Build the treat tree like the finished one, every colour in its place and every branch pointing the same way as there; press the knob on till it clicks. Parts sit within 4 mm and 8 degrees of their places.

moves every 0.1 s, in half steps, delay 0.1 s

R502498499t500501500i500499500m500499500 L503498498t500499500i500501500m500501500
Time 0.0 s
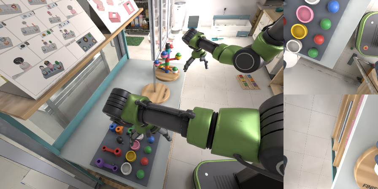C545 R580642444500600500400500499126t500425646i512574647m488574647e602579368 L495625311500600500600500502126t500575645i512426647m488426647e551546270

R497508483507504496500t500509500i500491500m500491500 L510510485494490501500t500491500i500509500m500509500
R487524461516508488500t500512500i500488500m500488500 L521526465486476504500t500488500i500512500m500512500
R464538426530510485500t500511500i500489500m500489500 L544552437475460508500t500489500i500511500m500511500
R435542392542508485500t500510499i500490499m500490499 L573570411467446510500t500489500i500511500m500511500
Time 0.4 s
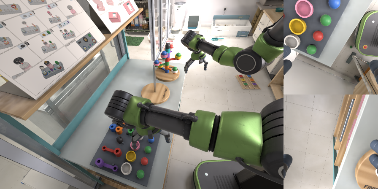C545 R577646440505600507400505502108t500436646i512562647m488562647e603580363 L497628307499600493599502512109t500564646i512438647m488438647e555551267

R418536363550508494500t500511500i500489500m500489500 L602576394466440513500t500489500i500511500m500511500
R409526345554506505500t500511500i500489500m500489500 L623570386469440514500t500489500i500511500m500511500
R419512334553508520500t500512500i500488500m500488500 L640558386478448513500t500489500i500511500m500511500
R436500327551512533500t500511500i500489500m500489500 L650544387487460514500t500489500i500511500m500511500
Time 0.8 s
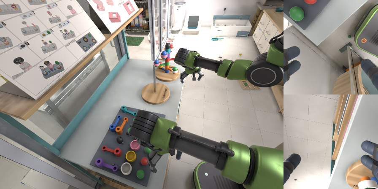C545 R565650421508595531400506507086t500448646i512551647m488551647e607582351 L512639292497597477592511538086t500552646i512449647m488449647e570566259

R464490319544522544500t500511500i500489500m500489500 L652528388495472515500t500489500i500511500m500511500
R494480316533530553500t500511500i500488500m500488500 L653514385502480515500t500489500i500511500m500511500
R531474320520542553500t500512500i500488500m500488500 L652498384504482514500t500489500i500512500m500512500
R563468327505554553500t500512500i500488500m500488500 L650486380504482514500t500488500i500512500m500512500
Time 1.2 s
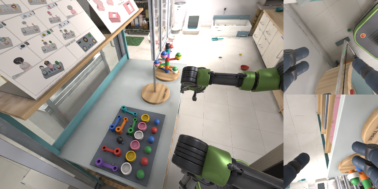C545 R560648390491583555405476520055t500463646i512535647m488535647e630582340 L539644271493596474582520553056t500537646i512464647m488464647e606582239

R589462339491566547500t500512500i500488500m500488500 L647472379503480512500t500488500i500512500m500512500
R608458351477574539500t500509500 L646464380502476511500t500487500i500513500m500513500
R618452361466578529500t500512497i500490498m500490498 L642458382500470507500t500493498i500506499m500506499
R624444367460580519500t500504500i500496500m500496500 L642456382497464506500t500480492i500516495m500516495
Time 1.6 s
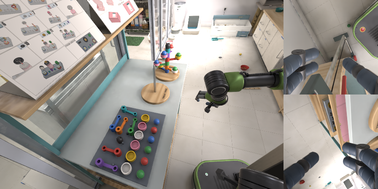C545 R572643368490584554423459549032t500475646i512524647m488524647e647577342 L559640255490596475575524562031t500524646i512476647m488476647e628582229

R615440387459570510500t500511497i500492498m500492498 L641458385493456504500t500493498i500505499m500505499
R596442411464554505500t500523490i500482494m500482494 L645466388490446499500t500484494i500513496m500513496
R566454443474534503500t500506498i500495499m500495499 L636474407491446496500t500506503i500497502m500497502
R536472467483518503500t500491503i500505502m500505502 L618480433492456493500t500509504i500495502m500495502
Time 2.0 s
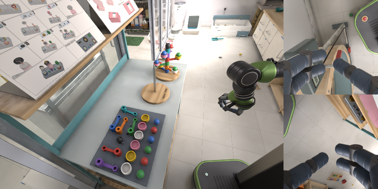C545 R591634351501592538449468580001t500493640i512511643m488511643e665569345 L582634236495595470557527578005t500510641i512487644m488487644e657574227

L583486461493470495500
L546492480495484496500i500496501m500496501
R497498499
L505498497
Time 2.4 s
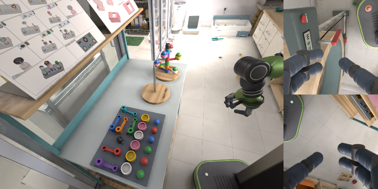C545 R594632348502594533454471584023t500479645i512519646m488519646e670565344 L596632230503594467544528585023t500521646i512481646m488481646e672565236

hold
hold
L500500500
B501497498
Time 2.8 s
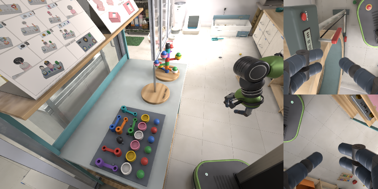C545 R594632348502594533454472584023t500479645i512519646m488519646e670565343 L596631229503594467544528585023t500521646i512480646m488480646e672565235

R500500500 B505489492
B509477483
B513466475
B517457469
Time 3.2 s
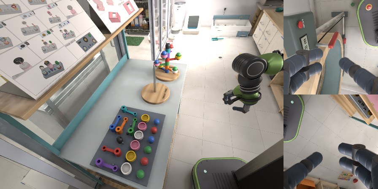C545 R593631357503594534457471586023t500479645i512519646m488519646e669565350 L590632239502595467548528583023t500521646i512480646m488480646e666565242

B520449463
B522443459
B523440456
B523439455
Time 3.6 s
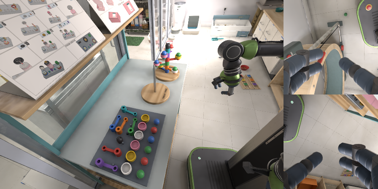C545 R592632387508594532468472590023t500479645i512519646m488519646e667565370 L575631270498594467557528577023t500521646i512480646m488480646e651565263

B522440456
B521444459
B519450463
B516457468
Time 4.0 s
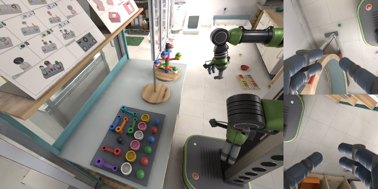C545 R595632414511594531478472593023t500479645i512519646m488519646e667565386 L565631299494594467566528570023t500521646i512480646m488480646e641565281

B513465474
B510476482
B506488490
hold
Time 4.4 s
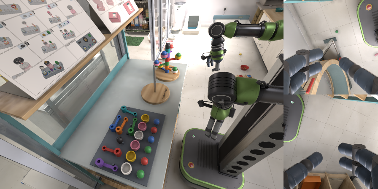C545 R599632431513594530485472595023t500479645i512519646m488519646e669565399 L560631318492594467570529565023t500521646i512480646m488480646e634565297

hold
hold
hold
hold
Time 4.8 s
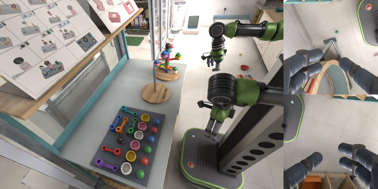C545 R599632429513594531485471595023t500479645i512519646m488519646e669565399 L560632317492594468570528565023t500521646i512480646m488480646e634565297

hold
hold
hold
hold
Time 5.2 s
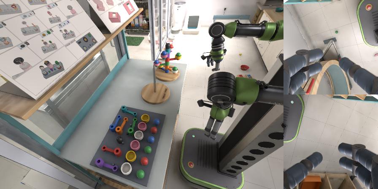C545 R599632430513594530485472595023t500479645i512519646m488519646e669565399 L560631318492594468570528565023t500521646i512480646m488480646e633565297

hold
R498504499 L498504499
R500516500e500516500 L500516500e500516500
R499534502e500534500 L499532502e500534500
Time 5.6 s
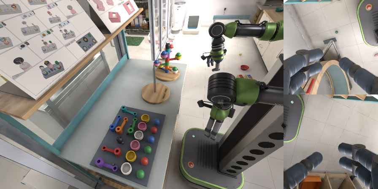C545 R599632430513594530485471595023t500479645i512519646m488519646e669566399 L560632317492594468570528565023t500521646i512480646m488480646e633565297

R499552502e500550500 L499552502e500550500
R500564500e498556499 L500566500e500556500
R500566500e500558500 L500568500e500558500
R500564500e500558500 L500564500e500558500
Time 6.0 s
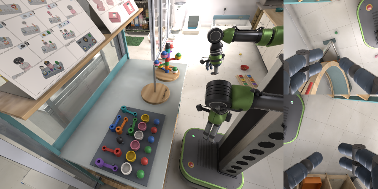C545 R599640430513594530485472595023t500479645i512519646m488519646e669572399 L560640317492594468570528565023t500521646i512480646m488480646e633571297

R500560500e500558500 L500560500e500558500
R500558500e500558500 L499558502e500558500
R500554500e500558500 L499552502e500558500
R500542500e501556498 L499540502e501554498
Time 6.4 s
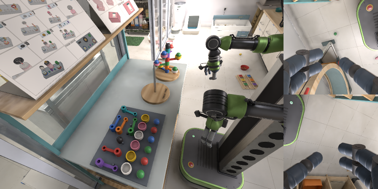C545 R599651430513594530485472595023t500479645i512519646m488519646e669583399 L560651317492594468570528565023t500521646i512480646m488480646e633583297

L500524500
hold
hold
hold
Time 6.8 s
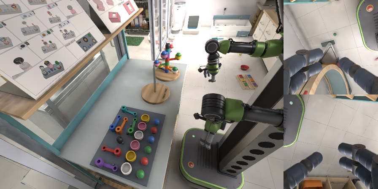C545 R599654430513594530485472595023t500479645i512519646m488519646e669588399 L560654317492594468570528565023t500521646i512480646m488480646e634587297

L493500502500502503500t500501500i500499500m500499500
L461496512503516513500t500509500i500491500m500491500
L424492526507536526500
L387490539507564542500
L365490547505590554500
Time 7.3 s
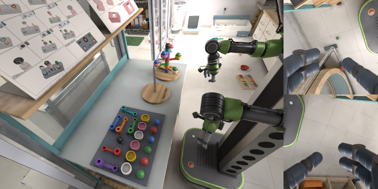C545 R599654430513594530485472595023t500479645i512519646m488519646e669588399 L553653320481594471575533558038t500528646i512473646m488473646e630589295

L354492551498608558500
L354496551493616559500
L354498551483620556500
L354500548472620552500
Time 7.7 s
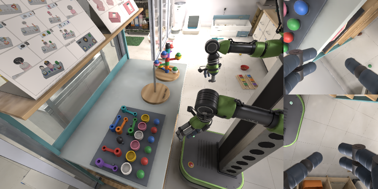C545 R599654430513594530485472595023t500479645i512519646m488519646e669588399 L532652327446584490582555519041t500530646i512472646m488472646e626591294

L352504547460620548500
L349506544450618544500
L348510543441616540500
L345512543434614533500
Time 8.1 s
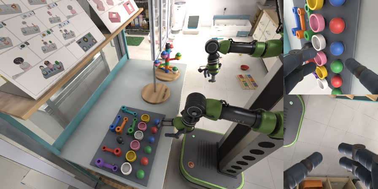C545 R599654430513594530485472595023t500479645i512519646m488519646e669588399 L508652335428567519556572459041t500530646i512471646m488471646e618596300

L341514542427610528500
L336516541421608523500
L332518540416602516500
L329520540413598511500
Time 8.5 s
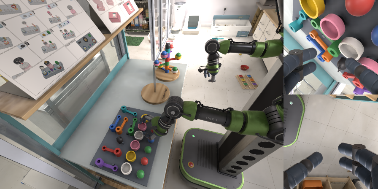C545 R599654430513594530485472595023t500479645i512519646m488519646e669588399 L484654342436566538504553415041t500530646i512471646m488471646e600603308

L325522542415588505500
L328524542420576499500
R500500500 L342524540441552493500
L367524535463528488500
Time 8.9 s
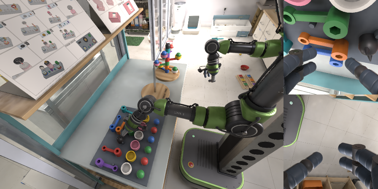C545 R599654430513594530485472595023t500479645i512519646m488519646e669588399 L453659349453583531453507412041t500530646i512471646m488471646e565604320

L411516523483512489500
hold
L485500503
hold
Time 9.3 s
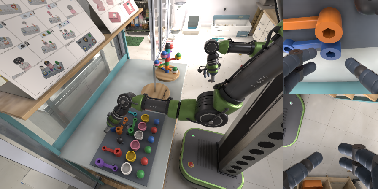C545 R598654430514594530485472595023t500479645i512519646m488519646e669588399 L440662353461588525446500416041t500530646i512471646m488471646e552600325

hold
hold
L499516502
L500532503
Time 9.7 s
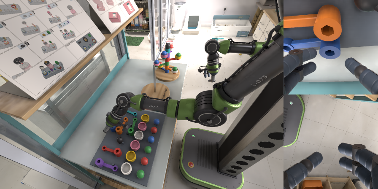C545 R599654430514594530485472595023t500479645i512519646m488519646e669588399 L439662353461588525446500416041t500530646i512471646m488471646e551600325

L502542501502500501500
L503538500
L504526498
hold
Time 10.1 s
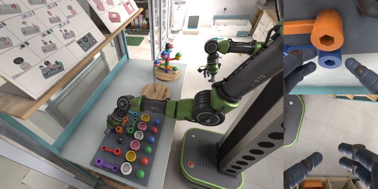C545 R599654430514594530485472595023t500479645i512519646m488519646e669588399 L439667353461588526446500416041t500530646i512471646m488471646e550599325

hold
hold
L500500500
hold
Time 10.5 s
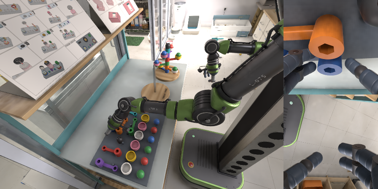C545 R599654430514594530485472595023t500479645i512519646m488519646e669588399 L439669353460588526446500416041t500530646i512471646m488471646e550599325

hold
Lt500496500i500504500m500504500
Lt500489500i500511500m500510500
Lt500494499i500504500m500504500
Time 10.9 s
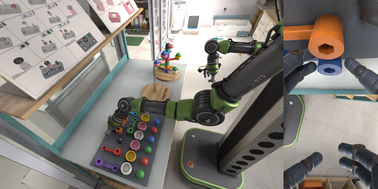C545 R599654430514594530485472595023t500479645i512519646m488519646e669588399 L439669353460588526446500416033t500526646i512475646m488475646e550599326

Lt500487496i500510498m500510498
Lt500482493i500513496m500513496
Lt500487496i500511497m500511497
L503494500t500488496i500511497m500512497
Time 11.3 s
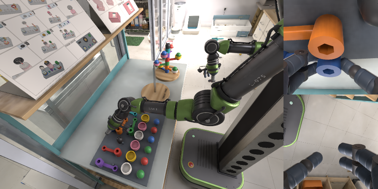C545 R599654430514594530485472595023t500479645i512519646m488519646e669588399 L439669353460588526446500416023t500520644i512479646m488479646e550599325

L503474500
L503452503
L510432519497502500500
L521422543497506500500
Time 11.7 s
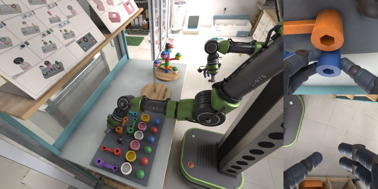C545 R599654430514594530485472595023t500479645i512519646m488519646e669588399 L439664354460588526446500416023t500520644i512480646m488479646e551600325

L537410575494512501500
L551402602494516501500t500487496i500511497m500512496
L564396618496518499500t500485495i500513496m500514495
L573394625495518496500t500483493i500514495m500516494
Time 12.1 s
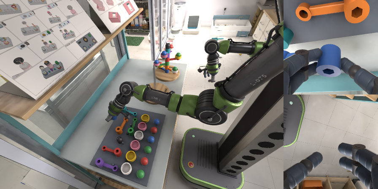C545 R599654430514594530485472595023t500479645i512519646m488519646e669588399 L444651365462589525441497419023t500520644i512480646m488479646e554600327

L579394625495518496500t500482493i500515495
L583396623497520495500m500516494
L587398621497520495500
L592402621496520492500
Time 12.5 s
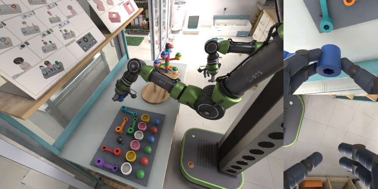C545 R599654430514594530485472595023t500479645i512519646m488519646e669588399 L456635385466590527433497426023t500520644i512480646m488479646e556600332

L598404620498522490500
L603410617498522490500
L611414613501524493500
L618420608503526497500
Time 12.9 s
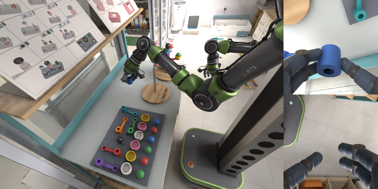C545 R599654430514594530485472595023t500479645i512519646m488519646e669588399 L474618407474592529424499435023t500520644i512480646m488479646e556598342

L629428602509530502500
L637438592512532505500
L635454575513532506500
L622466557512530505500
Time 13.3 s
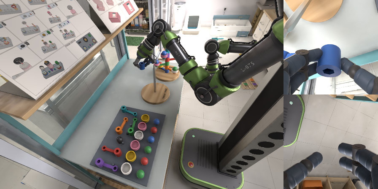C545 R599654430514594530485472595023t500479645i512519646m488519646e669588399 L494608423477590537414500449023t500520644i512480646m488479646e562598346

L586480535
L548490517504512501500
hold
L504498501
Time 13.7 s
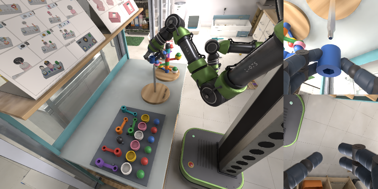C545 R599654430513594530485472595023t500479645i512519646m488519646e669588399 L505606428479589542410500456023t500520644i512480646m488479646e566599345

hold
hold
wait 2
L503498497
hold
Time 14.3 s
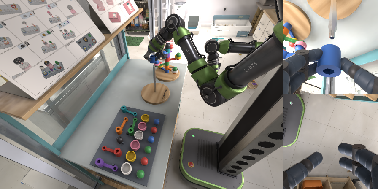C545 R599654430514594530485472595023t500479645i512519646m488519646e669588399 L505606428480588542410500457023t500520644i512480646m488479646e566599345

hold
L507502482500502497500
L511508471498502493500
L510518469498504493500
L506528477498504493500
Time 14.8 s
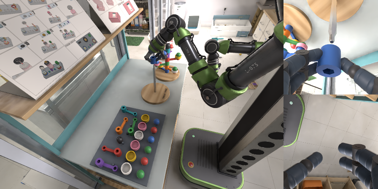C545 R599654430514594530485472595023t500479645i512519646m488519646e669588399 L506606426482589542409502458023t500520644i512480646m488479646e566599344

L503534487498502496500t500483494i500515494m500517493
L502538494
L503538497
L501540498
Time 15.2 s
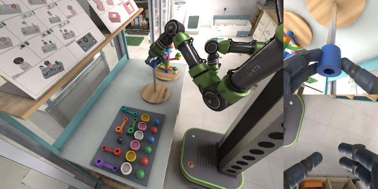C545 R599654430514594530485472595023t500479645i512519646m488519646e669588399 L507612424485590541409503459023t500520644i512480646m488480646e567601341

L501544498t500488497i500510497m500512496
L501550498t500489497m500511496
L501562498
L501576498t500488496i500509497
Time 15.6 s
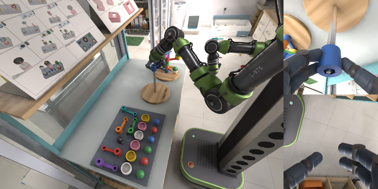C545 R599654430513594530485472595023t500479645i512519646m488519646e669588399 L507619424485590541409503459023t500521645i512480646m488480646e569601338

L501584498
L500590497
L500590497
L500590497
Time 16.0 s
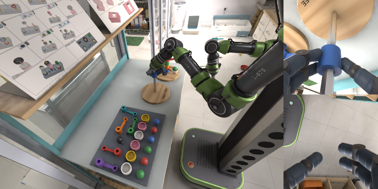C545 R599654430513594530485472595023t500479645i512519646m488519646e669588399 L507633424485590541409503459023t500521645i512480646m488480646e570602335

L501590498t500486495i500511496m500514495
L501592498t500485495i500512496
L501592498t500484494i500513495m500515494
L501590498t500483494i500514495m500516494
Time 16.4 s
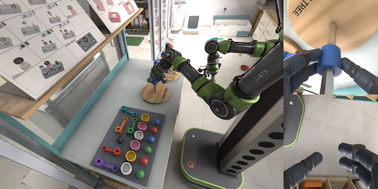C545 R599654430513594530485472595023t500479645i512519646m488519646e669588399 L507647424485590541409503459023t500520645i512480646m488480646e572603332

L501588498
L501584498
L501568498t500489496i500510497m500512496
L501550498
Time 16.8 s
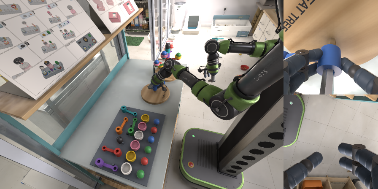C545 R599654430513594530485472595023t500479645i512519646m488519646e669588399 L507661424485590541409503459023t500520645i512480646m488480646e572603332

L501528498
hold
hold
hold
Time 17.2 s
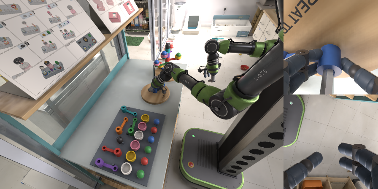C545 R599654430513594530485472595023t500479645i512519646m488519646e669588399 L507666424484590541409503459023t500521645i512480646m488480646e571603333

hold
Lt500494498i500505498m500506498
Lt500500501i500501500m500501500
Lt500501500i500498500m500498500
Lt500502500i500497500m500497500
Lt500503500i500496500m500496500
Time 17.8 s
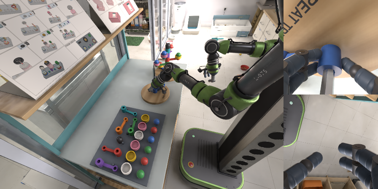C545 R599654430513594530485472595023t500479645i512519646m488519646e669588399 L507666424485590541409503459027t500522645i512479646m488478646e571603333

Lt500509500i500492500m500492500
Lt500513500i500488500m500489500
hold
Li500493500m500494500
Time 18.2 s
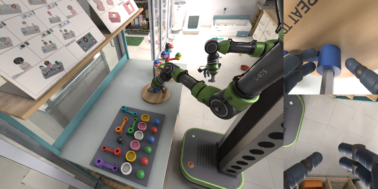C545 R599654430514594530485472595023t500479645i512519646m488519646e669588399 L507666424485590541409503459046t500532645i512470646m488469646e571603333

hold
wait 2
L505492488
L513478472
L520466454
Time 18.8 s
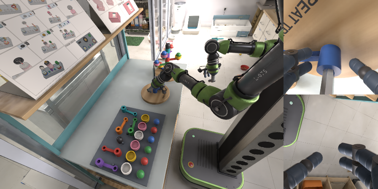C545 R599654430514594530485472595023t500479645i512519646m488519646e669588399 L507666424485590541409503459054t500536645i512465646m488465646e572603332

L523458441
L505458421494498501500
L476462397484498500500
L447472373474498497500
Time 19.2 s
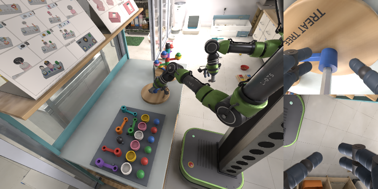C545 R599654430513594530485472595023t500479645i512519646m488519646e669588399 L509660413484590540409503458054t500536645i512465646m488465646e576605322

L429482353462502492500
L420492343453504487500
L419498337447506482500
L421504344453502479500
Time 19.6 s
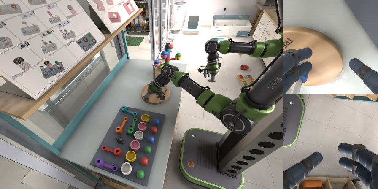C545 R599654430513594530485472595023t500479645i512519646m488519646e669588399 L499657390489597521409499459054t500536645i512465646m488465646e576605320

L430508359463496479500
L446510390474492484500
L469508430
hold
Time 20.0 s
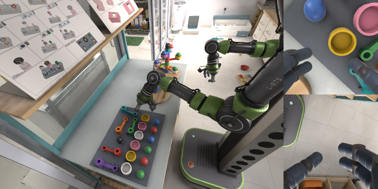C545 R599654430513594530485472595023t500479645i512519646m488519646e669588399 L489658370499600503409500458054t500536645i512465646m488465646e573605321

L496500489497498500500
hold
hold
hold
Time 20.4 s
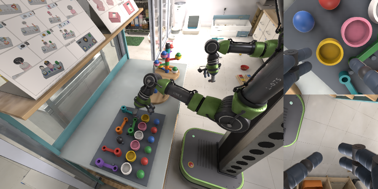C545 R599654430514594530485472595023t500479645i512519646m488519646e669588399 L487659366500600500410500457054t500536645i512465646m488465646e572605321

hold
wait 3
L502522501
L503542500
L503554500
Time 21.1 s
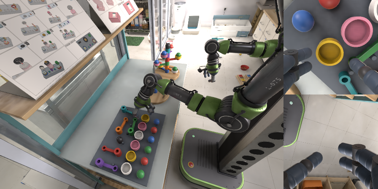C545 R599654430514594530485472595023t500479645i512519646m488519646e669588399 L487661366500600500410500457054t500536645i512465646m488465646e572605322

L503550500
L501534498
hold
L501506498
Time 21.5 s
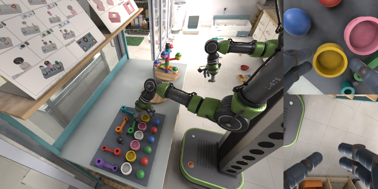C545 R599654430514594530485472595023t500479645i512519646m488519646e669588399 L487668366500600500410500457054t500536645i512465646m488465646e572605322

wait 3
Lt500496500i500504500m500504500
Lt500495500m500505500
Li500504500
Lt500495500i500504500m500505500
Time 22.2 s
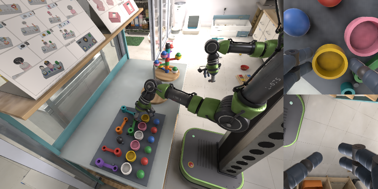C545 R599654430514594530485472595023t500479645i512519646m488519646e669588399 L487668366500600500410500457049t500533645i512467646m488468646e572605322

Lt500496500i500504500m500504500
Lt500501500i500504500m500499500
Lt500495499i500503500m500503500
Lt500489497i500507498m500508498
L500496500t500483496i500510498m500512498
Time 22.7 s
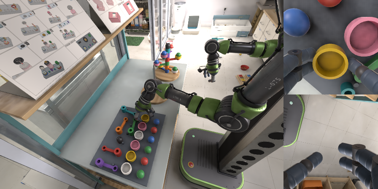C545 R599654430514594530485472595023t500479645i512519646m488519646e669588399 L488668366500600500410500457044t500532645i512470646m488470647e572605322

L501478498t500485496i500511497m500511497
L505458504t500485496i500512497m500512497
L521450525502504501500
L542456550505508504500
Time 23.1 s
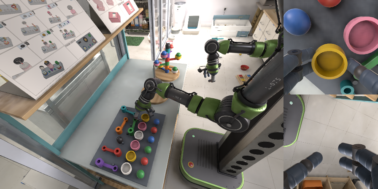C545 R599654430514594530485472595023t500479645i512519646m488519646e669588399 L488666366500600500410500457041t500529645i512470646m488471646e572605322

L569468580505514504500
L591480604507520504500
L603486617506522502500
L609492622507522501500
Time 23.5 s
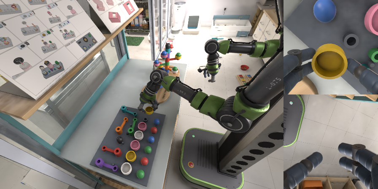C545 R599654430514594530485472595023t500479645i512519646m488519646e669588399 L496660377498600502407499462041t500529645i512470646m488471646e574605321

L610492625507522501500
L607492628507520501500
L605490631507516501500
L598486636507514501500
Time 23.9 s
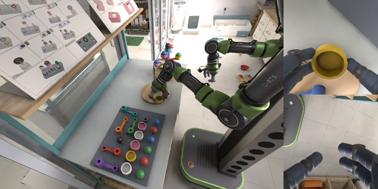C545 R599654430514594530485472595023t500479645i512519646m488519646e669588399 L515658400497600506403499475041t500529645i512470646m488471646e575604326

L586482641508508499500
L571478647
L537476647501496498500
L501476643494490498500
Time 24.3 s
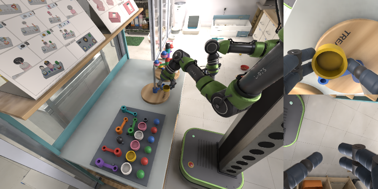C545 R599654430513594530485472595023t500479645i512519646m488519646e669588399 L527656420497599510402499479041t500529645i512470646m488471646e574602336

L470484615485488496500
L455492582482490493500
L463496545487492494500
L478498518493496496500
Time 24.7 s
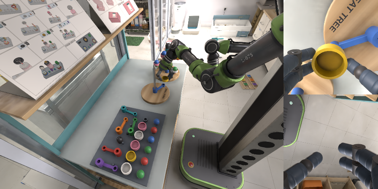C545 R599654430513594530485472595023t500479645i512519646m488519646e669588399 L525654440499600503403500474041t500529645i512470646m488471646e567593360

hold
hold
hold
L501498498
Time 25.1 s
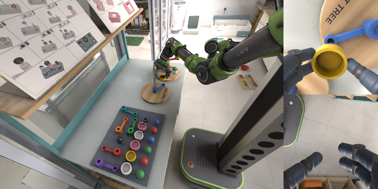C545 R599654430514594530485472595023t500479645i512519646m488519646e669588399 L522654442500600500404500473041t500529645i512470646m488471646e565589365

L501500498
L502508488
L505518478
L506528477501500498500
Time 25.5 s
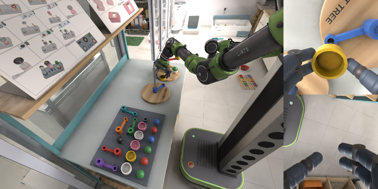C545 R599654430514594530485472595023t500479645i512519646m488519646e669588399 L522655442500600500404500473041t500529645i512470646m488471646e565590364

L505534481
L503534490
L502528494
L500522497
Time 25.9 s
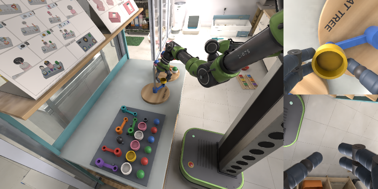C545 R599654430513594530485472595023t500479645i512519646m488519646e669588399 L523660439501600500404501473041t500529645i512470646m488471646e565591363

L500520497
L500522497
L500524497
hold
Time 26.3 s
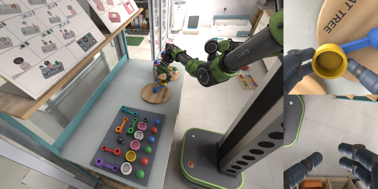C545 R599654430513594530485472595023t500479645i512519646m488519646e669588399 L523663439501600500404501473041t500529645i512470646m488471646e565590363

hold
L500502500
hold
hold
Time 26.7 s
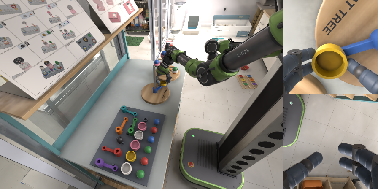C545 R599654430514594530485472595023t500479645i512519646m488519646e669588399 L522665439501600500404501473041t500529645i512470646m488471646e565590364

hold
Lt500490498i500510498m500509498
Lt500496499i500503499m500503499
Lt500501500i500499500m500499500
Lt500502500i500498500m500498500
Lt500503500i500497500m500497500
Lt500504500i500496500m500496500
Lt500506500i500495500m500495500
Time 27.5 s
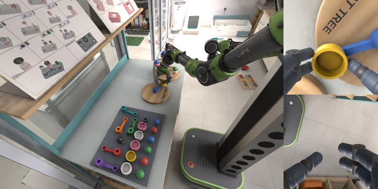C545 R599654430514594530485472595023t500479645i512519646m488519646e669588399 L522665439501600500404501473047t500532645i512467646m488468646e565590364

hold
Lm500497500
hold
L501494496t500501501
L501476496
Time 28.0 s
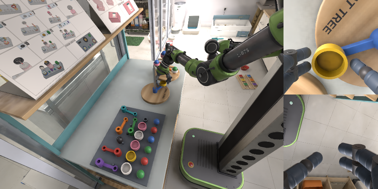C545 R599654430513594530485472595023t500479645i512519646m488519646e669588399 L522665439501600500404501473056t500537645i512463646m488464646e565590364

L505456494
L519456477509508502500
L535468451516518503500
L540484408516532500500
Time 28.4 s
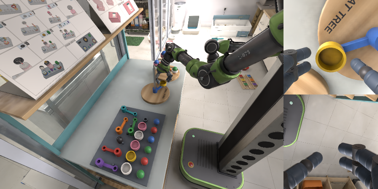C545 R599654430514594530485472595023t500479645i512519646m488519646e669588399 L524660437500600504403501476057t500538646i512463646m488464646e568594357

L532494371511542499500
L508500343503544500500
L483502333499538502500
L461498330495528503500
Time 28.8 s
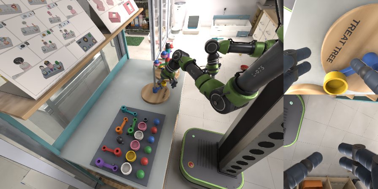C545 R599654430513594530485472595023t500479645i512519646m488519646e669588399 L527659415502600508400502498057t500538646i512463646m488464646e575604331

L447494332495518503500
L439490335493508505500
L433486336493498505500
L431484336495486506500
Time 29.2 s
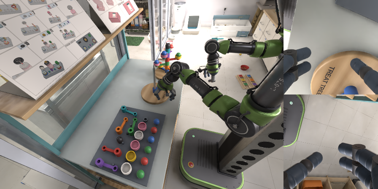C545 R599654430513594530485472595023t500479645i512519646m488519646e669588399 L519658392501600505400501505057t500538646i512463646m488464646e580605316

L429484338496474505500
L428490339497462503500
L428496342496454502500
L432512356496454499500
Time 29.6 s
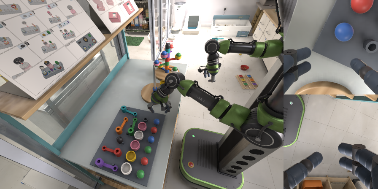C545 R599654430513594530485472595023t500479645i512519646m488519646e669588399 L507656363499600503401499488057t500538646i512463646m488464646e590605307

L444524376493458496500
L462524417494470495500
L479516454
L491506482
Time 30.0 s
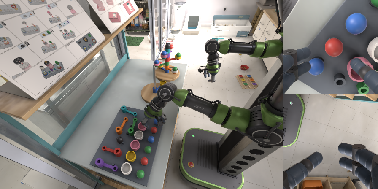C545 R599654430513594530485472595023t500479645i512519646m488519646e669588399 L500659348500600501404501471057t500538646i512463646m488464646e591605308

hold
hold
hold
L500522503t500496500i500504501m500504501
L500542503499500502500t500495500
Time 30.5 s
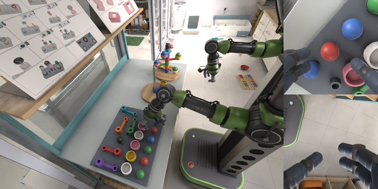C545 R599654430513594530485472595023t500479645i512519646m488519646e669588399 L499659346501600500405501469057t500538646i512463646m488464646e591605309

L500554503t500495499i500505500m500505500
L499550502t500498500i500501500m500501500
L500534500t500495499i500504499m500504499
Lt500497500i500503500m500503500
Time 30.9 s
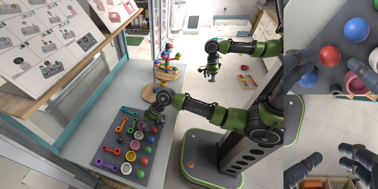C545 R599654430513594530485472595023t500479645i512519646m488519646e669588399 L499667347500600500405500469048t500533645i512467647m488468647e590605309

Lt500495499i500504499m500504499
Lt500500501i500501500m500501500
Lt500501500
hold
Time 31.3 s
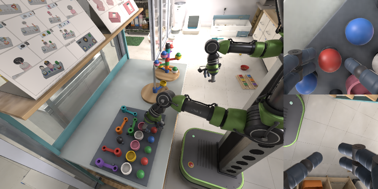C545 R599654430513594530485472595023t500479645i512519646m488519646e669588399 L499669347500600500405500469042t500530645i512470646m488471646e590605309

L500500500t500496500i500503500m500503500
Lt500490500i500511500m500510500
Lt500497500i500502500m500502500
Lt500498500i500501500m500502500
Li500499500m500505500
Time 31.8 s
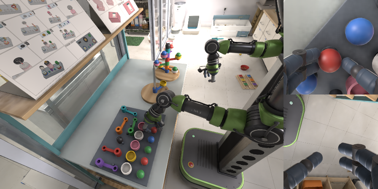C545 R599654430513594530485472595023t500479645i512519646m488519646e669588399 L499669347500600500405500469032t500525645i512475646m488476646e590605309

Lm500504500
Lm500505500
Lt500497500i500501500m500501500
Lt500494499i500504500m500503499
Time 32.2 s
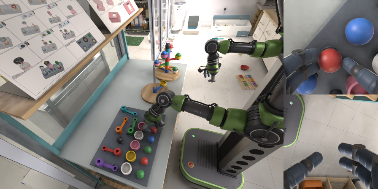C545 R599654430513594530485472595023t500479645i512519646m488519646e669588399 L499669347500600500405500469031t500525645i512475646m488478647e590605309

Lt500496499i500503500m500502499
L500496500t500496499i500503500m500505499
L503474500502500501500t500495498i500504499m500506498
L506448505502502504500t500494498m500507498
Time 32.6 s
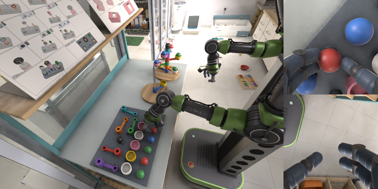C545 R599654430514594530485472595023t500479645i512519646m488519646e669588399 L499669347500600500405500469029t500523645i512477647m488477647e590605309

L525424529507512511500i500505498
L548412561510524513500
L571422596511536515500i500504499
L584440621510544510500t500493498i500505499m500507498
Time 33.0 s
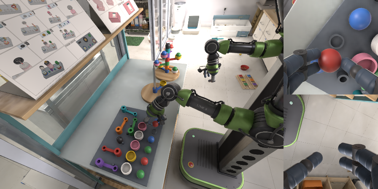C545 R599654430514594530485472595023t500479645i512519646m488519646e669588399 L505656355494600504402495478028t500523645i512477646m488478646e594604304

L590462639508548506500t500492498m500508498
L589476649506550502500t500491498i500506499m500509498
L587488655506548499500
L583494660506544499500i500506498
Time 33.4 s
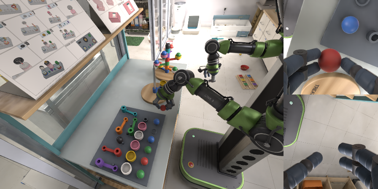C545 R599654430513594530485472595023t500479645i512519646m488519646e669588399 L517651374492599508400492501027t500522645i512477646m488478647e592604301

L577500665504538498500t500491497
L570504667501534498500
L557508672500526497500
L544508676497520495500
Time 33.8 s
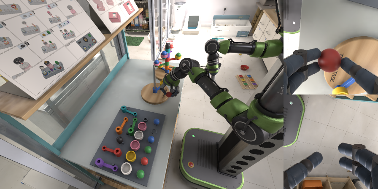C545 R599654430513594530485472595023t500479645i512519646m488519646e669588399 L528651400494599511403492522027t500522645i512477646m488478647e583605309

L517508677494512495500
L489506670489504494500
L458506645485496493500
L438502612485492493500
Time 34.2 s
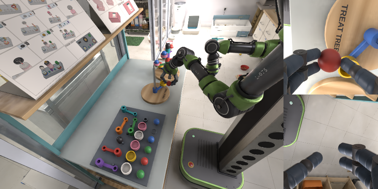C545 R599654430513594530485472595023t500479645i512519646m488519646e669588399 L529653431498600505404496528027t500522645i512477646m488478647e573601340

L447500568488492495500
L466498532
hold
Lt500495499i500504499m500507498
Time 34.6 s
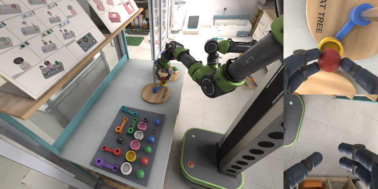C545 R599654430514594530485472595023t500479645i512519646m488519646e669588399 L522653439500600500403500524027t500522645i512477646m488478647e568596353

hold
hold
L503512500t500494498
L503524500
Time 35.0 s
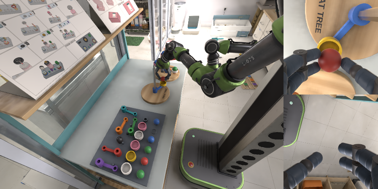C545 R599654430513594530485472595023t500479645i512519646m488519646e669588399 L522653439500600500403500524028t500523645i512477646m488478647e568596353

L503530500
L501530498
L501528498
L501526498
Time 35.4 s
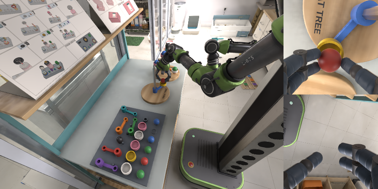C545 R599654430514594530485472595023t500479645i512519646m488519646e669588399 L522658439500600500403500524028t500523645i512477646m488478647e568596354

L501520498
L501510498
hold
hold
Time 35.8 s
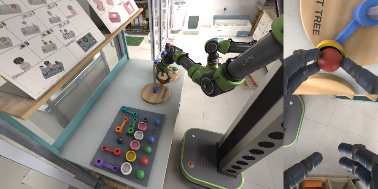C545 R599654430513594530485472595023t500479645i512519646m488519646e669588399 L522661440500600500403500524028t500523645i512477646m488478647e568596354

Lt500495499i500503500m500505499
Lt500498500i500501500m500502500
Lt500501500i500499500m500499500
Lt500502500i500498500m500498500
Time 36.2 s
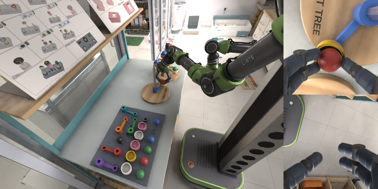C545 R599654430513594530485472595023t500479645i512519646m488519646e669588399 L522661439500600500403500524029t500523646i512477646m488478647e568596354

Lt500503500i500496500m500496500
Lt500504500i500495500m500495500
Lt500505500i500494500m500493500
Lm500493500
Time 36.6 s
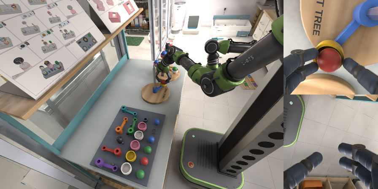C545 R599654430514594530485472595023t500479645i512519646m488519646e669588399 L522661439500600500403500524036t500527646i512473646m488474647e568596354

Lm500494500
Li500500501m500499500
L500494497i500501500m500501500
L500476497i500501500m500502500
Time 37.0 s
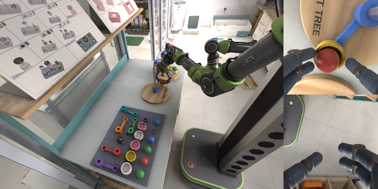C545 R599654430513594530485472595023t500479645i512519646m488519646e669588399 L522661439500600500403500524043t500530646i512470647m488469647e568596354

L504456493503498500500
L519452471513488500500
L536458441525472498500
L541472409539444493500
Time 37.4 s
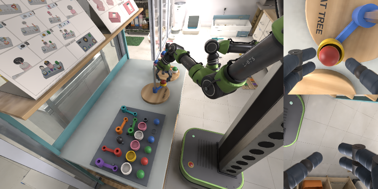C545 R599654430514594530485472595023t500479645i512519646m488519646e669588399 L525655436500600506402499519042t500530646i512471647m488470647e570598348

L535480389549416488500
L510490378548394486500
L482496381548382486500
L451502384543376489500
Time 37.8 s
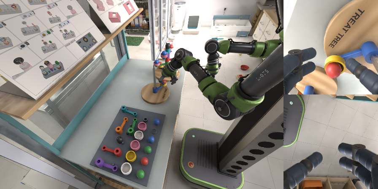C545 R599654430513594530485472595023t500479645i512519646m488519646e669588399 L528652421498596528403505477042t500530646i512471647m488470647e575604331

L424504388538374495500
L400506389531374500500
L386506390526376503500
L373506393519380508500
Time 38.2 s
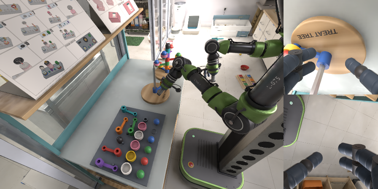C545 R599654430513594530485472595023t500479645i512519646m488519646e669588399 L513653402473588539446520418042t500530646i512471647m488470647e579605319

L368508396514388511500
L363508399508396512500
L360508402504402514500
L359508404498410512500
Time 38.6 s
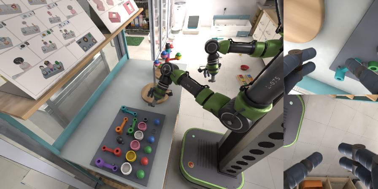C545 R599654430513594530485472595023t500479645i512519646m488519646e669588399 L492654385449583522499525403042t500530646i512471647m488470647e574605323

L359510404495416509500
L357512403490428502500
L359514401487438497500
L364518398483448489500
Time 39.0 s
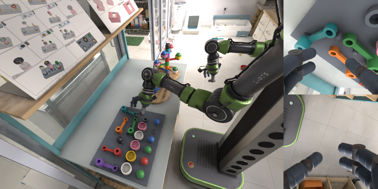C545 R599654430513594530485472595023t500479645i512519646m488519646e669588399 L472656371443582498535522409042t500530646i512471647m488470647e564602330

L375522397481456479500
L403524401480466473500
L431524414482476472500
L463518441487486479500
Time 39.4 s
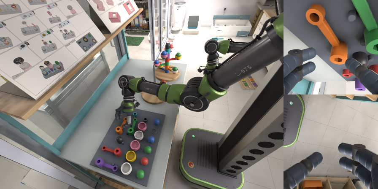C545 R599654430514594530485472595023t500479645i512519646m488519646e669588399 L453660355455587477557508419042t500530646i512471647m488470647e543594338

L486508467
L497502487497496495500
hold
L501498498
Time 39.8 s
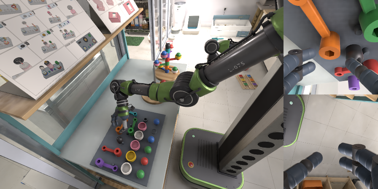C545 R599654430514594530485472595023t500479645i512519646m488519646e669588399 L450662349463588472562500421042t500530646i512471647m488470647e533588340

hold
L500500500
L502512501
L502526504
L503536503
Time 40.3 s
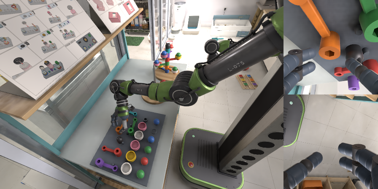C545 R599654430514594530485472595023t500479645i512519646m488519646e669588399 L449663349463588471562500421042t500530646i512471647m488470647e532587340

L502536501
L502526501
hold
hold
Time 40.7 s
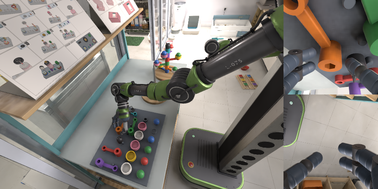C545 R599654430514594530485472595023t500479645i512519646m488519646e669588399 L449668349463588471562500421042t500530646i512471647m488470647e529585342

L501500498
hold
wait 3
Lt500491500i500508500m500509500
Lt500498500i500502500m500502500
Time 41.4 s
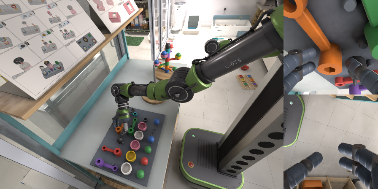C545 R599654430514594530485472595023t500479645i512519646m488519646e669588399 L449669349463588471562500421042t500530646i512471647m488470647e529584342

Lt500491497i500507498m500507498
Lt500495500i500505500m500505500
Lt500496500
Lt500502501i500499501m500499501
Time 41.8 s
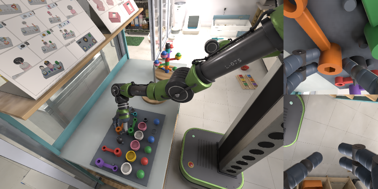C545 R599654430514594530485472595023t500479645i512519646m488519646e669588399 L449669349463588471562500421028t500522645i512477646m488477646e529584342

Lt500493497i500505498m500505498
Lt500485494i500511496m500511496
Lt500480492i500515495m500515495
Lt500482493
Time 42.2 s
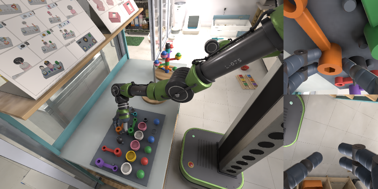C545 R599654430514594530485472595023t500479645i512519646m488519646e669588399 L449669349463588471562500421025t500521644i512478646m488478646e529584342

L503486500t500482493i500516495m500516495
L503466500
L503450503501496506500
L503444505507492514500
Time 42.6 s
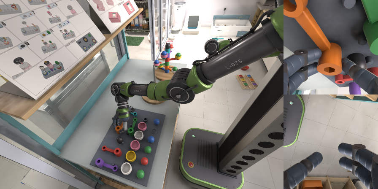C545 R599654430514594530485472595023t500479645i512519646m488519646e669588399 L449665350463588471562501422024t500520644i512479646m488479646e531586341

L512442520520482532500
L527442540536466553500
L544438563550448568500
L560430584564432574500
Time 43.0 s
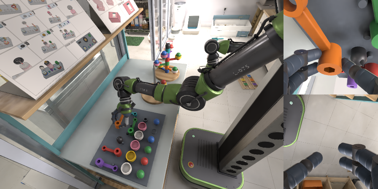C545 R599654430514594530485472595023t500479645i512519646m488519646e669588399 L452656355446581477570528434024t500520644i512479646m488479646e544595336

L573424600573420566500
L581418609579410555500
L585416614583402538500
L587414614586398522500
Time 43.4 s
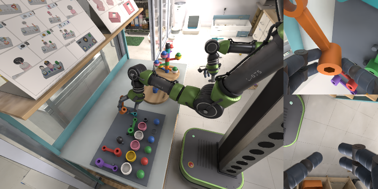C545 R599654430514594530485472595023t500479645i512519646m488519646e669588399 L463643372431569478572569489024t500520644i512479646m488479646e557600333

L587412614586396506500
L590412611584396489500
L588410610581396474500
L587410605577396460500
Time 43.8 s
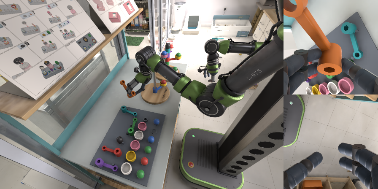C545 R599654430514594530485472595023t500479645i512519646m488519646e669588399 L477630390444580476557558558024t500520644i512479646m488479646e558600336

L585408601569398445500
L584410596562400432500
L584412593552404418500
L582416589541410407500
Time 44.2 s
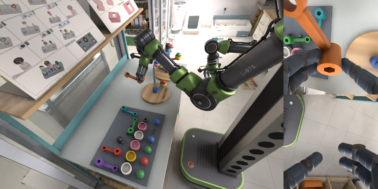C545 R599654430514594530485472595023t500479645i512519646m488519646e669588399 L491617406485598488524516596024t500520644i512479646m488479646e552596342

L580426582529420402500
L573438571517432405500
L556456554508450421500
L536474532502470450500
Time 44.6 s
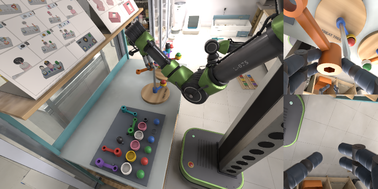C545 R599654430514594530485472595023t500479645i512519646m488519646e669588399 L503608417532595503491500600024t500520644i512479646m488479646e546593346

L517486514500486474500
L507494504
hold
hold
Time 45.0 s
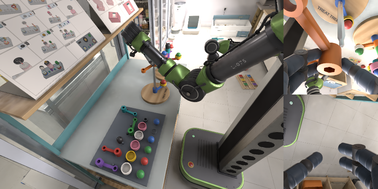C545 R599654430514594530485472595023t500479645i512519646m488519646e669588399 L507605421546588507482501598024t500520644i512479646m488479646e543591347

hold
L500502513500500503500
L498506527499500504500
L500516528
L501526521499498504500
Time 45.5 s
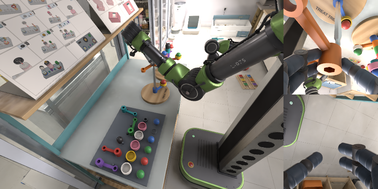C545 R599654430514594530485472595023t500479645i512519646m488519646e669588399 L506606424545589507482502598024t500520644i512479646m488479646e543590349

L501534511
L502538504
L501538498499500502500
L501538498
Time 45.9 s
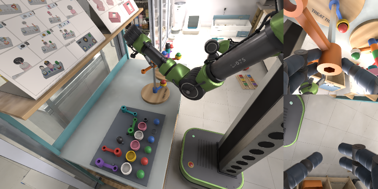C545 R599654430514594530485472595023t500479645i512519646m488519646e669588399 L506611425544589507481502598024t500520644i512479646m488479646e544591349

L501540498
L501544498
L501558498
L501572498
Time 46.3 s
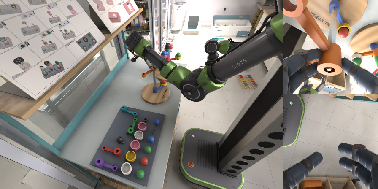C545 R599654430514594530485472595023t500479645i512519646m488519646e669588399 L506618425544590506482502598024t500520644i512479646m488479646e545591348

L501582498
L501586498t500483494
L501588498
L501588498
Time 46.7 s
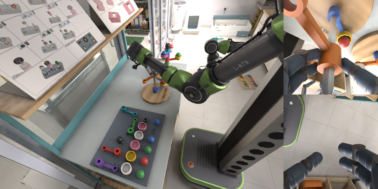C545 R599654430514594530485472595023t500479645i512519646m488519646e669588399 L506633425544590506482502598024t500520644i512478646m488479646e547593346

L503590500
L503590500
L503588500
L501582498
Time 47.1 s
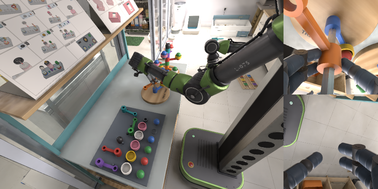C545 R599654430514594530485472595023t500479645i512519646m488519646e669588399 L506646425544590506482502598024t500520644i512478646m488478646e548593346

L501566498
L501548498
L501528498
hold
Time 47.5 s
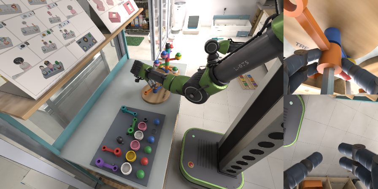C545 R599654430514594530485472595023t500479645i512519646m488519646e669588399 L506656425544590506482502598024t500520644i512478646m488478646e547593346

hold
hold
hold
Lt500492497i500508497m500508497
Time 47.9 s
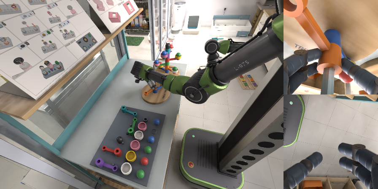C545 R599654430514594530485472595023t500479645i512519646m488519646e669588399 L506657425544590506482502598024t500520644i512478646m488478646e547593346

Lt500501500i500501500m500501500
Lt500502500i500499500m500499500
Lt500502500i500497500m500498500
Lt500503500i500496500m500496500
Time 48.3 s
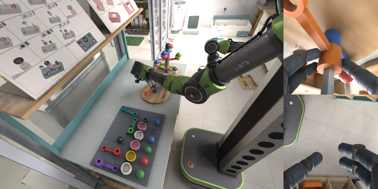C545 R599654430514594530485472595023t500479645i512519646m488519646e669588399 L506657425544590506482502598028t500522644i512477646m488477646e547593346

Lt500508500i500492500m500492500
Lt500512501i500490500m500489500
Lt500511501
Li500495500
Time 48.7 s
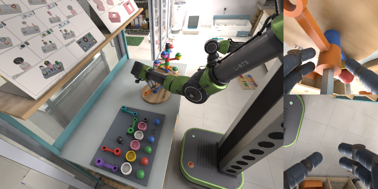C545 R599654430514594530485472595023t500479645i512519646m488519646e669588399 L506657425544590506482502598046t500531645i512468646m488468646e547593346

hold
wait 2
L491492498
L474478494
L454466490
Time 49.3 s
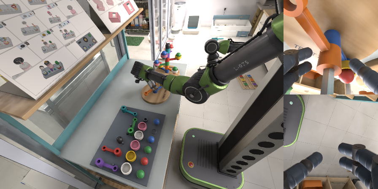C545 R599654430514594530485472595023t500479645i512519646m488519646e669588399 L505657425544590506482502598053t500536645i512465646m488465646e546593346

L443458487
L442460476506506515500
L451466459514518540500
L460476441518534569500
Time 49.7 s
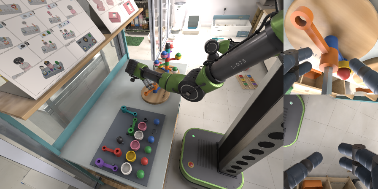C545 R599654430514594530485472595023t500479645i512519646m488519646e669588399 L498652424542590507482501598053t500536645i512465646m488465646e543591347

L469484428517552592500
L473490420513564604500
L475492417503574609500
L475496414493578609500
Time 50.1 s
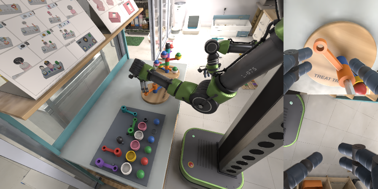C545 R599654430513594530485472595023t500479645i512519646m488519646e669588399 L490649412495599510514490599053t500536645i512465646m488465646e559601332

L476496413483582605500
L479498412475584602500
L481498414468588598500
L482498415462590596500
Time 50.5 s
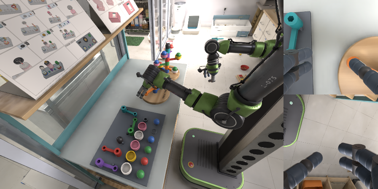C545 R599654430514594530485472595023t500479645i512519646m488519646e669588399 L485649400452586515550513586054t500536645i512465646m488465646e571604323

L482500415455590592500
L484500416449592587500
L487502419445592582500
L488504420440592575500
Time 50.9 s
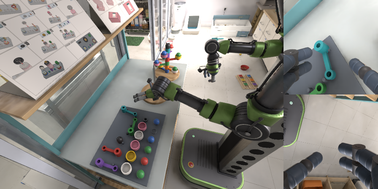C545 R599654430513594530485472595023t500479645i512519646m488519646e669588399 L482648386424558529565560547054t500536645i512465646m488465646e583605313

L490504421436592571500
L490506424432594566500
L492508426426594561500
L493512427423596556500
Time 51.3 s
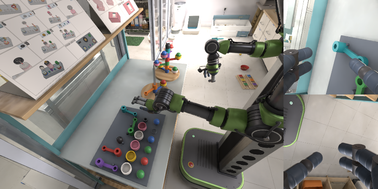C545 R599654430513594530485472595023t500479645i512519646m488519646e669588399 L479648373427540555539591485054t500536645i512465646m488465646e592605310

L495514428419596550500
L493514430417598543500
L492514431416598539500
L492516434412600534500
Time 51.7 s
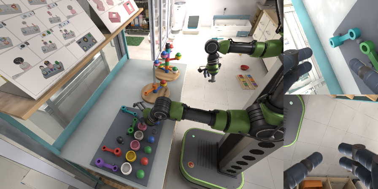C545 R599654430513594530485472595023t500479645i512519646m488519646e669588399 L479650363446548569499581442054t500536645i512465646m488465646e592605311

L494516435412600528500
L493516437411600523500
L493516440409600518500
L493518442409600513500
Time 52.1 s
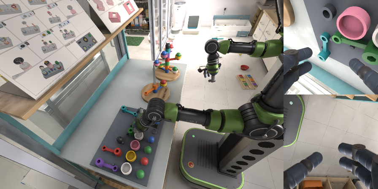C545 R599654430513594530485472595023t500479645i512519646m488519646e669588399 L478653353473574562449544426054t500536645i512465646m488465646e586605313

L495518446410602508500
L498518452412598503500
L502518457418590499500
L504516467434570498500
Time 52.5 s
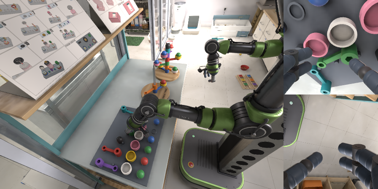C545 R599654430514594530485472595023t500479645i512519646m488519646e669588399 L478657343496597523410506458054t500536645i512465646m488465646e579605315

L502510478460544498500
hold
hold
hold
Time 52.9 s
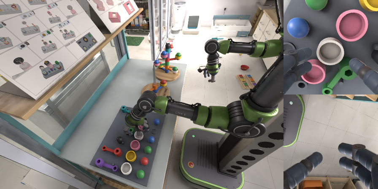C545 R599654430514594530485472595023t500479645i512519646m488519646e669588399 L478659339500600501402500480054t500536645i512465646m488465646e577605315

hold
hold
L502520501500500500500
L502538501
L502550501
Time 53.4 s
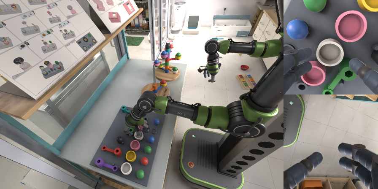C545 R599654430514594530485472595023t500479645i512519646m488519646e669588399 L478661339500600500402500481054t500536645i512465646m488465646e577605316

L502546501
L502532501
hold
hold
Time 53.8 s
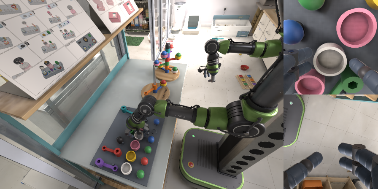C545 R599654430514594530485472595023t500479645i512519646m488519646e669588399 L478667339500600500402500481054t500536645i512465646m488465646e577605316

hold
hold
L501500498t500496500i500504500m500504500
Lt500495500i500505500m500505500
hold
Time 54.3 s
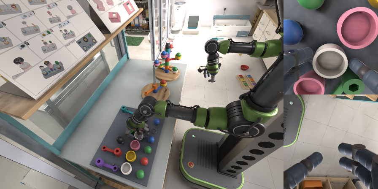C545 R599654430514594530485472595023t500479645i512519646m488519646e669588399 L478668339500600500402500481050t500534645i512467646m488466646e577605316

Lt500495500i500505500m500505500
Lt500496500i500505500m500504500
Lt500501500i500500501m500505500
Lt500495499i500503499m500503499
Lt500489497i500508498m500507498
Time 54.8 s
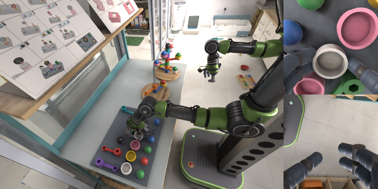C545 R599654430514594530485472595023t500479645i512519646m488519646e669588399 L478668339500600500402500481044t500532645i512470647m488471647e577605316

L502496501t500483496i500511497m500510498
L502474501t500485496
L503450505499502502500t500485496i500512497m500512497
L509430533502510507500m500512497
L521422569504518511500
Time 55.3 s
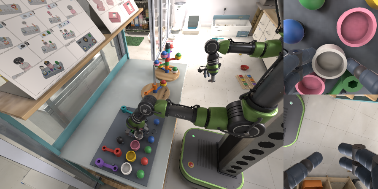C545 R599654430514594530485472595023t500479645i512519646m488519646e669588399 L478664339500600500402500482040t500529645i512471646m488471646e578605315

L532430612504530511500
L539442644505538509500
L543458665503542505500
L541468677503542503500
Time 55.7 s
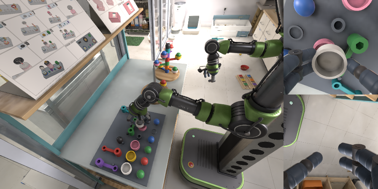C545 R599654430514594530485472595023t500479645i512519646m488519646e669588399 L482654354494600502400495495040t500529645i512471646m488471646e579605315

L538476682503540500500
L536480683501538498500
L532484685498536496500
L528490682497534495500
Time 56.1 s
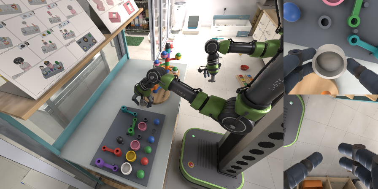C545 R599654430514594530485472595023t500479645i512519646m488519646e669588399 L487649382494600504402494517040t500529645i512471646m488471646e573605321

L526498669494530492500
L525506645492526491500
L519506599
hold
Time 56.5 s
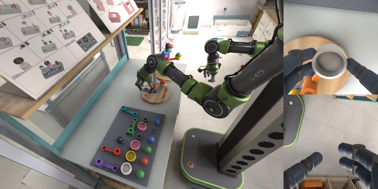C545 R599654430514594530485472595023t500479645i512519646m488519646e669588399 L491649409498600501406498534040t500529645i512471646m488471646e563601336

L506500518
hold
hold
hold
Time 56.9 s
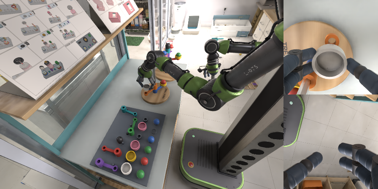C545 R599654430514594530485472595023t500479645i512519646m488519646e669588399 L493650416500600500407500537040t500529645i512471646m488471646e561599341

L492502485501500498500
L485504472501500496500
L484510469
L489516475501500496500
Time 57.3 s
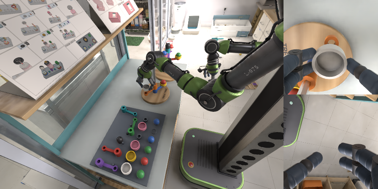C545 R599654430514594530485472595023t500479645i512519646m488519646e669588399 L491650414501600500407501537040t500529645i512471646m488471646e561600339

L496520486
L498522493
L500524497
L503526500
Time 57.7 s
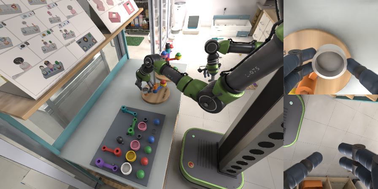C545 R599654430514594530485472595023t500479645i512519646m488519646e669588399 L490653412503600501407502537040t500529645i512471646m488471646e561600339

L503520500
hold
hold
hold
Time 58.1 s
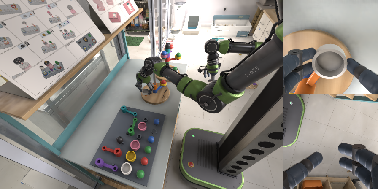C545 R599654430514594530485472595023t500479645i512519646m488519646e669588399 L490656412503600500407502537040t500529645i512471646m488471646e561600339

Lt500489497i500509498m500509498
Lt500496499i500503499m500503499
Lt500501500i500499500m500499500
Lt500502500i500498500m500498500
Lt500503500i500497500m500497500
Lt500504500i500496500m500496500
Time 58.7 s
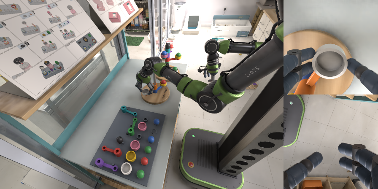C545 R599654430514594530485472595023t500479645i512519646m488519646e669588399 L490657412503600501407502537044t500531645i512469646m488469646e561600339

Lt500506500i500494500m500494500
hold
hold
hold
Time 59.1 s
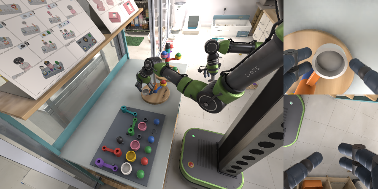C545 R599654430514594530485472595023t500479645i512519646m488519646e669588399 L490657412503600500407502537056t500537645i512464646m488464646e561600339

L501494498
L501476498
L500456490502500501500
L500458450505494504500t500501501
L499470403506486508500
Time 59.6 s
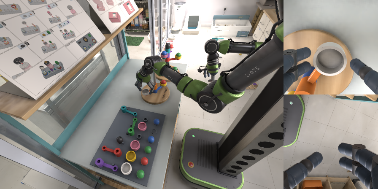C545 R599654430514594530485472595023t500479645i512519646m488519646e669588399 L490654412503600501407502537057t500537645i512463646m488463646e561600339

L500492359506480508500
L502504335505474507500
L500512324502472504500
L499516323499468502500
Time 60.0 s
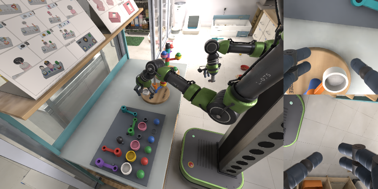C545 R599654430514594530485472595023t500479645i512519646m488519646e669588399 L490651394499600504404497528058t500538646i512463646m488463646e569604326

L499516323497466500500
L498518324497462500500
L499516323497460500500
L499516323497456497500
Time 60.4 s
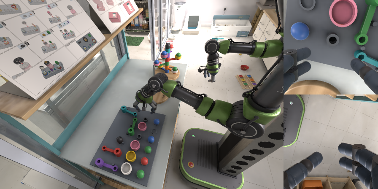C545 R599654430514594530485472595023t500479645i512519646m488519646e669588399 L490654365497600504401497511058t500538646i512463646m488463646e581605315

L499518323497454497500
L499520325497452497500
L501524342495456496500
L503524365495462496500
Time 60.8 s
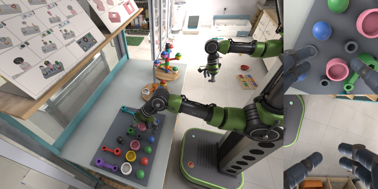C545 R599654430513594530485472595023t500479645i512519646m488519646e669588399 L489656337498600503401498486058t500538646i512463646m488463646e590605311

L503518409495474496500
hold
L501504480
L499502494
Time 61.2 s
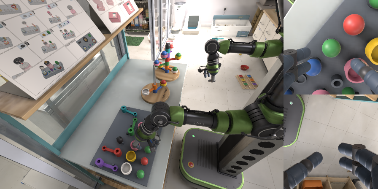C545 R599654430513594530485472595023t500479645i512519646m488519646e669588399 L490659320500600501405500470058t500538646i512463646m488463646e592605313

hold
hold
L500520500t500496500i500504501m500504501
L499540502t500495500i500505501
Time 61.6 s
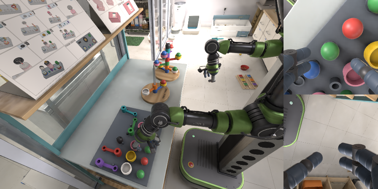C545 R599654430513594530485472595023t500479645i512519646m488519646e669588399 L490660319500600500405500469056t500538646i512464646m488464646e592605313

L500552500t500495500i500505500m500505500
L500548500t500498500i500501500m500501500
L500534500t500495499i500504499m500504499
Lt500497500i500503500m500503500
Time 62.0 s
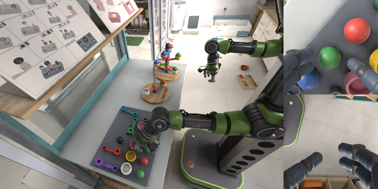C545 R599654430513594530485472595023t500479645i512519646m488519646e669588399 L490668319500600500405500469047t500533646i512468647m488468647e592605313

L502508501500498500500t500495499i500504499m500504499
Lt500499500i500501500m500500501
Lt500501500m500501500
hold
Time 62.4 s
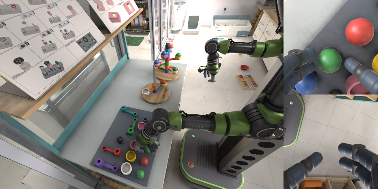C545 R599654430513594530485472595023t500479645i512519646m488519646e669588399 L490669319500600500405500468042t500530645i512470646m488471647e591605313

L500498500t500496500i500504500m500504500
Lt500492500i500507500m500507500
Lt500497500i500502500m500503500
Lt500498500i500502500m500503500
Lt500496500i500505500m500505500
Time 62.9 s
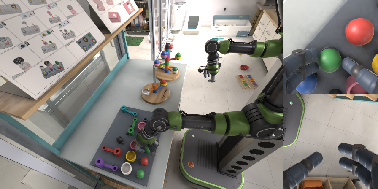C545 R599654430513594530485472595023t500479645i512519646m488519646e669588399 L490669319500600500405500468033t500525645i512475646m488475647e591605313

Li500505500
Lt500499500i500505500m500505500
Lt500498499i500501499m500502499
Lt500494498i500504498m500505498
Lt500490497i500506498m500507498
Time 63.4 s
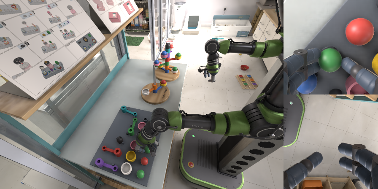C545 R599654430513594530485472595023t500479645i512519646m488519646e669588399 L490669319500600500405500468029t500524645i512477646m488478647e591605313

L500496500m500507498
L500476503499502502500i500507498
L500450510500504503500m500508498
L497426544501510508500
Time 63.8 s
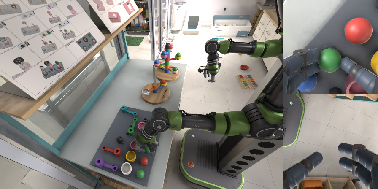C545 R599654430514594530485472595023t500479645i512519646m488519646e669588399 L489667320500600500405500469027t500522645i512477646m488478647e591605313

L495414584504518514500
L498420625505524512500
L501432649505526507500
L506448666503524503500
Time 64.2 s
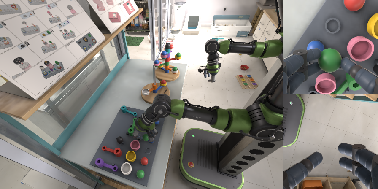C545 R599654430514594530485472595023t500479645i512519646m488519646e669588399 L489655333494600502403494478027t500522645i512478646m488478647e592605311

L508458673503520500500
L510466677503516497500
L508470678501516496500
L508472678501518496500
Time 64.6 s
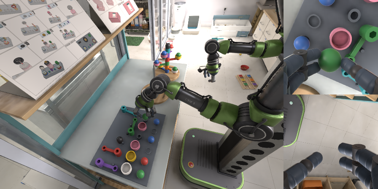C545 R599654430514594530485472595023t500479645i512519646m488519646e669588399 L489648360494600503401494489027t500522645i512478646m488478647e583605313

L510472679503520497500
L508476678500524497500
L508482675500526497500
L507494664495526493500
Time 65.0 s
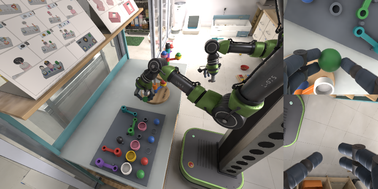C545 R599654430514594530485472595023t500479645i512519646m488519646e669588399 L490644389496600503400496500027t500522645i512478646m488478647e571604324

L505502644494522492500
L504504599
L502502554498508496500
hold
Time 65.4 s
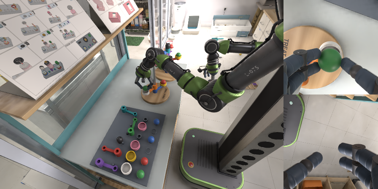C545 R599654430514594530485472595023t500479645i512519646m488519646e669588399 L490644410500600500401500511027t500522645i512478646m488478647e561600340

hold
hold
L501498498500500500500
L501500498
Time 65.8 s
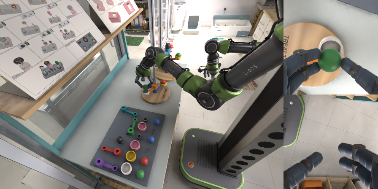C545 R599654430514594530485472595023t500479645i512519646m488519646e669588399 L490644412500600500401500512027t500522645i512478646m488478647e560599342

L500512497
L500524497
L498530496
L500530497
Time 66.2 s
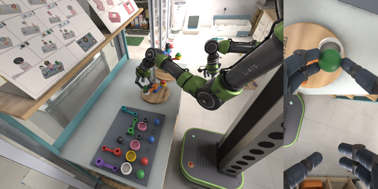C545 R599654430514594530485472595023t500479645i512519646m488519646e669588399 L490647411501600500401501512027t500522645i512478646m488478647e560599342

L500528497
L501526498
L501518498
hold
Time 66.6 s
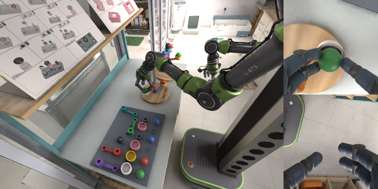C545 R599654430514594530485472595023t500479645i512519646m488519646e669588399 L490652411501600500401501512027t500522645i512478646m488478647e560599341

L501504498
hold
hold
Lt500493498i500505499m500506498
L501500498t500498500i500502500m500502500
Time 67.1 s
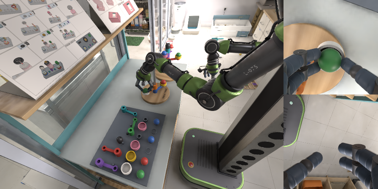C545 R599654430513594530485472595023t500479645i512519646m488519646e669588399 L490652411500600500401500512027t500522645i512478646m488478646e560599341

Lt500501500i500499500m500499500
Lt500502500i500498500m500498500
Lt500503500i500496500m500496500
Lt500504500i500495500m500495500
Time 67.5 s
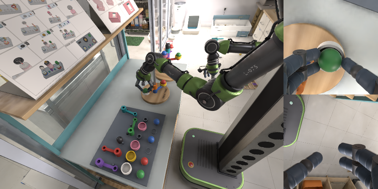C545 R599654430514594530485472595023t500479645i512519646m488519646e669588399 L490652411500600500401500512030t500524645i512476646m488477646e560599341

Lt500505500i500494500m500493500
Lt500504500i500494500m500493500
Li500498500
Lm500499500
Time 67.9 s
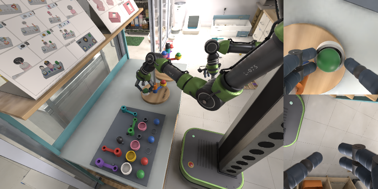C545 R599654430514594530485472595023t500479645i512519646m488519646e669588399 L490652411501600500401501512041t500529645i512470646m488471646e560599341

L501494498t500501500m500501500
L501476498
L501456493502500501500
L493444461509496505500
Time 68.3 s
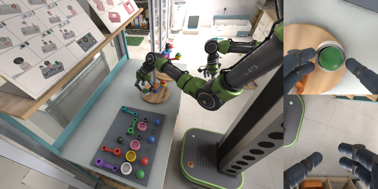C545 R599654430514594530485472595023t500479645i512519646m488519646e669588399 L490652411500600500401500512043t500530645i512470646m488470646e560599341

L484446422518492507500
L472466381528488507500
L461488353535486505500
L454512340537484502500
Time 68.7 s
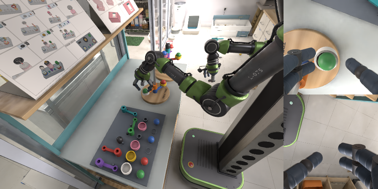C545 R599654430514594530485472595023t500479645i512519646m488519646e669588399 L488644402497600508400497509043t500531645i512470646m488470646e564602333

L449530339538482501500
L445544343537478499500
L444554345537472499500
L443562346536468501500
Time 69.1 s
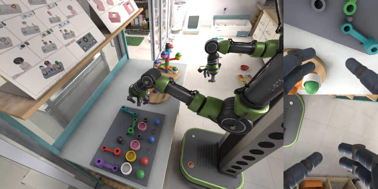C545 R599654430513594530485472595023t500479645i512519646m488519646e669588399 L480647378495596528400496499043t500531645i512470646m488470646e574605319

L445564350533464501500
L448560366524466499500
L455552388514470499500
L469536425505480497500
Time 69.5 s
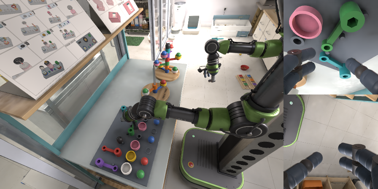C545 R599654430513594530485472595023t500479645i512519646m488519646e669588399 L471657354489589544402498480043t500531645i512470646m488470646e578605315

L485520459501488498500
hold
hold
hold
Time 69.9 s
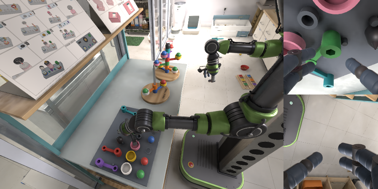C545 R599654430514594530485472595023t500479645i512519646m488519646e669588399 L467661345487588546404500471043t500531645i512470646m488470646e577605315

hold
L502516501
L500532503
L500542503
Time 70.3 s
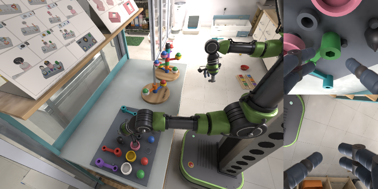C545 R599654430514594530485472595023t500479645i512519646m488519646e669588399 L467663345486588545404500471043t500531645i512470646m488470646e577605315

L500538503
L502526501
hold
hold
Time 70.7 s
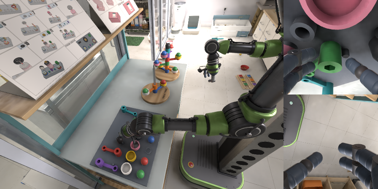C545 R599654430514594530485472595023t500479645i512519646m488519646e669588399 L467669345486588545404500471043t500531645i512470646m488470646e576605315

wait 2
Lt500492500i500508500m500508500
Lt500489500i500511500m500512500
Lt500498500i500501500m500501500
Lt500494498i500505499m500505499
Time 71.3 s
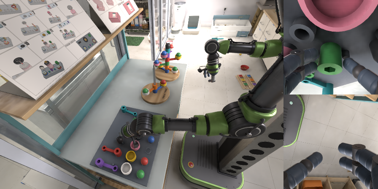C545 R599654430514594530485472595023t500479645i512519646m488519646e669588399 L467669345486588545404500471029t500523645i512477646m488477647e576605315

Lt500487495i500510497m500509497
Lt500479492i500517495m500517495
Lt500481493i500516495m500516495
Li500516495m500516495
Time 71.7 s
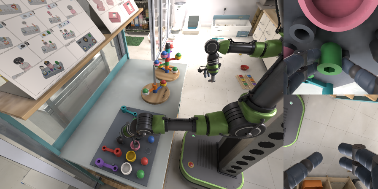C545 R599654430514594530485472595023t500479645i512519646m488519646e669588399 L467669345486588545404500471025t500520644i512478646m488478646e576605315

L500486500
L500464500
L507440511497500497500
L517422532495500493500
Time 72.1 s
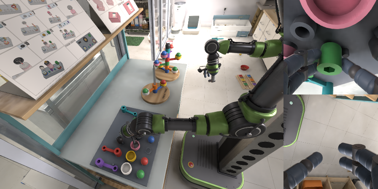C545 R599654430514594530485472595023t500479645i512519646m488519646e669588399 L467667345486588545404500471024t500520644i512479646m488479646e576605315

L530410564492494488500
L542398597488486483500
L552390619484474482500
L555386631484464484500
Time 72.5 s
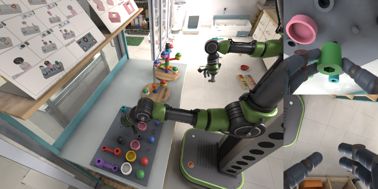C545 R599654430514594530485472595023t500479645i512519646m488519646e669588399 L470654353490591541405504469024t500520644i512479646m488479646e576605315

L558384637487456494500
L560384638490452502500
L563386638495450509500
L564388639500452513500
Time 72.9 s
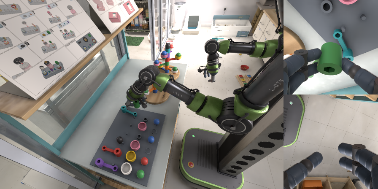C545 R599654430514594530485472595023t500479645i512519646m488519646e669588399 L479636374487594531414505449024t500520644i512479646m488479646e571605321

L567392641506456515500
L570396644509462518500
L573404644511478515500
L576412646513498513500
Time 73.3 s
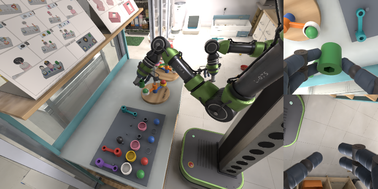C545 R599654430514594530485472595023t500479645i512519646m488519646e669588399 L488619396472592527429499429024t500520644i512479646m488479646e566602333

L577428639512514507500
L577450626507522504500
L565470598504522501500
L542484559
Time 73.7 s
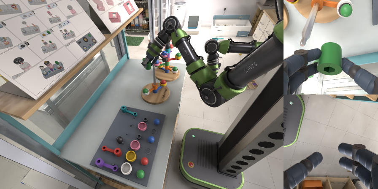C545 R599654430514594530485472595023t500479645i512519646m488519646e669588399 L500607419467589533428499430024t500520644i512479646m488479646e565599346

hold
hold
hold
hold
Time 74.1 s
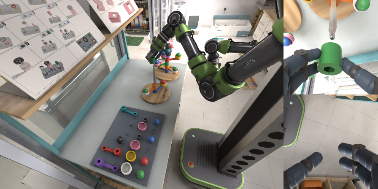C545 R599654430513594530485472595023t500479645i512519646m488519646e669588399 L505605427469588535424499435024t500520644i512479646m488479646e566597349

hold
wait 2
L501500496
hold
hold
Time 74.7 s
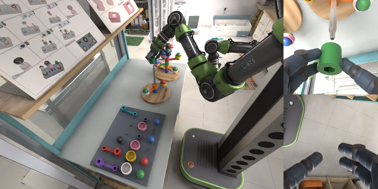C545 R599654430514594530485472595023t500479645i512519646m488519646e669588399 L505605427470588535424500435024t500520644i512479646m488479646e566597349

hold
L509506486501498496500
L515514479504498493500
L514524480
L509532486
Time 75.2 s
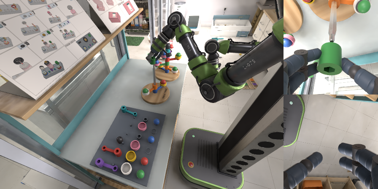C545 R599654430514594530485472595023t500479645i512519646m488519646e669588399 L506607425471589536424502435024t500520644i512479646m488479646e567598347

L504536493
L501540496
L501540498
L501542498
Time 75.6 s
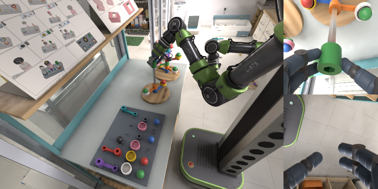C545 R599654430514594530485472595023t500479645i512519646m488519646e669588399 L507612424472589536424503435024t500520644i512479646m488479646e567599345

L503550497
L503562497
L503576497
L501586498
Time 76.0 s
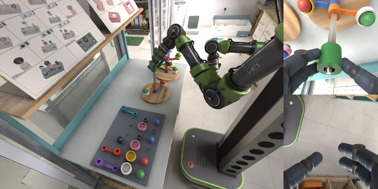C545 R599654430513594530485472595023t500479645i512519646m488519646e669588399 L507620424472589536425503434024t500520644i512479646m488479646e569600342

L501590498
L501592498
L503592497
L503588497
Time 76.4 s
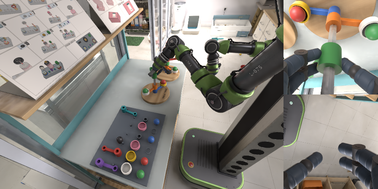C545 R599654430513594530485472595023t500479645i512519646m488519646e669588399 L507634425472589536424503435024t500520644i512479646m488479646e570601339

L503572497
L500550497
L500530497
hold
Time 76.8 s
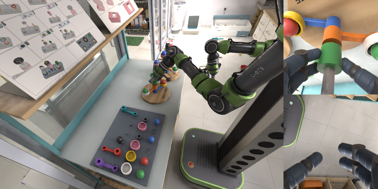C545 R599654430513594530485472595023t500479645i512519646m488519646e669588399 L507646424472589536424503435024t500520644i512479646m488479646e571602337

hold
hold
hold
hold
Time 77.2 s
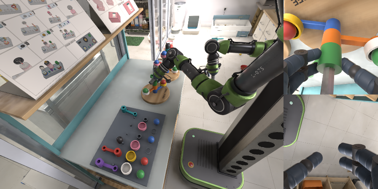C545 R599654430513594530485472595023t500479645i512519646m488519646e669588399 L507648424472589537424503435024t500520644i512479646m488479646e571602337

hold
hold
hold
Lt500483494i500516494m500516494
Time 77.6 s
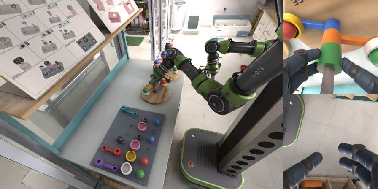C545 R599654430513594530485472595023t500479645i512519646m488519646e669588399 L507648424472589537424503435024t500520644i512479646m488479646e571602337

hold
hold
Lt500488496i500511496m500511496
Lt500496499i500503499m500503499
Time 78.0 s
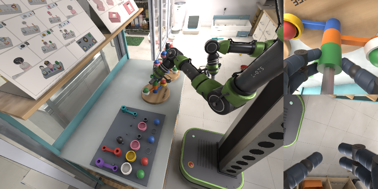C545 R599654430513594530485472595023t500479645i512519646m488519646e669588399 L507648424472589536424503435024t500520644i512479646m488479646e571602337

Lt500501500i500499500m500499500
Lt500502500i500498500m500498500
L501500498t500503500i500497500m500497500
Lt500504500i500496500m500496500
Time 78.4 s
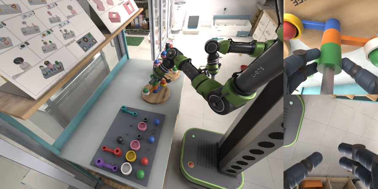C545 R599654430513594530485472595023t500479645i512519646m488519646e669588399 L507648424472589536424503435029t500522644i512476646m488476646e571602337

Lt500513500i500489500m500488500
Lt500512501m500490500
hold
Lt500504501i500497501
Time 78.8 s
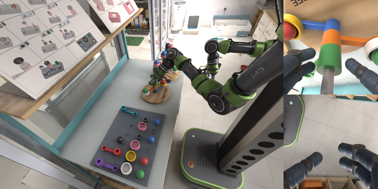C545 R599654430514594530485472595023t500479645i512519646m488519646e669588399 L507648424472589536424503435047t500532645i512468646m488468646e571602337

L504496495i500498501
L514484483
L526472469
L536462460
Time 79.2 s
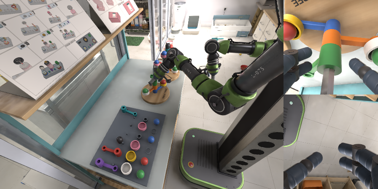C545 R599654430514594530485472595023t500479645i512519646m488519646e669588399 L507648424472589536424503435054t500536645i512464647m488465646e571602336

L535460448500498500500
L514470423500494500500
L487482396498488499500
L461502372493484496500
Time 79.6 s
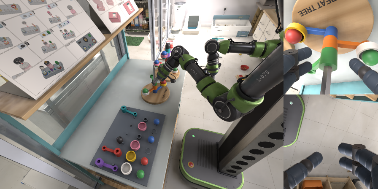C545 R599654430513594530485472595023t500479645i512519646m488519646e669588399 L512642416472589536425503434054t500536646i512464647m488465646e575604329

L447518357488480493500
L436530351481480489500
L432538353479480485500
L428544355474480481500
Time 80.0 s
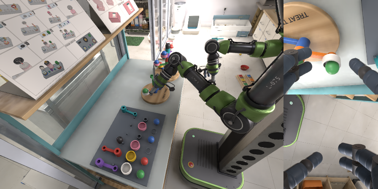C545 R599654430513594530485472595023t500479645i512519646m488519646e669588399 L505644395472591529432502427054t500536646i512464647m488465646e578605319

L427548356472480477500
L424548357472482471500
L424548359473484467500
L429544376476488467500
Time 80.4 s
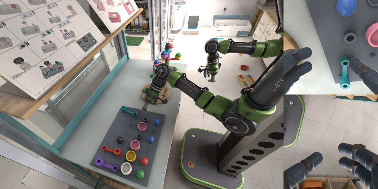C545 R599654430513594530485472595023t500479645i512519646m488519646e669588399 L494651371481597513440499420054t500536646i512464647m488465646e577605319

L439540398479492469500
L460526433487496479500
L480512465492498488500
hold
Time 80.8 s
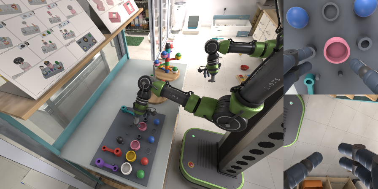C545 R599654430514594530485472595023t500479645i512519646m488519646e669588399 L484658354498600502444500417054t500536646i512464647m488465646e568604322

L501500496
hold
hold
hold
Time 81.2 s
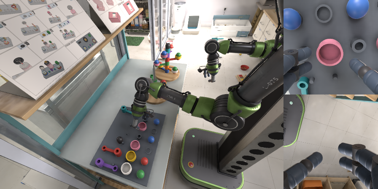C545 R599654430514594530485472595023t500479645i512519646m488519646e669588399 L483658352500600500444500417054t500536646i512464647m488465646e567604323

hold
L502500501
L500500503
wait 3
L500520500500502500500
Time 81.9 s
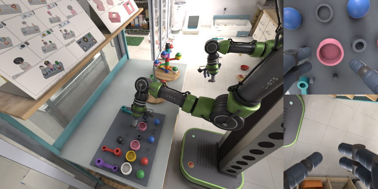C545 R599654430514594530485472595023t500479645i512519646m488519646e669588399 L483659352500600500444500417054t500536646i512464647m488465646e567604323

L500540500
L500552500
L501550498
L501534498
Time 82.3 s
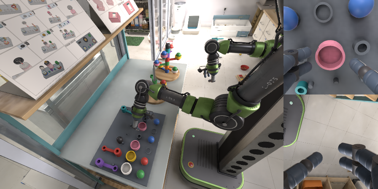C545 R599654430514594530485472595023t500479645i512519646m488519646e669588399 L483664352500600500444500417054t500536646i512464647m488465646e567604323

L501518498
hold
hold
hold
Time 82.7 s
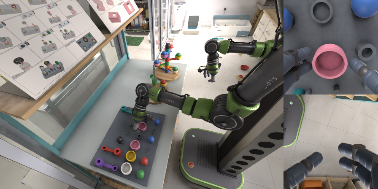C545 R599654430514594530485472595023t500479645i512519646m488519646e669588399 L483668352500600500444500417054t500536646i512464647m488465646e566604323

Lt500496500i500504500m500504501
Lt500495500i500505500
Lt500495500i500505500m500505500
Lt500495500i500505500m500505500
Lt500495500i500506500m500505500
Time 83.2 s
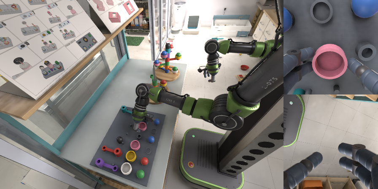C545 R599654430514594530485472595023t500479645i512519646m488519646e669588399 L483668352500600500444500417044t500531646i512470647m488470647e566604323

Lt500497499i500503499m500503499
Lt500491497i500506498m500507498
Lt500485495i500510497m500511497
L501496498i500511497m500511497
L501476498t500485496i500512497m500512497
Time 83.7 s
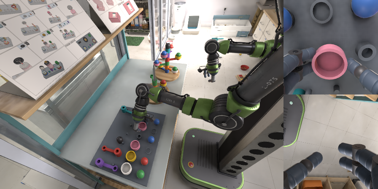C545 R599654430514594530485472595023t500479645i512519646m488519646e669588399 L483668352500600500444500417041t500529645i512471646m488471646e566604323

L502454504502502501500m500513497
L503432531505508507500
L505422563508516512500
L502418601511528515500
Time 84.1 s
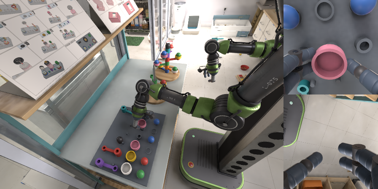C545 R599654430514594530485472595023t500479645i512519646m488519646e669588399 L483661355498600501442500419040t500528644i512471646m488471646e567604323

L498418628514540514500
L491424646511552512500
L486432658509558508500
L485440662506564505500
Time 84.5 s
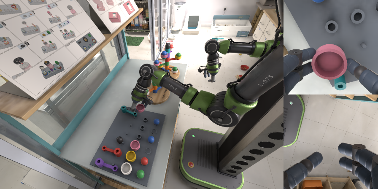C545 R599654430514594530485472595023t500479645i512519646m488519646e669588399 L481647378492599509423500437040t500528644i512471646m488471646e565603329

L487444666503568503500
L492450667500572503500
L497456669496574502500
L507462670493576502500
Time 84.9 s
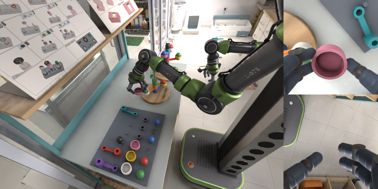C545 R599654430514594530485472595023t500479645i512519646m488519646e669588399 L479640401495599512406499465040t500528644i512471646m488471646e559600337

L517468670490580502500
L536478667489584504500
L556488661489584504500
L586502644487578503500
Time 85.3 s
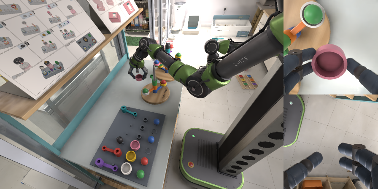C545 R599654430514594530485472595023t500479645i512519646m488519646e669588399 L483636432498600506401497515040t500528644i512471646m488471646e552590356

L609514622489566501500
L619524588492550501500
L611528558494536498500
L578522531
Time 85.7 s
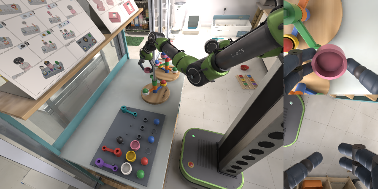C545 R599654430514594530485472595023t500479645i512519646m488519646e669588399 L498638448498600501410498543040t500528644i512471646m488471646e554587363

L544512513
hold
hold
hold
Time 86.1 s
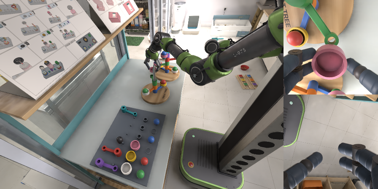C545 R599654430513594530485472595023t500479645i512519646m488519646e669588399 L506640451500600500413500549040t500528644i512471646m488471646e558588364

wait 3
L501496496
hold
hold
L501498496t500487497
hold
hold
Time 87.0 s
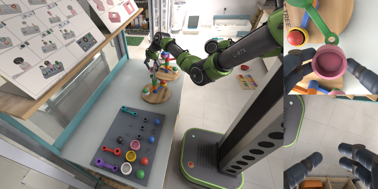C545 R599654430514594530485472595023t500479645i512519646m488519646e669588399 L506640450500600500413500549040t500529644i512471646m488471646e558588364

L493500486
L486502476498500499500
L483508470
L485514472498500496500
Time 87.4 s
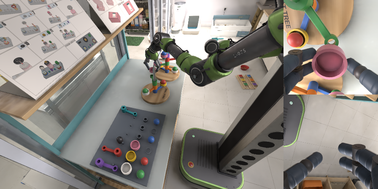C545 R599654430514594530485472595023t500479645i512519646m488519646e669588399 L505640449500600500413500549040t500529645i512471646m488471646e558588363

L490516481
L495516491
L499518494
L501520496
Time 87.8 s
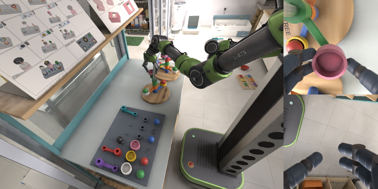C545 R599654430514594530485472595023t500479645i512519646m488519646e669588399 L502643446502600499413502549040t500529645i512471646m488471646e557589361

L501522496
L501520496
L501516496
hold
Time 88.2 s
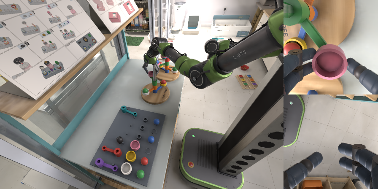C545 R599654430514594530485472595023t500479645i512519646m488519646e669588399 L502646446502600499413502549040t500529645i512471646m488471646e557589361

hold
hold
hold
Lt500493499i500506499m500506499
Lt500499500i500500501m500501500
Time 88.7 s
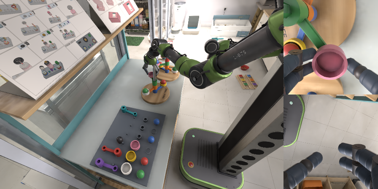C545 R599654430514594530485472595023t500479645i512519646m488519646e669588399 L502648446502600499413502549040t500529645i512471646m488471646e557589361

Lt500501500i500498500m500498500
Lt500502500i500497500m500497500
Lt500503500i500496500m500496500
Lt500506500i500494500m500494500
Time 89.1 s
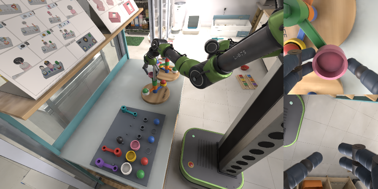C545 R599654430514594530485472595023t500479645i512519646m488519646e669588399 L502648446502600499413502549045t500531645i512469647m488469647e557589361

Lt500506500
hold
hold
hold
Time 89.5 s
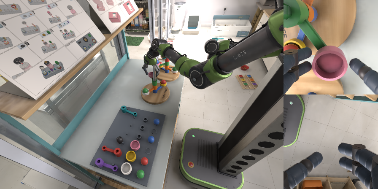C545 R599654430514594530485472595023t500479645i512519646m488519646e669588399 L502648446502600499413502549056t500538645i512464647m488464646e557589361

L501486498
L501462498
L512440492507502504500
L528424479519504511500
L549414463531506516500
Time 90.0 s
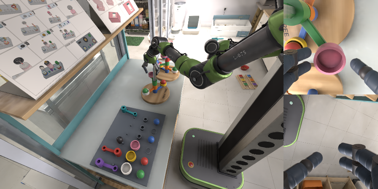C545 R599654430514594530485472595023t500479645i512519646m488519646e669588399 L503643446501600500413501549057t500538645i512464647m488464646e557590360

L572402445539508519500
L588402425539510519500
L602412402536510517500
L592444376525508513500
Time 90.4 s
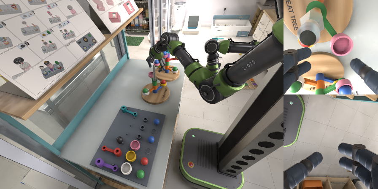C545 R599654430514594530485472595023t500479645i512519646m488519646e669588399 L512629440492598518415484551057t500538645i512464647m488464646e567599345

L569484354515502507500
L538524342502494501500
L506554339491484495500
L483574345484478492500
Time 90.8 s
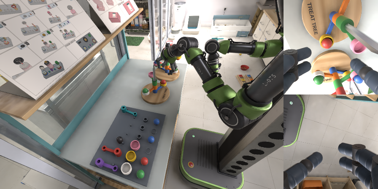C545 R599654430513594530485472595023t500479645i512519646m488519646e669588399 L524624419487595529418473550057t500538645i512464647m488464646e578605320

R500500500 L465586351479472491500
L454592355479468488500
L446596359477466487500
L440596362479462485500
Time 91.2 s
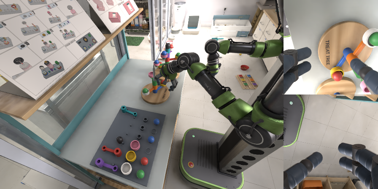C545 R599654430513594530485472595023t500479645i512519646m488519646e669588399 L520636395489598519410482541057t500538645i512464647m488464646e586605306

L435596363479460485500
L435588368482458485500
L440578378483460486500
L453560404488468490500
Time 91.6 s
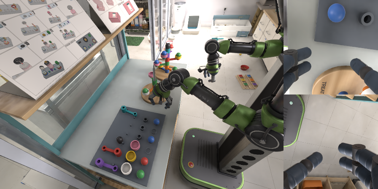C545 R599654430513594530485472595023t500479645i512519646m488519646e669588399 L509653370496600505402495519057t500538645i512464647m488464646e591604306

L472536440492480494500
hold
L495504491497496500500
hold
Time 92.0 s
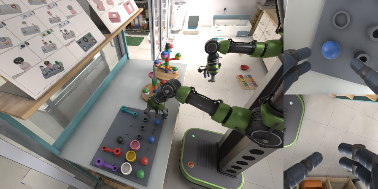C545 R599654430513594530485472595023t500479645i512519646m488519646e669588399 L504659360500600501400500508057t500538645i512464647m488464646e591605307

hold
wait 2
L500500500
L500502503
hold
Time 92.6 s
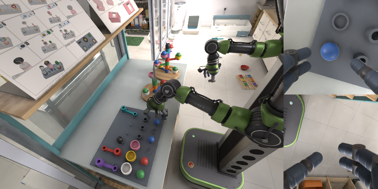C545 R599654430513594530485472595023t500479645i512519646m488519646e669588399 L504659360500600500400500508057t500538645i512464647m488464646e591605307

hold
hold
hold
L500520500t500495500i500505500m500505500
L500540500501500498500
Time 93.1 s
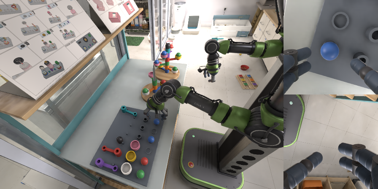C545 R599654430513594530485472595023t500479645i512519646m488519646e669588399 L504660360500600500400500508057t500538645i512464647m488464646e591605307

L502552501t500495500i500505500m500505500
L502548501t500499500i500501500m500501500
L503534500t500495499i500504499m500504499
Lt500498500i500502500m500502500
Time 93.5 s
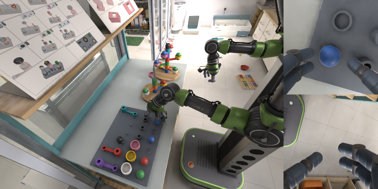C545 R599654430513594530485472595023t500479645i512519646m488519646e669588399 L504666361500600501400500508047t500533645i512468647m488468647e590605308

L501508498t500496500i500504500m500504500
Lt500501501i500500501m500500501
Lt500500501
Li500499500
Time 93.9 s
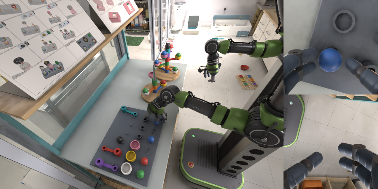C545 R599654430513594530485472595023t500479645i512519646m488519646e669588399 L504669361500600501400500508041t500530645i512471647m488471646e590605308

Lt500496500i500505500m500505500
Lt500494500i500506500m500511500
Lt500494500m500506500
Lt500494500i500506500m500506500
Lt500497500i500503500m500502500
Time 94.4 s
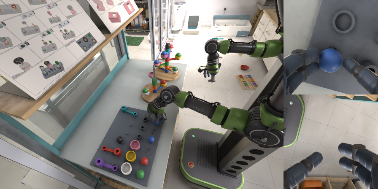C545 R599654430513594530485472595023t500479645i512519646m488519646e669588399 L504669361500600501400500508032t500525646i512475647m488477647e590605308

Lt500497499i500503499m500504499
Lt500494497i500504498m500507497
Lt500493497i500505498
L500494500t500492498i500506499m500508498
L502474504
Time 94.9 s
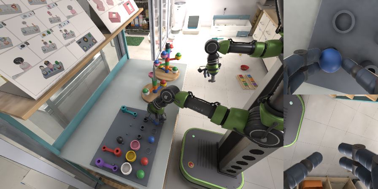C545 R599654430513594530485472595023t500479645i512519646m488519646e669588399 L504669361500600501400500508028t500524645i512478646m488479646e590605308

L500448513502502504500t500492498
L487420544507506511500i500506498
L470400577513512516500
L452390605516512518500
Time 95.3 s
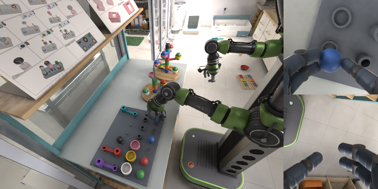C545 R599654430514594530485472595023t500479645i512519646m488519646e669588399 L504662363498600502400498509028t500523645i512478647m488479647e590605307

L439390621517510520500t500491498m500508498
L433394631516508516500
L431398637515506513500
L435404644512506510500t500491497
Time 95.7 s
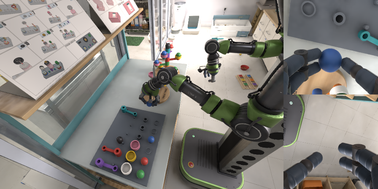C545 R599654430513594530485472595023t500479645i512519646m488519646e669588399 L495645381488599510402487514027t500523645i512478646m488479647e581605315

L440410651
L452418658504504501500i500507498m500509497
L466428667501506496500t500491497
L491446671496510492500
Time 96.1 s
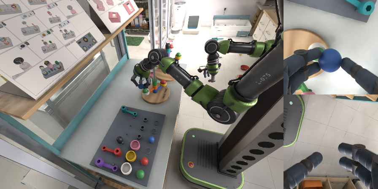C545 R599654430514594530485472595023t500479645i512519646m488519646e669588399 L484631404485598516403482516027t500523645i512478646m488479647e566603331

L518468673490514490500
L555500662483518486500
L586528641479524485500
L606552604479524485500
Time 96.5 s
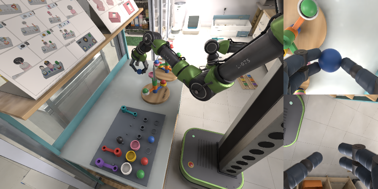C545 R599654430514594530485472595023t500479645i512519646m488519646e669588399 L486626435493599510403490524027t500523645i512478646m488479647e554591357

L606562567479524488500
L578550534
hold
hold
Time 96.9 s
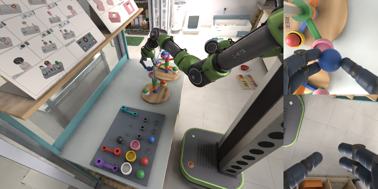C545 R599654430513594530485472595023t500479645i512519646m488519646e669588399 L501635446499600500407499536027t500523645i512478646m488479647e557588363

L506502499
hold
hold
hold
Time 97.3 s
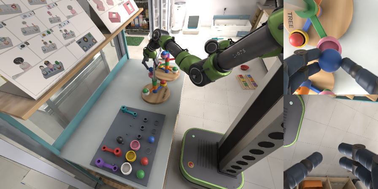C545 R599654430514594530485472595023t500479645i512519646m488519646e669588399 L502636446500600500407500537027t500523645i512478646m488479647e557588363

hold
L501498496
L502496494
hold
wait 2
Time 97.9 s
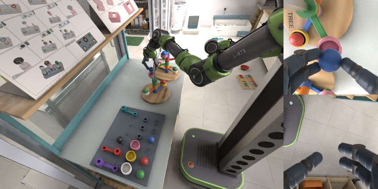C545 R599654430514594530485472595023t500479645i512519646m488519646e669588399 L502635446500600500407500537027t500523645i512478646m488479647e557588363

hold
L504510495
L505522494
L505530494
L504530495
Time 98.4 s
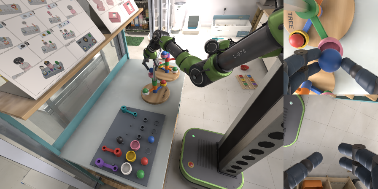C545 R599654430514594530485472595023t500479645i512519646m488519646e669588399 L503637446500600500407500537027t500523645i512478646m488479647e557589362

L503528497
L501526498
hold
L500508497
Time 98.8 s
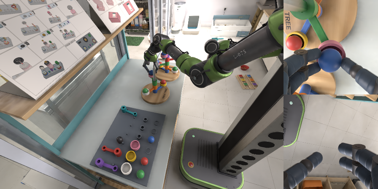C545 R599654430514594530485472595023t500479645i512519646m488519646e669588399 L503642446500600500407500536027t500523645i512478646m488479647e558589362

hold
hold
hold
Lt500495499i500504499m500505499
Lt500499500i500500501m500500501
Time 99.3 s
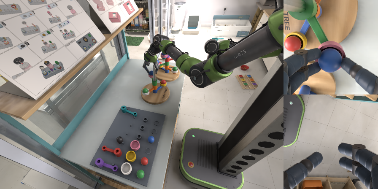C545 R599654430514594530485472595023t500479645i512519646m488519646e669588399 L503643446500600500407500536027t500523645i512478646m488479647e558589362

Lt500502500i500498500m500498500
Lt500503500i500497500m500497500
Lt500504499i500496499m500497499
Lt500505500i500495500m500493500
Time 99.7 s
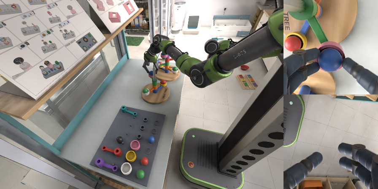C545 R599654430514594530485472595023t500479645i512519646m488519646e669588399 L503643446500600500407500536032t500526645i512476647m488476647e558589362

Lm500494500
Li500497500m500496500
hold
Lt500501500
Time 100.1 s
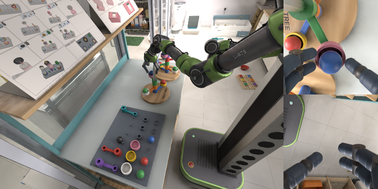C545 R599654430514594530485472595023t500479645i512519646m488519646e669588399 L503643446500600500407500537041t500530645i512471647m488471647e558589362

L503486497
L503464497
L489450488505486497500
L466448472515460494500
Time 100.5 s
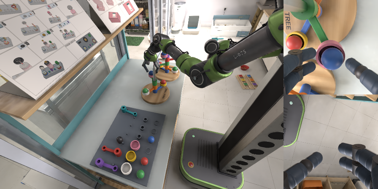C545 R599654430514594530485472595023t500479645i512519646m488519646e669588399 L503640446500600500407500536043t500530645i512471647m488470647e558589362

L439460452525430489500
L414474434531404487500
L400486420534386487500
L395496408533378488500
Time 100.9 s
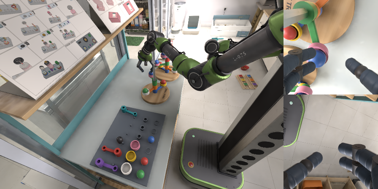C545 R599654430513594530485472595023t500479645i512519646m488519646e669588399 L493634439503599514400503499043t500530645i512470647m488470647e555590359

L393504394531374494500
L396508380530374499500
L402512367527378505500
L411516356524382509500
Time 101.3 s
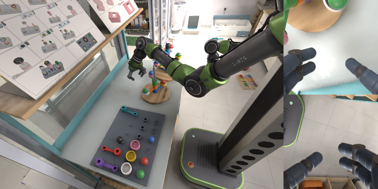C545 R599654430514594530485472595023t500479645i512519646m488519646e669588399 L476635423491595530423513437043t500531645i512470647m488470647e550591353

L420518348519388511500
L429520345515394513500
L438520342510402513500
L446522339506408515500
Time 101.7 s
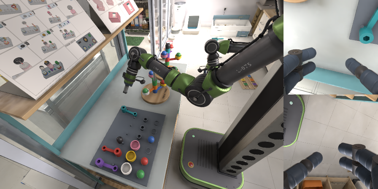C545 R599654430514594530485472595023t500479645i512519646m488519646e669588399 L463638399467590528472519406043t500531645i512470647m488470647e550595344

L454522340501414514500
L462526336498420512500
L467528335495426509500
L473532335494432508500
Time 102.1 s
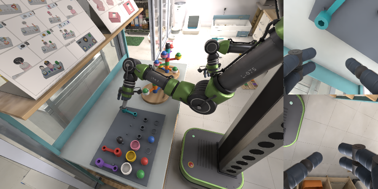C545 R599654430514594530485472595023t500479645i512519646m488519646e669588399 L455642373452587510517520403043t500531645i512470647m488470647e550597337

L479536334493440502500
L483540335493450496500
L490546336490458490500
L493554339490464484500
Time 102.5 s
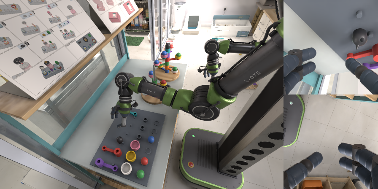C545 R599654430514594530485472595023t500479645i512519646m488519646e669588399 L451648346452587491546517413043t500531645i512470647m488470647e549598331

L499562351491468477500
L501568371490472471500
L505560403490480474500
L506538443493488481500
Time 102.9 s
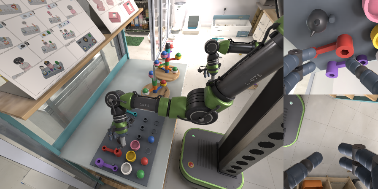C545 R599654430514594530485472595023t500479645i512519646m488519646e669588399 L451658323466592479562505422043t500531645i512470647m488470647e543597326

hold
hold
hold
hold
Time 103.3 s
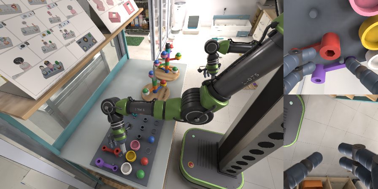C545 R599654430514594530485472595023t500479645i512519646m488519646e669588399 L452662318472593476565500424043t500531645i512470647m488470647e539595325

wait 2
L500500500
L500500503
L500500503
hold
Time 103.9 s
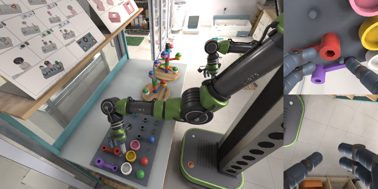C545 R599654430514594530485472595023t500479645i512519646m488519646e669588399 L452662318472593475565499424043t500531645i512470647m488470647e538594325

hold
hold
L501514498502498501500
L503528500
L503538500
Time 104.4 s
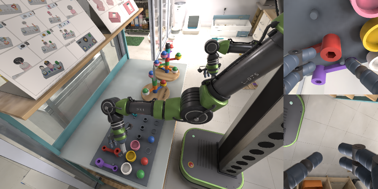C545 R599654430514594530485472595023t500479645i512519646m488519646e669588399 L452664318472593476566500425043t500531645i512470647m488470647e538594325

L503536500
L503524500
L503512500
hold
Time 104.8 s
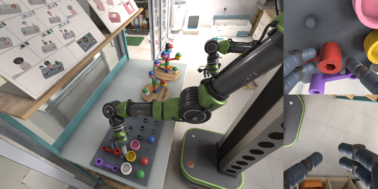C545 R599654430514594530485472595023t500479645i512519646m488519646e669588399 L452668318472593476566500425043t500531645i512470647m488470647e537593325

hold
hold
L501498498499500502500t500492500i500508500m500509500
Lt500498500i500502500m500502500
Lt500491498i500507498m500508498
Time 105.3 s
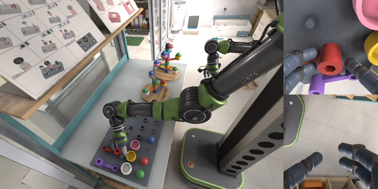C545 R599654430514594530485472595023t500479645i512519646m488519646e669588399 L452669318472593476566500425036t500527645i512474647m488474647e537593325

Lt500495500i500505500m500506500
Lt500496500m500505500
Lt500503501i500503501m500500501
L503500500t500496499i500502499m500503499
Lt500488496i500508497m500510497
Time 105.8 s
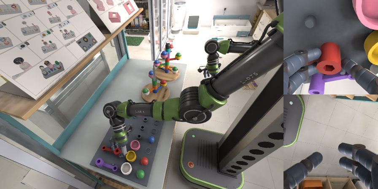C545 R599654430514594530485472595023t500479645i512519646m488519646e669588399 L452668318471593475566500425029t500524645i512478647m488478647e537594325

Lt500480492i500514495m500515494
Lt500480492i500515495m500516494
L502486501i500515495m500516494
L502464501
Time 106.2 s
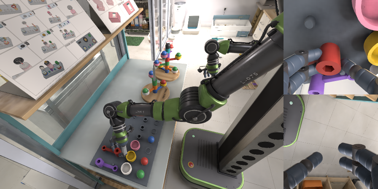C545 R599654430514594530485472595023t500479645i512519646m488519646e669588399 L452668318472593475566500425024t500521644i512479646m488480646e537594325

L503444505502500504500i500515495
L508434512504502511500
L520430529511494527500
L535428552523478550500
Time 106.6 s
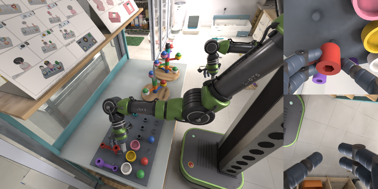C545 R599654430514594530485472595023t500479645i512519646m488519646e669588399 L452661319469592477565503424024t500521644i512480646m488480646e540595325

L551426579540458567500
L565422603555440574500
L574420618565428569500
L579420628572420557500
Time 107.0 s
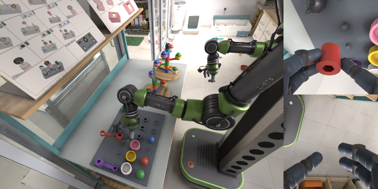C545 R599654430514594530485472595023t500479645i512519646m488519646e669588399 L459649332442580484573542445024t500521644i512480646m488480646e557602322

L582424633576416540500
L582426636580414522500
L581428637579414505500
L580428639577414491500
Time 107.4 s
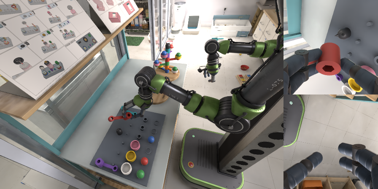C545 R599654430514594530485472595023t500479645i512519646m488519646e669588399 L471636353431571485571570503024t500521644i512480646m488480646e570604320

L579428640573416477500
L579428640568420465500
L576426641561424454500
L574428642553428442500
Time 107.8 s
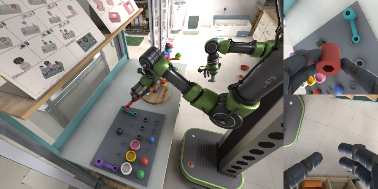C545 R599654430514594530485472595023t500479645i512519646m488519646e669588399 L483625375446583486563550560024t500521644i512480646m488480646e567604324

L572428642542432431500
L572428642529438421500
L570430644516444412500
L569434645501450405500
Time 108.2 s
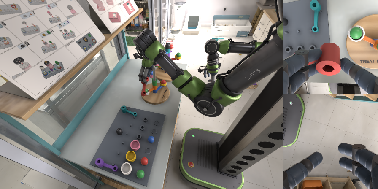C545 R599654430514594530485472595023t500479645i512519646m488519646e669588399 L497614401490599494543510590024t500521644i512480646m488480646e552597339

L567444639489464413500
L563456628484484435500
L552470597485498459500
L534482559
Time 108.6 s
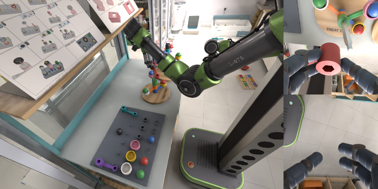C545 R599654430514594530485472595023t500479645i512519646m488519646e669588399 L506607419529595490532501595024t500521644i512480646m488480646e543589351

L518490525
hold
L503496500501500498500
hold
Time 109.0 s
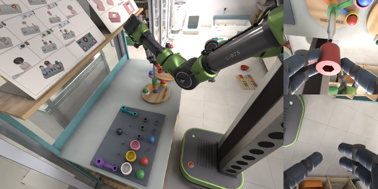C545 R599654430513594530485472595023t500479645i512519646m488519646e669588399 L510606425534593486533502594024t500521644i512480646m488480646e540585357

hold
L487504503502500501500
L478512505502498504500
L478522505
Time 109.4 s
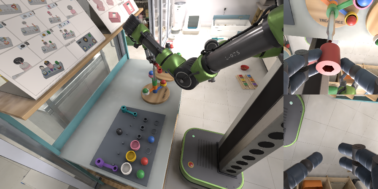C545 R599654430514594530485472595023t500479645i512519646m488519646e669588399 L509606425534593487533501594024t500521644i512480646m488480646e540584357

L487530503
L496536499
L501538498
L501538498
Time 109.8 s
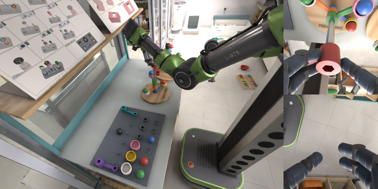C545 R599654430514594530485472595023t500479645i512519646m488519646e669588399 L506611426533593488533501595024t500521644i512480646m488480646e540584357

L501538498
L503548497
L503558497
L503572500
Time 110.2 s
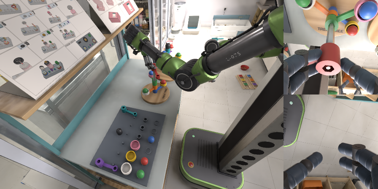C545 R599654430514594530485472595023t500479645i512519646m488519646e669588399 L506618426533593488532501595024t500521644i512480646m488480646e541585356

L503580500
L503586500
L501584498
L501568498
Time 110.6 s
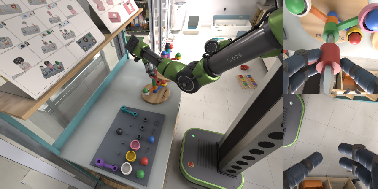C545 R599654430514594530485472595023t500479645i512519646m488519646e669588399 L507631426533593487533501595024t500521644i512479646m488480646e542587355

L501550498
L503528500
hold
hold
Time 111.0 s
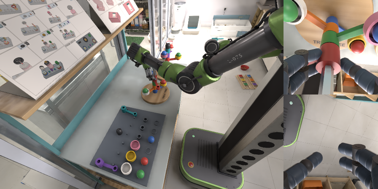C545 R599654430514594530485472595023t500479645i512519646m488519646e669588399 L507639426533593487532501595024t500521644i512479646m488480646e542587354

hold
hold
hold
hold
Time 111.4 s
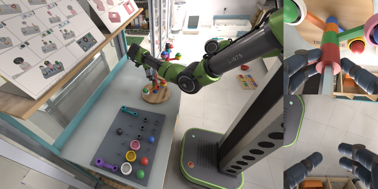C545 R599654430514594530485472595023t500479645i512519646m488519646e669588399 L507639426533594488532501595024t500521644i512479646m488480646e542587354

hold
hold
Lt500490497i500509497m500510497
Lt500499500i500501500m500501500
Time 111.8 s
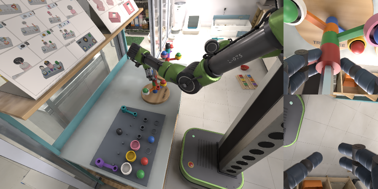C545 R599654430514594530485472595023t500479645i512519646m488519646e669588399 L507639426533594487532501595024t500521644i512479646m488480646e542587354

Lt500501500i500499500m500499500
Lt500503500i500498500m500498500
Lt500504500i500497500m500497500
L503500497t500508500i500493500m500492500
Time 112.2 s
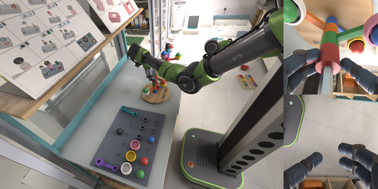C545 R599654430514594530485472595023t500479645i512519646m488519646e669588399 L507639426533594488533501595029t500523644i512477646m488477646e543587354

Lt500512501i500487500m500486500
Lm500489500
Li500494500m500494500
Lt500503500
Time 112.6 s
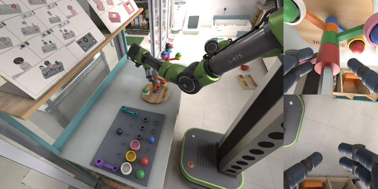C545 R599654430514594530485472595023t500479645i512519646m488519646e669588399 L507639426533594488533501595052t500534645i512465646m488465647e543587354

L492492501
L475480508
L457466514
L446460515
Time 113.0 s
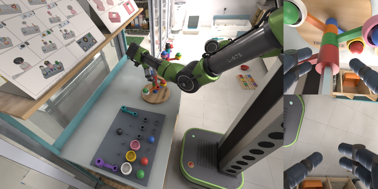C545 R599654430514594530485472595023t500479645i512519646m488519646e669588399 L505637427533594488532501595054t500536645i512465646m488465647e542586355

L440464494503496505500
L435480446511486515500
L438500396516476521500
L444518358520468527500
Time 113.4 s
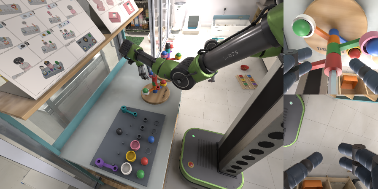C545 R599654430514594530485472595023t500479645i512519646m488519646e669588399 L495633424530595492529499596054t500536645i512465646m488465647e537583356

L452528335517464527500
L458534328512460526500
L461538328506458524500
L465540329502456520500
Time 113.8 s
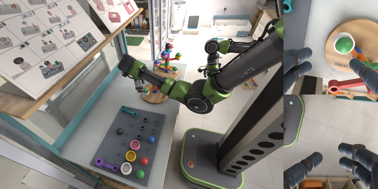C545 R599654430513594530485472595023t500479645i512519646m488519646e669588399 L486637399516599505510493599054t500536645i512465646m488465647e547596337

L467540327499454517500
L468538328497454516500
L468536325494452516500
L469536327493452515500
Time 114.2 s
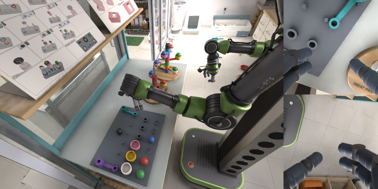C545 R599654430514594530485472595023t500479645i512519646m488519646e669588399 L480644372505600508485493599054t500536645i512465646m488465647e559602323

L468536325491452514500
L467536327491452511500
L465536329491454508500
L464540330492454504500
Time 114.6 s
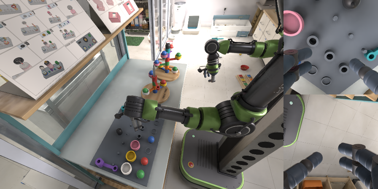C545 R599654430513594530485472595023t500479645i512519646m488519646e669588399 L475650344496600505460494592054t500536645i512465646m488465647e568604316

L465542336493456496500
L469546347495460491500
L474540377496468489500
L484528422
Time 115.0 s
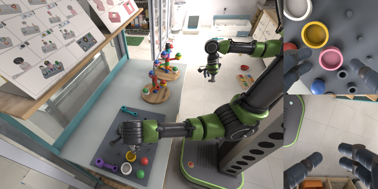C545 R599654430513594530485472595023t500479645i512519646m488519646e669588399 L470657319498600501440498580054t500536645i512465646m488465647e568604313

L492512462
hold
hold
hold
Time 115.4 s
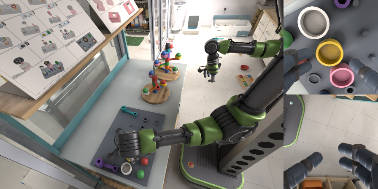C545 R599654430514594530485472595023t500479645i512519646m488519646e669588399 L468659312500600500435500576054t500536645i512465646m488465647e565604312

hold
L502520501
L504540501
L504550501500498500500
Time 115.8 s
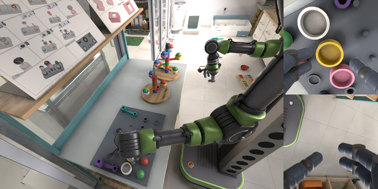C545 R599654430514594530485472595023t500479645i512519646m488519646e669588399 L468661312500600500435500576054t500536645i512465646m488465647e565604312

L504548501
L503532500
hold
hold
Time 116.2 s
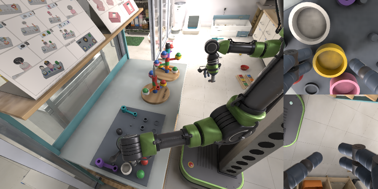C545 R599654430514594530485472595023t500479645i512519646m488519646e669588399 L469668312501600500434500575054t500536645i512465646m488465647e565604312

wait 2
Lt500496500i500504500m500504500
Lt500495500m500505500
Li500505500m500505500
Lt500495500i500504500m500505500
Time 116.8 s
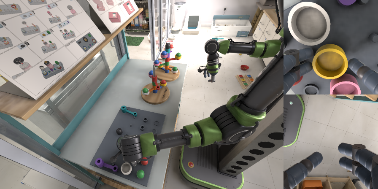C545 R599654430514594530485472595023t500479645i512519646m488519646e669588399 L469668312500600500434500575049t500534645i512467646m488467647e565604312

Lt500496500i500504500m500505500
Lt500501500i500504500
Lt500497500i500502500m500502500
Lt500491498i500505499m500506498
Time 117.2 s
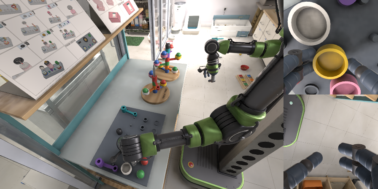C545 R599654430514594530485472595023t500479645i512519646m488519646e669588399 L469668312500600500434500575043t500532645i512471646m488471647e565604312

Lt500484496i500509498m500510497
Lt500484496i500510498m500511497
L502496501i500512497m500513497
L502474501t500485496
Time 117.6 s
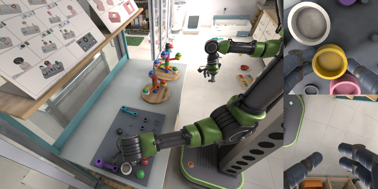C545 R599654430514594530485472595023t500479645i512519646m488519646e669588399 L469668312500600500434500575040t500529645i512471646m488471646e565604312

L503450505499502502500
L514428530500510503500
L530418561501520506500
L548420599502532504500
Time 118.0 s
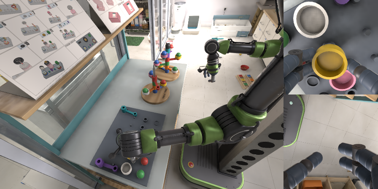C545 R599654430514594530485472595023t500479645i512519646m488519646e669588399 L469660314499600500436500577040t500529645i512471646m488471646e566604312

L563428628502542501500
L572438645501550496500
L577444655501554493500
L580450657501558493500
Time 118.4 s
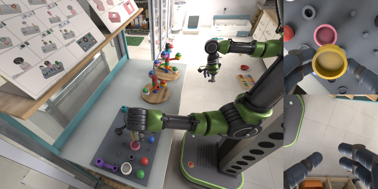C545 R599654430514594530485472595023t500479645i512519646m488519646e669588399 L479649334499600500455499590040t500529645i512471646m488471646e572605314

L583452657501558493500
L584454655499560494500
L587456655499560494500
L589456656500558497500
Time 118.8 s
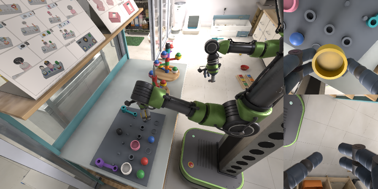C545 R599654430514594530485472595023t500479645i512519646m488519646e669588399 L491642359502600499486501599040t500529645i512471646m488471646e573605316

L590456655501558498500
L593458655503554503500
L592460652505552504500
L586468641505546504500
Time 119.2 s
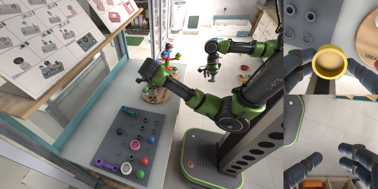C545 R599654430514594530485472595023t500479645i512519646m488519646e669588399 L507634386501600498520501598040t500529645i512471646m488471646e570604322

L575478622504538501500
L550488583503526500500
L528494544
hold
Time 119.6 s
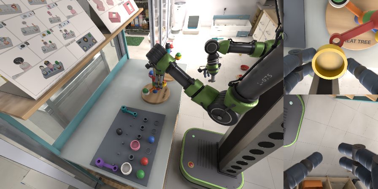C545 R599654430514594530485472595023t500479645i512519646m488519646e669588399 L516632401500600499536501593040t500529645i512471646m488471646e568603327

L505498504
hold
hold
L488500505
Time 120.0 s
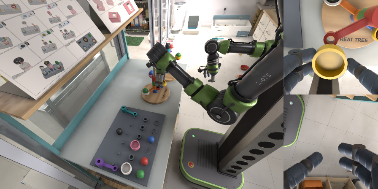C545 R599654430514594530485472595023t500479645i512519646m488519646e669588399 L516631403500600500537500593040t500529645i512471646m488471646e567603328

L474502510502500501500
L467504512
L471508510500500503500
L482514506500500503500
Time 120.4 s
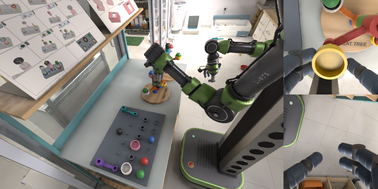C545 R599654430513594530485472595023t500479645i512519646m488519646e669588399 L513632404500600500537500593040t500529645i512471646m488471646e565603330

L492516501
L498518499
L501518498
L500522500
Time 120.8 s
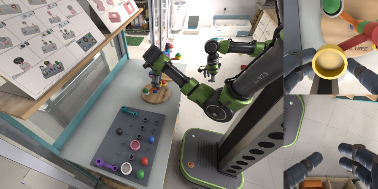C545 R599654430514594530485472595023t500479645i512519646m488519646e669588399 L511635405499600500537500593040t500529645i512471646m488471646e564602330

L500522500
L500518500
hold
hold
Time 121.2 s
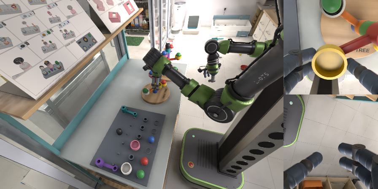C545 R599654430514594530485472595023t500479645i512519646m488519646e669588399 L511638405499600500537500593040t500529645i512471646m488471646e565603330

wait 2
Lt500493499i500506499m500507499
Lt500499500i500501500m500501500
Lt500502500i500499500m500499500
Lt500503500i500497500m500497500
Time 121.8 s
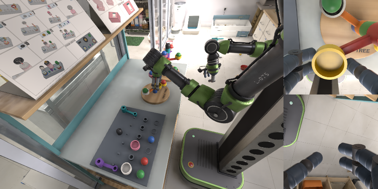C545 R599654430514594530485472595023t500479645i512519646m488519646e669588399 L511638405499600500537500593042t500529645i512470647m488470647e565603330

Lt500504500i500497500m500497500
Lt500506500i500494500m500494500
hold
Lt500504500
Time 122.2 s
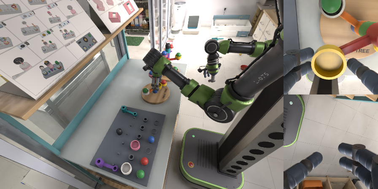C545 R599654430514594530485472595023t500479645i512519646m488519646e669588399 L511638405498600500537500593050t500534645i512467647m488467647e565603330

hold
hold
L501486498
L501464498
L488452477503494505500
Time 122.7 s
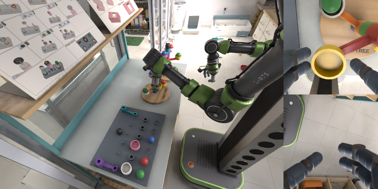C545 R599654430514594530485472595023t500479645i512519646m488519646e669588399 L511638405499600500537500593057t500537645i512463647m488463647e565603330

L467454439511484512500
L450472394514474517500
L446490359516466518500
L451506340512460517500
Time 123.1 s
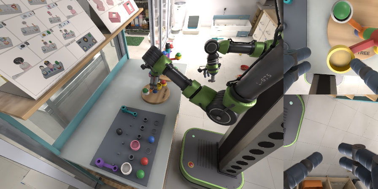C545 R599654430514594530485472595023t500479645i512519646m488519646e669588399 L506631398494600504531498595057t500537645i512463647m488463647e567604326

L456520331508456515500
L459530331505454509500
L461536330501452506500
L462542333499450502500
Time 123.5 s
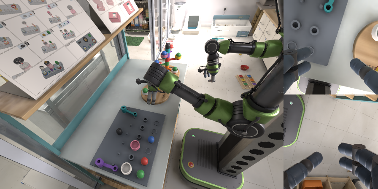C545 R599654430513594530485472595023t500479645i512519646m488519646e669588399 L498633372484598508509493599057t500537645i512463647m488463647e580605315

L462546333497450497500
L462548333497450495500
L462552333497448495500
L459554333496448492500
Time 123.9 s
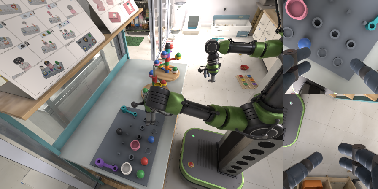C545 R599654430513594530485472595023t500479645i512519646m488519646e669588399 L492641342484599503479493598057t500537645i512463647m488463647e588605314

L459556333497450487500
L459556333499452486500
L460558335500452484500
L462558342501456483500
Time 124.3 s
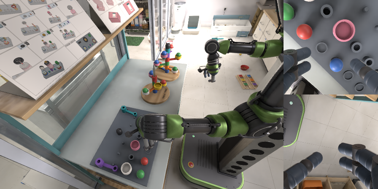C545 R599654430513594530485472595023t500479645i512519646m488519646e669588399 L485650316490599500453495588057t500537645i512463647m488463647e582605315

L468556357503462481500
L477544390503472484500
L485528433
hold
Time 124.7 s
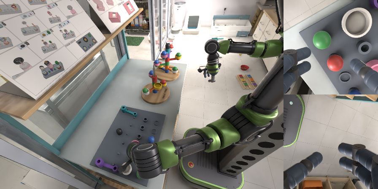C545 R599654430513594530485472595023t500479645i512519646m488519646e669588399 L481658296498600500437499578057t500537645i512463647m488463647e574605312

hold
hold
hold
hold
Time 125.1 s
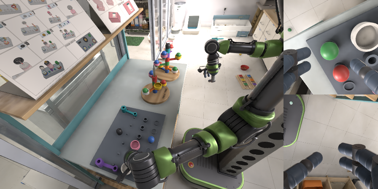C545 R599654430514594530485472595023t500479645i512519646m488519646e669588399 L480659292500600501435500576057t500537645i512463647m488463647e572605310

L503522500499498502500t500495500i500505500m500505500
L503542500
L504554501i500505500m500505500
L503550500t500500501i500501500m500501500
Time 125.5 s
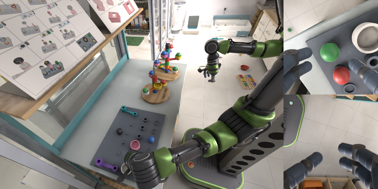C545 R599654430514594530485472595023t500479645i512519646m488519646e669588399 L480663292500600500434500575049t500534645i512467647m488467647e572605311

L503534500t500496499i500504499m500504499
Lt500498500i500503500m500503500
Lt500495499i500504499m500504499
Lt500500501i500500501m500500501
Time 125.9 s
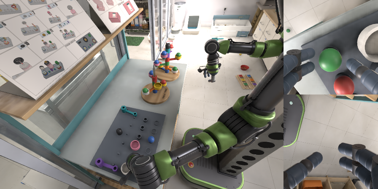C545 R599654430514594530485472595023t500479645i512519646m488519646e669588399 L480669292500600500434500575043t500531645i512470646m488470646e572605311

Li500500501m500500501
Lm500499500
Lt500496500i500504500m500505500
Lt500489500i500506500m500506500
Lt500494500i500506500
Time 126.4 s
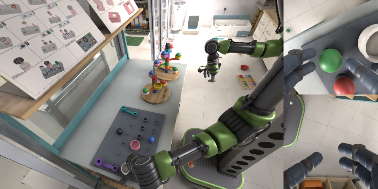C545 R599654430514594530485472595023t500479645i512519646m488519646e669588399 L481669292500600500434500575040t500529646i512472647m488472647e572605311

Lt500494500i500506500m500506500
Lt500500499i500506500m500506500
Lt500495499i500503499m500503499
Lt500491497i500504498m500504498
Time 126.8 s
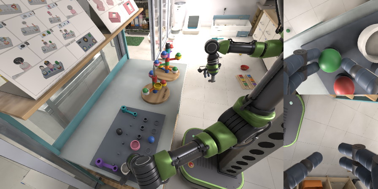C545 R599654430514594530485472595023t500479645i512519646m488519646e669588399 L480669292500600500434500575030t500524646i512477647m488477647e572605311

Lt500488496i500506497m500505497
L502496501m500506498
L502474501t500490497i500508498m500508498
L502448510497502503500
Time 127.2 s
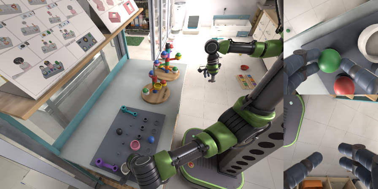C545 R599654430514594530485472595023t500479645i512519646m488519646e669588399 L481669292500600500434500575027t500522645i512477646m488477646e572605311

L511418537497508510500
L521398572494518516500
L529394610498526512500
L534402635500534503500
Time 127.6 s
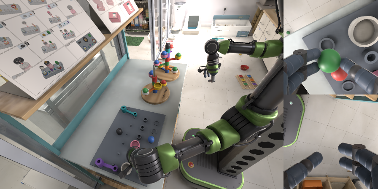C545 R599654430514594531485471595023t500479645i512519646m488519646e669588399 L481658297495600498437498578027t500522645i512477647m488477646e576605313

L536414651504538493500
L538426658503542487500
L537434663503546484500
L540440665500548484500
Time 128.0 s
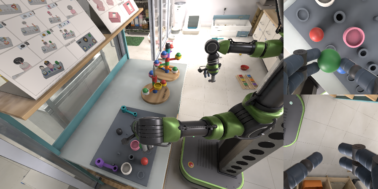C545 R599654430513594530485472595023t500479645i512519646m488519646e669588399 L486644319496600499453499588027t500522645i512477647m488477646e581605314

L543446668500552487500
L546448670501552493500
L547452672501552498500
L550456671505552504500
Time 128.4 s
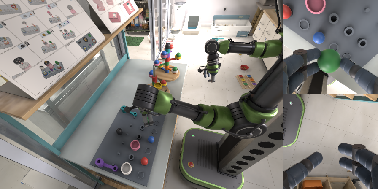C545 R599654430514594530485472595023t500479645i512519646m488519646e669588399 L493635345502600499479502598027t500522645i512477647m488477646e576605315

L553460671505552507500
L556464671506552505500
L557470672505552504500
L556478671504550501500
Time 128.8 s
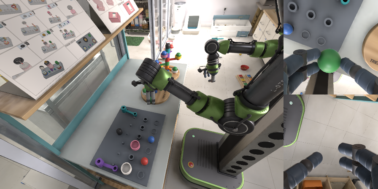C545 R599654430514594530485472595023t500479645i512519646m488519646e669588399 L501628376499600500511500599027t500522645i512477647m488477646e569604321

L555490660501544498500
L550498640499536494500
L537502596499524494500
L522502552
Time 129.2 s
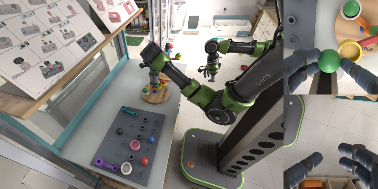C545 R599654430514594530485472595023t500479645i512519646m488519646e669588399 L508626398499600500532500595027t500522645i512477647m488477646e564603329

L510502519501506498500
hold
hold
L500498500
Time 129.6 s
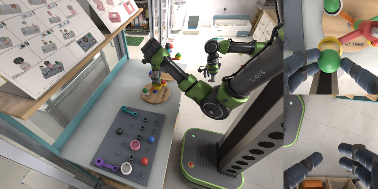C545 R599654430514594530485472595023t500479645i512519646m488519646e669588399 L511626405501600500537500593027t500522645i512477647m488477646e562602333

L500500500
L500510500
L500524500
L501530498
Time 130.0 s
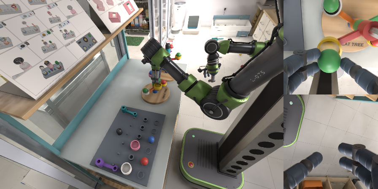C545 R599654430514594530485472595023t500479645i512519646m488519646e669588399 L511627405501600500537500593027t500522645i512477647m488477646e562602333

L501532498
L501530498
L501528498
hold
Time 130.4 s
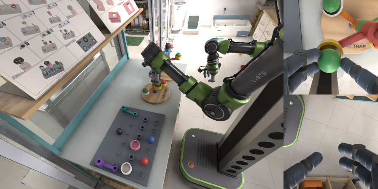C545 R599654430514594530485472595023t500479645i512519646m488519646e669588399 L511632405501600500537500593027t500522645i512477647m488477646e563602332

L501510498
hold
hold
hold
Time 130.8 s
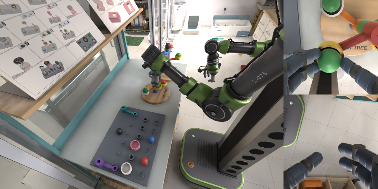C545 R599654430514594530485472595023t500479645i512519646m488519646e669588399 L511634405501600500537500593027t500522645i512477647m488477646e564602331

hold
hold
L503500497
Lt500492498
hold
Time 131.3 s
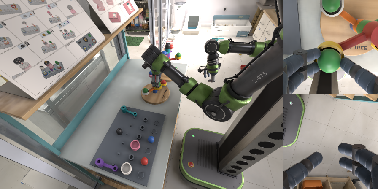C545 R599654430514594530485472595023t500479645i512519646m488519646e669588399 L511634405501600500537500593027t500522645i512477647m488477646e564602331

hold
Lt500493498i500506498m500506498
Lt500498499i500502499m500502499
Lt500501500i500499500m500499500
Lt500502500i500498500m500498500
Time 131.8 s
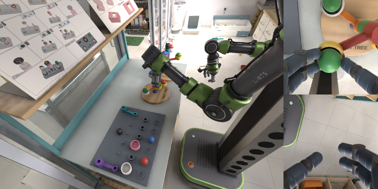C545 R599654430514594530485472595023t500479645i512519646m488519646e669588399 L511634405501600500537500593028t500523645i512477646m488477646e564602331

Lt500503500i500496500m500496500
Lt500504500i500495500m500495500
Lt500505500i500494500
Lt500504500i500496500m500497500
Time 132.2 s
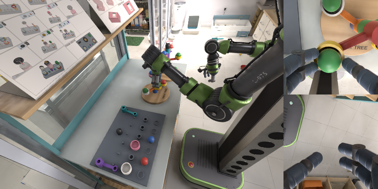C545 R599654430514594530485472595023t500479645i512519646m488519646e669588399 L511634405501600500537500593036t500527645i512473646m488473646e564602331

Lt500503500i500498500
L501498498
L501494498
L501476498
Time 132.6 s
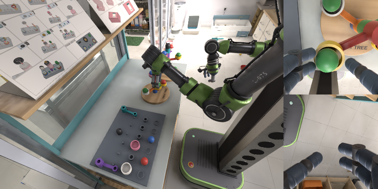C545 R599654430514594530485472595023t500479645i512519646m488519646e669588399 L511634405501600500537500593042t500530645i512470646m488471646e564602331

L495454493500498500500
L470448470503484505500
L442456442508468509500
L413480410510448510500
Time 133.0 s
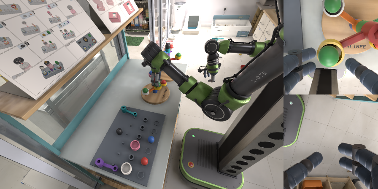C545 R599654430514594530485472595023t500479645i512519646m488519646e669588399 L508628403499600501533499594043t500530645i512470646m488471646e563602330

L399506387509434508500
L390526375509426505500
L390540370507422504500
L390548370506424502500
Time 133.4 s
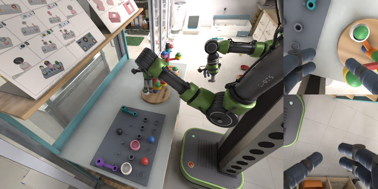C545 R599654430513594530485472595023t500479645i512519646m488519646e669588399 L495628388495600505504495600043t500530645i512470646m488471646e565603325

L391552368503426503500
L392554367502428501500
L395556366502430501500
L395556366502434501500
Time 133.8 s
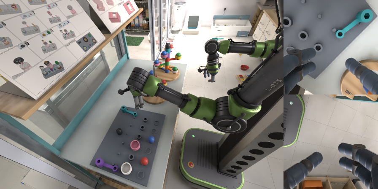C545 R599654430513594530485472595023t500479645i512519646m488519646e669588399 L477636367493600505464492593043t500530645i512470646m488471646e566604320

L395556366500436500500
L395554366500440500500
L395554366500442500500
L395554366500444500500
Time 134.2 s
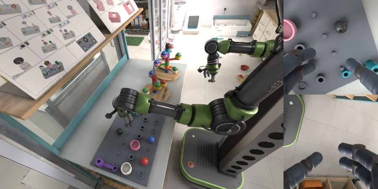C545 R599654430513594530485472595023t500479645i512519646m488519646e669588399 L458646344492600503431492572043t500530645i512470646m488471646e559603317

L396554365498446499500
L396552365498450496500
L398550366498454493500
L406544378498460490500
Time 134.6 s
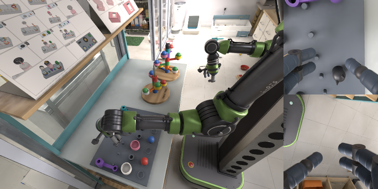C545 R599654430513594530485472595023t500479645i512519646m488519646e669588399 L444654325493600502415493552043t500530645i512470646m488471646e549600314

L419536397497468487500
L447522433499478489500
L472510464
hold
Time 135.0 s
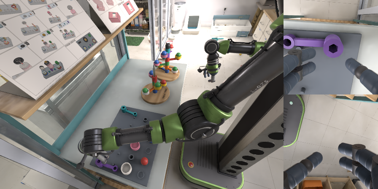C545 R598654430514594530485472595023t500479645i512519646m488519646e669588399 L430660307499600501406499534043t500530645i512470646m488471646e533592310

hold
hold
hold
hold
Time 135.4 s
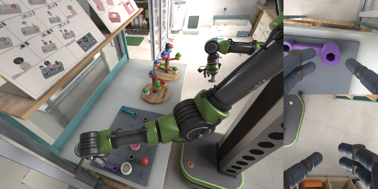C545 R599654430514594530485472595023t500479645i512519646m488519646e669588399 L429661306500600500405500532043t500530645i512470646m488471646e530590309

hold
L502498501
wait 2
L502514504
L502530504499500502500
L502540504
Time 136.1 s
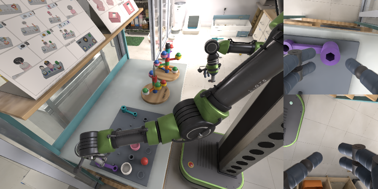C545 R599654430514594530485472595023t500479645i512519646m488519646e669588399 L429661306500600500405500532043t500530645i512470646m488471646e530590309

L502538501
L502526501
hold
hold
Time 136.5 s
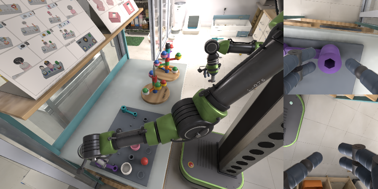C545 R599654430514594530485472595023t500479645i512519646m488519646e669588399 L429668306500600500405500532043t500530645i512470646m488471646e529589309

hold
hold
Lt500492500i500508500m500508500
Lt500499500i500501500m500501500
Lt500492498i500507499m500507499
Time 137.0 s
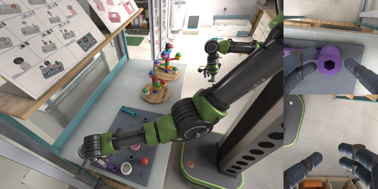C545 R599654430514594530485472595023t500479645i512519646m488519646e669588399 L429668306500600500405500532036t500527645i512473647m488474647e529589309

Lt500496500i500505500m500505500
hold
Lt500498501i500504500m500504500
Lt500499500i500501500m500501500
Lt500491497i500507498m500507498
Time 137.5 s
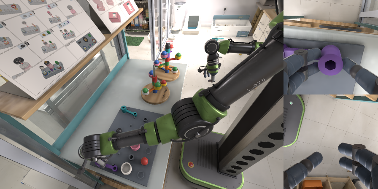C545 R599654430514594530485472595023t500479645i512519646m488519646e669588399 L429668306500600500405500532027t500523645i512478647m488478647e529589309

Lt500483493i500513496m500513496
Lt500480492i500516495m500515495
L503486500i500515495m500515495
L503464500i500516495m500516495
L503446505495508503500
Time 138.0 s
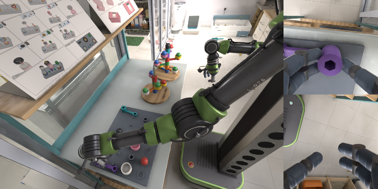C545 R599654430514594530485472595023t500479645i512519646m488519646e669588399 L429668306500600500405500532024t500520644i512479646m488480646e529589309

L507438514485522508500
L517442530469546516500t500487496i500512496m500510497
L529446550451570524500t500488496m500509497
L539448566437588529500
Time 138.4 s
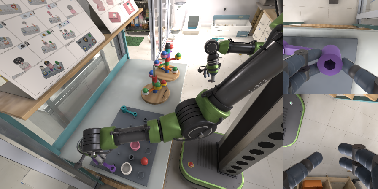C545 R599654430514594530485472595023t500479645i512519646m488519646e669588399 L430659308496600493409499542023t500520644i512479646m488481646e534592311

L546448577429598532500t500486495i500514496m500511496
L550448583428604531500t500484494i500515495m500513496
L554450586426604530500t500482493i500517494m500514495
L556452586425606528500
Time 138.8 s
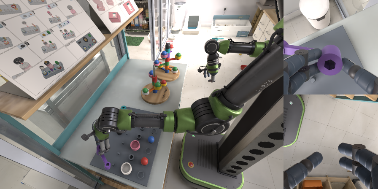C545 R599654430514594530485472595023t500479645i512519646m488519646e669588399 L436650320465587465446512583023t500520644i512479646m488481646e553601317

L558452587425606528500
L559452588424606526500
L559450588424604526500
L559450588424604526500
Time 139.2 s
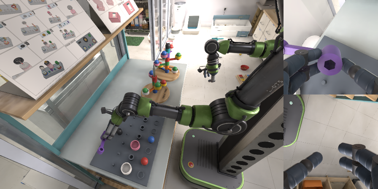C545 R599654430514594530485472595023t500479645i512519646m488519646e669588399 L443643332435566462488541590023t500520644i512479646m488481646e565604318

L560450591424606526500
L561450592426606527500
L561448592425606528500
L551458576437588523500
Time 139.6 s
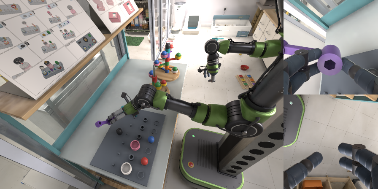C545 R599654430514594530485472595023t500479645i512519646m488519646e669588399 L452635347411543484526575561023t500520644i512479646m488481646e577605316

L533472551459558515500
hold
Lt500488496i500513496m500510497
Li500512496m500509497
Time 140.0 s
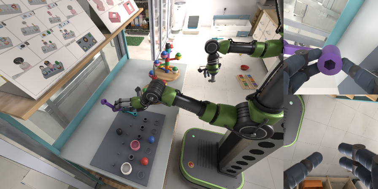C545 R599654430513594530485472595023t500479645i512519646m488519646e669588399 L458629357406533509534590526023t500520644i512479646m488481646e583605314

hold
hold
L518484528478532511500
L535468558455564520500
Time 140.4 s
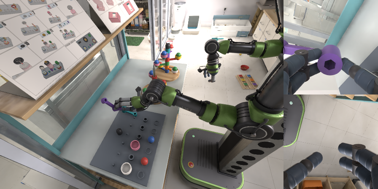C545 R599654430514594530485472595023t500479645i512519646m488519646e669588399 L458629359406532513534592521023t500520644i512479646m488481646e583605313

L550456583436588527500
L557452591428598531500
L559450595426602533500t500487496i500513496m500510497
L559450595425604534500t500488497i500512496m500509497
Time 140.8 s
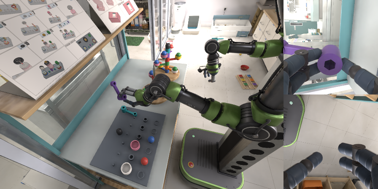C545 R599654430514594530485472595023t500479645i512519646m488519646e669588399 L466622373417529547518594472023t500520644i512479646m488481646e585605313

L559448598425604534500
L557450597425604537500t500488496
L559452598425604537500
L559452598425604537500
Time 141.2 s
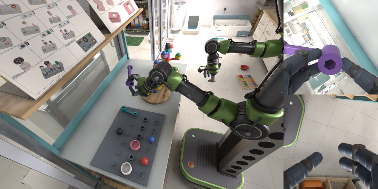C545 R599654430514594530485472595023t500479645i512519646m488519646e669588399 L475615388441539571480578440023t500521645i512479646m488481646e581605314

L560454597425602537500
L562456595423602537500
L562460595423602537500t500486495i500514495m500511496
L563462594422602534500t500484493i500516494m500512495
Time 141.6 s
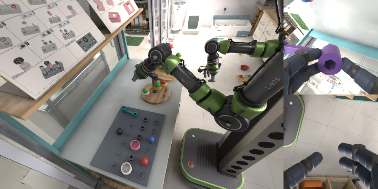C545 R599654430514594530485472595023t500479645i512519646m488519646e669588399 L485608404473562574432542440023t500520645i512479646m488481646e572605322

L564466592421602533500t500482493i500517494m500514495
L565470590420602530500
L568478587419602529500t500485495i500515495m500512496
L570484581418600523500t500489496i500512496m500508497
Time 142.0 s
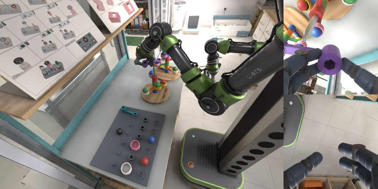C545 R599654430514594530485472595023t500479645i512519646m488519646e669588399 L495604418496587548403508476022t500520644i512479646m488481646e562601337

L572496570421592520500
L569504557429580514500
L550506536450556508500t500488496
hold
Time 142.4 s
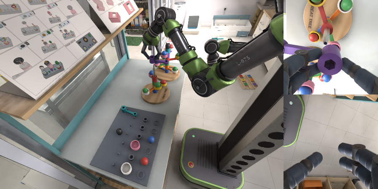C545 R599654430514594530485472595023t500479645i512519646m488519646e669588399 L506604429500600508403499525023t500520644i512479646m488481646e558594354

hold
L503500497497504500500
L501498496
hold
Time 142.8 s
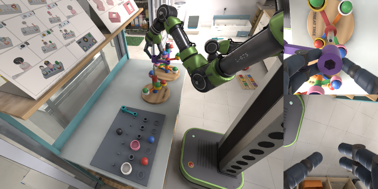C545 R599654430514594530485472595023t500479645i512519646m488519646e669588399 L508604430500600500406500533023t500520644i512479646m488481646e559592358

L501498496
L498502483499494502500
L494506469497490500500
L491516467497486500500
L493526474497488500500
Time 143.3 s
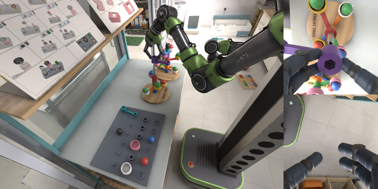C545 R599654430514594530485472595023t500479645i512519646m488519646e669588399 L507605428500600499405500530023t500520644i512479646m488481646e559593356

L496534483497490500500
L499538492
L501538496
L503540497
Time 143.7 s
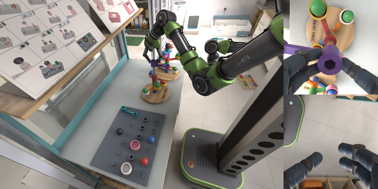C545 R599654430514594530485472595023t500479645i512519646m488519646e669588399 L506610425500600498403501525023t500520644i512479646m488481646e560594355

L501544498
L501550498
L503564497
L501574496
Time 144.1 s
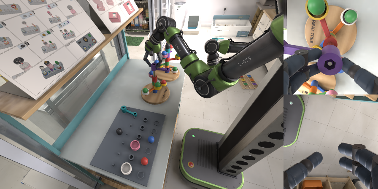C545 R599654430514594530485472595023t500479645i512519646m488519646e669588399 L506617425500600497403501525023t500520644i512479646m488481646e561595352

L500566497
L500550497
L501528496t500486495i500514495m500510497
Lt500484494i500516494m500512496
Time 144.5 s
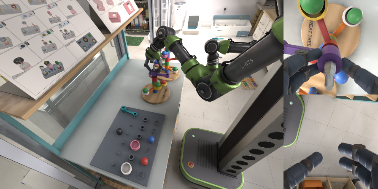C545 R599654430514594530485472595023t500479645i512519646m488519646e669588399 L507628425500600497403501525023t500520644i512479646m488481646e563597349

Lt500486495i500514495m500510497
Lt500484494i500516494m500511496
L500500497t500482493i500517494m500513496
hold
Lt500486495i500513495m500510497
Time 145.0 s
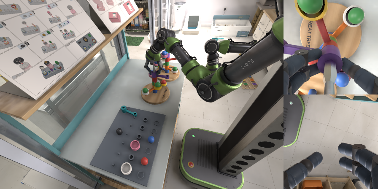C545 R599654430514594530485472595023t500479645i512519646m488519646e669588399 L507629425500600497403501525022t500520644i512479646m488482646e563597349

Lt500495499i500505499m500503499
Lt500501500i500499500m500499500
Lt500502500i500498500m500498500
Lt500503500i500497500m500497500
Lt500504500i500496500m500496500
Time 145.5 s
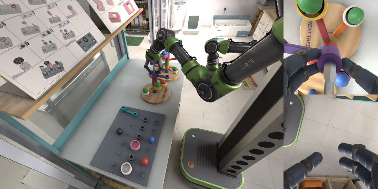C545 R599654430513594530485472595023t500479645i512519646m488519646e669588399 L506629425500600497403501525027t500522645i512477646m488479646e563597349

Lt500513500i500489500m500486500
Lt500512501i500489500m500485500
Lm500489500
Lt500504500m500496500
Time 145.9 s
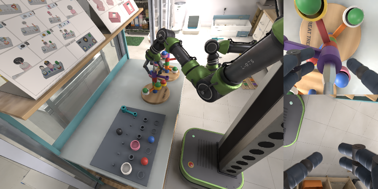C545 R599654430514594530485472595023t500479645i512519646m488519646e669588399 L506629425500600497403501525050t500534645i512467647m488466646e563597349

Lt500502500
hold
L501496496
L498486480
L492474462
L489464447
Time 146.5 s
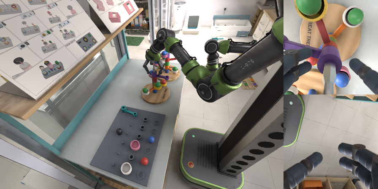C545 R599654430514594530485472595023t500479645i512519646m488519646e669588399 L506629425500600497403501525054t500536645i512465647m488464646e563597349

L484460435
L472468415503492503500
L460482392507482504500
L450498365511474506500
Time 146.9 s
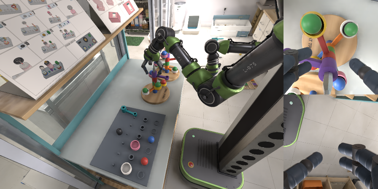C545 R599654430514594530485472595023t500479645i512519646m488519646e669588399 L504623416500600498403500524054t500536645i512465647m488464646e563599344

L447510347512468510500
L449520339514462511500
L449526336511460512500
L451532337510458510500
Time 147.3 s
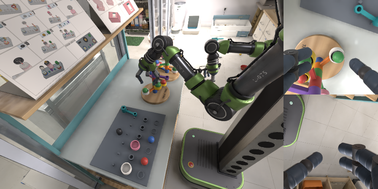C545 R599654430514594530485472595023t500479645i512519646m488519646e669588399 L495624393495600504400495508054t500536645i512465647m488464646e568603330

L452536338506456508500
L451542340505456507500
L451546340503454505500
L451550343502454504500
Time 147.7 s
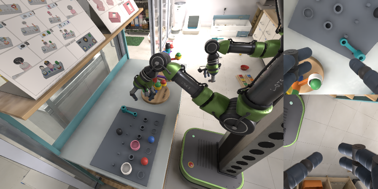C545 R599654430513594530485472595023t500479645i512519646m488519646e669588399 L487629368489599508402491484054t500536645i512465647m488464646e576605318

L451554343499454502500
L451556345498454499500
L450558344498454499500
L450562347498454496500
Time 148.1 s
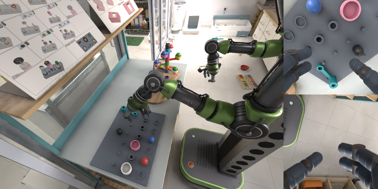C545 R599654430513594530485472595023t500479645i512519646m488519646e669588399 L479638343487599506409490460054t500536645i512465647m488464646e580605315

L449566349497456495500
L448568350498458490500
L445570353497460485500
L449568367497464482500
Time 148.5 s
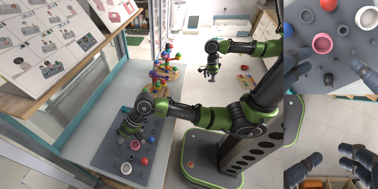C545 R599654430513594530485472595023t500479645i512519646m488519646e669588399 L472648318489599503421493439054t500536645i512465647m488464646e576605315

L454562386497470479500
L469544425
hold
hold
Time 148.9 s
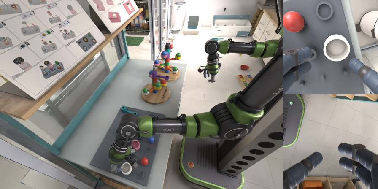C545 R599654430514594530485472595023t500479645i512519646m488519646e669588399 L464658299499600501432500427054t500536645i512465647m488464646e563604314

L501500496
hold
hold
L500520500500498500500
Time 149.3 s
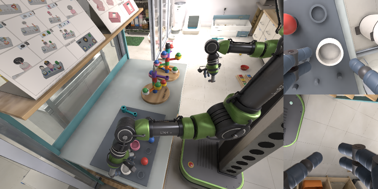C545 R599654430514594530485472595023t500479645i512519646m488519646e669588399 L464659297500600500433500426054t500536645i512465647m488464646e562603314

L502538501
L502550501
L502546501
L502532501
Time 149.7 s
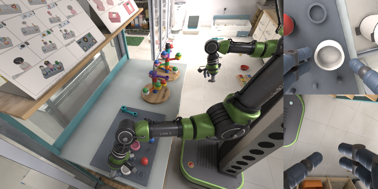C545 R599654430514594530485472595023t500479645i512519646m488519646e669588399 L464664297500600500434500425054t500536645i512465647m488464646e561603314

hold
hold
hold
hold
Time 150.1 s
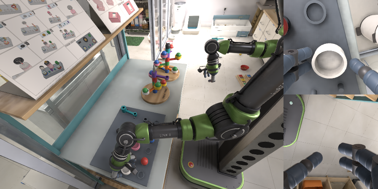C545 R599654430514594530485472595023t500479645i512519646m488519646e669588399 L464668297500600500434500425054t500536645i512465647m488464646e561603314

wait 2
Lt500495500i500505500m500508500
Lm500510500
Lt500495500i500505500m500505500
Lt500495500i500505500m500504500
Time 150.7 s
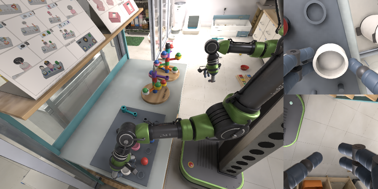C545 R599654430514594530485472595023t500479645i512519646m488519646e669588399 L464668297500600500434500425046t500533645i512468647m488471646e561603314

Lt500501500i500505500m500499500
Lt500497499i500502499m500503499
Lt500491498i500506499m500508499
Lt500484496i500510498m500512498
L503486500i500511497m500512497
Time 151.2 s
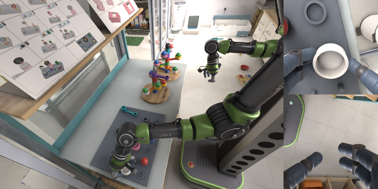C545 R599654430514594530485472595023t500479645i512519646m488519646e669588399 L464668297500600500434500425042t500531645i512471646m488472646e561603314

L503464500t500485496i500512497m500513497
L511444515500502503500
L527430543499508507500
L547428578500516510500
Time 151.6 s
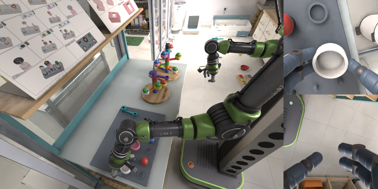C545 R599654430514594530485472595023t500479645i512519646m488519646e669588399 L464663298499600500433500425041t500530645i512471646m488472646e562603314

L567426607500522510500
L579428625498526509500
L584430634501530506500
L585432638500532503500
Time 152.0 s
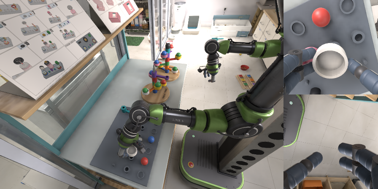C545 R599654430514594530485472595023t500479645i512519646m488519646e669588399 L474651315494600500425495434041t500530645i512471646m488472646e574605315

L586434641502534501500
L587438642503536500500
L587440642501536498500
L586442644501538498500
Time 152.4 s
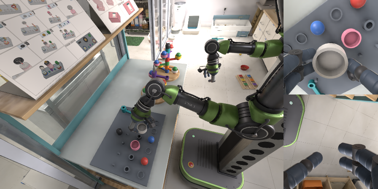C545 R599654430514594530485472595023t500479645i512519646m488519646e669588399 L489640340493600501413494451041t500530645i512471646m488472646e584605313

L586444644503538497500
L586446647503538497500
L585448648503538497500
L584452650503538497500
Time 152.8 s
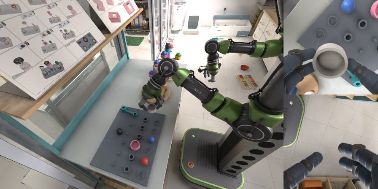C545 R599654430514594530485472595023t500479645i512519646m488519646e669588399 L500632361493600502406494467041t500530645i512471646m488472646e583605313

L584454650502536494500
L584458653502536494500
L583462654502536494500
L579470659501536496500
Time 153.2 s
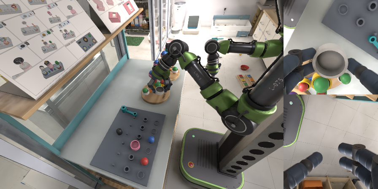C545 R599654430514594530485472595023t500479645i512519646m488519646e669588399 L513625384496600504401496487041t500530645i512471646m488472646e578605318

L574480662500536497500
L562490658497532497500
L545502646494526495500
L529508615491518495500
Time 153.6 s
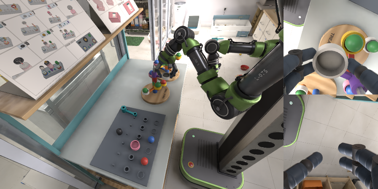C545 R599654430514594530485472595023t500479645i512519646m488519646e669588399 L524622412498600502400498507041t500530645i512471646m488472646e572602337

L515506570
L507502532
hold
hold
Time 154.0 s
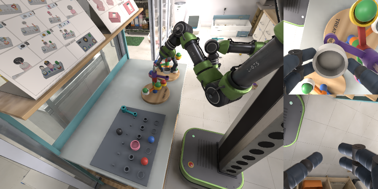C545 R599654430513594530485472595023t500479645i512519646m488519646e669588399 L526623421500600499401500511041t500530645i512471646m488472646e571600344

hold
hold
hold
hold
L500500497
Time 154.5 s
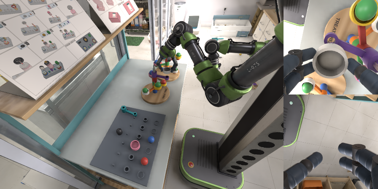C545 R599654430513594530485472595023t500479645i512519646m488519646e669588399 L526623421500600500401500511041t500530645i512471646m488472646e571600344

L501500496
hold
hold
hold
L497500482501500498500
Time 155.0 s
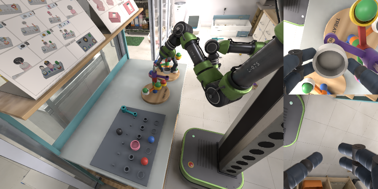C545 R599654430513594530485472595023t500479645i512519646m488519646e669588399 L526623421500600500401500511041t500530645i512471646m488472646e571600344

L496502468503500497500
L495506465504500495500
L497512472
L500516484
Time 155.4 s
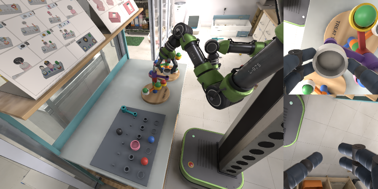C545 R599654430513594530485472595023t500479645i512519646m488519646e669588399 L526624418501600501401501511041t500530645i512471646m488472646e571601341

L501520493
L501520498
L502520501
L503516503
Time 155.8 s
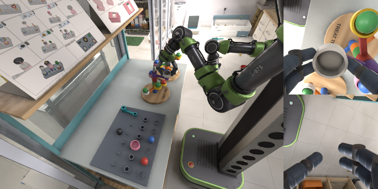C545 R599654430513594530485472595023t500479645i512519646m488519646e669588399 L526626416502600501401502511041t500530645i512471646m488472646e571602339

L503512505
L505508507
L504506508
hold
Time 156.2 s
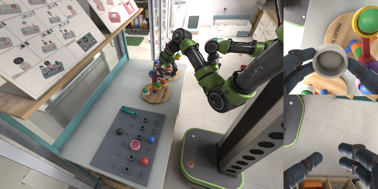C545 R599654430513594530485472595023t500479645i512519646m488519646e669588399 L526629417502600501401502511041t500530645i512471646m488472646e572602339

hold
L502500501
hold
hold
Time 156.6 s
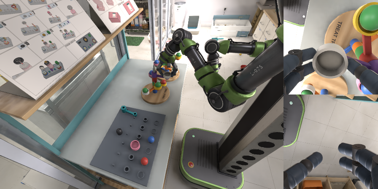C545 R599654430513594530485472595023t500479645i512519646m488519646e669588399 L526629418502600501401502511041t500530645i512471646m488472646e572602339

hold
Lt500489498i500509498m500510498
Lt500496499i500503499m500503499
Lt500501500i500499500m500499500
Lt500502500i500498500m500498500
Lt500503500i500497500m500497500
Lt500504500i500496500m500496500
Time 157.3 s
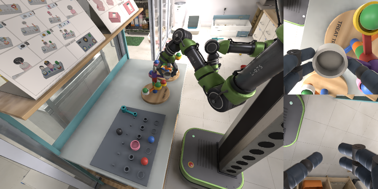C545 R599654430513594530485472595023t500479645i512519646m488519646e669588399 L526629418502600501401502511045t500532645i512469646m488470647e572601339

Lt500506500i500495500m500493500
hold
hold
Lm500499500
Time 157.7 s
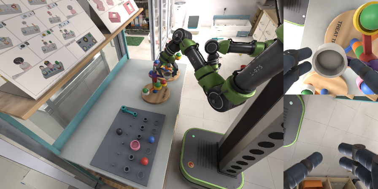C545 R599654430513594530485472595023t500479645i512519646m488519646e669588399 L526629418502600501401502511056t500537645i512464646m488464647e572601339

L500496497
L501476496
L497454487503500500500t500500501
L481450451511494506500
L463464404519488511500
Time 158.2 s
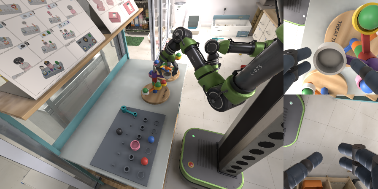C545 R599654430514594530485472595023t500479645i512519646m488519646e669588399 L526625417502600502401502511057t500538645i512464646m488463647e572602339

L450490363521484515500
L445512338520482514500
L444532329513478513500
L444544329507474511500
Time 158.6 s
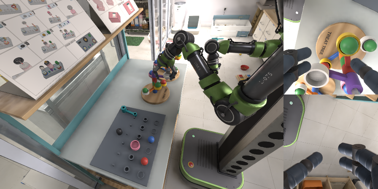C545 R599654430513594530485472595023t500479645i512519646m488519646e669588399 L519623401495599512400495504057t500538646i512464646m488463647e576605324

L445552335502470507500
L443556336497466503500
L443558336496460502500
L441560337494456501500
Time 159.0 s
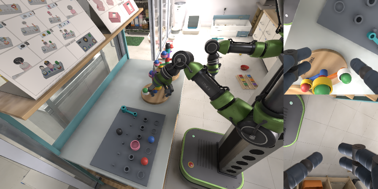C545 R599654430513594530485472595023t500479645i512519646m488519646e669588399 L510631374490598514401491489057t500538646i512464646m488463647e588605307

L441562337494452498500
L439564338494450495500
L439564338494448492500
L436566338492446491500
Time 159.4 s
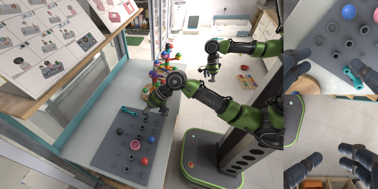C545 R599654430513594530485472595023t500479645i512519646m488519646e669588399 L501640348488599509407492465057t500538646i512464646m488463647e596604305

L435566340492444488500
L437570341492446485500
L442568353493452484500
L451564374496458483500
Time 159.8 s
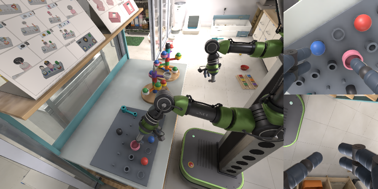C545 R599654430513594530485472595023t500479645i512519646m488519646e669588399 L491651322493600503421496439057t500538646i512464646m488463647e593605312

L468544414497472487500
L481524453
L494508482497494497500
L498502496
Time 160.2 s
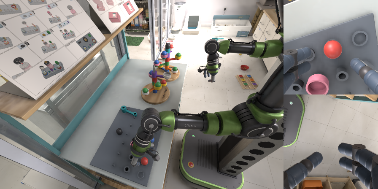C545 R599654430514594530485472595023t500479645i512519646m488519646e669588399 L485659306500600501433501426057t500538646i512464646m488463647e583605314

hold
L500500500
L500504500t500496500i500504500m500504500
L500522500t500495500i500505500m500505500
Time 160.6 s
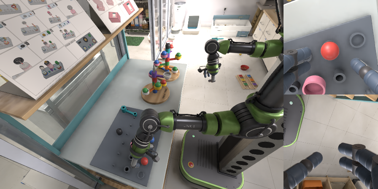C545 R599654430513594530485472595023t500479645i512519646m488519646e669588399 L485660305500600500433500426057t500538646i512464646m488463647e583605314

L502540501t500495500m500505500
L502550501t500499500i500501500m500501500
L502548501t500495499i500503500m500503500
L502534501t500497500
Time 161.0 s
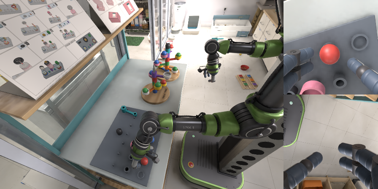C545 R599654430514594530485472595023t500479645i512519646m488519646e669588399 L485664305501600500433500426048t500533646i512468646m488468647e582605314

Lt500494499i500504500m500504500
Lt500499500i500501500m500501500
Lt500501500
hold
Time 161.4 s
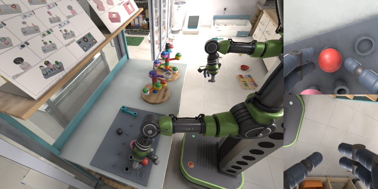C545 R599654430514594530485472595023t500479645i512519646m488519646e669588399 L485669306501600500433500426040t500529645i512471646m488471647e582605314

hold
Lt500496500i500504500m500504500
Lt500492500i500507500m500507500
Lt500496499i500503499m500503499
Lt500498500i500502500m500503500
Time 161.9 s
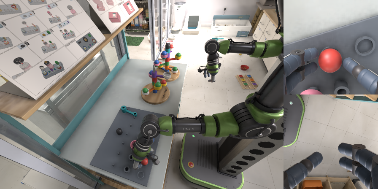C545 R599654430514594530485472595023t500479645i512519646m488519646e669588399 L485669306500600500433500426033t500525645i512475646m488474647e582605314

Lt500495500i500504500m500505500
Lt500496501m500504501
Lt500501500i500504500m500505500
Lt500497499i500501500m500502499
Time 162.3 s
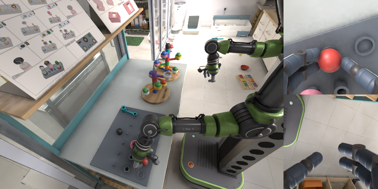C545 R599654430514594530485472595023t500479645i512519646m488519646e669588399 L485669306500600500433500426029t500524646i512477647m488477647e582605314

Lt500493497i500503499m500504498
Lt500488496i500505498m500506498
L500496500i500506498
L502476504500500503500i500507498m500507498
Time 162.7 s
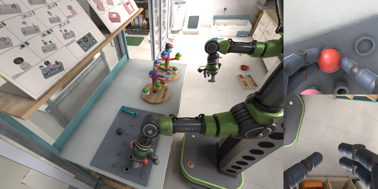C545 R599654430514594530485472595023t500479645i512519646m488519646e669588399 L485669306501600500433500426027t500522645i512477646m488477647e582605314

L507452516499504504500t500492498m500508498
L521432553501516506500
L536422595499530507500
L551422630501542506500
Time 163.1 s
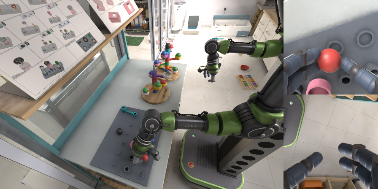C545 R599654430514594530485472595023t500479645i512519646m488519646e669588399 L486662310498600500430499428027t500522645i512477646m488478647e585605314

L559422648499548504500
L561424655499552502500
L563426659498554499500
L566428659500554497500
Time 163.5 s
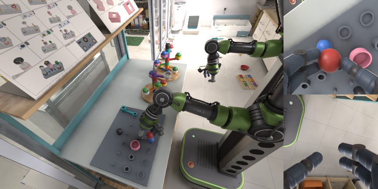C545 R599654430514594530485472595023t500479645i512519646m488519646e669588399 L495649333495600499414496449027t500522645i512477646m488478647e591605311

L566428659500554497500
L568428660501552498500
L568428660503550497500
L569428658503548497500
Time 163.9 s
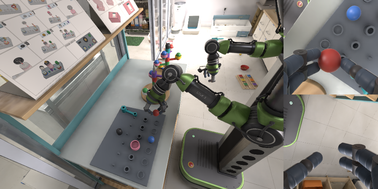C545 R599654430514594530485472595023t500479645i512519646m488519646e669588399 L505638358496600499403496475027t500522645i512477646m488478647e589605309

L569428658501546496500
L569428658501544496500
L569428661501542496500
L568432663503540497500
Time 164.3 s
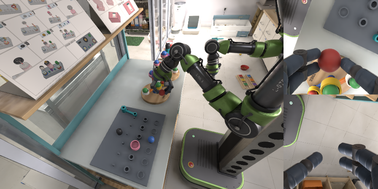C545 R599654430514594530485472595023t500479645i512519646m488519646e669588399 L515627383497600500400497500027t500522645i512477646m488478647e580605316

L564440664504536498500
L552460657500530497500
L537478640497524497500
L523490597497516497500
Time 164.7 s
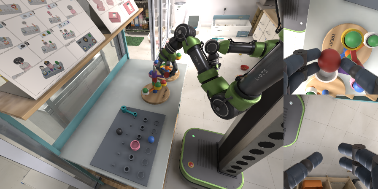C545 R599654430514594530485472595023t500479645i512519646m488519646e669588399 L524618409498600501402498519027t500522645i512477646m488478647e573603332

hold
hold
hold
hold
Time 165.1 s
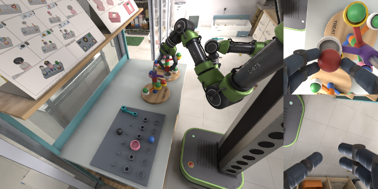C545 R599654430514594530485472595023t500479645i512519646m488519646e669588399 L526618419499600500403499524027t500522645i512477646m488478647e571601342

hold
L501516496
L499532494
L499542494
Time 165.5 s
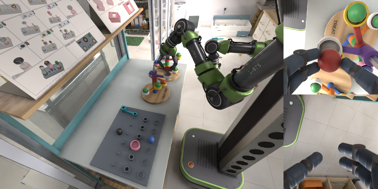C545 R599654430513594530485472595023t500479645i512519646m488519646e669588399 L526620418499600500403499524027t500522645i512477646m488478647e571601341

L501540496
L501528496
hold
L501506498
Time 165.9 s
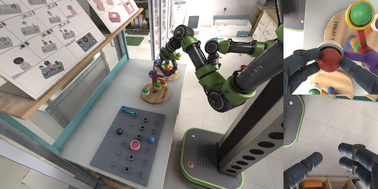C545 R599654430513594530485472595023t500479645i512519646m488519646e669588399 L526625418499600500403499524027t500522645i512477646m488478647e572602339

hold
hold
hold
Lt500494498i500506498m500506498
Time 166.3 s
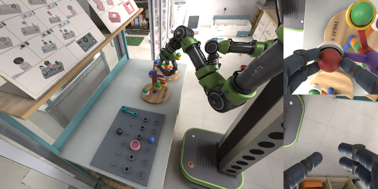C545 R599654430513594530485472595023t500479645i512519646m488519646e669588399 L526625418499600500403499524027t500522645i512477646m488478647e572602339

Lt500498500i500502500m500502500
Lt500501500i500499500m500499500
Lt500502500i500497500m500498500
Lt500503500i500496500m500496500
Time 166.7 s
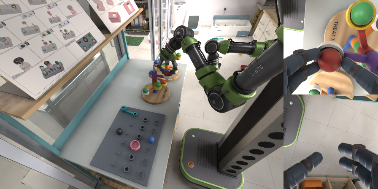C545 R599654430513594530485472595023t500479645i512519646m488519646e669588399 L526625418499600500403499524030t500524645i512476647m488477647e572602339

Lt500504500i500496500m500495500
Lt500505500i500496500m500495500
Lt500504500
hold
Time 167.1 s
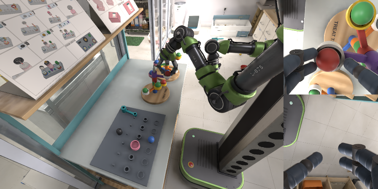C545 R599654430513594530485472595023t500479645i512519646m488519646e669588399 L526625418499600500403499524039t500528645i512472647m488472647e572602339

hold
L501494498t500501500
L501474498
L493454496500498500500
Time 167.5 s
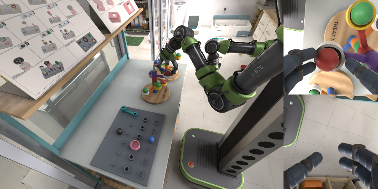C545 R599654430513594530485472595023t500479645i512519646m488519646e669588399 L526624418499600500403499524042t500530645i512471647m488471647e572602339

L459446490502490501500
L417454478504478501500
L378478462510456500500
L356508448516436500500
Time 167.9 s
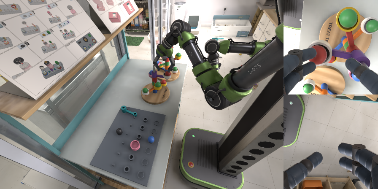C545 R599654430513594530485472595023t500479645i512519646m488519646e669588399 L519617416499600501402499518042t500530645i512471647m488471647e569601342

L353542433521420499500
L359568425521410499500
L373590418520408501500
L384604417516410500500
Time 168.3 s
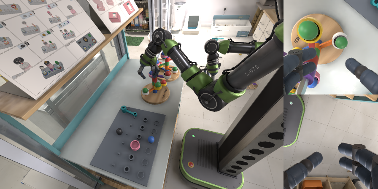C545 R599654430514594530485472595023t500479645i512519646m488519646e669588399 L496624407498599511403500475042t500530645i512471647m488471647e563600340

L394616418512416502500
L400622417504420501500
L407626418498426499500
L410626420493432496500
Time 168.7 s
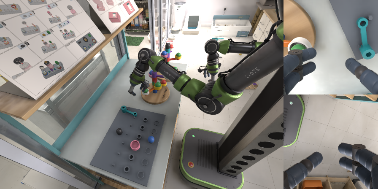C545 R599654430513594530485472595023t500479645i512519646m488519646e669588399 L477645392491599514428503430042t500530645i512471647m488471647e556599338

L422614431488444493500
L438596443485458490500
L462562464486474491500
L483532480
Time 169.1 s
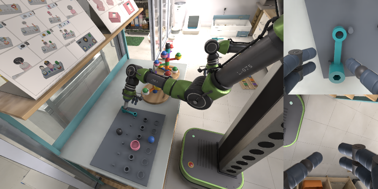C545 R599654430514594530485472595023t500479645i512519646m488519646e669588399 L466660383493600506448502415042t500530645i512471647m488471647e548595341

hold
hold
hold
L501498498
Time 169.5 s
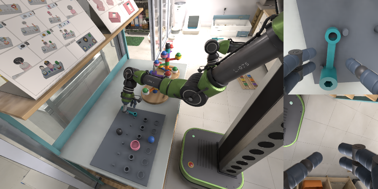C545 R599654430513594530485472595023t500479645i512519646m488519646e669588399 L465663381494600503451500413042t500530645i512471647m488471647e544593343

L501502498t500496500i500504500m500504500
L500520500i500505500m500505500
L498540499502500501500t500496500i500505500m500505500
L498550499t500496500i500505500m500505500
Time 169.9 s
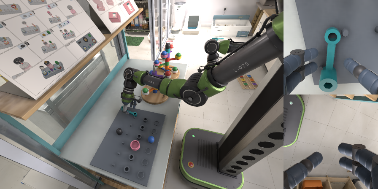C545 R599654430514594530485472595023t500479645i512519646m488519646e669588399 L465665381494600503451500413036t500527645i512474647m488474647e544593343

L501548498t500496500i500505500m500505500
L501532498t500496500
Lt500499500i500501500
Lt500495499i500504499m500504499
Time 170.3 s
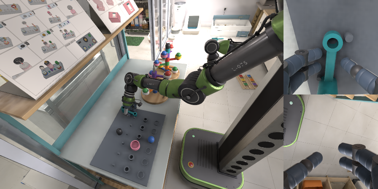C545 R599654430514594530485472595023t500479645i512519646m488519646e669588399 L464672381494600504451500413026t500523645i512479646m488479647e542591344

L501502498t500499500i500501500m500501500
Lt500496499i500504499m500503499
Lt500501501i500500501m500499501
Lt500498501i500503501m500503501
Lt500497501i500504501m500504501
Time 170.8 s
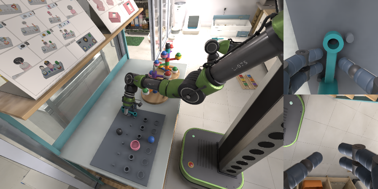C545 R599654430514594530485472595023t500479645i512519646m488519646e669588399 L464672382494600504451500413022t500520645i512480646m488481647e542591344

Lt500495500i500505500m500506500
Lt500495500i500506500m500507499
Lt500495500
Lt500497500i500506500m500501500
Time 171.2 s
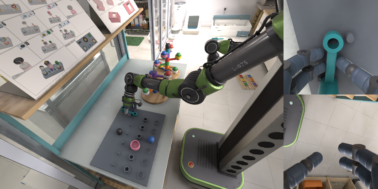C545 R599654430513594530485472595023t500479645i512519646m488519646e669588399 L465672382494600504451501413014t500516646i512482647m488487647e542591344

Lt500501500i500507500
Li500507499
Lt500498499i500504498m500502499
Lt500489496i500509496m500508497
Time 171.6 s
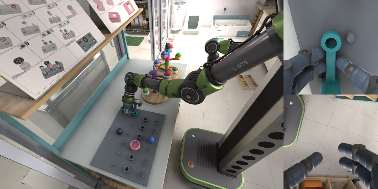C545 R599654430513594530485472595023t500479645i512519646m488519646e669588399 L465672382494600504451501413014t500516646i512483648m488487647e542591344

Lt500482492i500514494m500514494
Lt500479490i500517493m500518492
L503498497m500518492
L503478497t500481491
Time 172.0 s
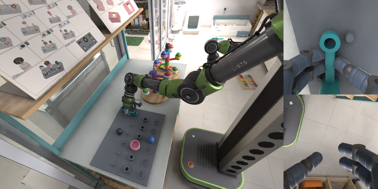C545 R599654430514594530485472595023t500479645i512519646m488519646e669588399 L464672382494600504451501413008t500512644i512486646m488488647e542591344

L503456497502498501500
L503438500511488509500
L504436501524476518500
L507436504545452530500
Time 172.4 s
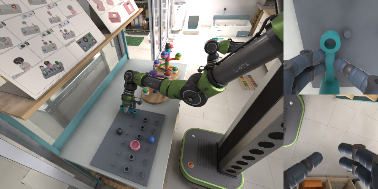C545 R599654430514594530485472595023t500479645i512519646m488519646e669588399 L464666381492599506454502411008t500512644i512486646m488488647e544593343

L512436507563432537500
L517434514576414537500
L520432519583406532500
L522432526585400523500
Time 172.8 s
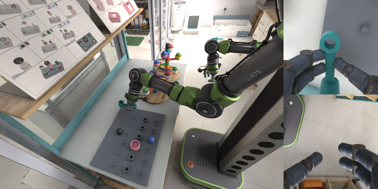C545 R599654430514594530485472595023t500479645i512519646m488519646e669588399 L465656384466589530486527405008t500512644i512486646m488488647e555599334

L524430533584396515500
L529428540581392505500
L531428544581392497500
L533426551580392485500
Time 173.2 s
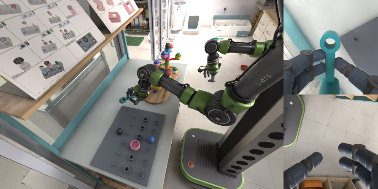C545 R599654430514594530485472595023t500479645i512519646m488519646e669588399 L469643391435566537536570438008t500512644i512486646m488488647e566603327

L535426555576392477500
L537424559574392467500
L539422563570392459500
L543422567565392450500
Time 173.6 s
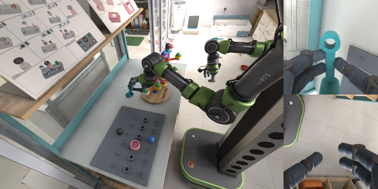C545 R599654430514594530485472595023t500479645i512519646m488519646e669588399 L473632399426562524563578493008t500512644i512486646m488488647e566603329

L545422568558394439500
L547422572550396430500
L550422575541400422500
L554426579530402413500i500515494m500519491
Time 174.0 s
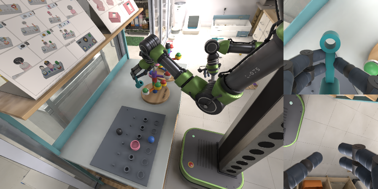C545 R599654430514594530485472595023t500479645i512519646m488519646e669588399 L480620410440580506569548555008t500512644i512486646m488488647e559600337

L558432577517408408500
L559444570504420407500
L557456560492434416500
L543472539490456440500
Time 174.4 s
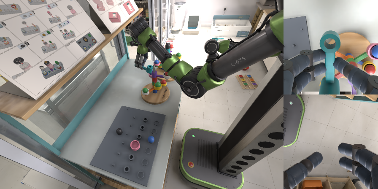C545 R599654430514594530485472595023t500479645i512519646m488519646e669588399 L490611422485599495547511587008t500512644i512486646m488488646e546590351

L526482519494476466500
L513492506
hold
hold
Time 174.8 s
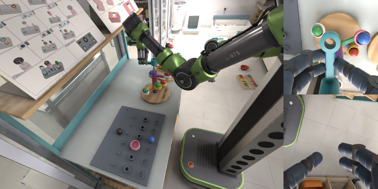C545 R599654430514594530485472595023t500479645i512519646m488519646e669588399 L494608426506599491536506593008t500512644i512486646m488488646e540585357

hold
L498504512501504498500
L498510524503508500500
L498520524504510498500
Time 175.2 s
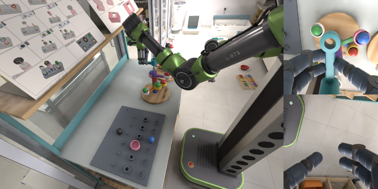C545 R599654430514594530485472595023t500479645i512519646m488519646e669588399 L494609427506599492537505593008t500512644i512486646m488488646e540584358

L500528518503510500500
L502532507503506500500
L502534501
L503536497
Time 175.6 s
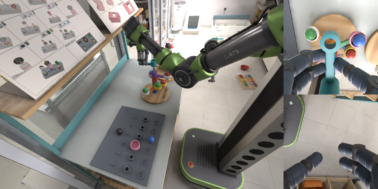C545 R599654430514594530485472595023t500479645i512519646m488519646e669588399 L494613430506600493541504591008t500512644i512486646m488488646e539583358

L501536496
L500538497
L501538498
L501536498
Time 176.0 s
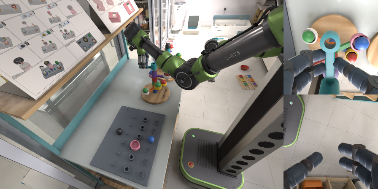C545 R599654430514594530485472595023t500479645i512519646m488519646e669588399 L494619430506600493541504591008t500512644i512486646m488488646e541585357

L501530498
L501520498
hold
L501504498
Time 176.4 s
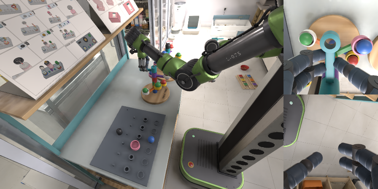C545 R599654430514594530485472595023t500479645i512519646m488519646e669588399 L494624430506600493541504591008t500512644i512486646m488488646e541585356

hold
hold
hold
hold
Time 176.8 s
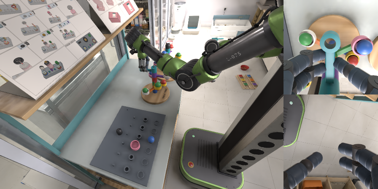C545 R599654430514594530485472595023t500479645i512519646m488519646e669588399 L494624430506600493541504591008t500512644i512486646m488488646e541585356

L500498497
hold
hold
Lt500486494i500511496m500515493
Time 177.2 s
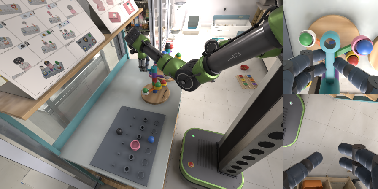C545 R599654430514594530485472595023t500479645i512519646m488519646e669588399 L494624430506600493541504591008t500512644i512486646m488488646e541585356

Lt500495498i500504499m500505498
Lt500501500i500499500m500499500
Lt500502500i500498500m500498500
Lt500503500i500497500m500497500
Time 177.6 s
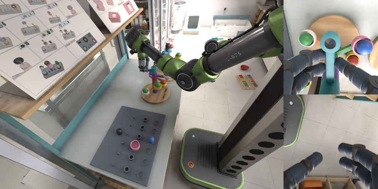C545 R599654430514594530485472595023t500479645i512519646m488519646e669588399 L494624430506600493541504591012t500514645i512484646m488486647e541585356

Lt500504500i500496500m500496500
Lt500513500i500488500m500487500
Lt500520501i500481500m500480500
Li500485500
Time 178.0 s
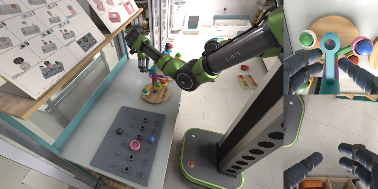C545 R599654430514594530485472595023t500479645i512519646m488519646e669588399 L494624430506600493541504591028t500522645i512477647m488478647e541585356

hold
Lt500504500
hold
L501496498
L501476498
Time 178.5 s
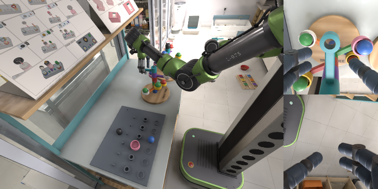C545 R599654430514594530485472595023t500479645i512519646m488519646e669588399 L494624430506600493541504591054t500536646i512465647m488464647e541586356

L499454492502498501500
L487442463510492510500
L474446424519484518500
L468470382522476523500
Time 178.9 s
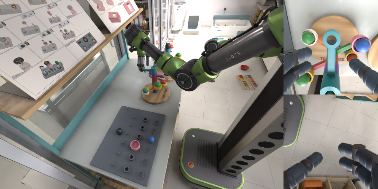C545 R599654430514594530485472595023t500479645i512519646m488519646e669588399 L493619429505600494540503592054t500536646i512465647m488464647e541586356

L466498353522468523500
L468526338517462520500
L472546336513460513500
L475560339508458509500
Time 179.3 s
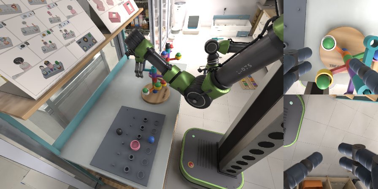C545 R599654430514594530485472595023t500479645i512519646m488519646e669588399 L487617409493600506525496597054t500536646i512465647m488464647e549596339

L475568342505456504500
L477572343502456501500
L477574343500454500500
L475574345498454499500
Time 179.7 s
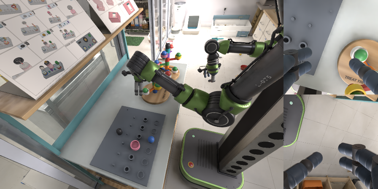C545 R599654430514594530485472595023t500479645i512519646m488519646e669588399 L483629380488599508499492600054t500536646i512465647m488464647e564604322

L475576345498454496500
L474576346497454495500
L474578346496454492500
L473580348495454491500
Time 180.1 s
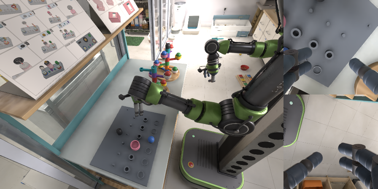C545 R599654430513594530485472595023t500479645i512519646m488519646e669588399 L479639359488599505477493597054t500536646i512465647m488464647e571605317

L473580351495454488500
L476578363497460485500
L479570384497468482500
L487548422499478486500
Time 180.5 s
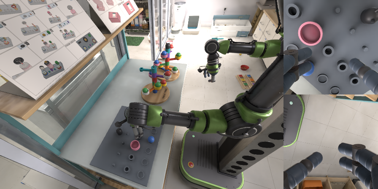C545 R599654430513594530485472595023t500479645i512519646m488519646e669588399 L475652335494600501453497588054t500536646i512465647m488464647e572605315

L493526458
hold
hold
hold
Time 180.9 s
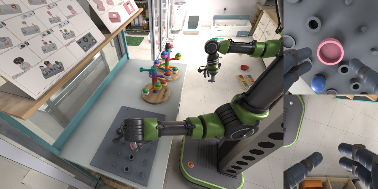C545 R599654430514594530485472595023t500479645i512519646m488519646e669588399 L473658325501600500445500584054t500536646i512465647m488464647e569605314

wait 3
L502498501
hold
hold
L503522503
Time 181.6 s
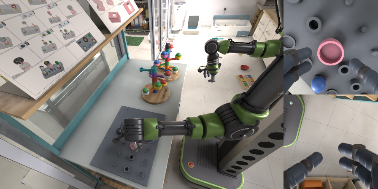C545 R599654430514594530485472595023t500479645i512519646m488519646e669588399 L473658325501600500445500584054t500536646i512465647m488464647e569605314

L505544504499500502500
L505556504
L503552503
L502534501
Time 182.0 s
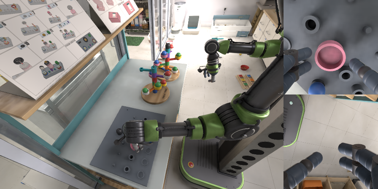C545 R599654430514594530485472595023t500479645i512519646m488519646e669588399 L474666326500600500445500584054t500536646i512465647m488464647e569605314

L500518500
hold
hold
hold
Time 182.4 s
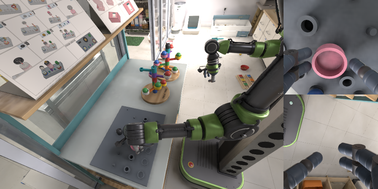C545 R599654430514594530485472595023t500479645i512519646m488519646e669588399 L473668326500600500445500584054t500536646i512465647m488464647e569605314

Lt500496500i500504500m500504500
Lt500495500i500505500m500505500
Lt500495500i500505500m500505500
Lt500495500i500505500m500505500
Lt500495500i500505500m500505500
Lt500499500i500501500m500501500
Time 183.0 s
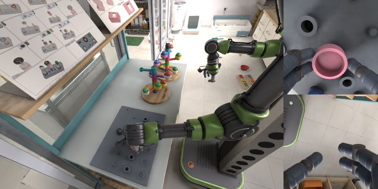C545 R599654430514594530485472595023t500479645i512519646m488519646e669588399 L473668326500600500445500584044t500531646i512469647m488469647e569605314

Lt500493498i500504499m500504499
Lt500487496i500509498m500509498
L503496500t500484495i500512497m500512497
L503476500
L502454504500502500500i500514497m500513497
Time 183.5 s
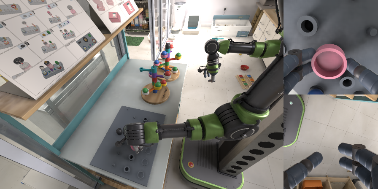C545 R599654430514594530485472595023t500479645i512519646m488519646e669588399 L473668326500600500445500584041t500528645i512470647m488470647e569605314

L503434531500510503500
L506424565502520504500
L512418601502530507500
L519414627502538507500
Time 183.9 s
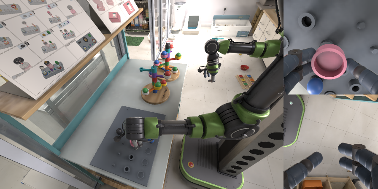C545 R599654430514594530485472595023t500479645i512519646m488519646e669588399 L474660329499600500449500586040t500528645i512470647m488471647e570605314

L525412643502544507500
L528412648502546507500
L531414650503546505500
L534416650503546505500
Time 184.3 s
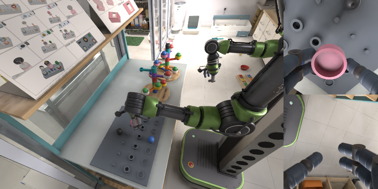C545 R599654430514594530485472595023t500479645i512519646m488519646e669588399 L477644353494600501472497596040t500528645i512470647m488471647e567604318

L533418652502546504500
L534420653503546503500
L534422653502544501500
L536424654500544500500
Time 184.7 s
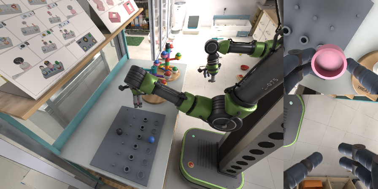C545 R599654430514594530485472595023t500479645i512519646m488519646e669588399 L481633375493600503494497600040t500528645i512470647m488471647e562603323

L537428656498542499500
L538432658498540496500
L536436660498538496500
L536444660498534496500
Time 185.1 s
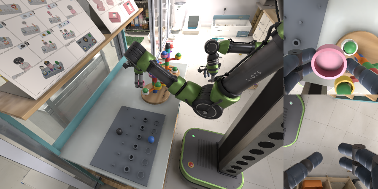C545 R599654430514594530485472595023t500479645i512519646m488519646e669588399 L486622400494600504517498598040t500528645i512470647m488471647e552599334

L531456650495530493500
L525468633494524492500
L518480591494516492500
L512488549
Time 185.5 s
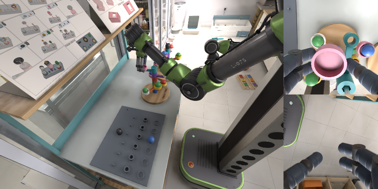C545 R599654430514594530485472595023t500479645i512519646m488519646e669588399 L491614426498600501535500594040t500528645i512470647m488471647e543588354

hold
hold
hold
hold
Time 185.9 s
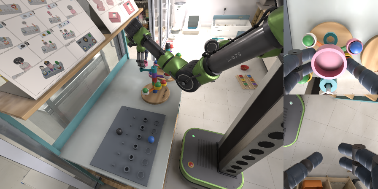C545 R599654430514594530485472595023t500479645i512519646m488519646e669588399 L492613431500600500538500593040t500528645i512470647m488471647e542586355

hold
hold
hold
L501498496
hold
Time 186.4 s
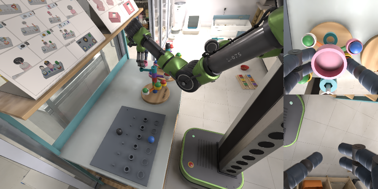C545 R599654430514594530485472595023t500479645i512519646m488519646e669588399 L492613431500600500538500593040t500528645i512470647m488471647e542586355

hold
hold
hold
L485502506499500502500
L473506511497500503500
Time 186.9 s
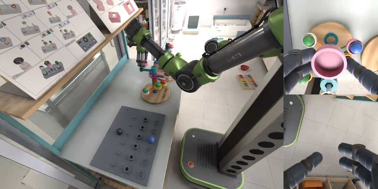C545 R599654430514594530485472595023t500479645i512519646m488519646e669588399 L492613430500600500537500593040t500528645i512470647m488471647e542586355

L469512513
L477518509497500503500
L489522504
L496522502499500502500
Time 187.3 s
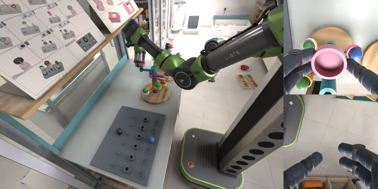C545 R599654430514594530485472595023t500479645i512519646m488519646e669588399 L488615432499600498537502593040t500528645i512470647m488471647e539584357

L501526498
L504526498
L504520498
hold
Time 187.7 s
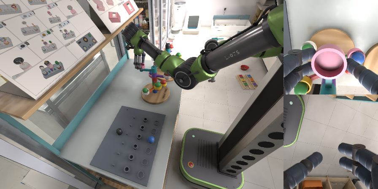C545 R599654430513594530485472595023t500479645i512519646m488519646e669588399 L487619432498600498537503593040t500528645i512470647m488471647e540584357

hold
hold
hold
hold
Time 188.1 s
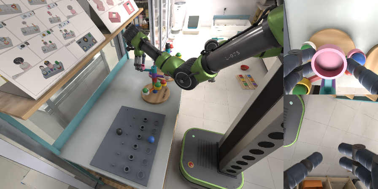C545 R599654430514594530485472595023t500479645i512519646m488519646e669588399 L487621433498600498537503593040t500528645i512470647m488471647e540584357

hold
L503498497
hold
Lt500487497i500514496m500514496
L503498497
hold
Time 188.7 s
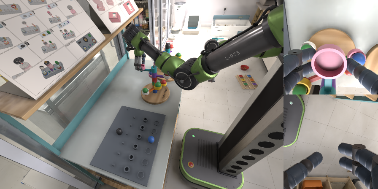C545 R599654430514594530485472595023t500479645i512519646m488519646e669588399 L487621433498600498537503593040t500528645i512471646m488471646e540584357

hold
Lt500493499i500506499m500506499
Lt500499500i500500501m500500501
Lt500501500i500498500m500498500
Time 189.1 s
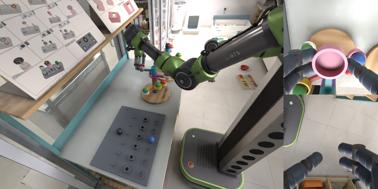C545 R599654430514594530485472595023t500479645i512519646m488519646e669588399 L487620433498600498537503593041t500530645i512471646m488471646e540584357

Lt500502500i500497500m500497500
Lt500504499i500497499m500497499
Lt500507500i500494500m500494500
hold
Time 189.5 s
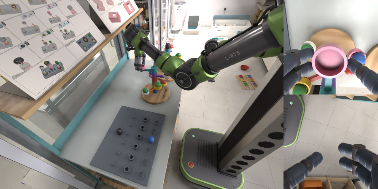C545 R599654430514594530485472595023t500479645i512519646m488519646e669588399 L487621432498600498537503593048t500533645i512467646m488468646e540584357

hold
hold
hold
L501486496
L501462496
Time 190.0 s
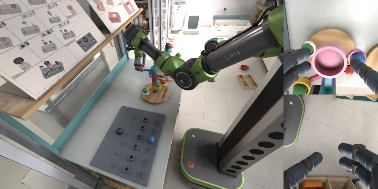C545 R599654430514594530485472595023t500479645i512519646m488519646e669588399 L487620432498600498537503593057t500538646i512463646m488464647e540584357

L496448471506494505500
L487450424514486514500
L486472376522476521500
L491498339526466525500
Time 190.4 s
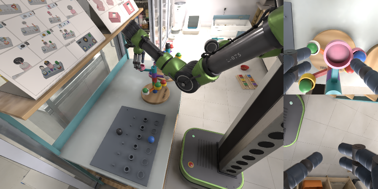C545 R599654430514594530485472595023t500479645i512519646m488519646e669588399 L486614427494600502534500594057t500538646i512463646m488464647e541586354

L502526325523458522500
L512552323520454517500
L518570328514452509500
L523582335509452502500
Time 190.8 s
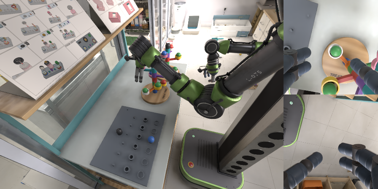C545 R599654430514594530485472595023t500479645i512519646m488519646e669588399 L486618400481598512512490599057t500538646i512463646m488463647e555600333

L523588337505452497500
L523592340501452493500
L522594342498452490500
L522594342494452485500
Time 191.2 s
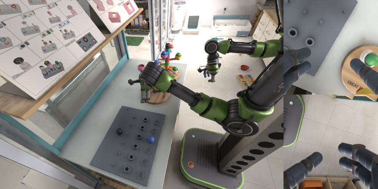C545 R599654430514594530485472595023t500479645i512519646m488519646e669588399 L489632374480598510486487598057t500538646i512463646m488463647e575605317

L522596342493454481500
L521598343491454477500
L519596352492456475500
L517592366493460474500
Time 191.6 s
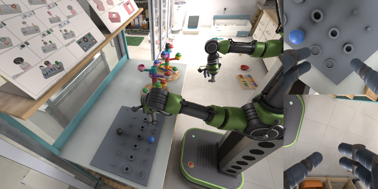C545 R599654430513594530485472595023t500479645i512519646m488519646e669588399 L493649346491600503458494590057t500538646i512463646m488463647e590605313

L515574398495468478500
L510546438
hold
hold
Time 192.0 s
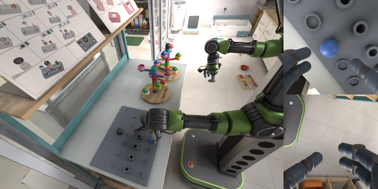C545 R599654430513594530485472595023t500479645i512519646m488519646e669588399 L495659334500600501446500584057t500538646i512463646m488463647e591605314

hold
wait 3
L499500502
hold
L499500502
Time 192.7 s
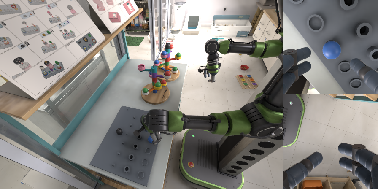C545 R599654430514594530485472595023t500479645i512519646m488519646e669588399 L495659333501600500445500584057t500538646i512463646m488463647e591605314

hold
hold
hold
L499522502t500495500i500505500m500505500
L499542502
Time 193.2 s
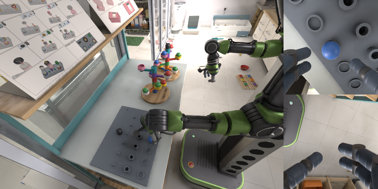C545 R599654430513594530485472595023t500479645i512519646m488519646e669588399 L495660333500600500445500584056t500537646i512464647m488464647e590605314

L499554502502500501500t500495500i500505500m500505500
L500552500t500499500i500501500m500501500
L500536500t500495499i500504499m500504499
Lt500498500i500503500m500502500
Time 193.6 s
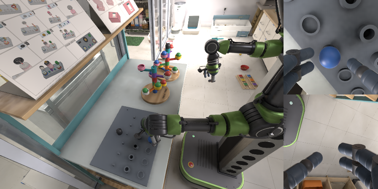C545 R599654430513594530485472595023t500479645i512519646m488519646e669588399 L495667333500600500445500584047t500533646i512468647m488468647e590605314

Lt500495499i500504499m500504499
Lt500500501i500501500m500501500
Lt500501500
hold
Lt500496500i500503501m500503501
Lt500490500i500510500m500510500
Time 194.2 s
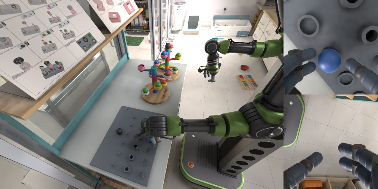C545 R599654430514594530485472595023t500479645i512519646m488519646e669588399 L494669333500600501445500584042t500531645i512471646m488471646e590605314

Lt500497500i500502500m500502500
Lt500498500i500502500m500502500
Lt500499500m500501500
Lt500495499i500504499m500504499
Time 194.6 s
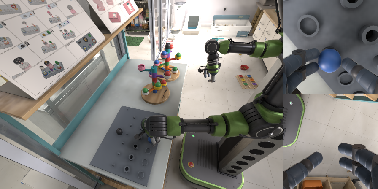C545 R599654430513594530485472595023t500479645i512519646m488519646e669588399 L495669333500600501445500584032t500525645i512475646m488476647e590605314

Lt500491498i500507499m500507499
Lt500490497i500508498m500508498
L500496500
L502478501t500491497i500507498m500508498
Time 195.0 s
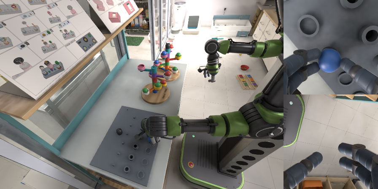C545 R599654430514594530485472595023t500479645i512519646m488519646e669588399 L495669333500600501445500584027t500522645i512477646m488477647e590605314

L500456510499504502500
L497432541501514506500
L493416575502528510500
L490406606503538513500
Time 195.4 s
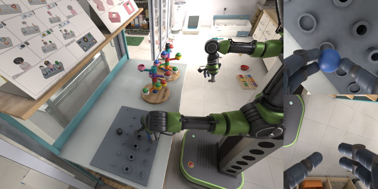C545 R599654430514594530485472595023t500479645i512519646m488519646e669588399 L494660338498600501450498587027t500522645i512477646m488477647e590605313

L489402623504544514500
L490400632504546511500
L490400634504548511500
L489400636505546509500
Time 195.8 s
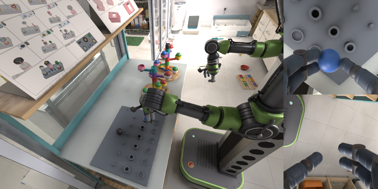C545 R599654430514594530485472595023t500479645i512519646m488519646e669588399 L492646356492600503470495595027t500522645i512477646m488477647e585605313

L489402636504546508500
L486402636504544508500
L486404639502544507500
L486404639500542503500
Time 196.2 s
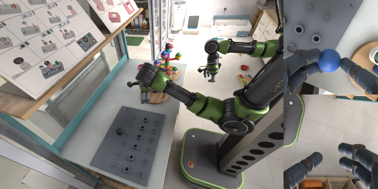C545 R599654430514594530485472595023t500479645i512519646m488519646e669588399 L489631378488599507495493600027t500522645i512477646m488477647e572605319

L485408641499540502500
L485410643497538497500
L487418648495536496500
L493430653494532492500
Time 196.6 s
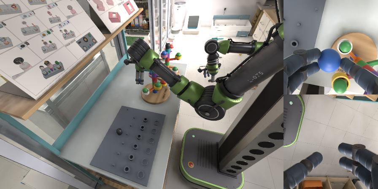C545 R599654430514594530485472595023t500479645i512519646m488519646e669588399 L486617400489599508517494598027t500522645i512477646m488477647e556600332

L499444655492530491500
L507464646487526487500
L512482627487522484500
L512494585489514488500
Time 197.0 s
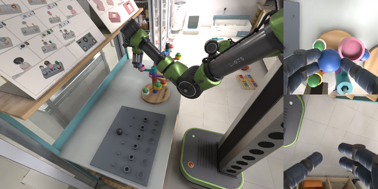C545 R599654430514594530485472595023t500479645i512519646m488519646e669588399 L486609424496600503533498595027t500522645i512477646m488477647e542589350

L509498546
hold
hold
hold
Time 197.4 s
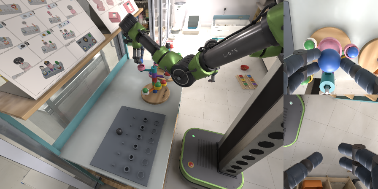C545 R599654430514594530485472595023t500479645i512519646m488519646e669588399 L487608433500600499537501593027t500522645i512477646m488477647e537582359

hold
hold
hold
L503498497
L504498495
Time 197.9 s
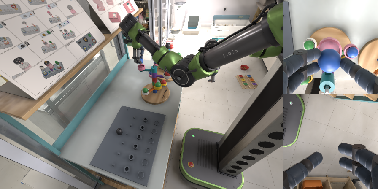C545 R599654430514594530485472595023t500479645i512519646m488519646e669588399 L487609433500600500537500593027t500522645i512477646m488477647e537582359

hold
hold
hold
hold
L500514497
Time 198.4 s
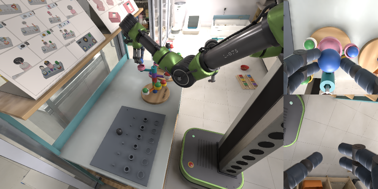C545 R599654430514594530485472595023t500479645i512519646m488519646e669588399 L487609433500600500537500593027t500522645i512477646m488477647e538582358

L500528497
L500538497
L501538498
L501526498
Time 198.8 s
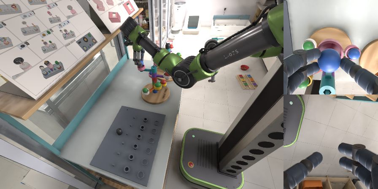C545 R599654430514594530485472595023t500479645i512519646m488519646e669588399 L487613433500600500537500593027t500522645i512477646m488477647e538583358

hold
hold
hold
L503500497
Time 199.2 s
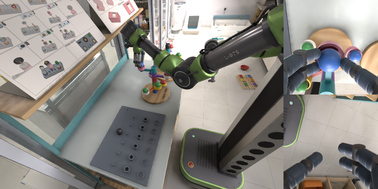C545 R599654430514594530485472595023t500479645i512519646m488519646e669588399 L487615433500600500537500593027t500522645i512477646m488477647e539583357

hold
Lt500494498i500506498m500507498
Lt500498500i500502500m500502500
Lt500501500i500499500m500499500
Lt500502500i500497500m500498500
Lt500503500i500496500m500496500
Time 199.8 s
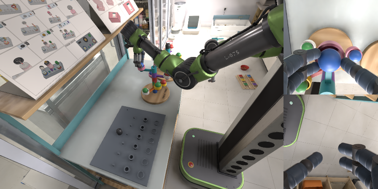C545 R599654430514594530485472595023t500479645i512519646m488519646e669588399 L487616433500600500537500593029t500523645i512476647m488476647e539584357

Lt500504500i500496500m500496500
Lt500506500i500496500m500495500
Lm500497500
hold
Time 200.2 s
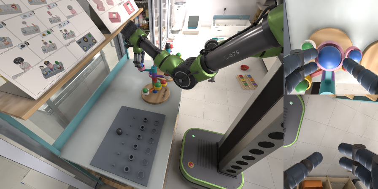C545 R599654430514594530485472595023t500479645i512519646m488519646e669588399 L487616433500600500537500593037t500527645i512473646m488472647e539584357

Li500499500
L501494498
L500474497
L496452492502498501500
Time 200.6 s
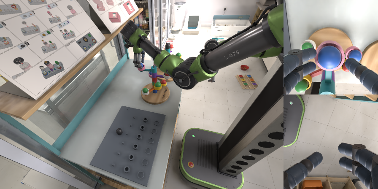C545 R599654430514594530485472595023t500479645i512519646m488519646e669588399 L487615433500600500537500593042t500530645i512471646m488471647e539584357

L473444460512492510500
L449452421523482522500
L431486383530472530500
L424520359530468530500
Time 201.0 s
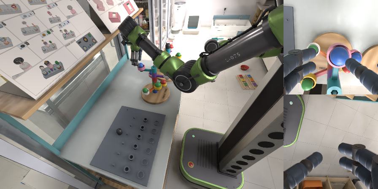C545 R599654430513594530485472595023t500479645i512519646m488519646e669588399 L480608424491599509530494595042t500530645i512471646m488471647e540588350

L428554349522464526500
L432578350516464521500
L437592354510464513500
L441602358504466508500
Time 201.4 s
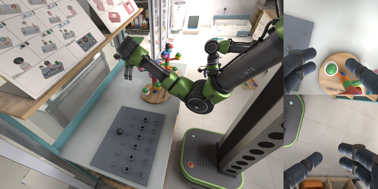C545 R599654430514594530485472595023t500479645i512519646m488519646e669588399 L468618400476596517512486598042t500530645i512471646m488471647e549598333

L444606360499466502500
L446608362495466496500
L446610362495466491500
L447612363492468485500
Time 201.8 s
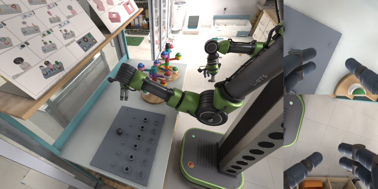C545 R599654430514594530485472595023t500479645i512519646m488519646e669588399 L460633381474596512496486599042t500530645i512471646m488471647e553600326

L450616363491468477500
L453616368489470470500
L459610380491472464500
L466598399491478464500
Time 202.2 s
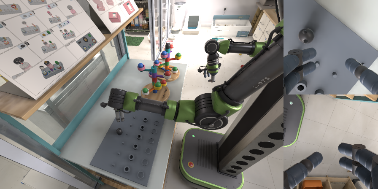C545 R599654430513594530485472595023t500479645i512519646m488519646e669588399 L452652359486599504478493597042t500530645i512471646m488471647e550600322

L479566431493484474500
hold
L499512486498496493500
L503502497
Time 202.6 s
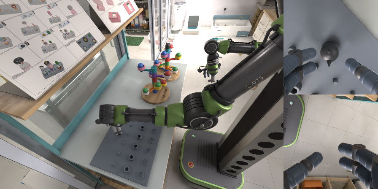C545 R598654430514594530485472595023t500479645i512519646m488519646e669588399 L449663348500600500469500595042t500530645i512471646m488471647e540596320

hold
hold
L500520500499500502500
L499540502
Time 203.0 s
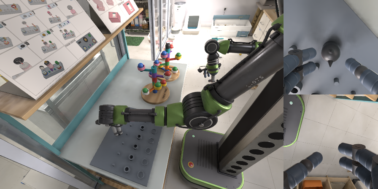C545 R599654430514594530485472595023t500479645i512519646m488519646e669588399 L449663348501600500468500595042t500530645i512471646m488471647e539595320

L499552502500502503500
L500548500
L503532500
L503516500
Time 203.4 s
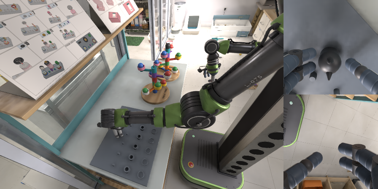C545 R599654430514594530485472595023t500479645i512519646m488519646e669588399 L449671348500600500469500595042t500530645i512471646m488471647e537594320

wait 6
L502498501
hold
hold
Lt500492500i500508500m500509500
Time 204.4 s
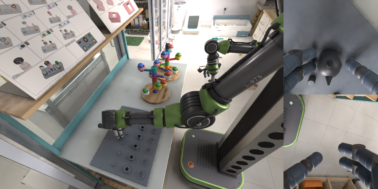C545 R599654430514594530485472595023t500479645i512519646m488519646e669588399 L449672349500600500469500595042t500530645i512471646m488471647e537594320

Lt500489500i500512500m500512500
Lt500489500i500512500m500512500
Lt500496499i500504499m500504499
Lt500482492i500513495m500514494
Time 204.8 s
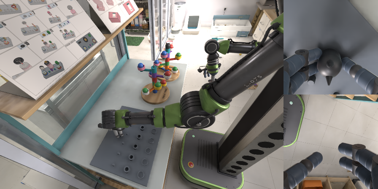C545 R599654430514594530485472595023t500479645i512519646m488519646e669588399 L449672349500600500469500595026t500523646i512479647m488479648e537594320

Lt500468482i500524489m500525488
Lt500463478i500529486m500530485
Lt500468482i500528487m500528487
L503486500t500473487i500527489m500526489
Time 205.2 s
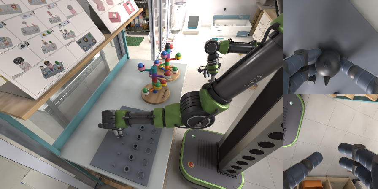C545 R599654430514594530485472595023t500479645i512519646m488519646e669588399 L449672349500600500469500595022t500519643i512479646m488480646e537594320

L503464500499500502500t500476490i500524491m500523491
L509448508494516516500i500524490
L522442521485542540500
L536442535476570561500
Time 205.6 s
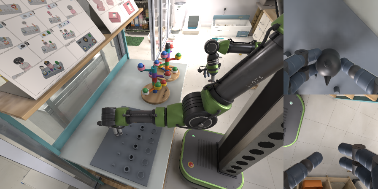C545 R599654430514594530485472595023t500479645i512519646m488519646e669588399 L449667349496600499473500596022t500520644i512479646m488480646e539595320

L547440544468588573500t500473487i500525489m500524490
L553438552463600576500t500470484i500528487m500527488
L555436556459604575500t500467482i500531486m500530486
L557436560456608572500t500465480i500532485m500531485
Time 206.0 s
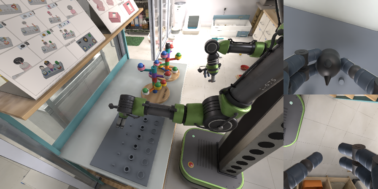C545 R599654430514594530485472595023t500479645i512519646m488519646e669588399 L456656357451587494524520595022t500519643i512479646m488481646e562603320

L557436563455610570500
L559436567455610567500i500532484
L560436568454612565500
L559434570452612564500
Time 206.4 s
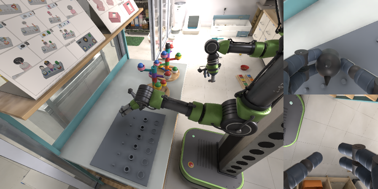C545 R599654430514594530485472595023t500479645i512519646m488519646e669588399 L464645368424563514558556559022t500519643i512479646m488481646e576605317

L558434571451612563500
L548446561459594552500
L532466540473562535500
hold
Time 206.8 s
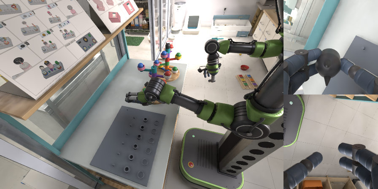C545 R599654430514594530485472595023t500479645i512519646m488519646e669588399 L471637378422548540557581514022t500519643i512479646m488481646e581605314

Lt500470485i500529487m500527488
Lt500476489i500524489m500523490
L500498500500500500500t500476490i500524490m500522491
hold
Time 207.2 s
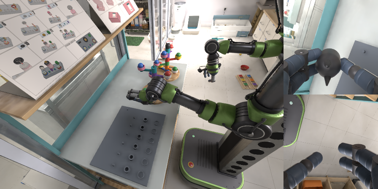C545 R599654430514594530485472595023t500479645i512519646m488519646e669588399 L472636379423545546553584507022t500520644i512479646m488481646e582605314

L510488510492518509500
L524470533477550528500
L539454553463582545500
L549442566453600554500
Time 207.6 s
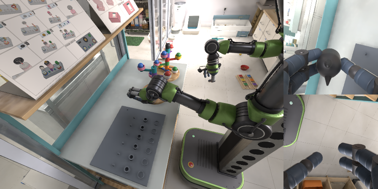C545 R599654430514594530485472595023t500479645i512519646m488519646e669588399 L474633382427543553547588494022t500520644i512479646m488481646e582605314

L552440572449608559500
L551438573446610559500t500472486i500527488m500525489
L550442575445610561500i500526488
L548442576443610559500t500474488i500525489m500524490
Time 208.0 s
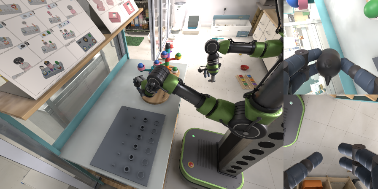C545 R599654430514594530485472595023t500479645i512519646m488519646e669588399 L482623394453542578502588453022t500520644i512479646m488481646e580605315

L547444575440610560500t500476490i500524490m500522491
L547446575439610558500
L547450575437610557500
L546452577436608556500
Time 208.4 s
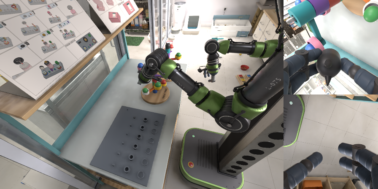C545 R599654430514594530485472595023t500479645i512519646m488519646e669588399 L490615407486559579444561445022t500520644i512479646m488481646e572605321

L544456575435608553500
L545460574432608550500
L545468574428608547500
L548474574423606543500
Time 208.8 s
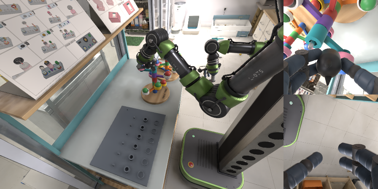C545 R599654430514594530485472595023t500479645i512519646m488519646e669588399 L499609420508586550404519481022t500520644i512479646m488481646e560600339

L550486568424600536500
L551502561426590527500
L544508544441570518500
L529508524463544511500
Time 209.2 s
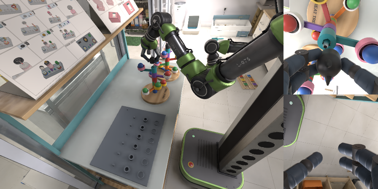C545 R599654430514594530485472595023t500479645i512519646m488519646e669588399 L505608429508599511403505523022t500520644i512479646m488481646e557594352

hold
hold
hold
hold
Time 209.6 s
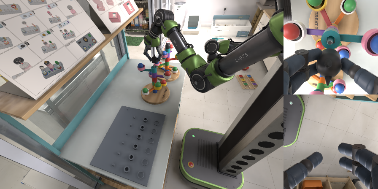C545 R599654430514594530485472595023t500479645i512519646m488519646e669588399 L508609431505600498407505536022t500520644i512479646m488481646e558591358

L501498498500500500500
L499498492500502500500
L497498479500504500500
L494500469502508501500
L492502465502510501500
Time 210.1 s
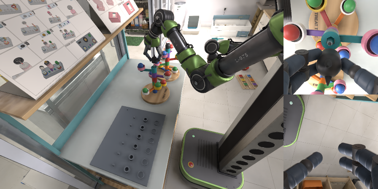C545 R599654430514594530485472595023t500479645i512519646m488519646e669588399 L507609430505600498407506537022t500520644i512479646m488481646e558592357

L493506471502510501500
L497512482
L500518490
L501520496
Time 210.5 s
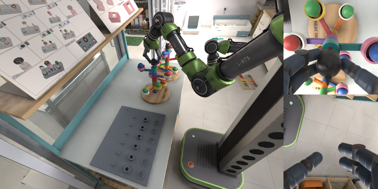C545 R599654430514594530485472595023t500479645i512519646m488519646e669588399 L506610426505600498409505541022t500520644i512479646m488481646e558594353

L501516498
hold
hold
hold
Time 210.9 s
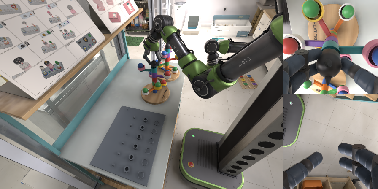C545 R599654430514594530485472595023t500479645i512519646m488519646e669588399 L506613425504600498409505542022t500520644i512479646m488481646e559595352

hold
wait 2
L501500496
hold
hold
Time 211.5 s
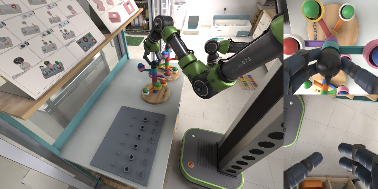C545 R599654430514594530485472595023t500479645i512519646m488519646e669588399 L506613425504600498409505542022t500520644i512479646m488481646e559595352

hold
L503504497
L503510497
L503514497
L500516497
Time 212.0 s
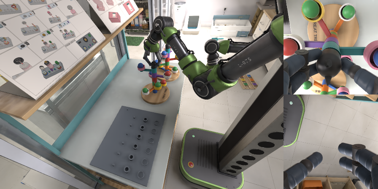C545 R599654430514594530485472595023t500479645i512519646m488519646e669588399 L506614425504600499409505542022t500520644i512479646m488481646e559595352

L500518497
L501520496t500474488i500526488m500524489
L501526496t500471486i500529487m500527488
L500530497t500467483i500531485m500529486
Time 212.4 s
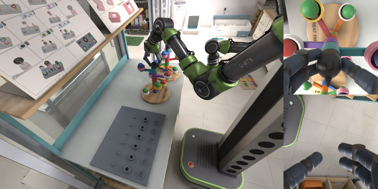C545 R599654430513594530485472595023t500479645i512519646m488519646e669588399 L506615425504600499409504542022t500520644i512480646m488481646e559595351

L500530497t500464479i500530487m500530486
hold
L501518496
L501510496
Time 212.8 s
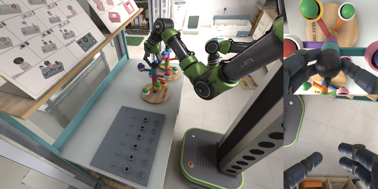C545 R599654430513594530485472595023t500479645i512519646m488519646e669588399 L506616426504600499409504542021t500519643i512479645m488481646e560595351

L501502496
L501498496
L501496496
hold
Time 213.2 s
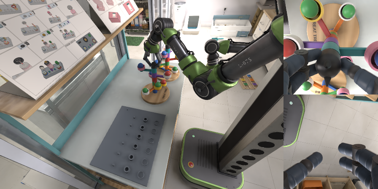C545 R599654430513594530485472595023t500479645i512519646m488519646e669588399 L506616426505600498409505542021t500519643i512479646m488481646e559595351

hold
hold
hold
hold
L501496496t500470484i500527488m500527488
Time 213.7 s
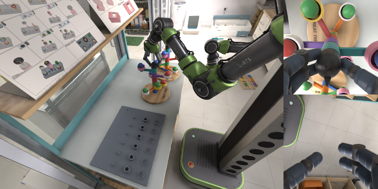C545 R599654430514594530485472595023t500479645i512519646m488519646e669588399 L506615426505600498409505542022t500519643i512479646m488481646e559595351

L501492496t500475488i500523491m500522491
L501490496t500480492i500518493m500518493
L501488496t500486496i500513496m500513496
L501484496t500492498i500508498m500508498
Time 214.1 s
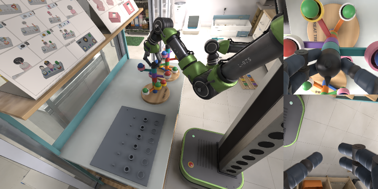C545 R599654430514594530485472595023t500479645i512519646m488519646e669588399 L506615425505600498409505542022t500520644i512479646m488481646e559595351

L501482496t500494499i500506499m500505498
Lt500495499i500504499m500504498
Lt500496499i500503499m500503499
Lt500496499
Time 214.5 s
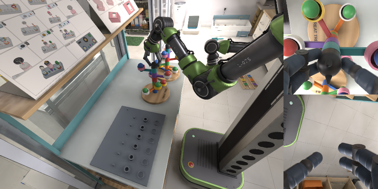C545 R599654430514594530485472595023t500479645i512519646m488519646e669588399 L506614425505600498409505542025t500522645i512479647m488480647e559595351

Lt500497499i500502499m500503499
Lm500503499
Lt500497499m500503499
Lt500498499i500501499m500502499
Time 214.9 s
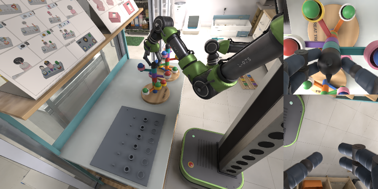C545 R599654430514594530485472595023t500479645i512519646m488519646e669588399 L506614425504600498409505542027t500522645i512478647m488479647e559595352

Lt500499500i500501500m500501500
Lt500501500i500499500m500499500
Lt500502500i500498500m500499500
Lt500504500i500497500m500497500
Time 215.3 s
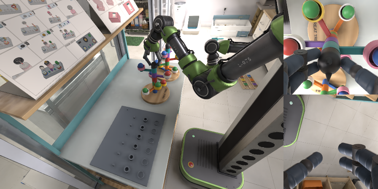C545 R599654430514594530485472595023t500479645i512519646m488519646e669588399 L506613425504600499409505542028t500523645i512477647m488477648e559595352

Lt500505500i500496500m500496500
Lt500505500i500495500m500494499
Lm500496499
Li500498500
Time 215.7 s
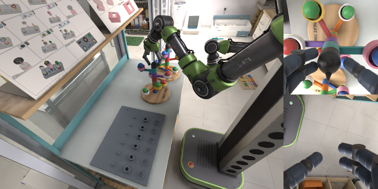C545 R599654430514594530485472595023t500479645i512519646m488519646e669588399 L506613425504600499409505542037t500528645i512473647m488473647e559595352

hold
L501494498
L503476497
L503452497
L501434496
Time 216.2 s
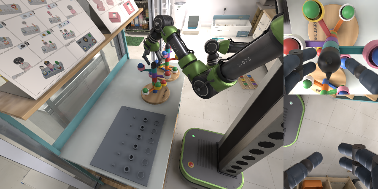C545 R599654430514594530485472595023t500479645i512519646m488519646e669588399 L506612425504600498409505542041t500530645i512471647m488471647e559594352

L503428490503500503500
L515442453508498506500
L533464410515496510500
L556492373517498511500
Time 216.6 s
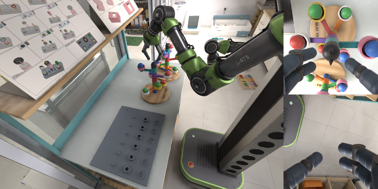C545 R599654430514594530485472595023t500479645i512519646m488519646e669588399 L507601422502600501409502542041t500530645i512471647m488471647e559595351

L574512354515500510500
L585530350507502504500
L590544354500502500500
L589556358493502496500
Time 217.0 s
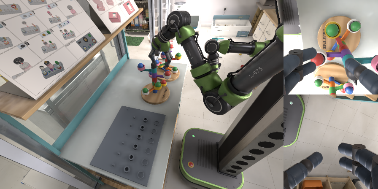C545 R599654430513594530485472595023t500479645i512519646m488519646e669588399 L517603403498600509409494541041t500530645i512471647m488471647e569602334

L585562363488502493500
L575560375485502490500
L562552393483500489500
L542534428
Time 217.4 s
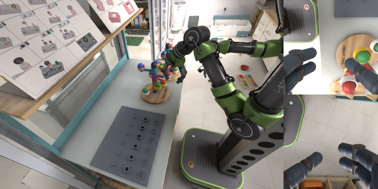C545 R599654430513594530485472595023t500479645i512519646m488519646e669588399 L530612381500600504409499542041t500530645i512471647m488471647e583605311

hold
hold
hold
hold
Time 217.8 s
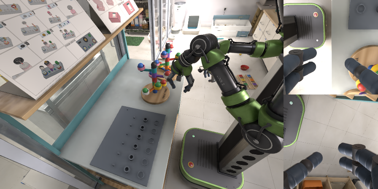C545 R599654430513594530485472595023t500479645i512519646m488519646e669588399 L536616372504600499409504542041t500530645i512471647m488471647e588604303

hold
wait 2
L500502500
hold
hold
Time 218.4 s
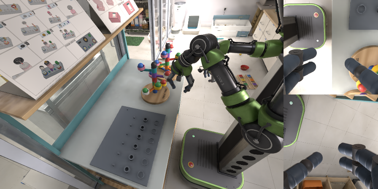C545 R599654430513594530485472595023t500479645i512519646m488519646e669588399 L536616372504600499409504542041t500530645i512471647m488471647e588604303

hold
L500500500
hold
hold
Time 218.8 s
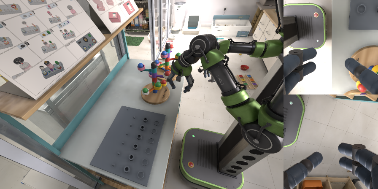C545 R599654430513594530485472595023t500479645i512519646m488519646e669588399 L535616372504600499409504542041t500530645i512471647m488471647e588604303

hold
hold
hold
hold
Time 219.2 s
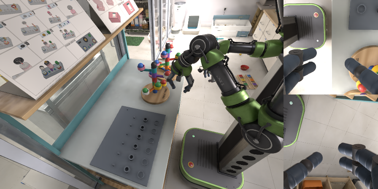C545 R599654430513594530485472595023t500479645i512519646m488519646e669588399 L535616372504600499409504542041t500530645i512471647m488471647e588604303

done
